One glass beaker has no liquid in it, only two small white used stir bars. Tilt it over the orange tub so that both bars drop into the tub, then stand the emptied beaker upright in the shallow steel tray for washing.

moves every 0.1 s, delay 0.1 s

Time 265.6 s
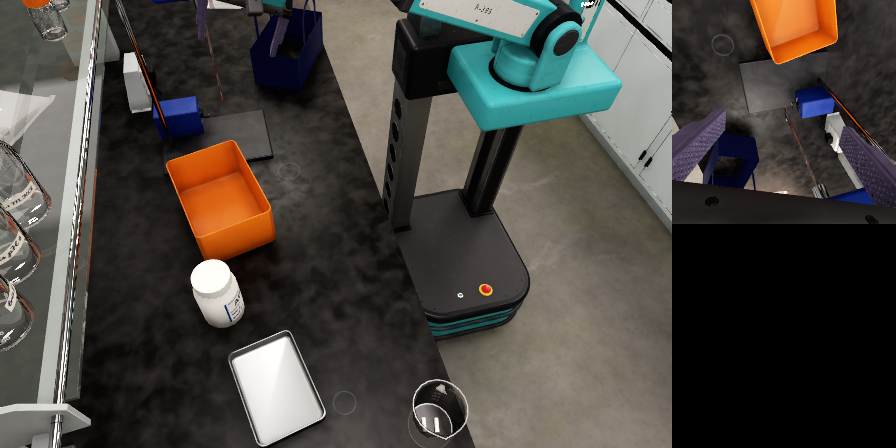C553 R448642469470590530405470494128e490590456

hold
R503502496
R507505490498501500500
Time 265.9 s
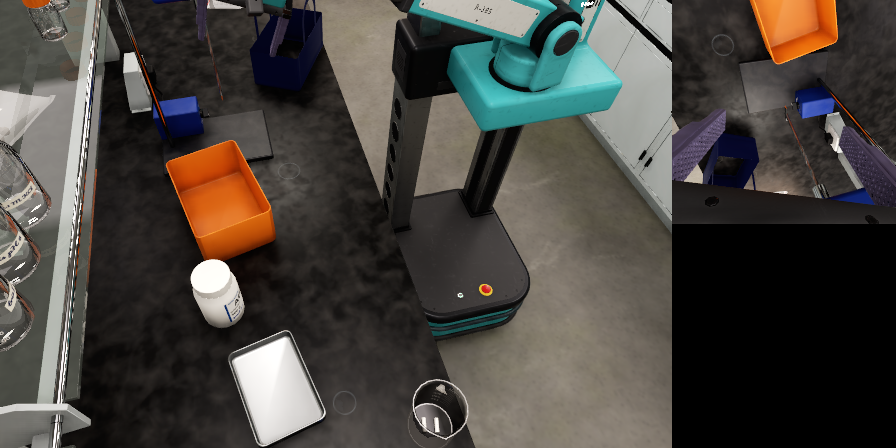C553 R448642468470590530405470494128e490590456

R514510479496501499500
R522515468495501499500
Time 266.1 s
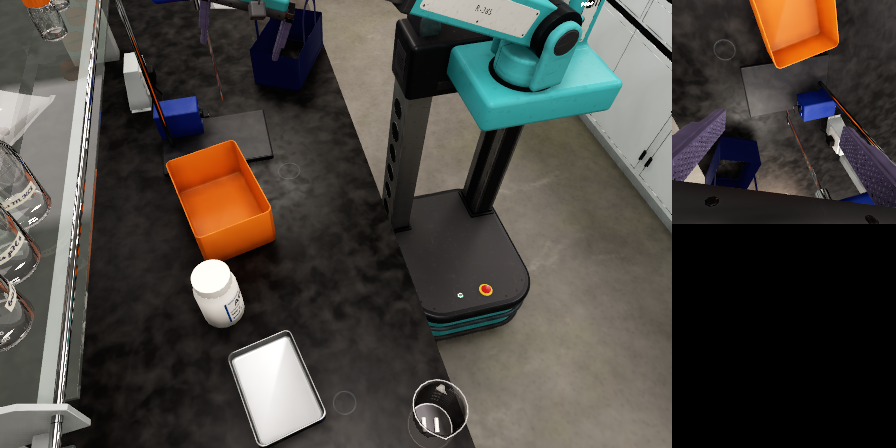C553 R451644465470591528405470496128e492591454

R528519460494502499500
R530520456493502498500
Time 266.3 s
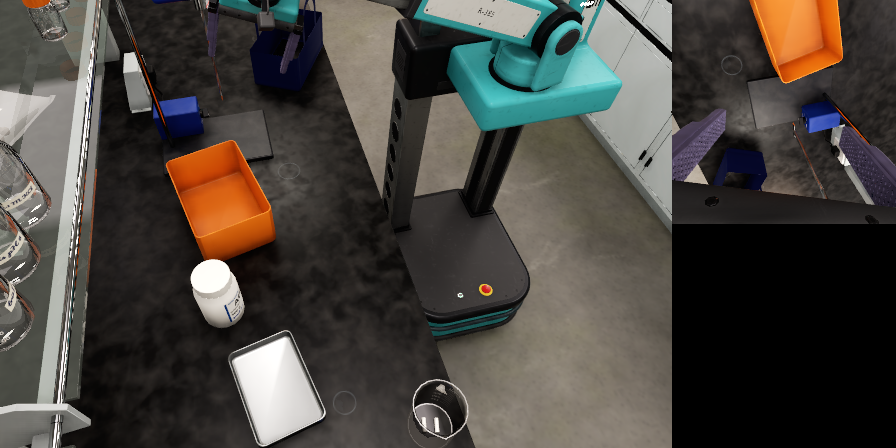C553 R456648457471592525404470498128e497594449

R530521455492502498500
R530521455492502498500
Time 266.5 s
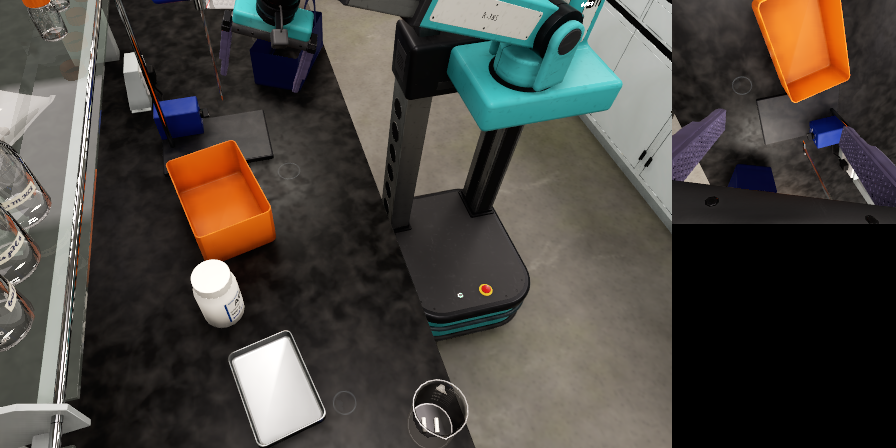C553 R463653447473594520404472501128e502597444

R531521455492502498500
R531521455492502498500
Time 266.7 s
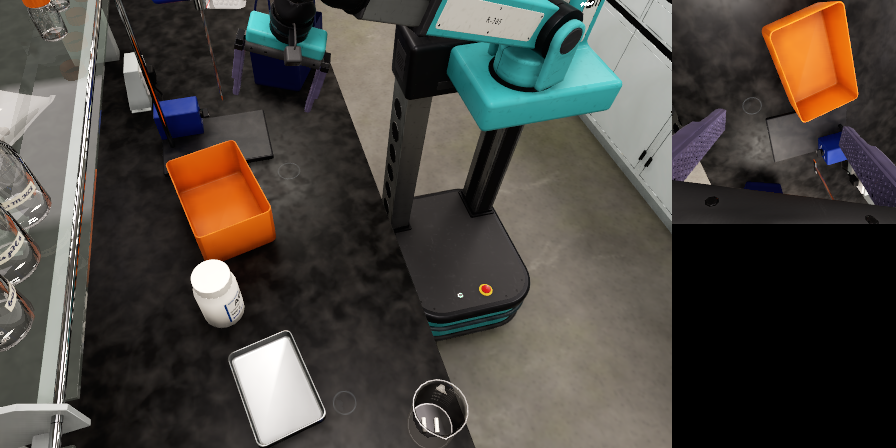C553 R469657438474595516404473504128e507600439

R531521455492502498500
R531520455492502498500
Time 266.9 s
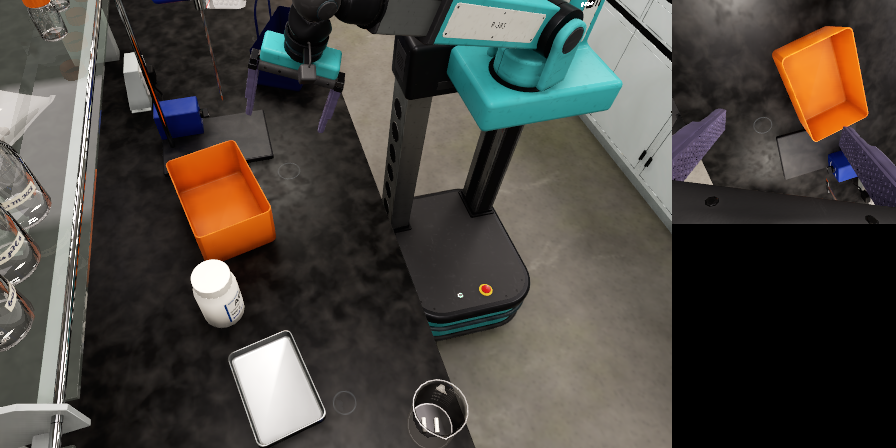C553 R476661428475596511404474507128e512603434

R531520455492502498500
R530521455492502498500
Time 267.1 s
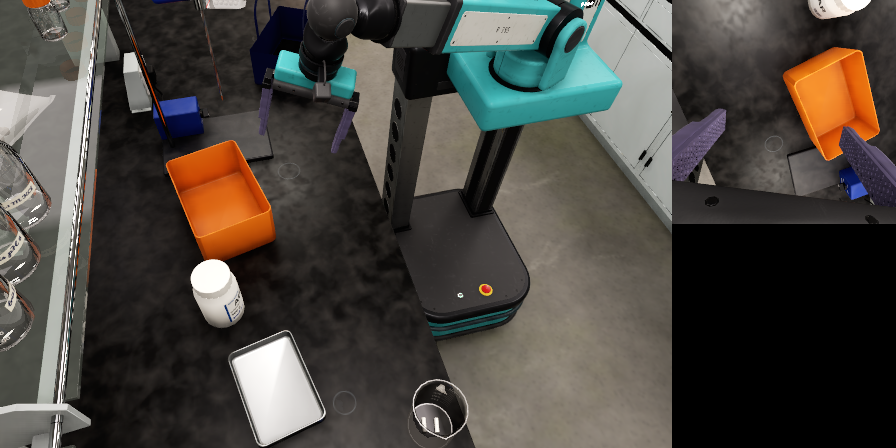C553 R482666419476597506404476510128e517607429

R530521455492502498500
R531520455491502498500
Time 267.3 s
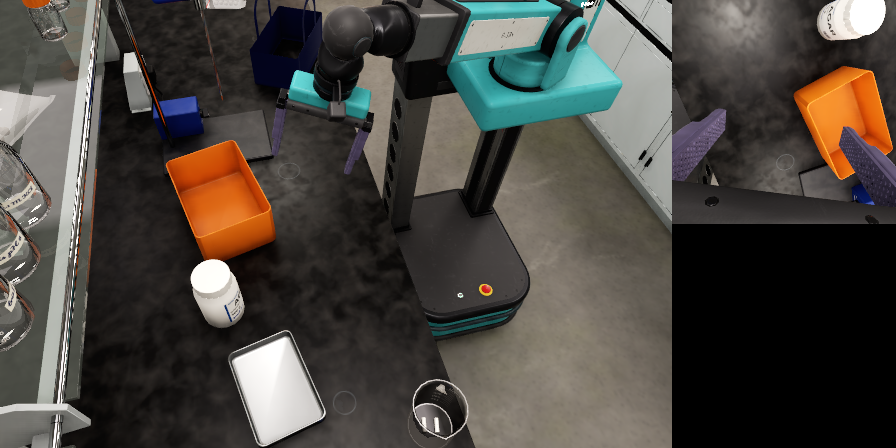C553 R489670410477597501403477513128e522610425

R531520455491502498500
R531520455492502498500
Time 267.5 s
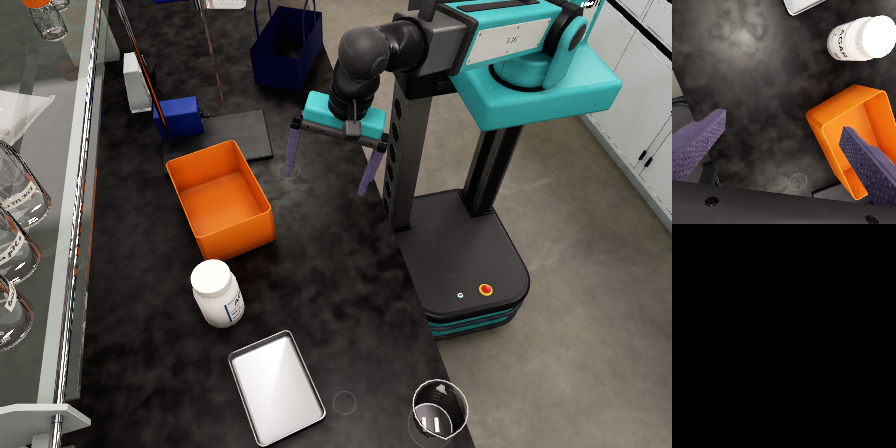C553 R495674400479598496403479516128e527614420

R530521455492502498500
R530520455492502498500
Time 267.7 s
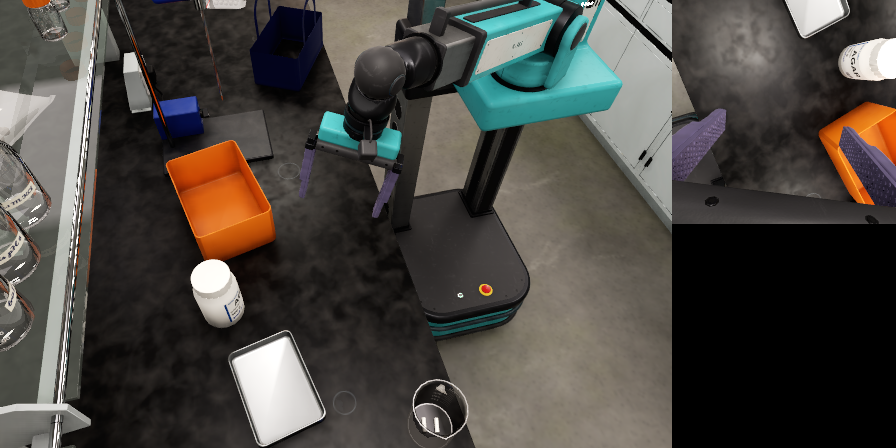C553 R502679391480597491404481519128e532618415

R531520456492502498500
R531519456492502498500
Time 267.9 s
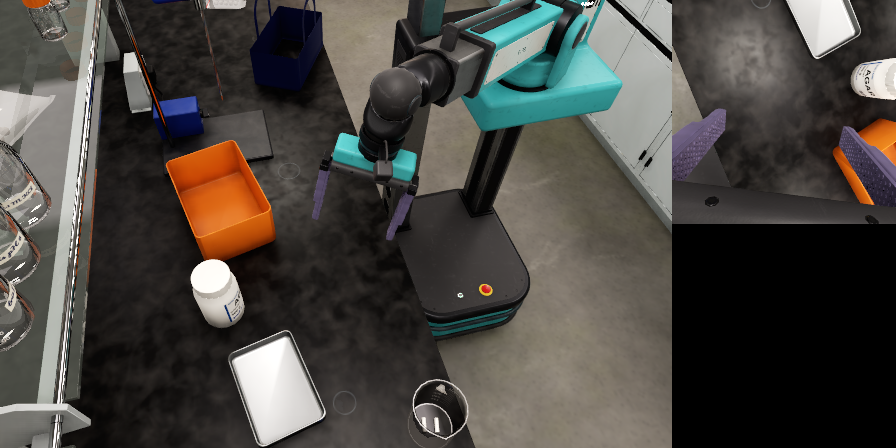C553 R508683381481597486404484521128e536621410

R530520455492501498500
R530520455492501498500
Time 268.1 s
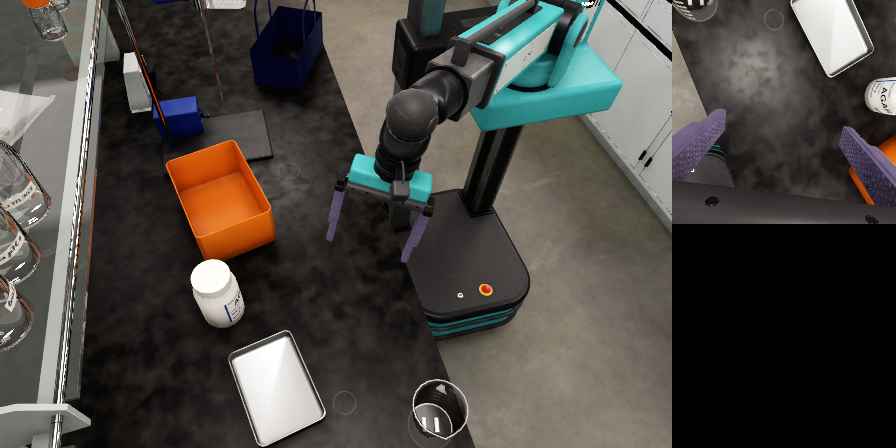C553 R515687372482596481404486523128e541625405

R531520455492502498500
R531519455492502498500
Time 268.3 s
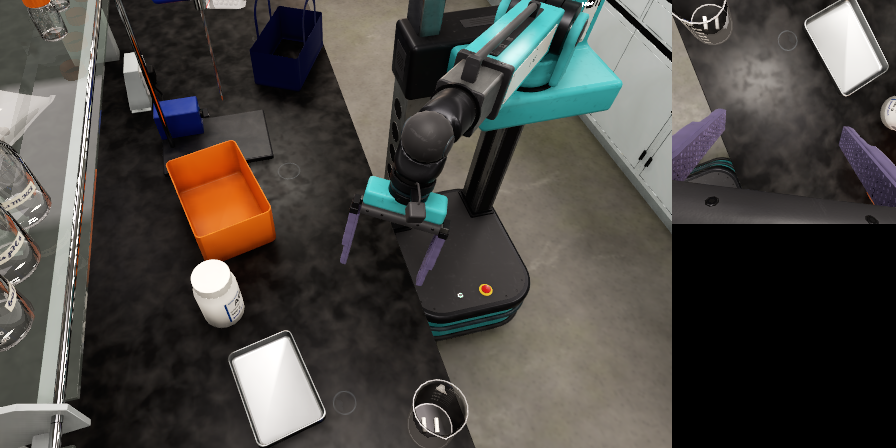C553 R521692363482596476404489526128e546629400

R531520455492502498500
R530520456492502498500
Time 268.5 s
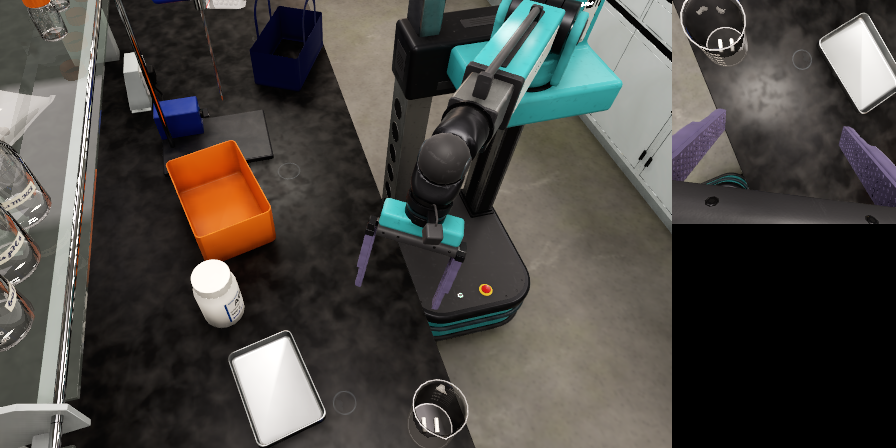C553 R528696353483594472404491528128e551633395

R530520456492502498500
R530519455492502498500
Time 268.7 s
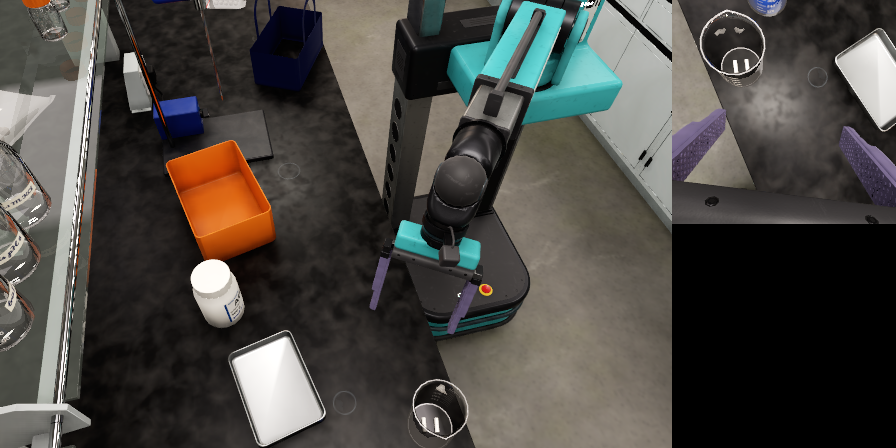C553 R534700344484593467405494530128e556638390

R528518458492502498500
R526516462493501499500
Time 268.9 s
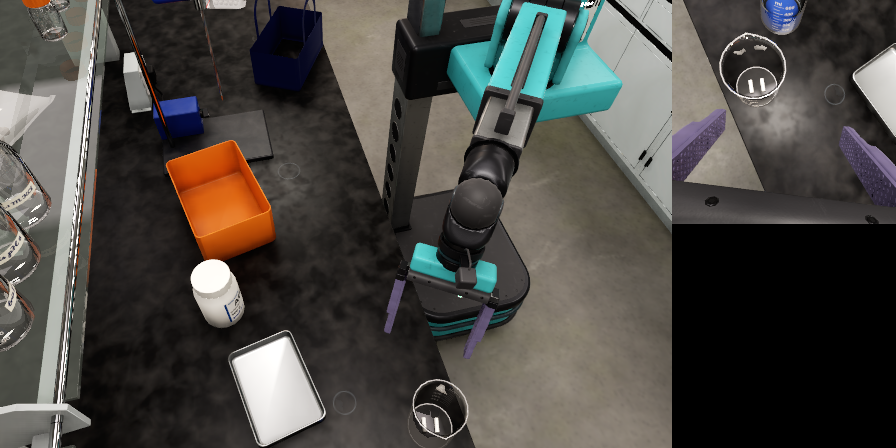C553 R540704335484591462405497532128e560642385

R520512471494501499500
R513509480496501499500
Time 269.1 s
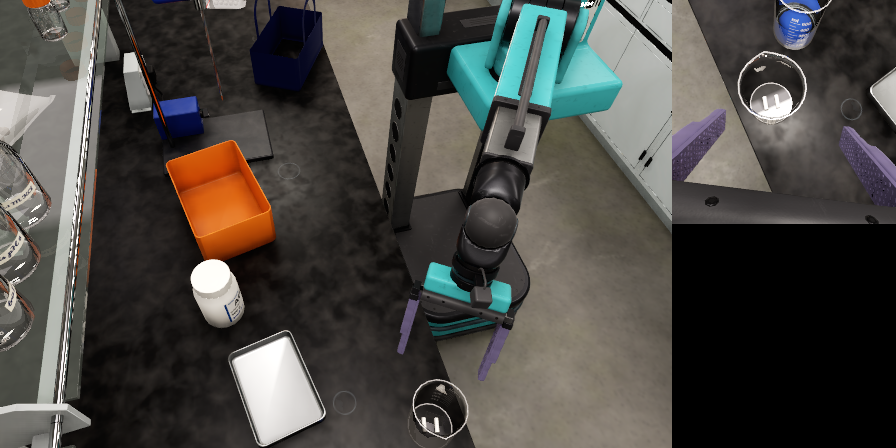C553 R545707328485590459405499532128e564645381

R507504489
R503501496
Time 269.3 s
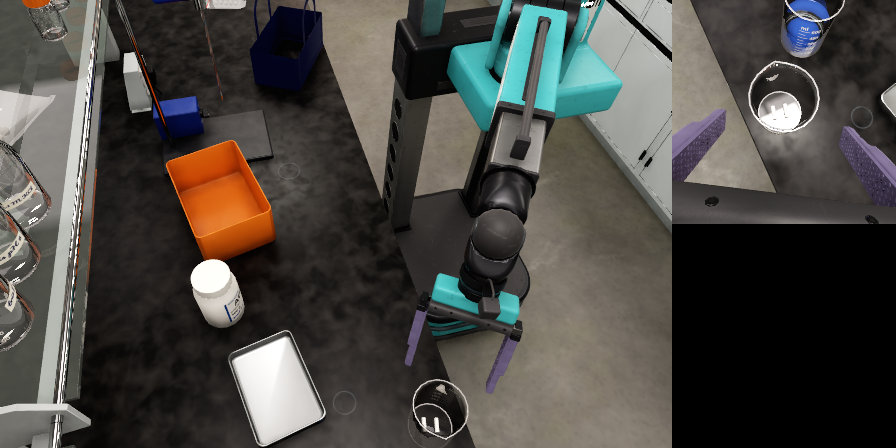C553 R546708326485589457406500533128e565647379

hold
hold
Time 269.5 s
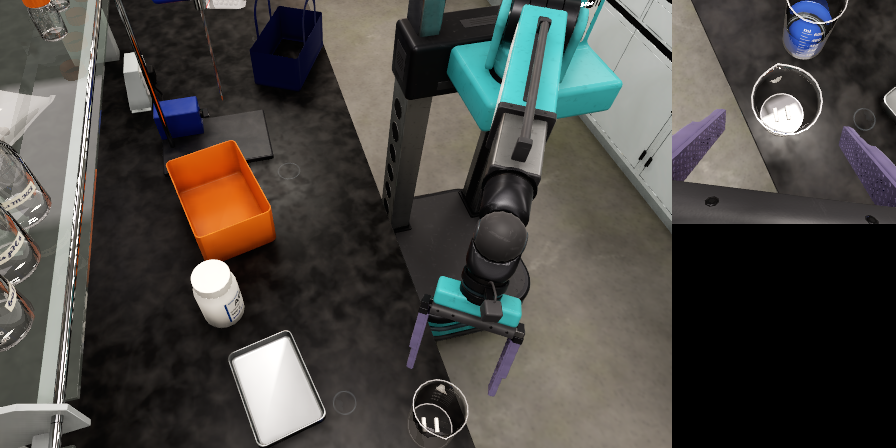C553 R547708326485589457406500533128e565647379

hold
R498509496
R497519490
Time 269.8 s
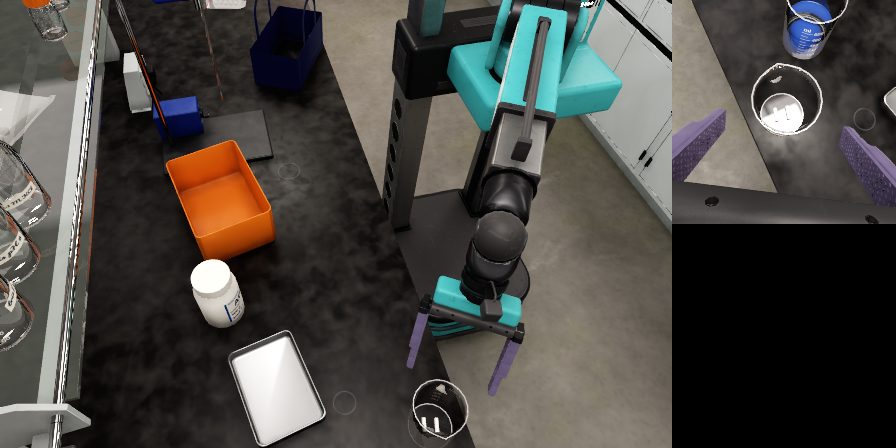C553 R546708326485589457406500533128e565648379

R494531484
R493539480
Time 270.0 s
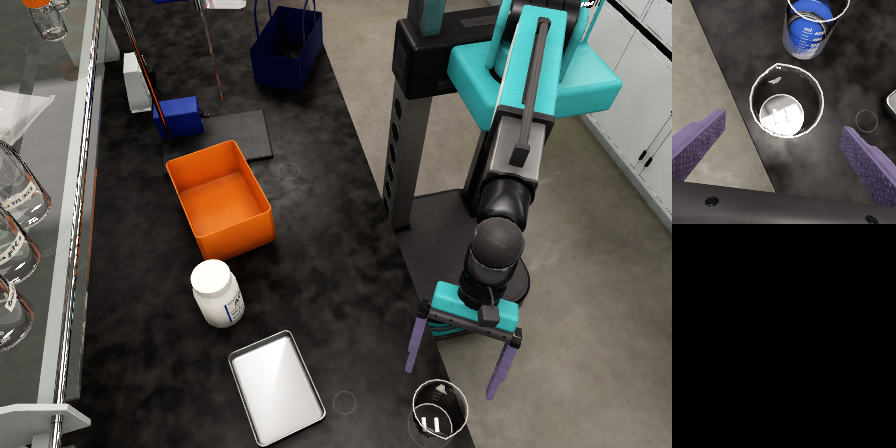C553 R546713323485589457406500533128e564653376

R493543479
R493540480499500500500
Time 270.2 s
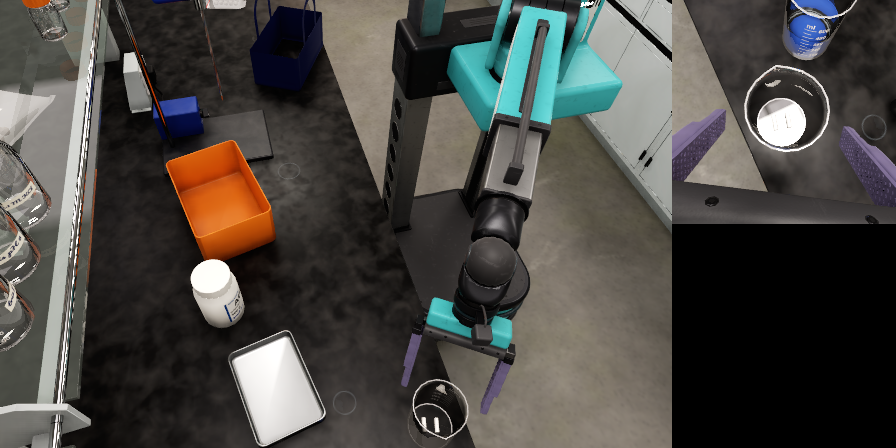C553 R544722319485589457406500533128e562661371

R494533484
R495526488
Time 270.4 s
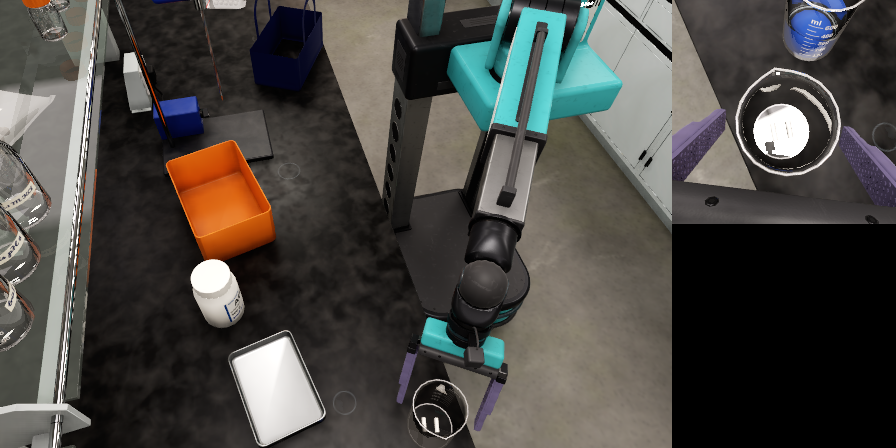C553 R543731314485589457406500533128e561667368

R497519491
R498512493
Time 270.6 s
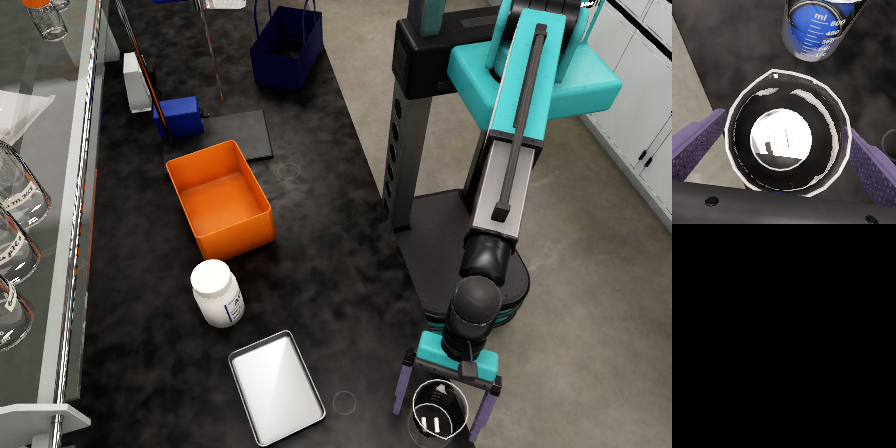C553 R542736312485589457406500533128e560671366

R499506497
hold
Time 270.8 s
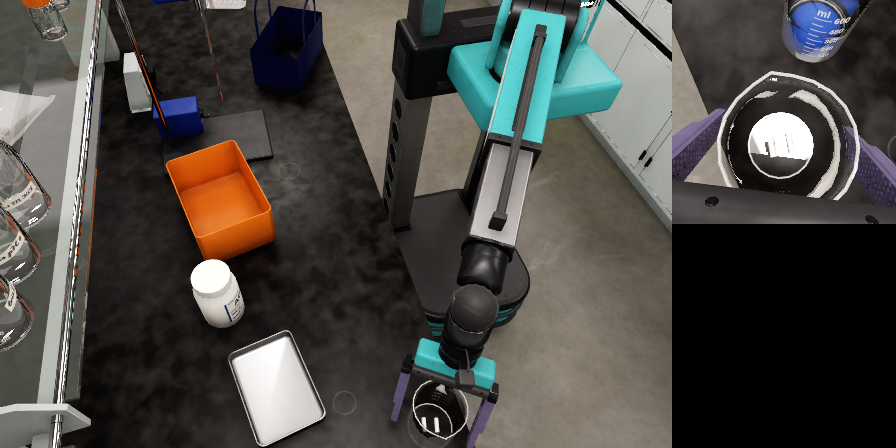C553 R541738311485589457406500533128e560672365

R500500500
hold
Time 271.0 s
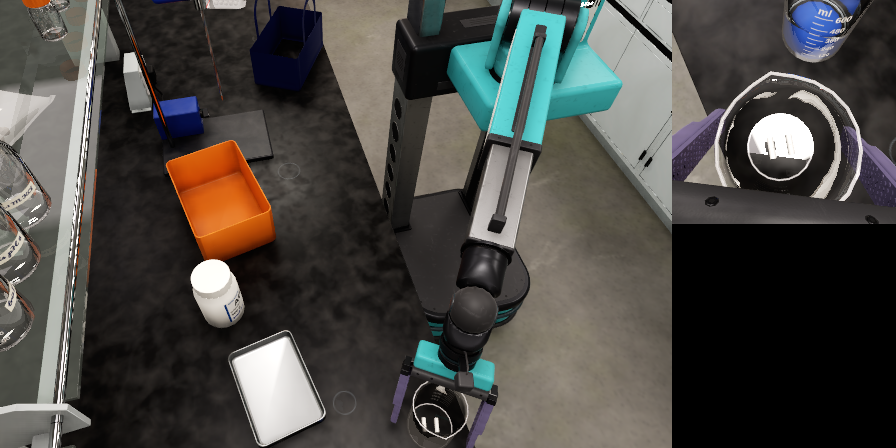C553 R541738311485589456406500533128e560672365

hold
R500500500500500500460
R500500500500500500460
R500500500500500500460
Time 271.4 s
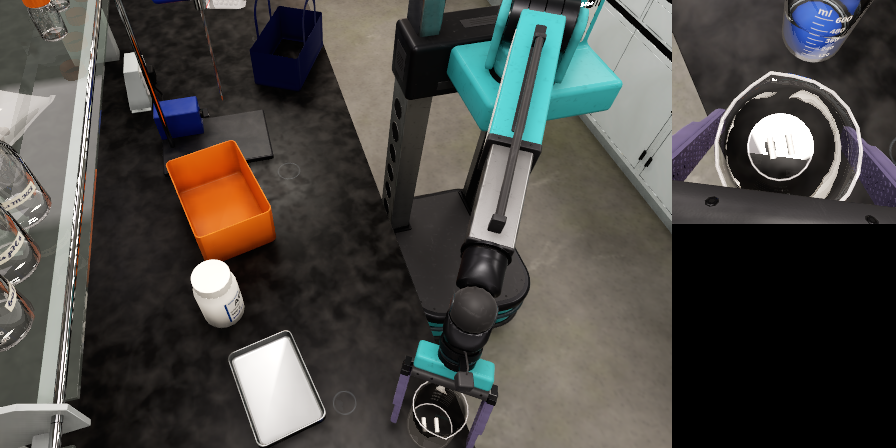C553 R541738311485589456406500533128e560673365

hold
R500500500500500500466
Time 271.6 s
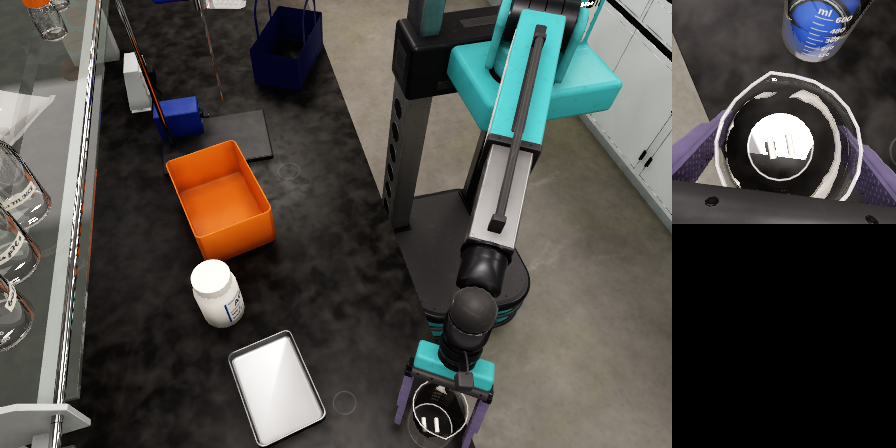C553 R541738311485589456406500533092e560673365

hold
hold
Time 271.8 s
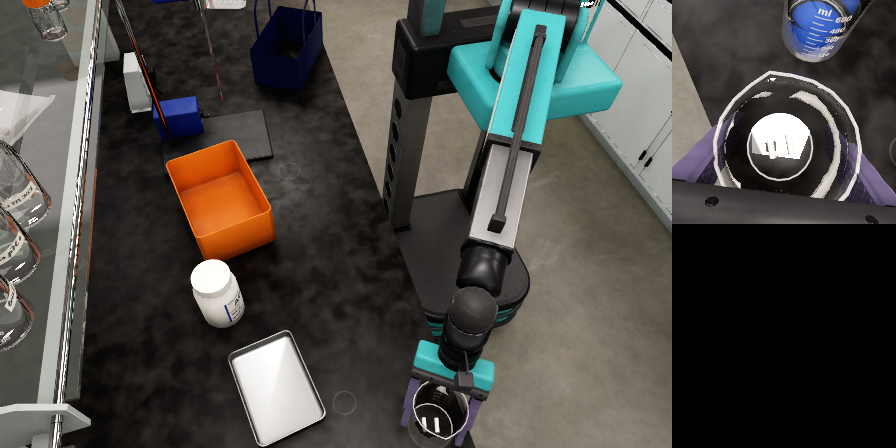C553 R541738311485589456406500533089e560673365

hold
hold
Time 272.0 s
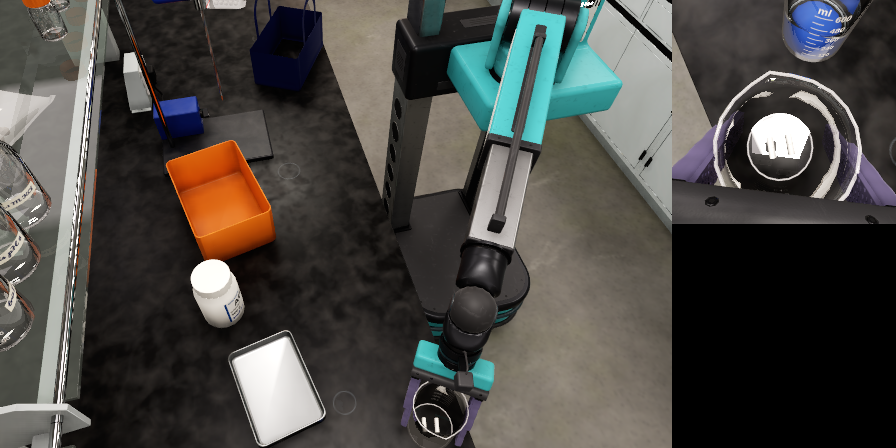C553 R541738311485589456406500533088e560673365

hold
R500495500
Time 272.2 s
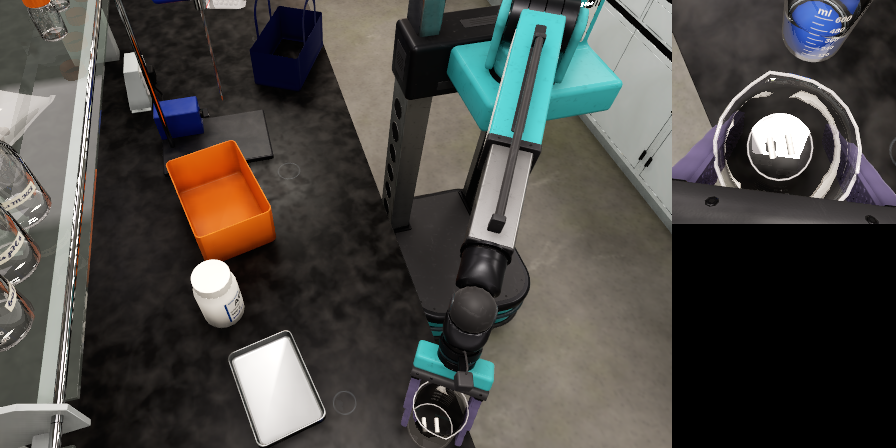C553 R541738311485589456406500533088e560673365

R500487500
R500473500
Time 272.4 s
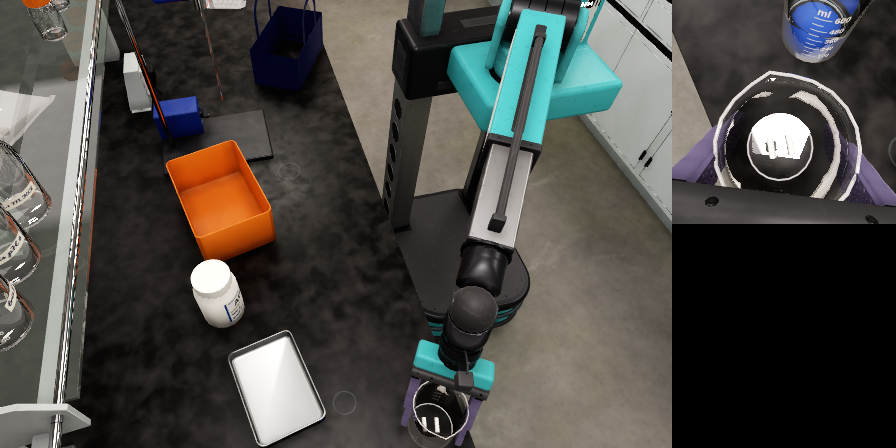C553 R541736311485589456406500533088e560671365

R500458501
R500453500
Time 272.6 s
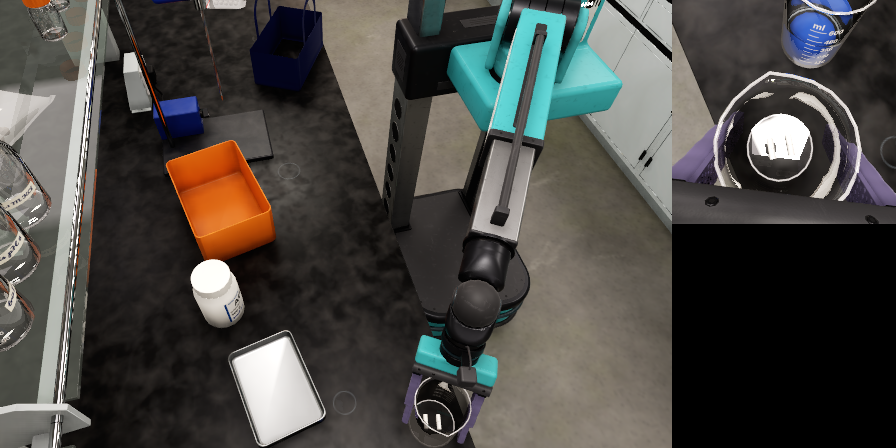C553 R541728311485589456406500533090e560664365

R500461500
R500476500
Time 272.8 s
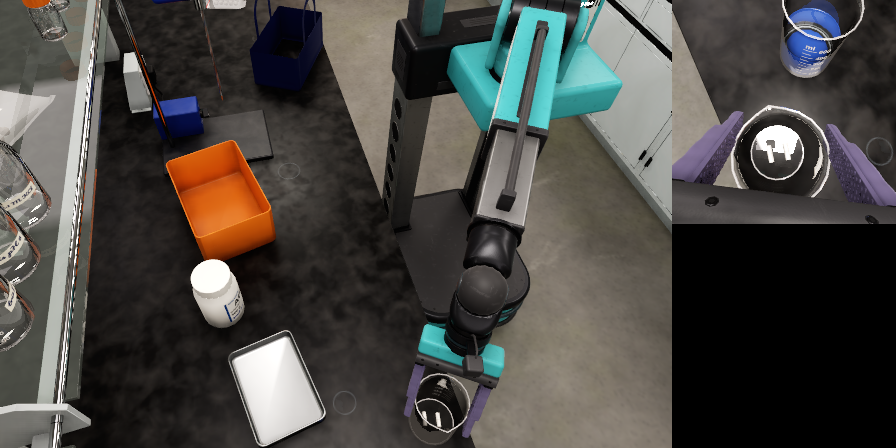C553 R541719311485589456406500533090e560656365

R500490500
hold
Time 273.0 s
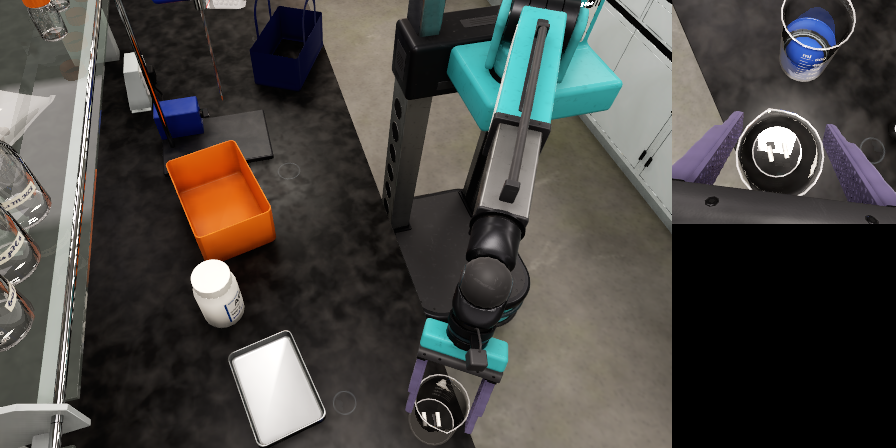C553 R541716311485589457406500533090e560654365

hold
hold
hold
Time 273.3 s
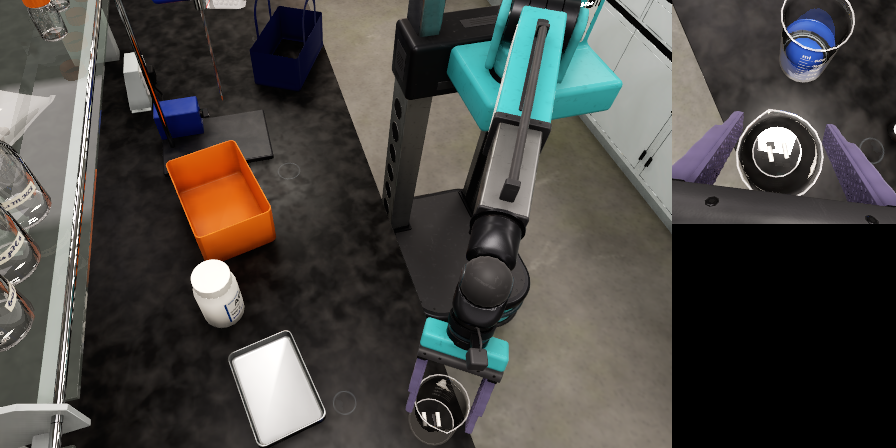C553 R541716311485589456406500533090e560654365

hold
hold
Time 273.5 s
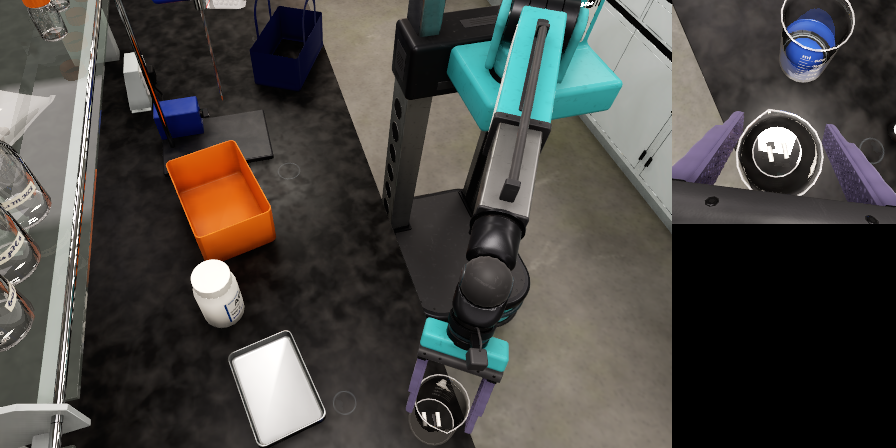C553 R541716311485589456406500533088e560654365

R500500500500500500540
hold
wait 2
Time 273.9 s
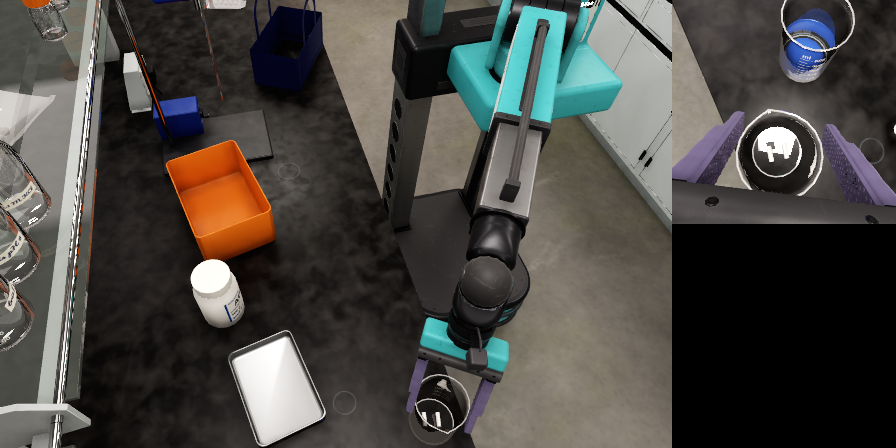C553 R541716311485589456406500533088e560654365

hold
hold
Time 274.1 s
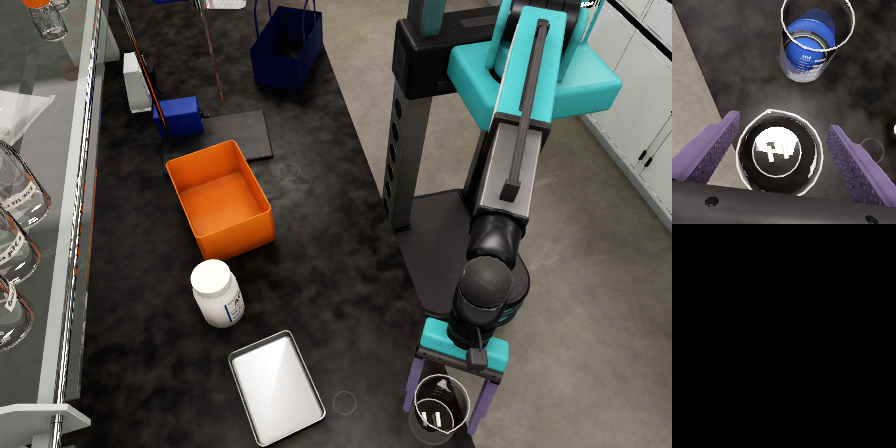C553 R541716311485589456406500533120e560654365

hold
hold
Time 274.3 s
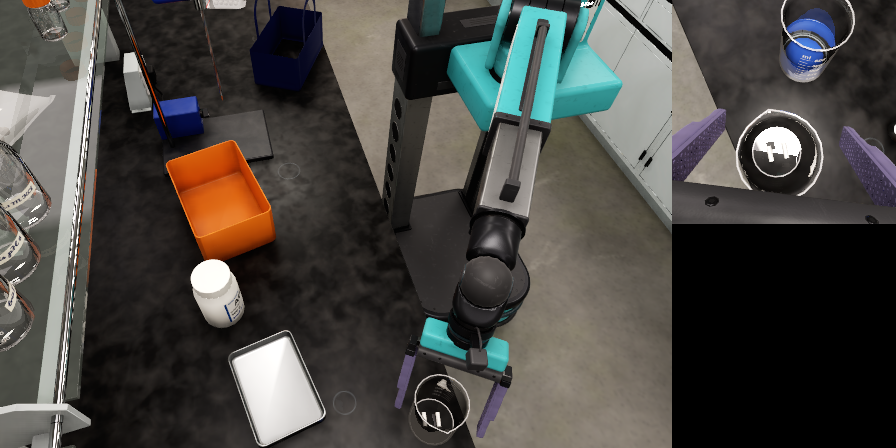C553 R541716311485589456406500533128e560654365

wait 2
R503508505
R505517511
R505529513
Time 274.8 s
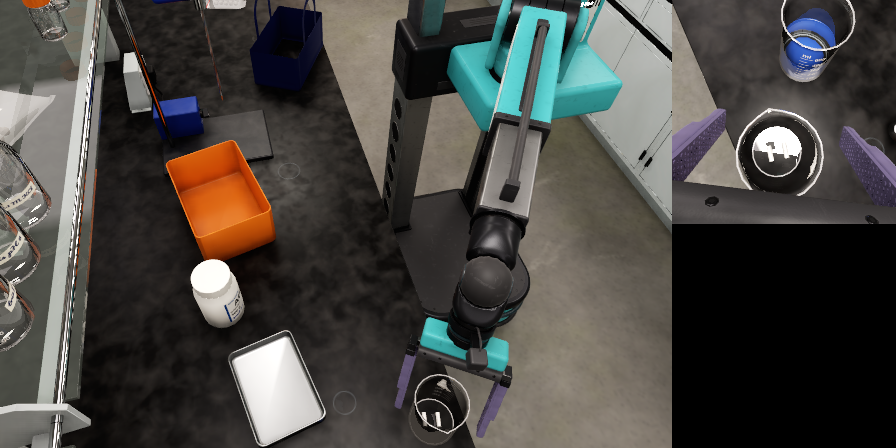C553 R542719312485589456406500533128e561657367

R504538511
R501537503
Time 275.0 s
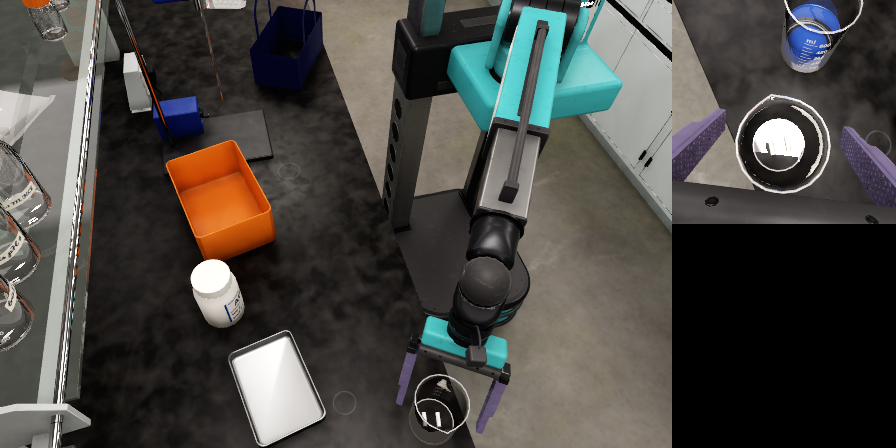C553 R543725315485589456406500533128e562663370

R499531496
R498522493
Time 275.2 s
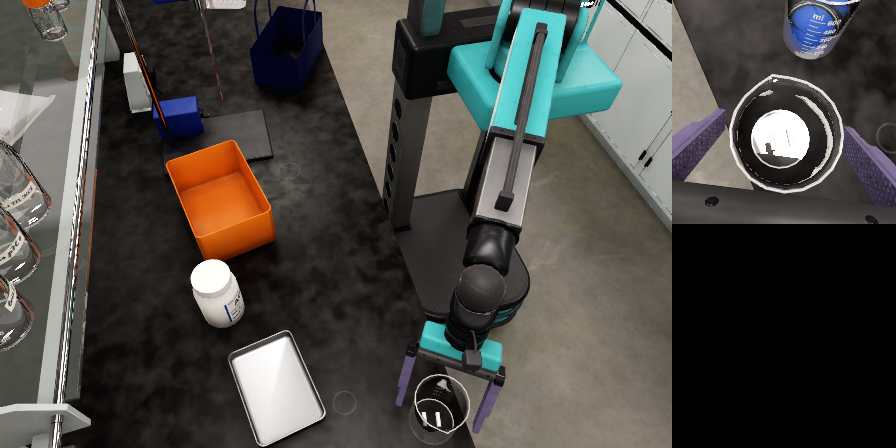C553 R543733315485589456406500533128e562669369

R498514494
R499506497
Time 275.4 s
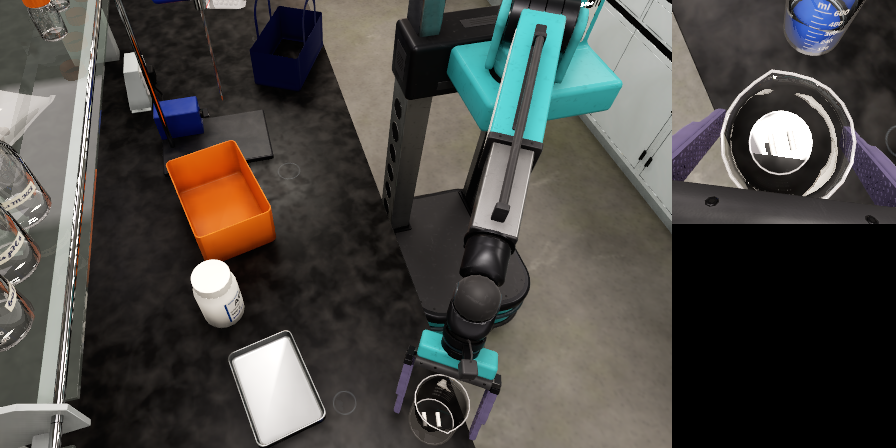C553 R543737314485589456406500533128e561672368

hold
hold
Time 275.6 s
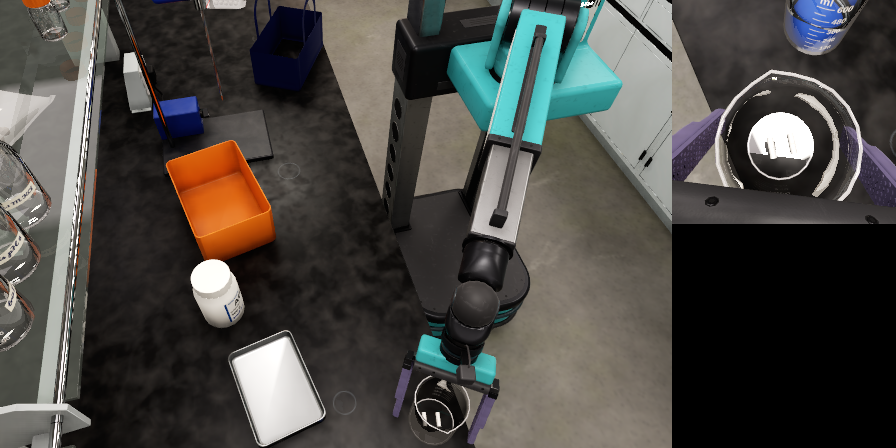C553 R542738313485589456406500533128e561672367

R500500500
hold
R500500500500500500460
R500500500500500500460
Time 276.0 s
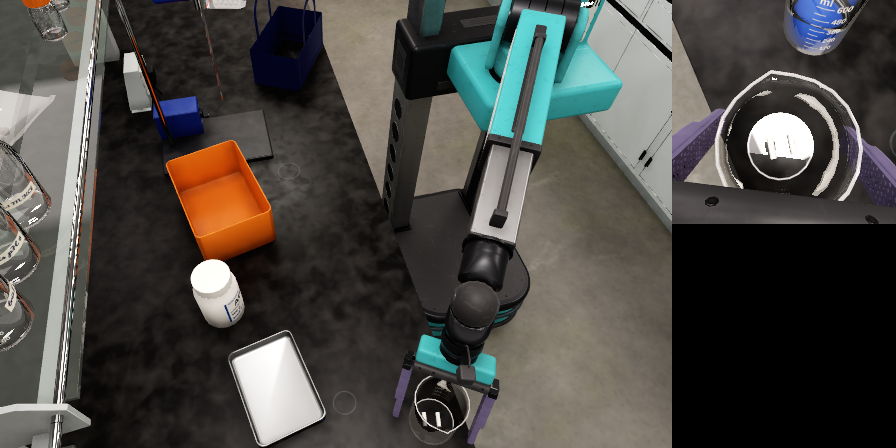C553 R542738313485589456406500533128e561672367

R500500500500500500460
R500500500500500500460
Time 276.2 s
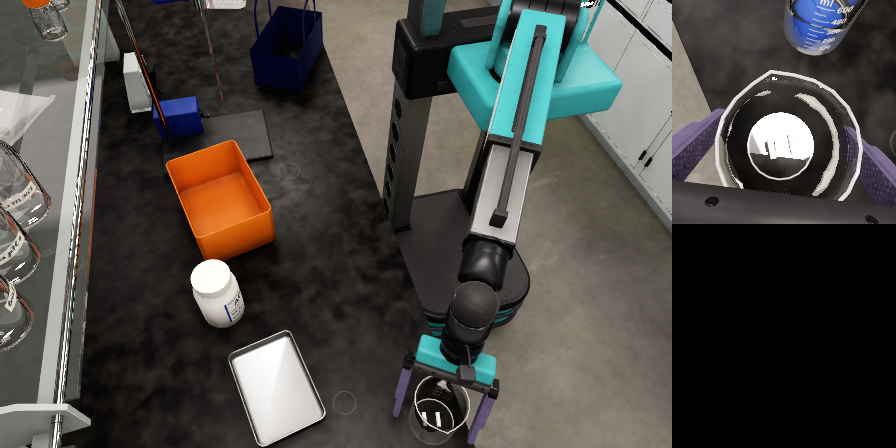C553 R542738313485589456406500533109e561672367

hold
hold
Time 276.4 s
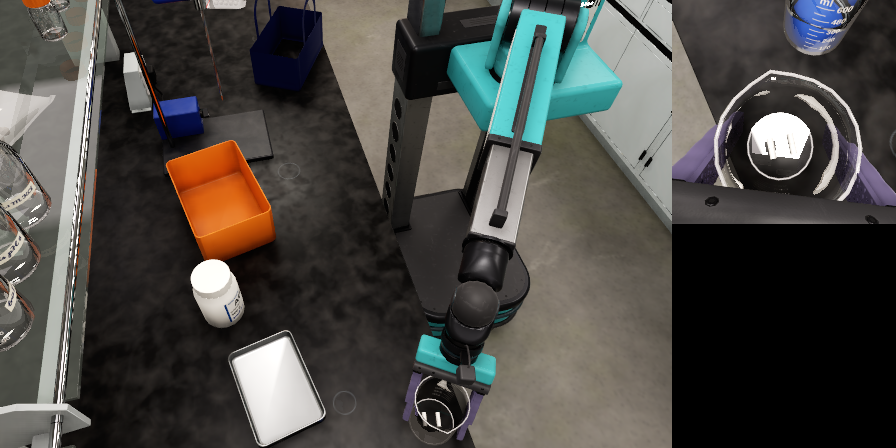C553 R542738313485589456406500533088e561672367

hold
hold
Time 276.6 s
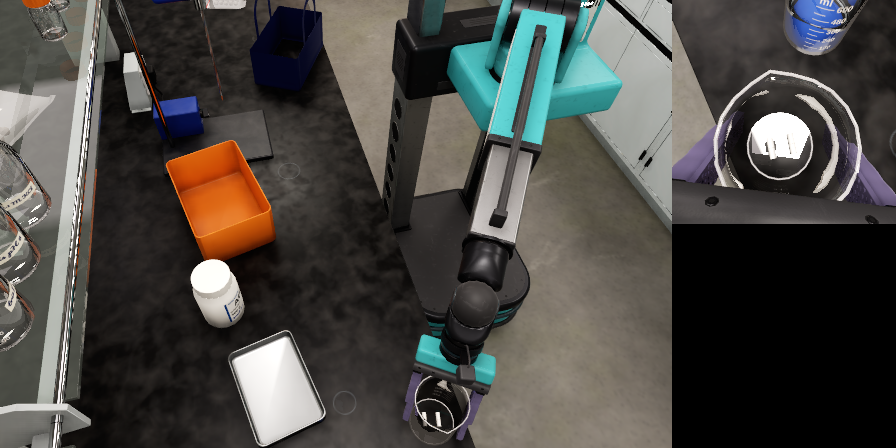C553 R542738313485589456406500533089e561672367

hold
hold
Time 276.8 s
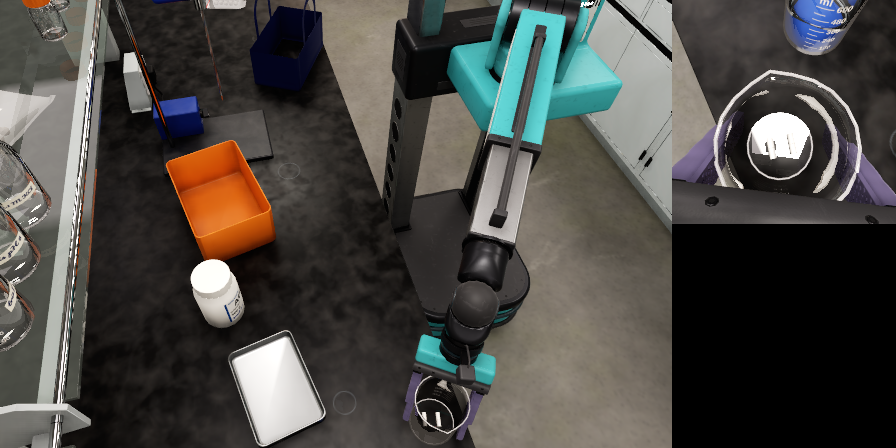C553 R542738313485589456406500533088e561672367

R500495500
R500487500
R500473500
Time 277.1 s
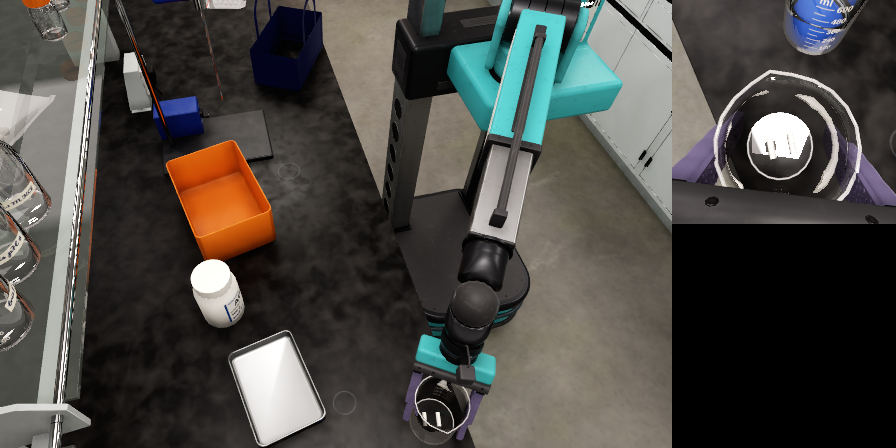C553 R542737313485589456406500533088e561670367

R501459500
R500454500
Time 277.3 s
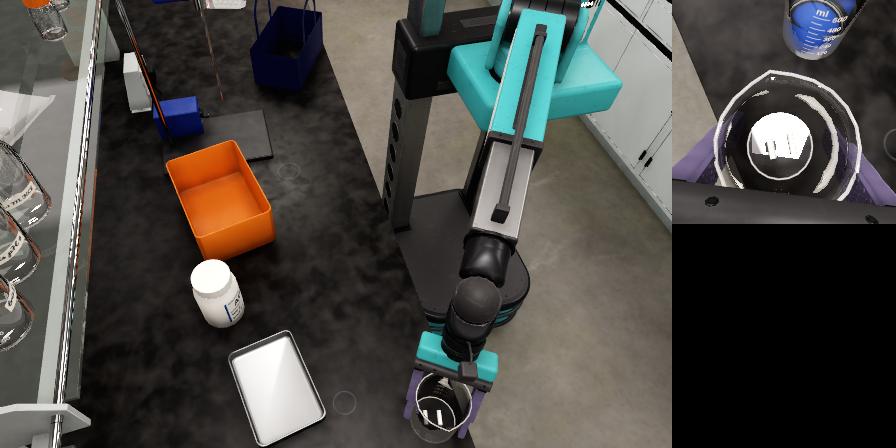C553 R542730313485589456406500533088e561664367

R500461500
R500475500
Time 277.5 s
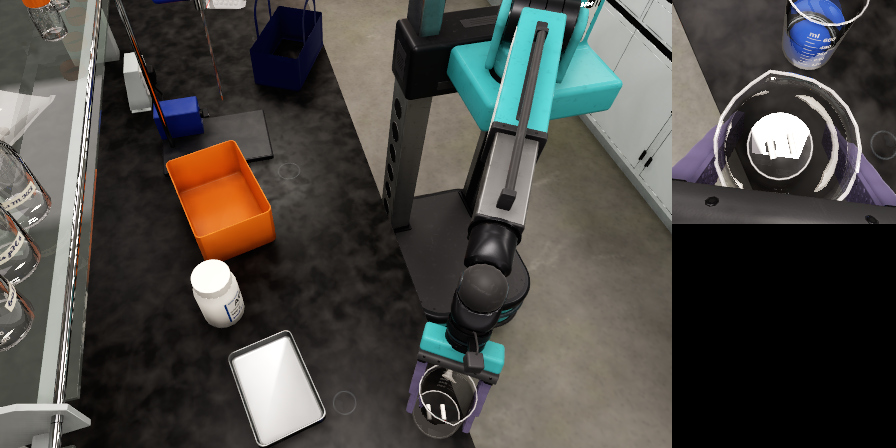C553 R542721314485589457406500533088e561656368

R500488500
hold
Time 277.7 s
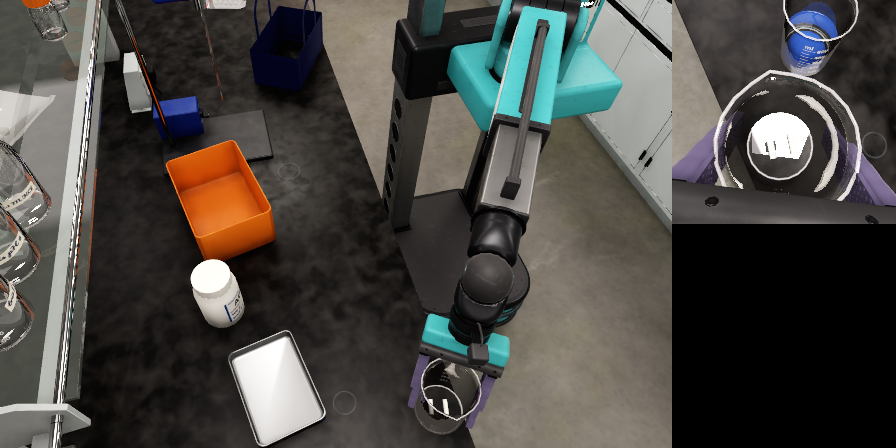C553 R542717314485589457406500533088e561654368

hold
hold
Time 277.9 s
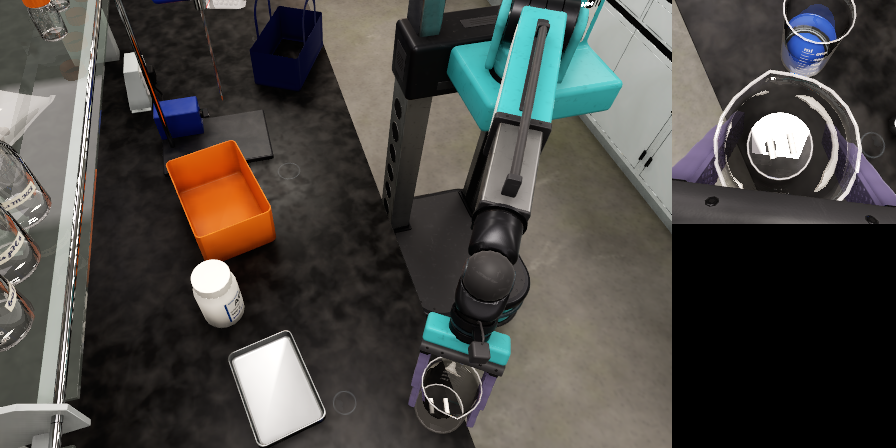C553 R542716313485589456406500533088e561654368

R495496505
R488491512
R478484522
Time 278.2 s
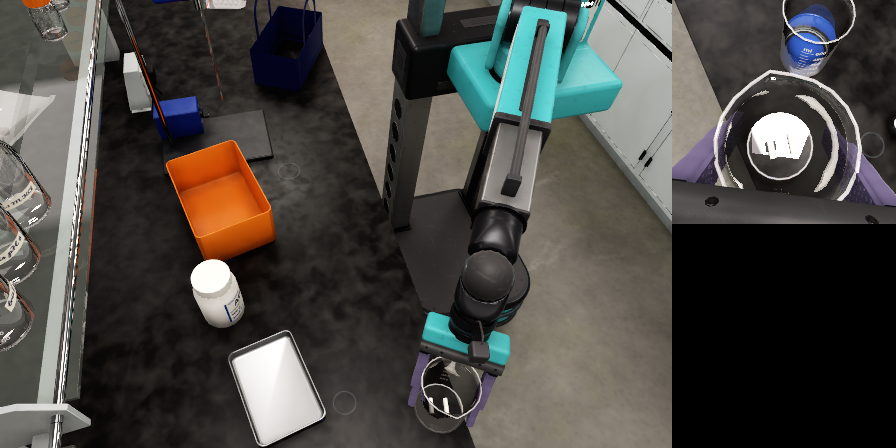C553 R541715315485589456405500533088e559652370

R470479530
R465477534
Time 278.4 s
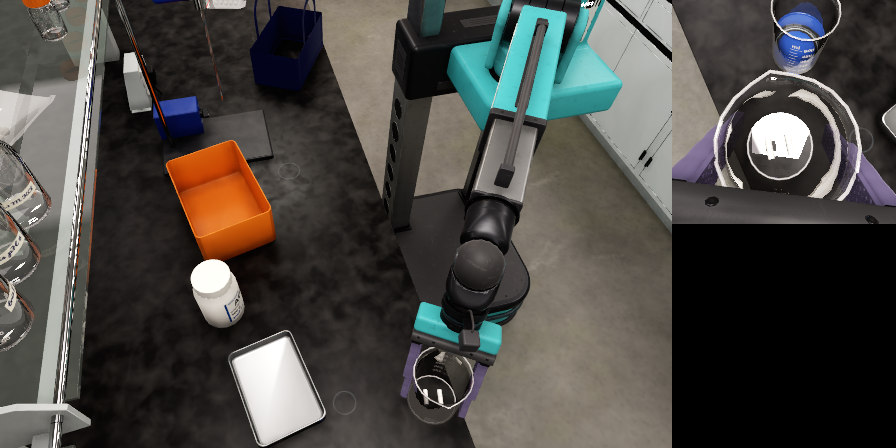C553 R536712320485589456405500533088e554649375

R463477536
R462479537
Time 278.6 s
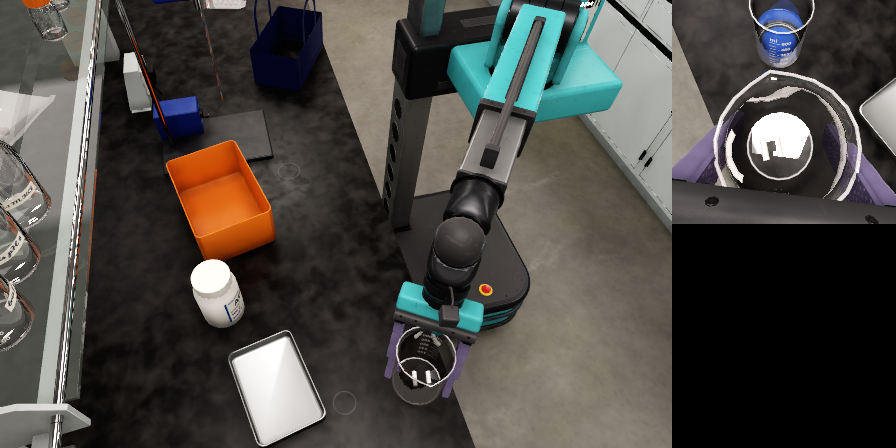C553 R528707327485589456405500533088e548645382

R462480537
R461483538
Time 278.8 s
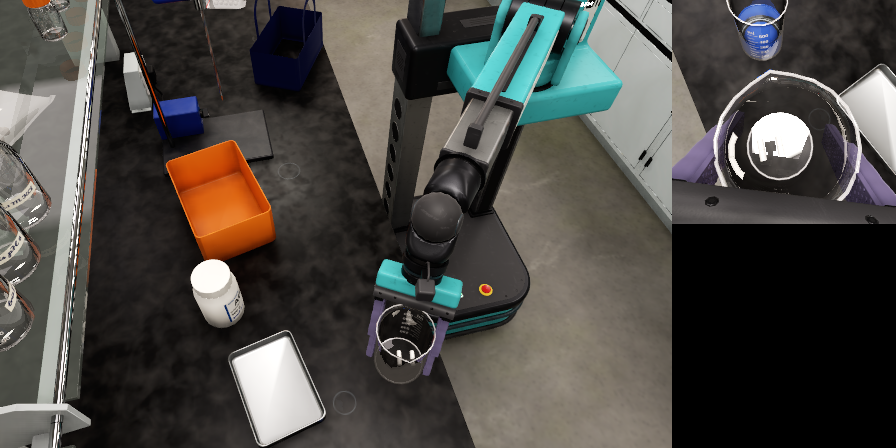C553 R520703335485589456405500533088e541641389

R461484538
R460486539
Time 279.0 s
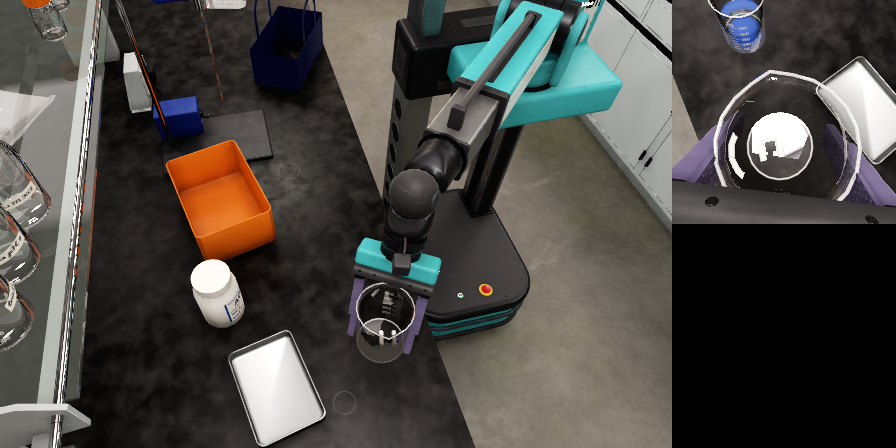C553 R512699343485589456405500532088e534639396

R460489539501499500500
R460491539
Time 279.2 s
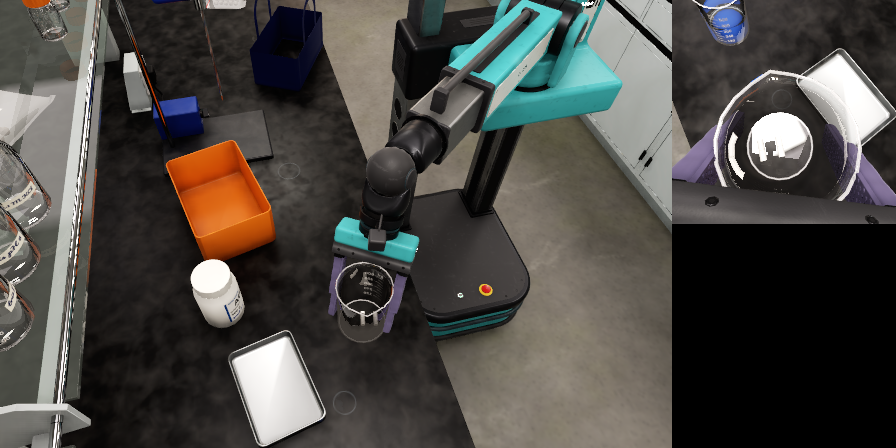C553 R504696351485589456405500532088e527637403

R459493539
R460495539
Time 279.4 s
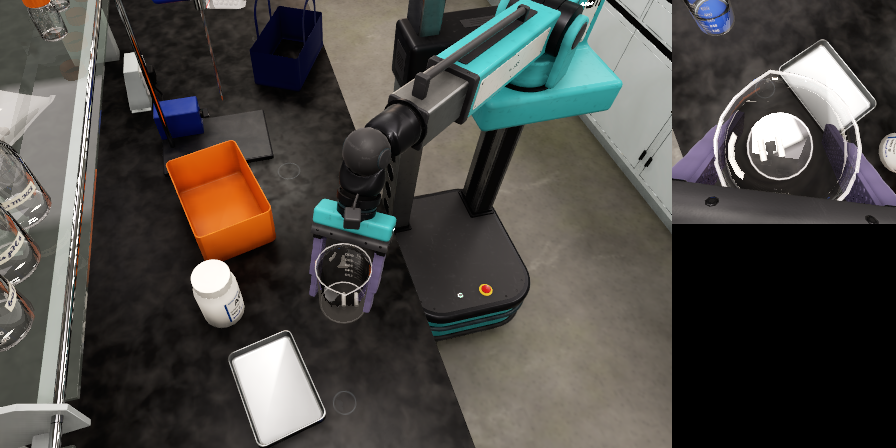C553 R495695359486589456405501531088e520635410

R459497540
R459498540
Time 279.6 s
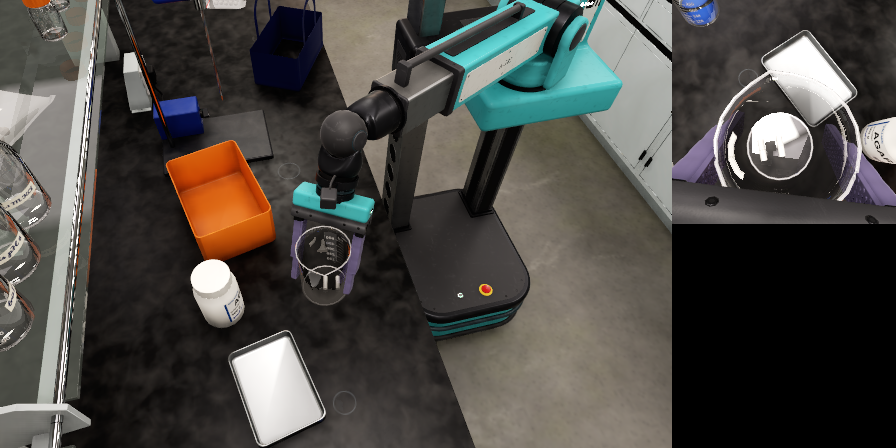C553 R486694367486589456405501531088e512635417

R459499540
R460500540
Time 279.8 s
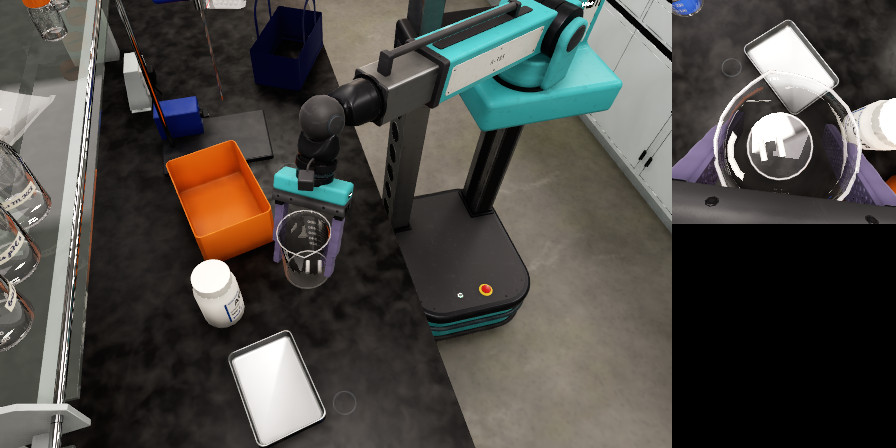C553 R478694376486589456405501531088e505635424

R460500540
R459500539
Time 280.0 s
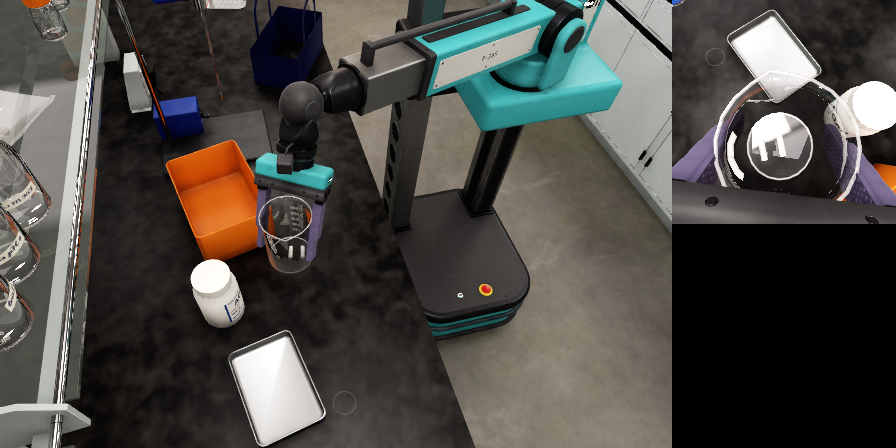C553 R469694384486589456405501531088e497635431

R459500539
R459501540501500501500
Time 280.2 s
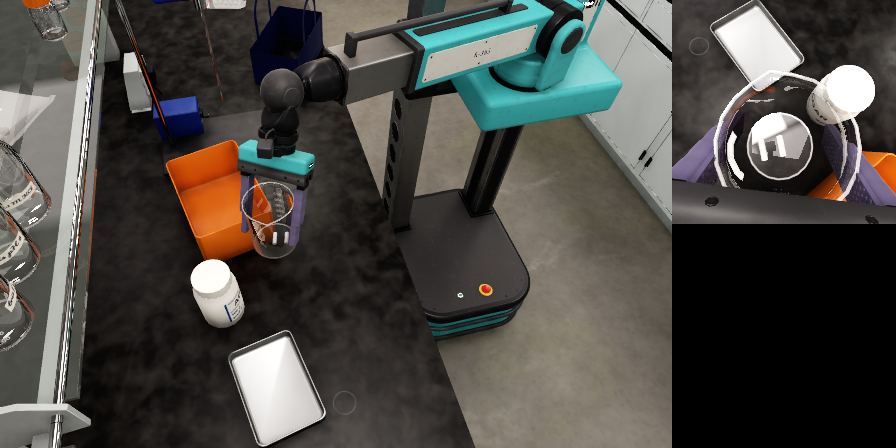C553 R460694392486589456405501531088e490635437

R459502541501499501500
R459502541503498502500
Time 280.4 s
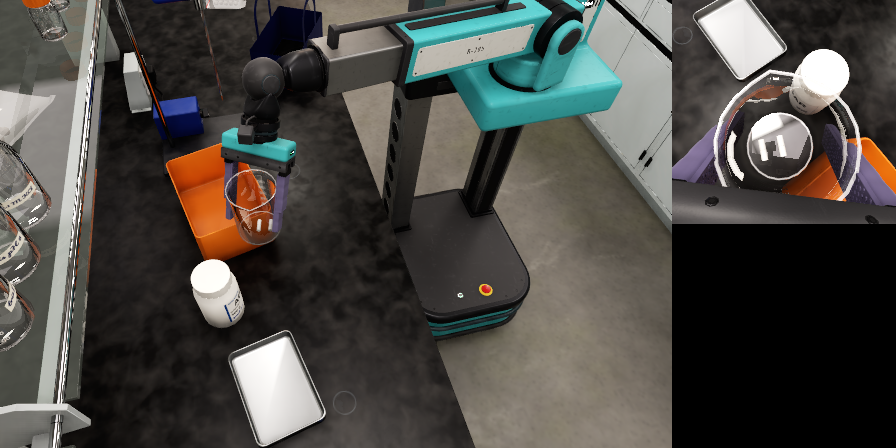C553 R452694401486589457405500531088e482635444

R459503541506497504500
R459503541509496506500
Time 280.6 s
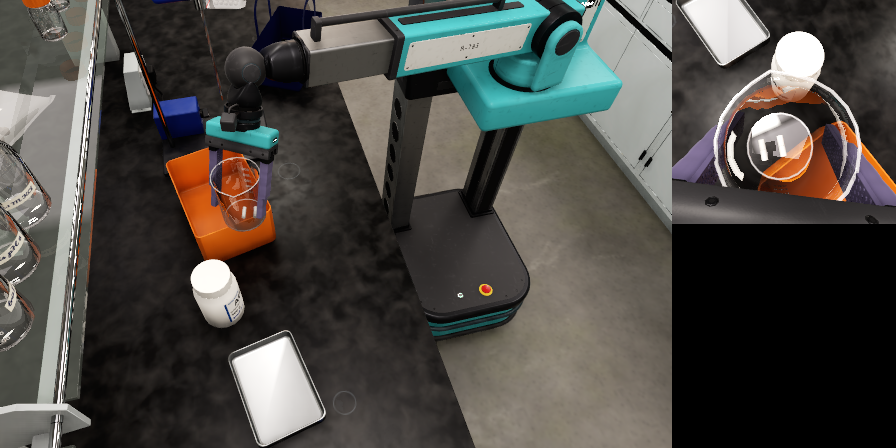C553 R443695409485590458404498529088e475635449

R459504542511495507500
R459504542513494508500
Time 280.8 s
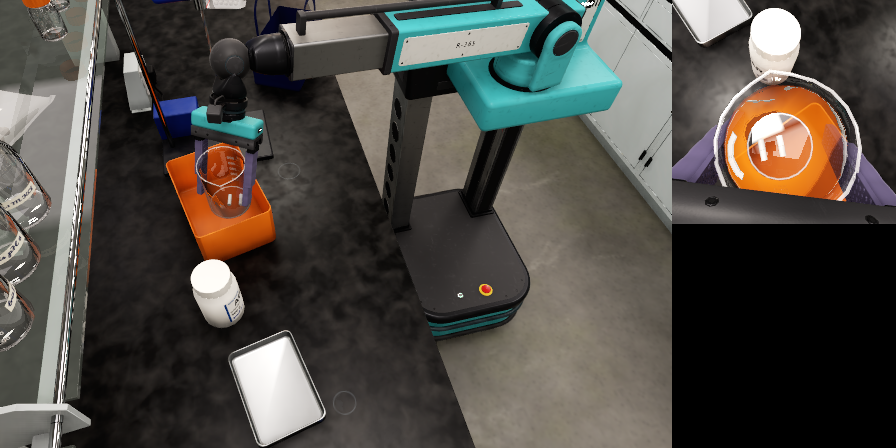C553 R434696418483592464404492525088e468634453

R460504541515493509500
R463504538516493509500
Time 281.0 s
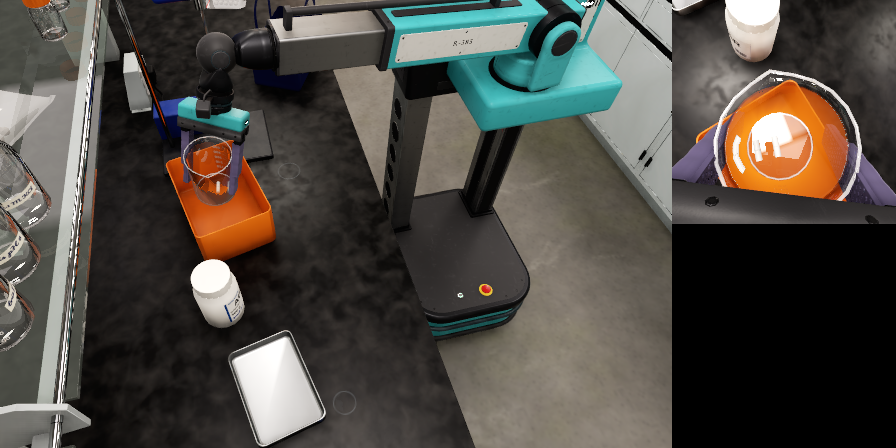C553 R426697427479594472403484519088e463634455

R467504533516493509500
R473503528516492510500
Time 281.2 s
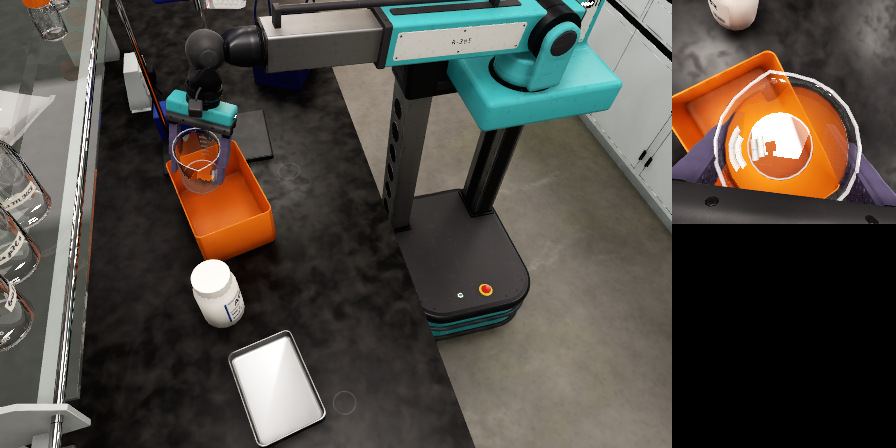C553 R418698435475595481404476512088e459634455

R478502524516492510500
R483500518516493510500
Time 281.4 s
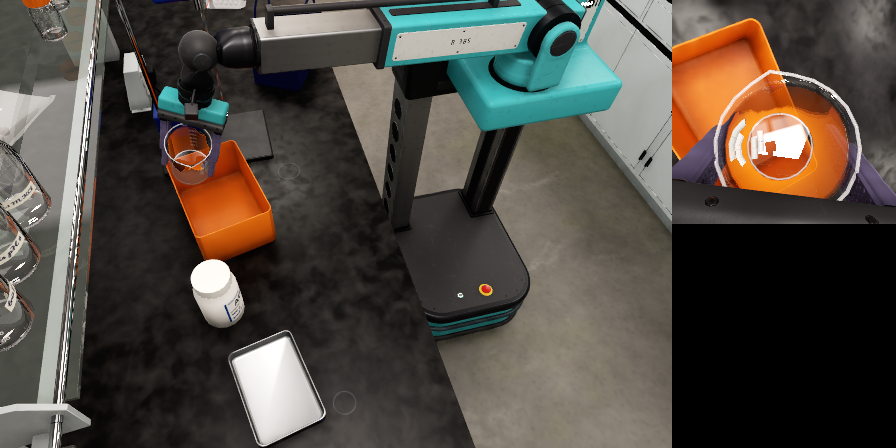C553 R413699440469594490405469503088e458635455

R487499513516493510500
R492499508516492510500
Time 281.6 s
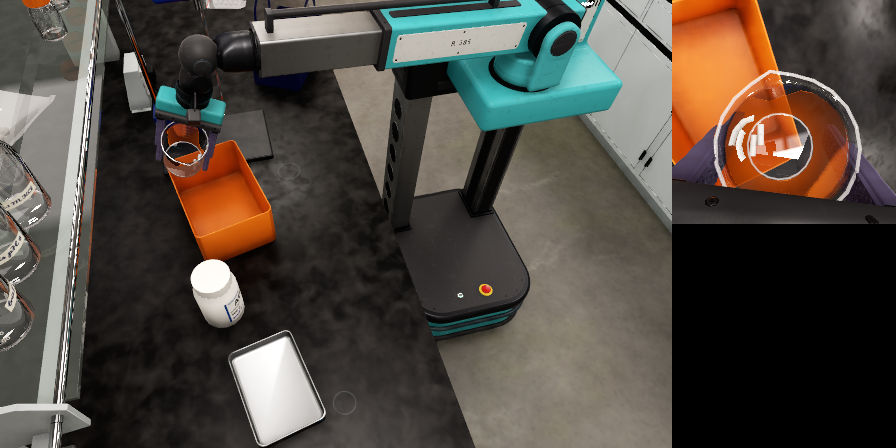C553 R409699444462593499408462494088e460637452

R495498505516492509500
R497498503516492509500
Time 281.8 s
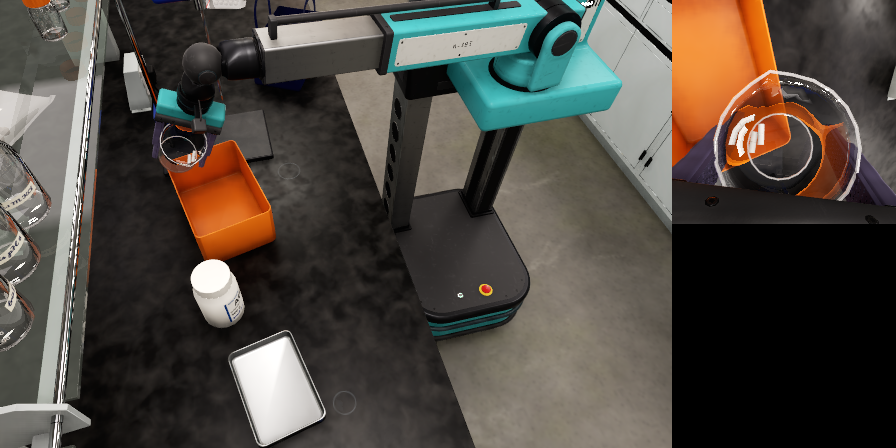C553 R408699446456589507411457484088e463639448

R498497502516492509500
R498497502516492510500
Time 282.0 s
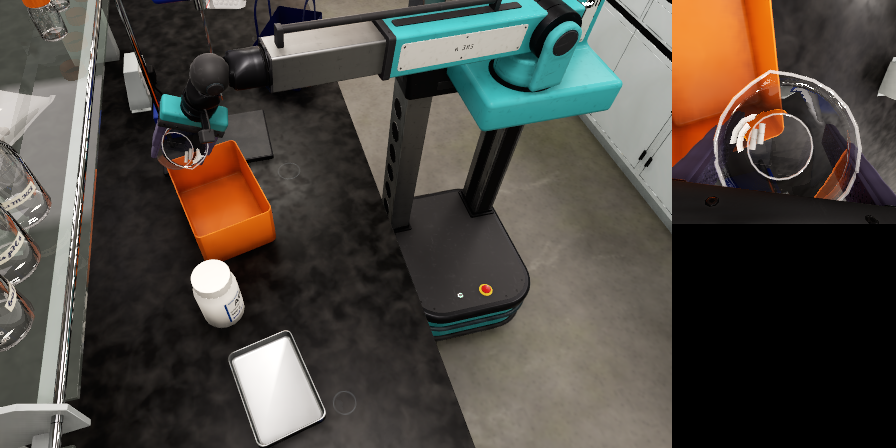C553 R407699446449585515415454474088e466641445

R498497502516493510500
R498498502516493509500
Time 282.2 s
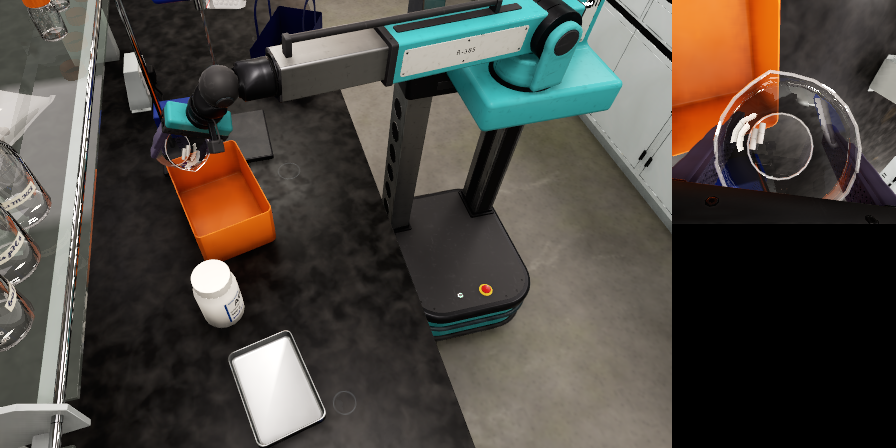C553 R406698447442579521420452464088e470645441

R498498501516492509500
R498499502515492509500
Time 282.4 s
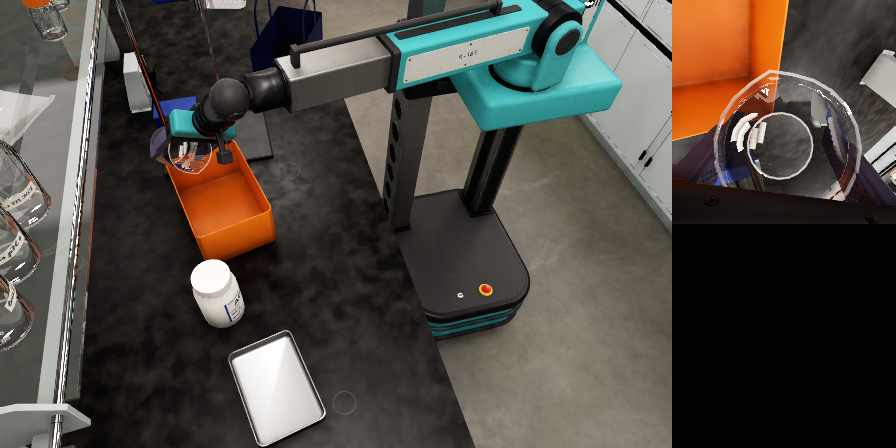C553 R406698447436572527426452454088e474649439

R498499501515492509500
R498500501516492509500
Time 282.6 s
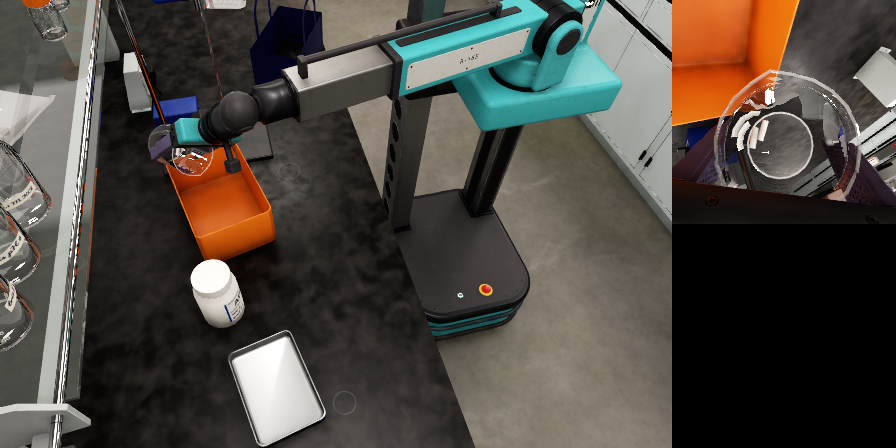C553 R405698448430565530432452444088e477653437

R498501501516492509500
R498500501515493509500
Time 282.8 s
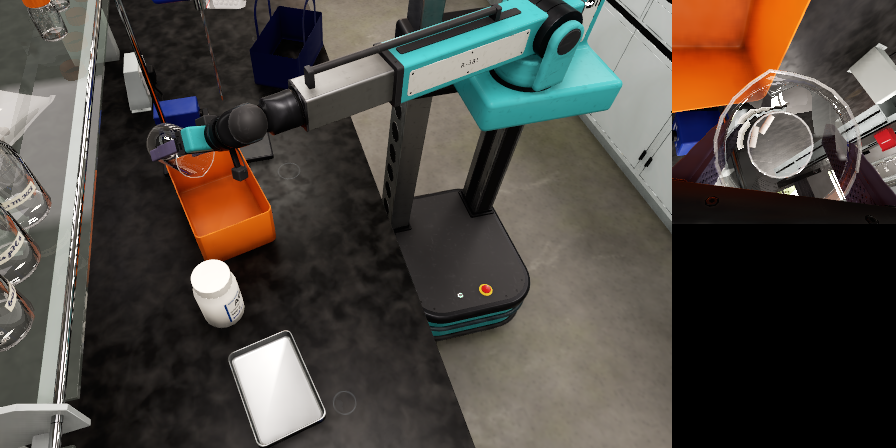C553 R405698448424556533439455435088e481659436

R498500501514493509500
R499500500513493508500
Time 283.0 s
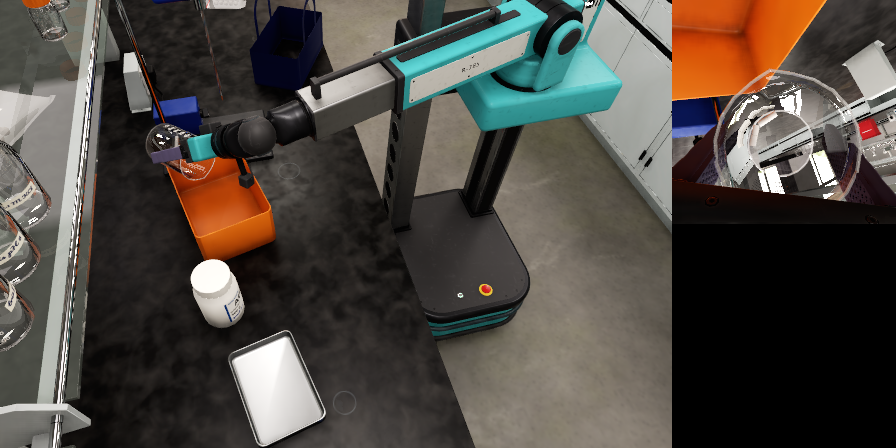C553 R404698448419547534445459427088e484664436

R499500500513493508500
R499500500513494508500
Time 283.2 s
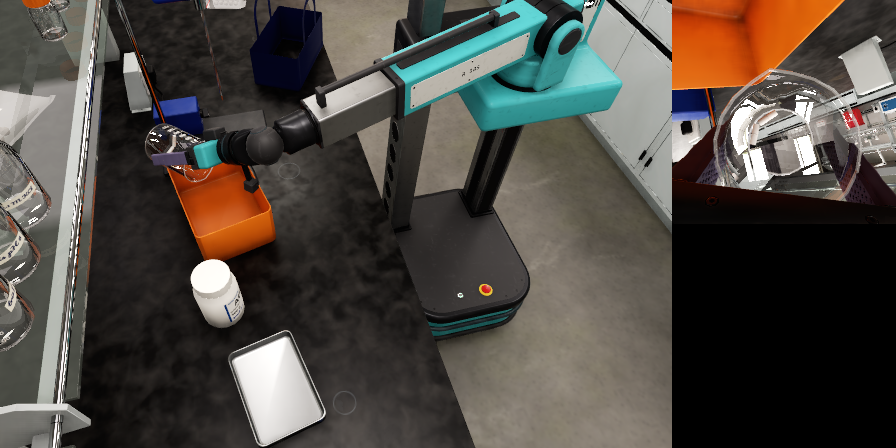C553 R404698448415539534451463421088e486669436

R499499499513494508500
R499499499513494507500
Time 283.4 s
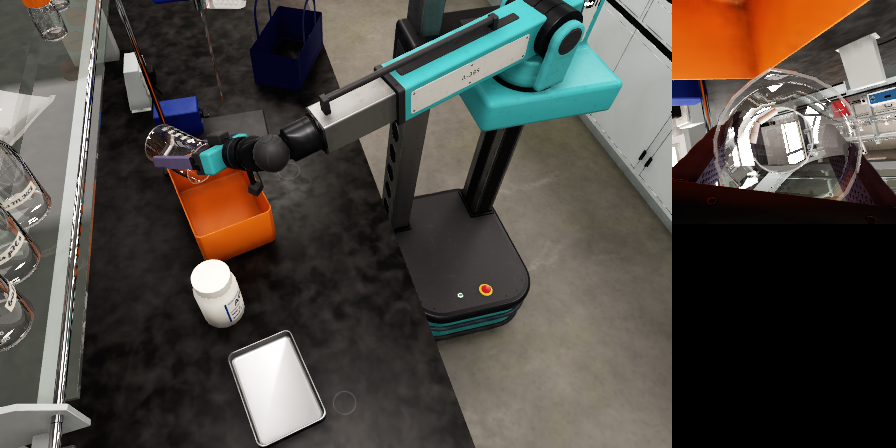C553 R404698448411531534457468415088e488674437

R499498499513494507500
R499497499513494508500
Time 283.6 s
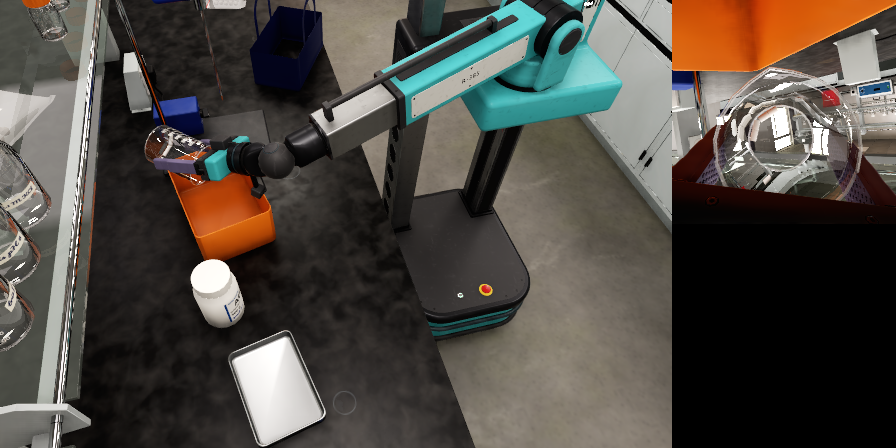C553 R403698448408523532463474411088e489678438

R499497499512494508500
R500497499512493508500
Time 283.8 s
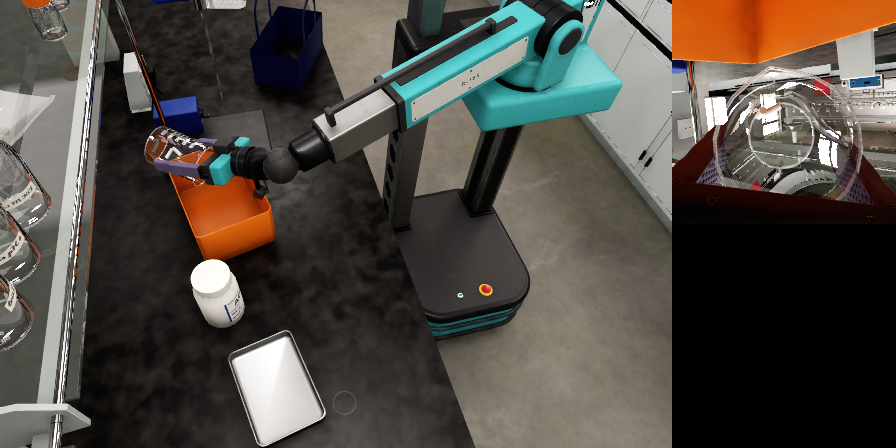C553 R403697447406515530468481407088e491683439

R500497499513494507500
R500497498512494507500
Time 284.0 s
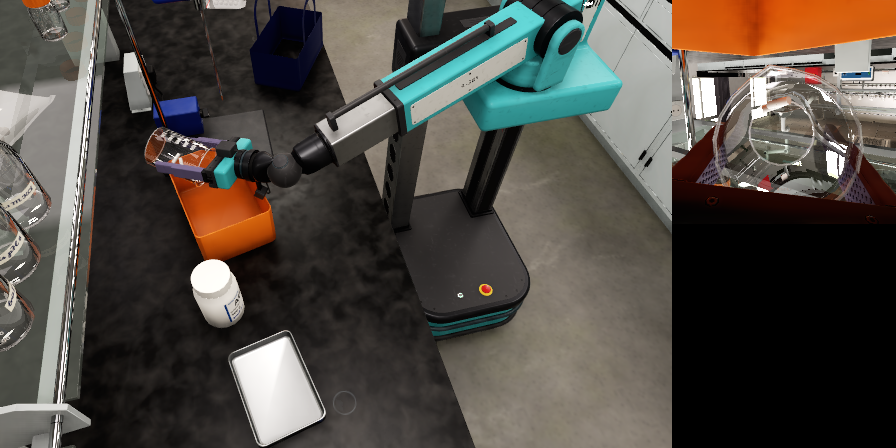C553 R403697447404507526474488404088e492687441

R499497498510495506500
R500498499507496505500
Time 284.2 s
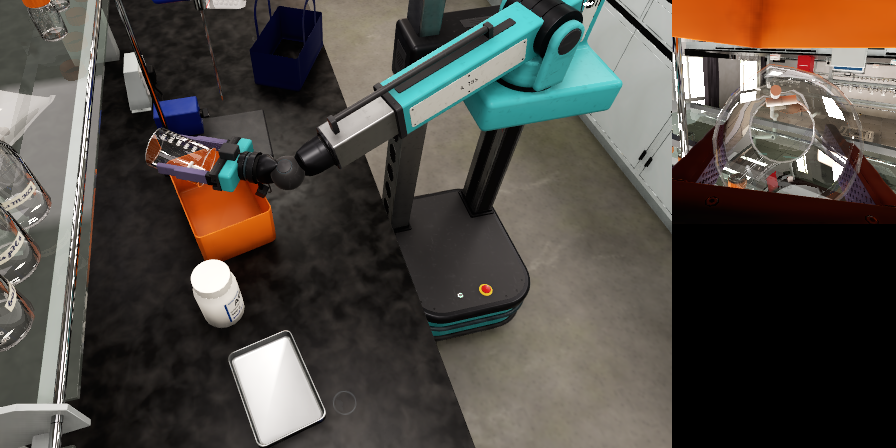C553 R403696447402500522478495403088e492690443

R500498499505497503500
hold
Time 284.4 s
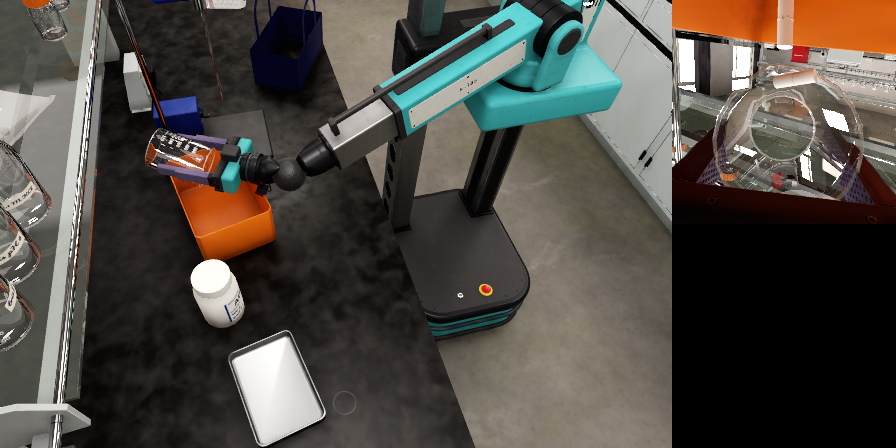C553 R403696447402496519481499402088e493692444

hold
hold
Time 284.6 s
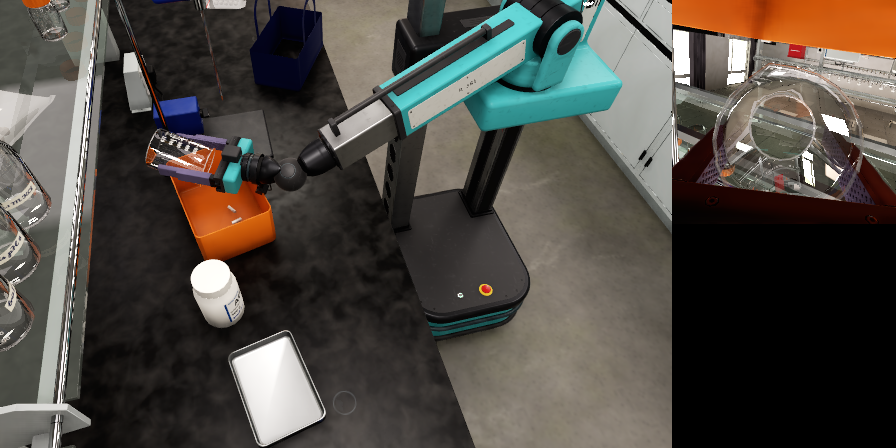C553 R403696446402496518482500402088e493692445

hold
hold
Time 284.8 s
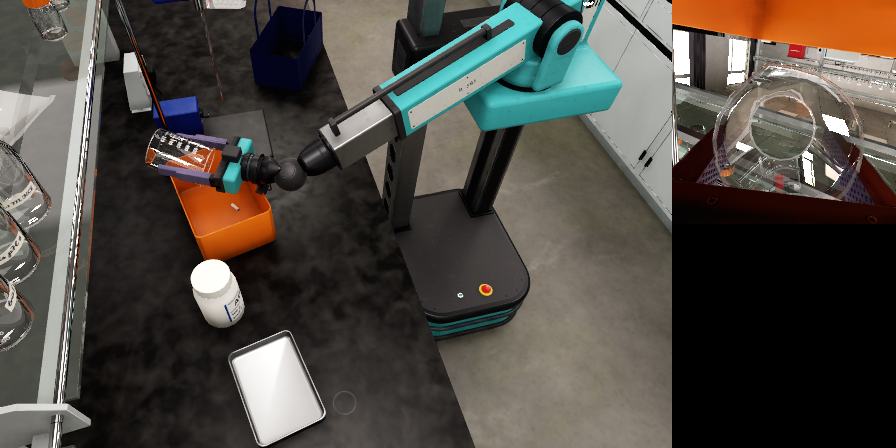C553 R403696447402496519481500402088e493691445

hold
hold
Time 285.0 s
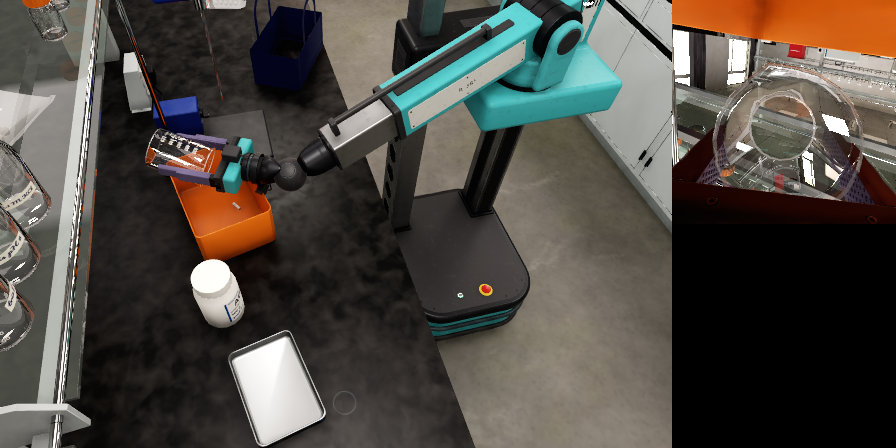C553 R403696447402496519481500402088e493691445

R501500500498501499500
R501500500496502497500
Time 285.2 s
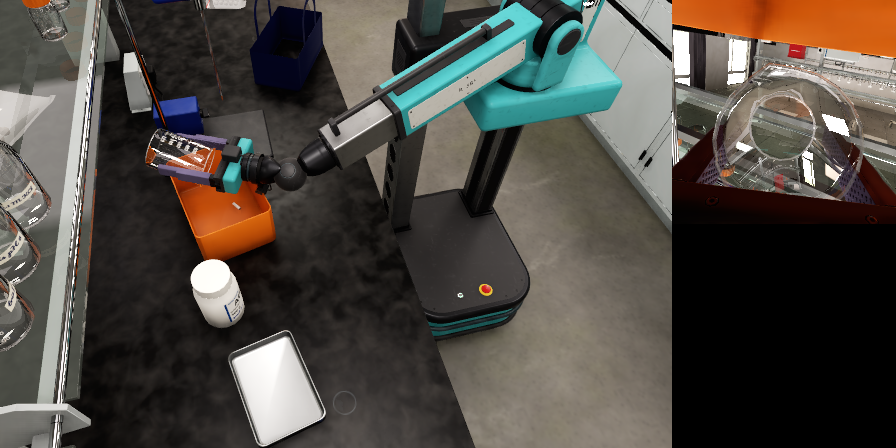C553 R403696447402496519481500402088e493691444

R502500498492504493500
R503500496489505490500
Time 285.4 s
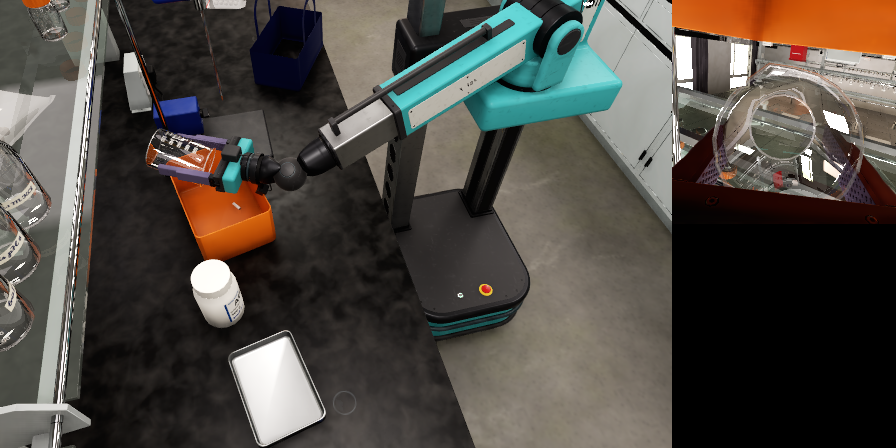C553 R403696447402500521479496402088e493688443

R505498492487506488500
R508496488487506487500
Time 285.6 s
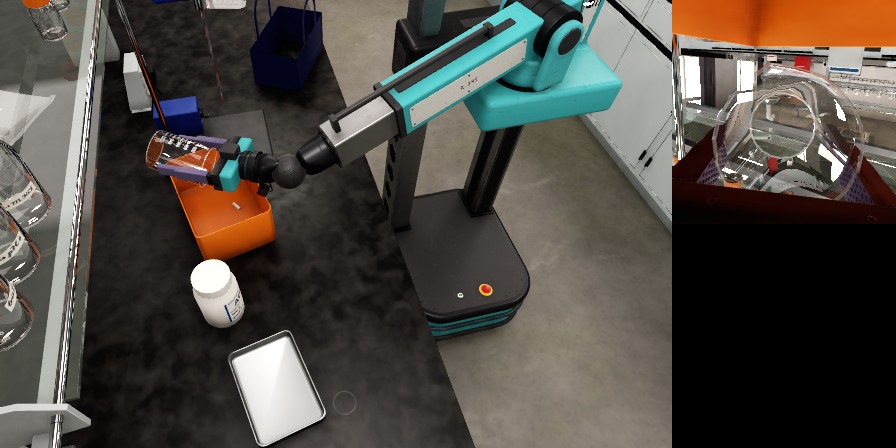C553 R404696446403509524475490404088e493682439

R511494482486507487500
R513492477486507487500
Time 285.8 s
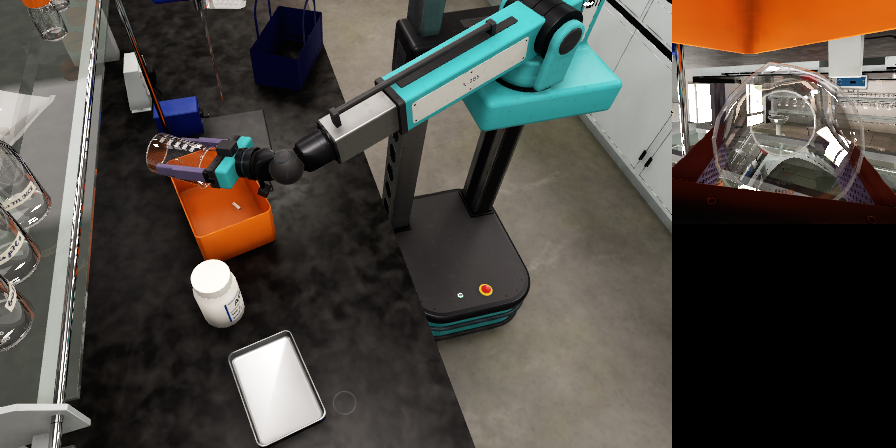C553 R406695443406521527469483406088e493674435

R515490472486506488500
R517488468486506488500
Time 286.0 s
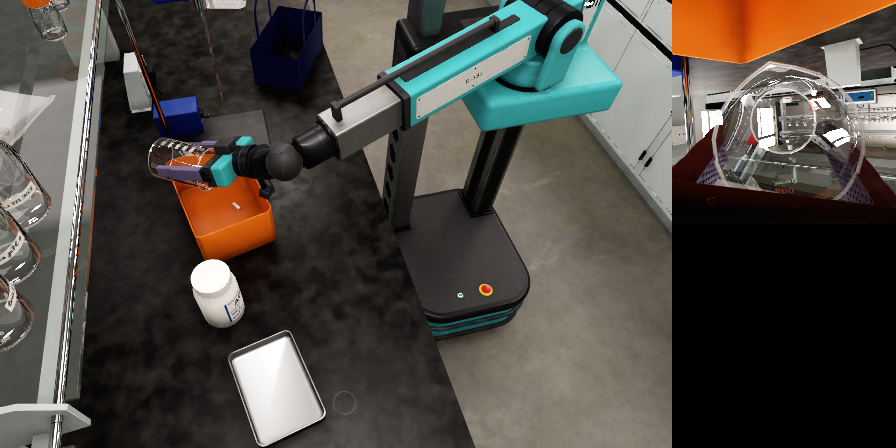C553 R409693438410533530462477410088e492666429

R519488465486506488500
R520489463486506487500
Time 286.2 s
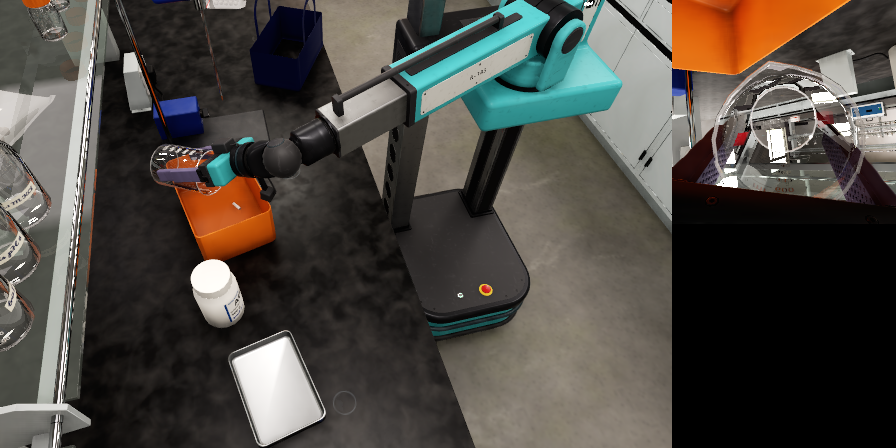C553 R412691431415543530456471415088e492657423

R521490462486506487500
R521491461486506487500
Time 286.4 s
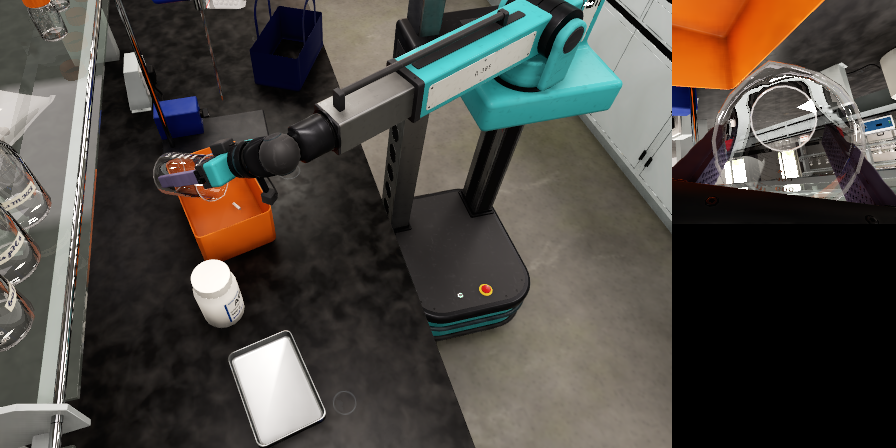C553 R417689423421554528449468420088e492649417

R521493460486506488500
R521494460486506488500
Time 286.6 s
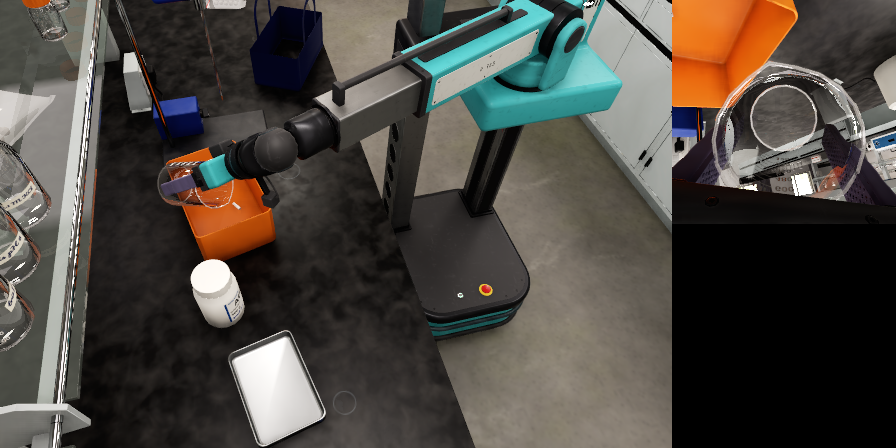C553 R421687415428564526443465426088e491642411

R522496460486506488500
R522497460486507487500
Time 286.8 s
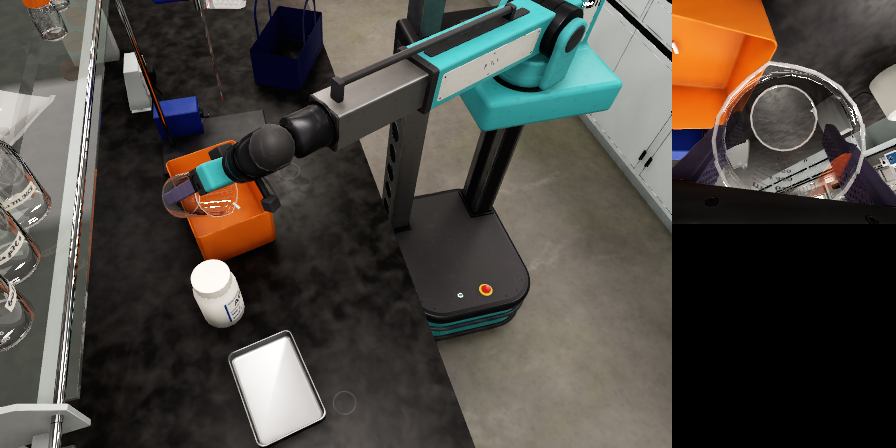C553 R426686406435572522436463432088e491636405

R522499459486507487500
R522499458486506487500
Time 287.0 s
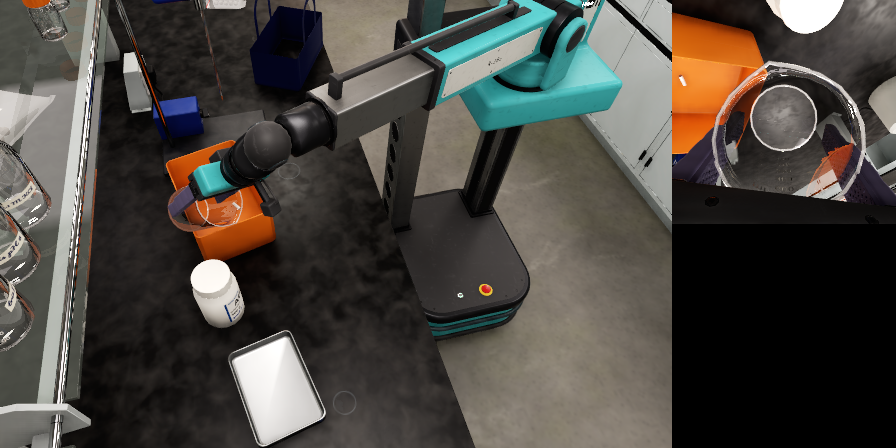C553 R431686398443580518429463440088e489632400

R523502458486506488500
R523503458486506488500
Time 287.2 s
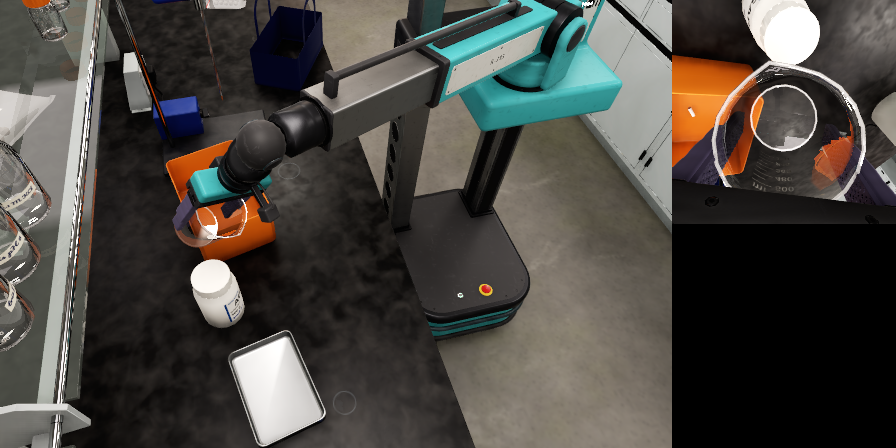C553 R435686389451587512423464446088e488628396

R523504458486506487500
R522506458486506487500
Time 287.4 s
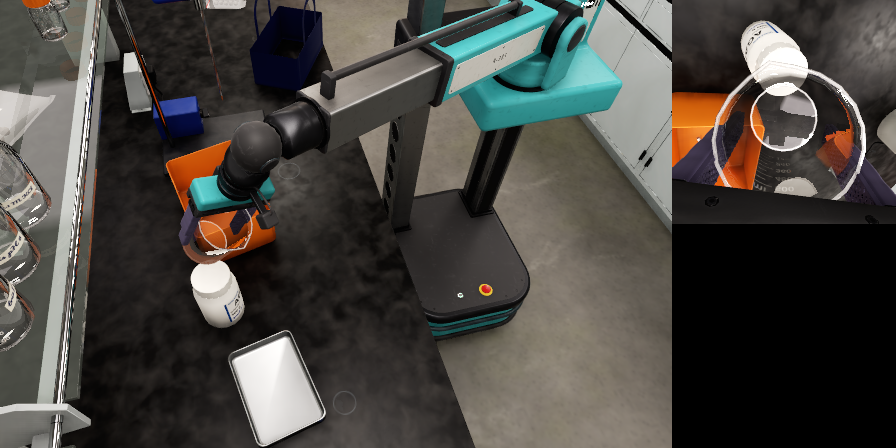C553 R440687380460591505418466454088e486626393

R522508458486507488500
R522510458486507488500
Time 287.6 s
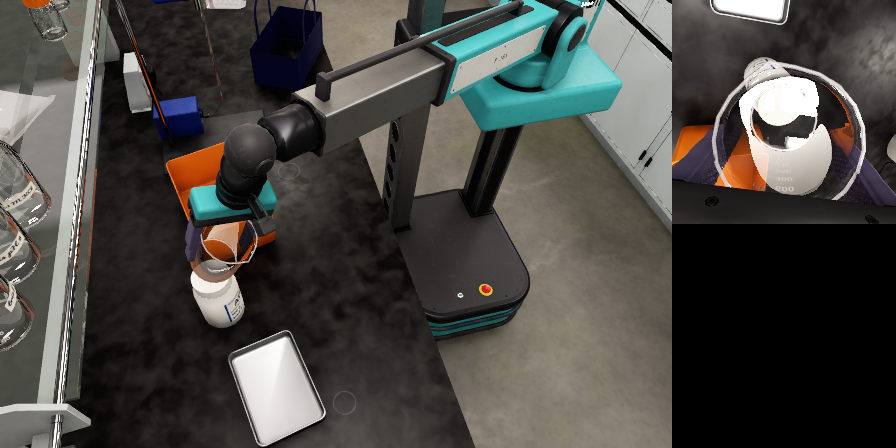C553 R445688371468595497413470461088e485626389

R522512459486506487500
R521515460485506487500
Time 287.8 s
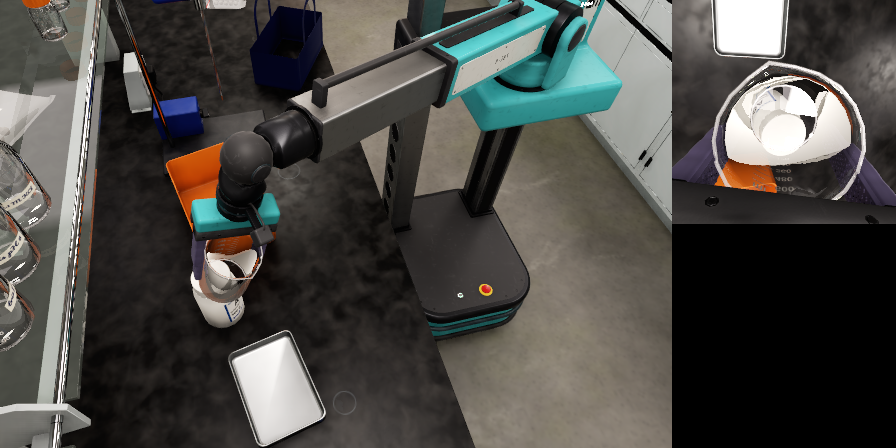C553 R450691362477597489409474468088e484627386

R520518461485506487500
R520521463486506488500
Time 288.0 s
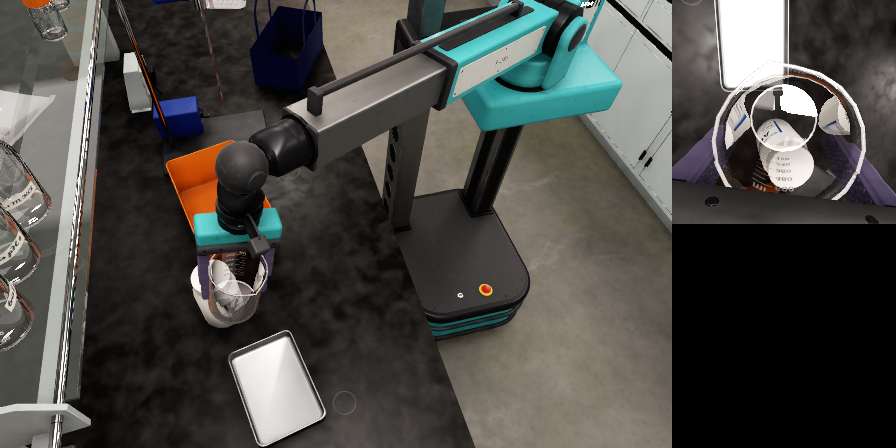C553 R454694354485597480405480475088e482631385

R519526463486506488500
R519530464486506488500
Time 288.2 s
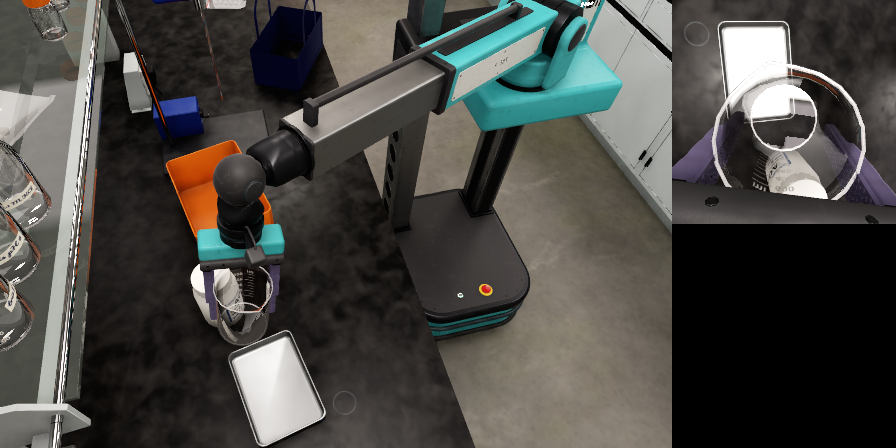C553 R459699346493595471403487481088e481636383

R518536466488506489500
R516541468490505491500
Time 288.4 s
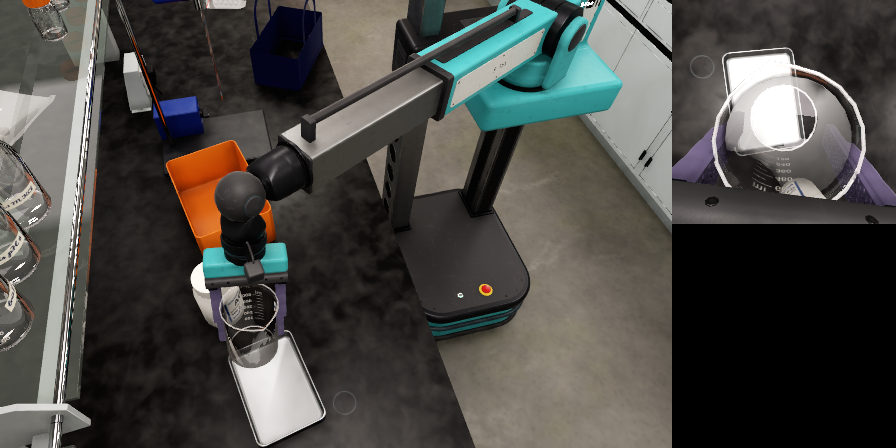C553 R462706339500593462401494486088e481645382

R513542474493503495500
R509540483496501497500
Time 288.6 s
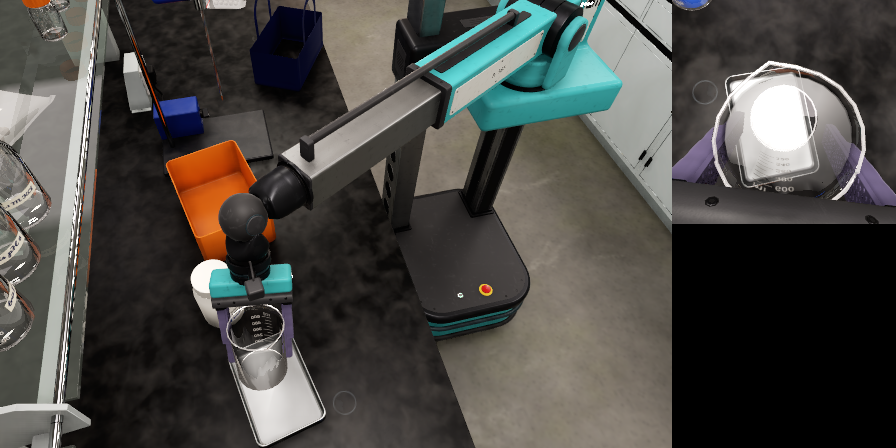C553 R466715332504590457401499489088e481654380

R505531492
R501520497
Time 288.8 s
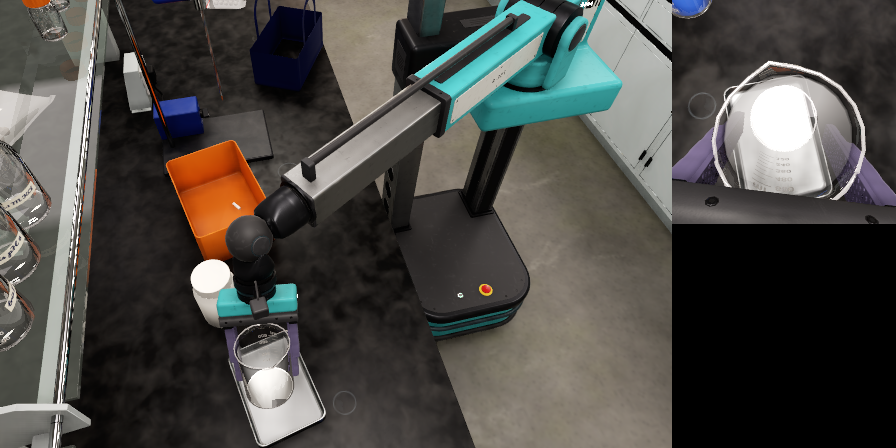C553 R467723329505589455401500490088e482661378

R500509499
hold
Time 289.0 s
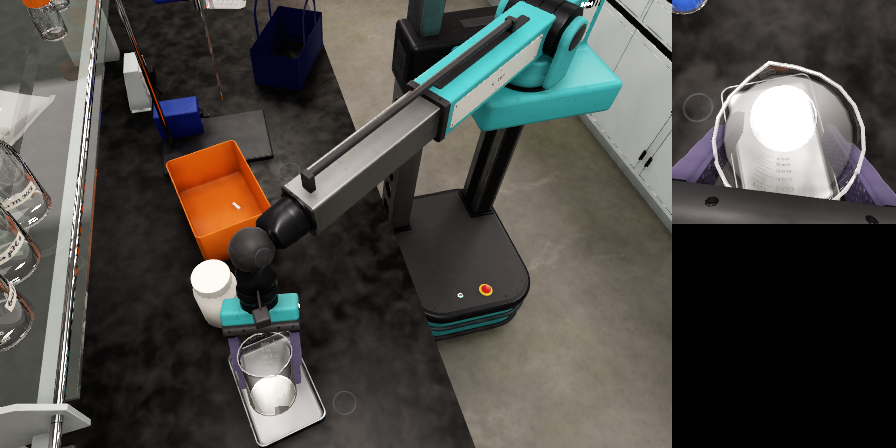C553 R467726329505589454401500490088e482663378

hold
hold
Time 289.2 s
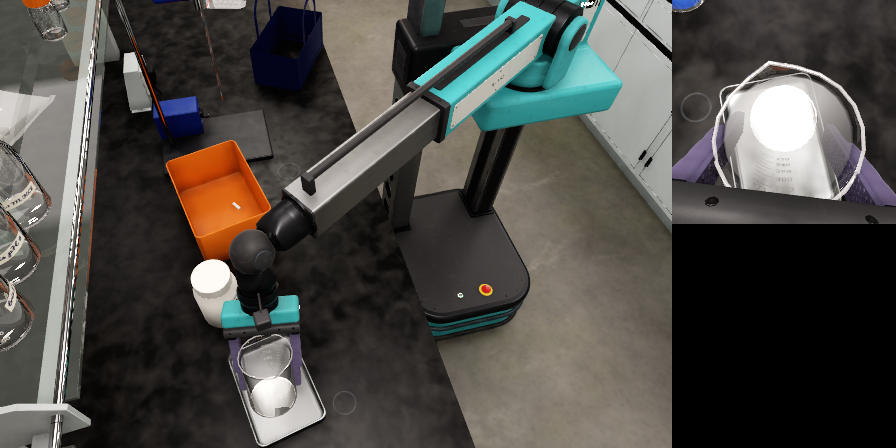C553 R468727329505589454401500490088e482663378

R500502505505500501500
R499505510510500501500
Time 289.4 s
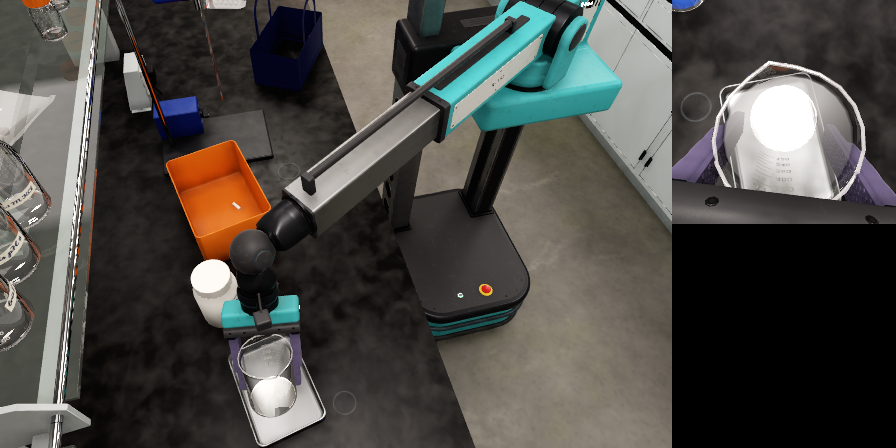C553 R467727329505590457401500490088e482663377

R499509512514500501500
R499512513517500502500
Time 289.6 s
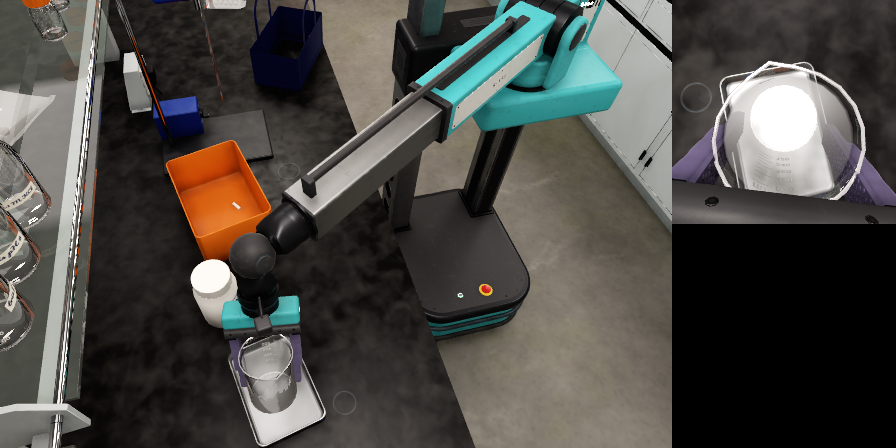C553 R467729332504594466401500490088e482662374

R500516509514500502500
R500517505510500501500
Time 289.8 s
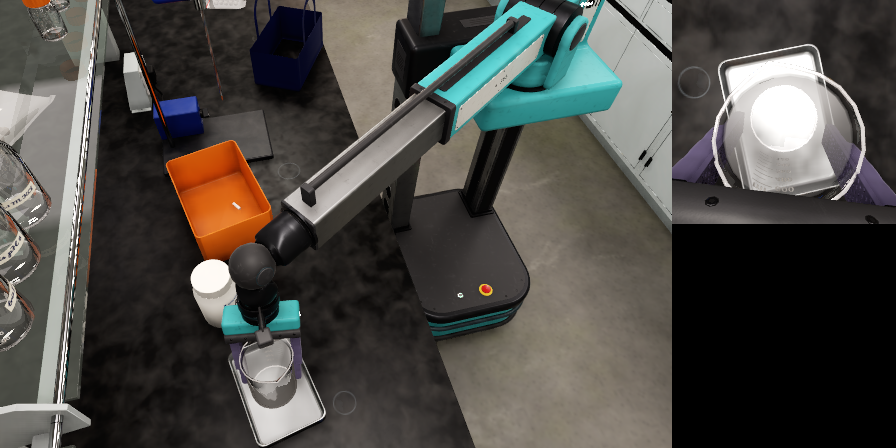C553 R467732334502597476401500490088e483663369

R500516503
R500513501
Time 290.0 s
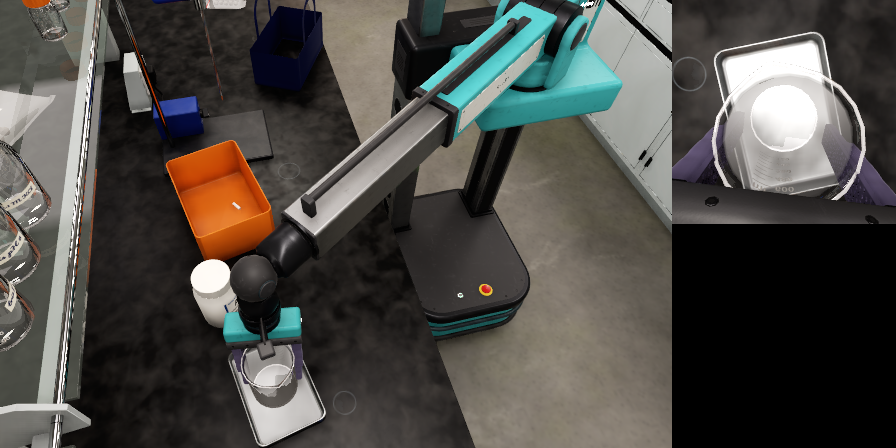C553 R467736335502598481401500490088e482666367

R501509500
R500505500
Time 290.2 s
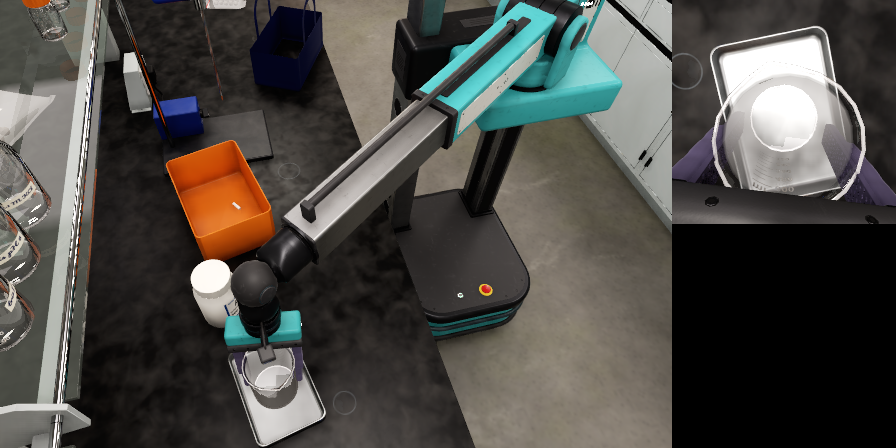C553 R467738335502598480401500490088e482668367

R500502500
hold
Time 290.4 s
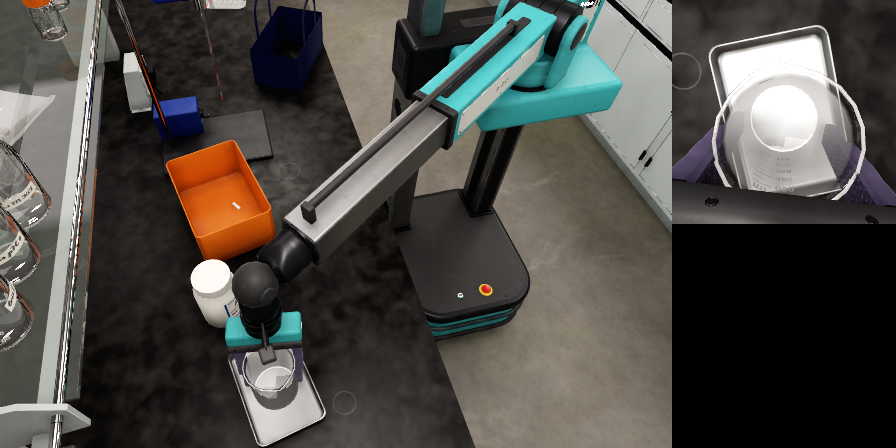C553 R467739335502598480401500490088e483668367

hold
R500502500500500500540
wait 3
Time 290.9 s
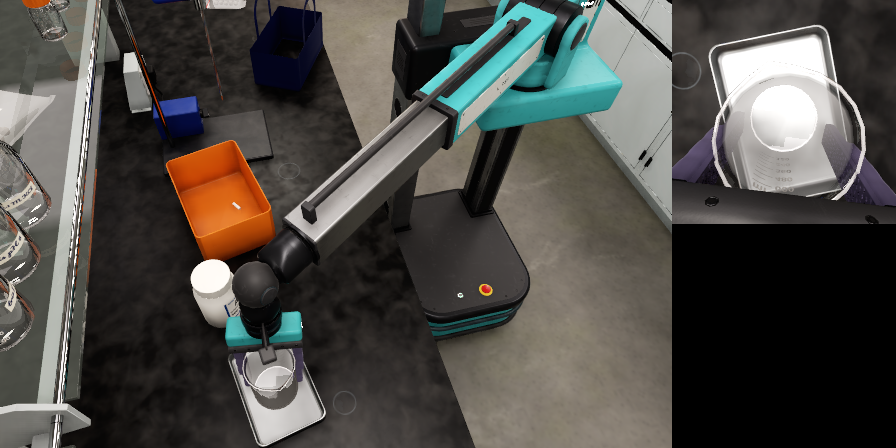C553 R467739335502598480401500490089e483668367

hold
hold
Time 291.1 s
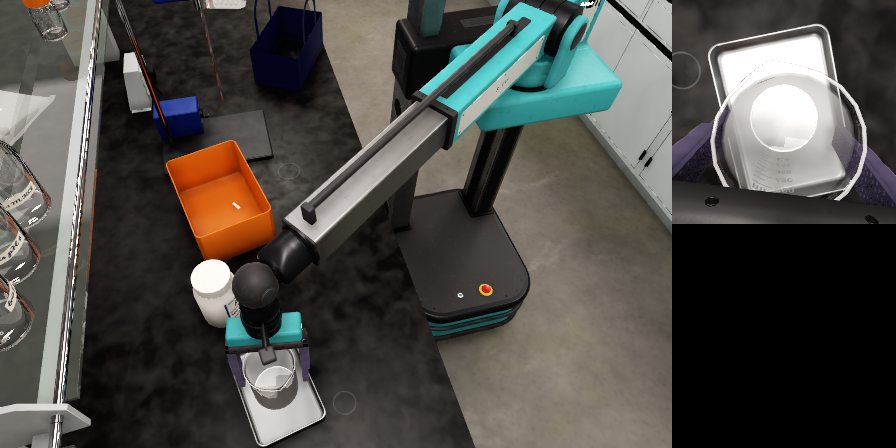C553 R467739335502598480401500490128e483668367

hold
hold
R500496500
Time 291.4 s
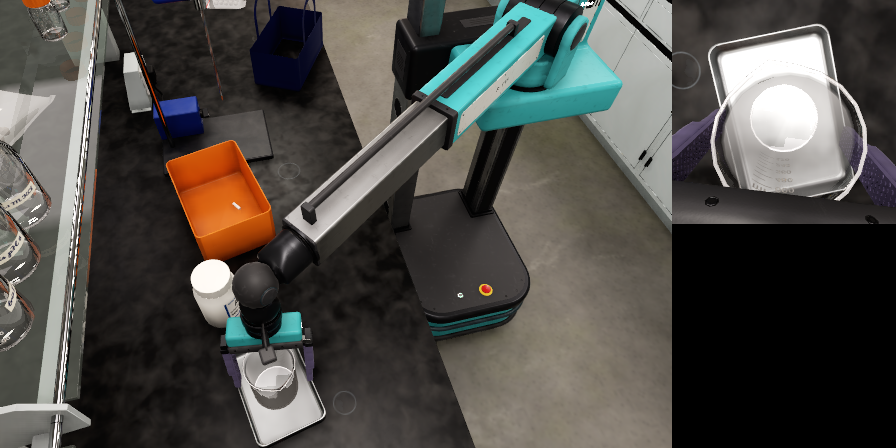C553 R467739335502598480401500490128e483668367

R500488502
R500475505
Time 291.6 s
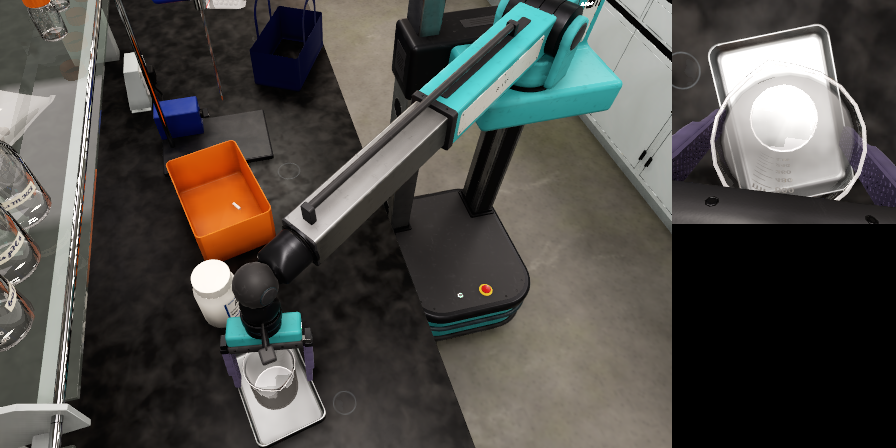C553 R467738335502598480401500490128e483667367

R499463507
R499455509
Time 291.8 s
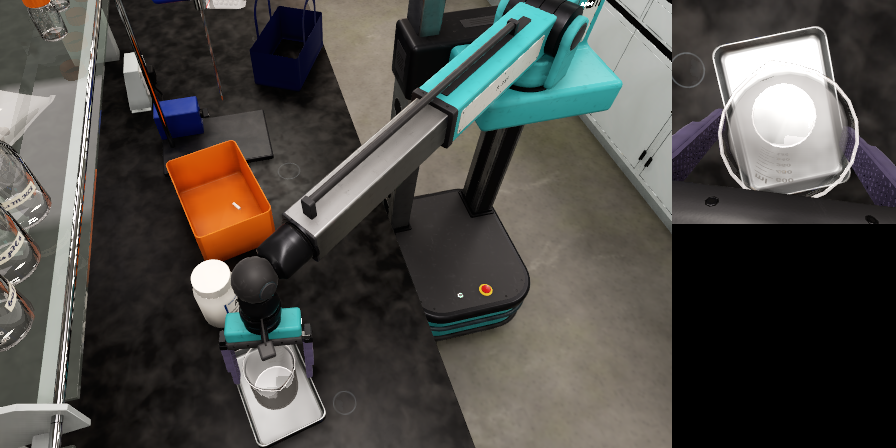C553 R467732336502598480401500490128e483660369

R499451510
R499451510
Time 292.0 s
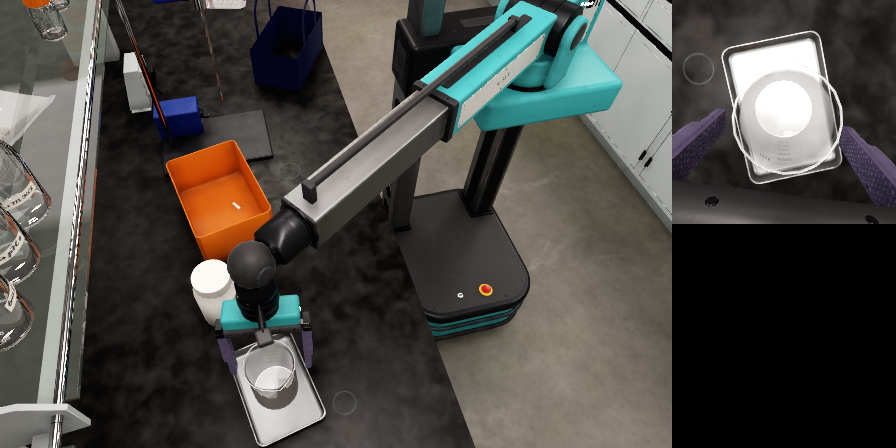C553 R467722338502598480401500490128e483651371

R499453509
R499461508
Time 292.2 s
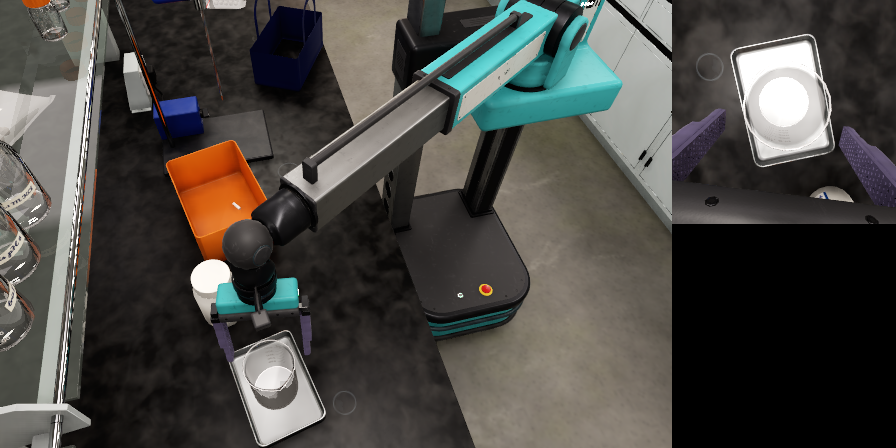C553 R467712340502598480401500490128e483642373

R500473505
R500485503
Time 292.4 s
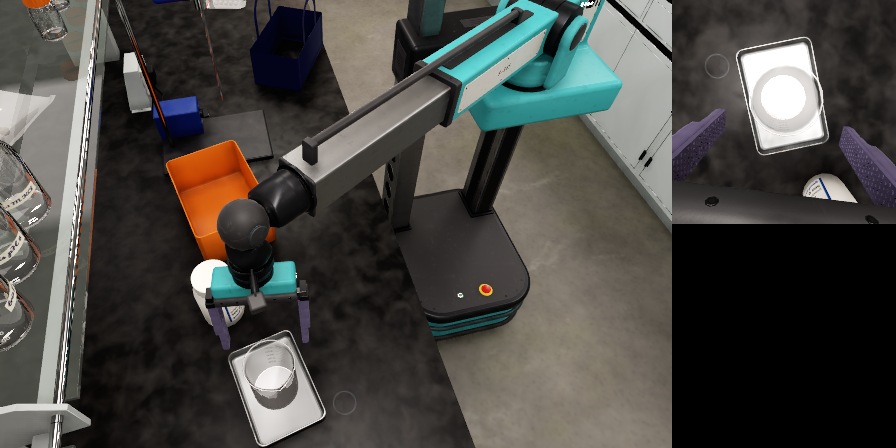C553 R466704342502598480401500490128e482637374

hold
R500499500
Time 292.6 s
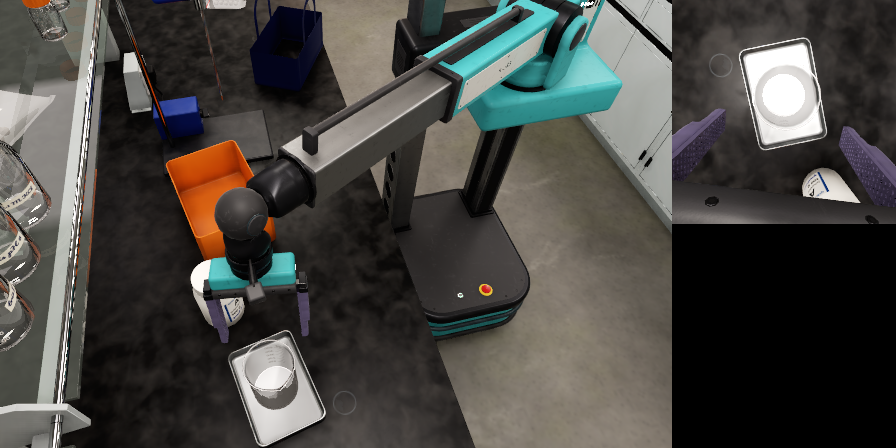C553 R466702342502598480401500490128e482635374

hold
hold
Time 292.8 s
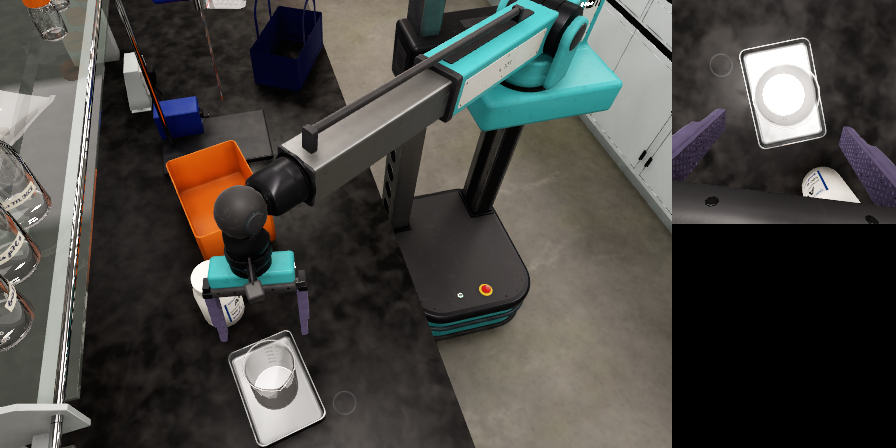C553 R466702342502598480401500490128e482635374

hold
hold
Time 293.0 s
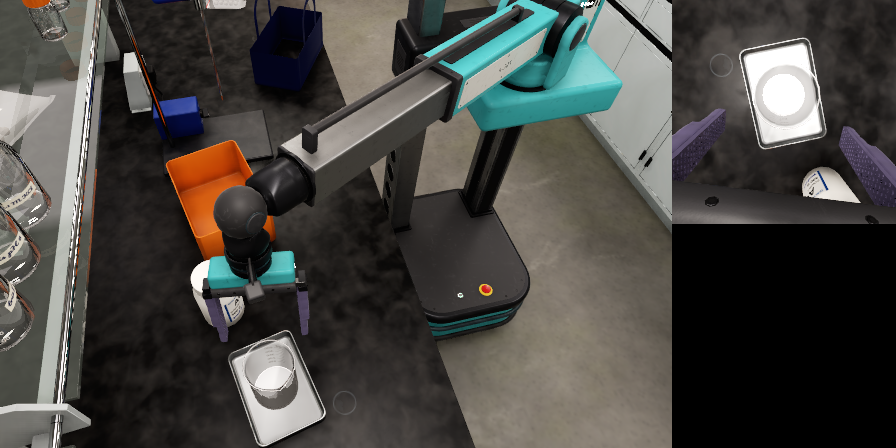C553 R466702342502598480401500490128e482635374

hold
hold
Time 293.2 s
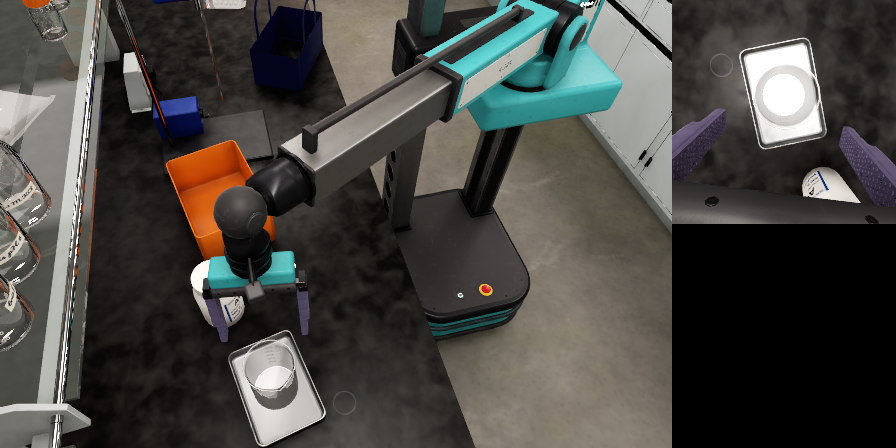C553 R466702342502598480401500490128e482635374

hold
hold
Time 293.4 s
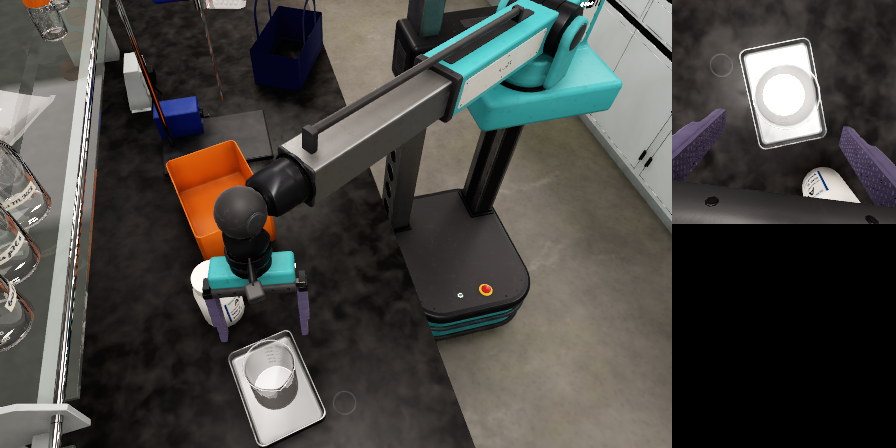C553 R466702342502598480401500490128e482635374

done
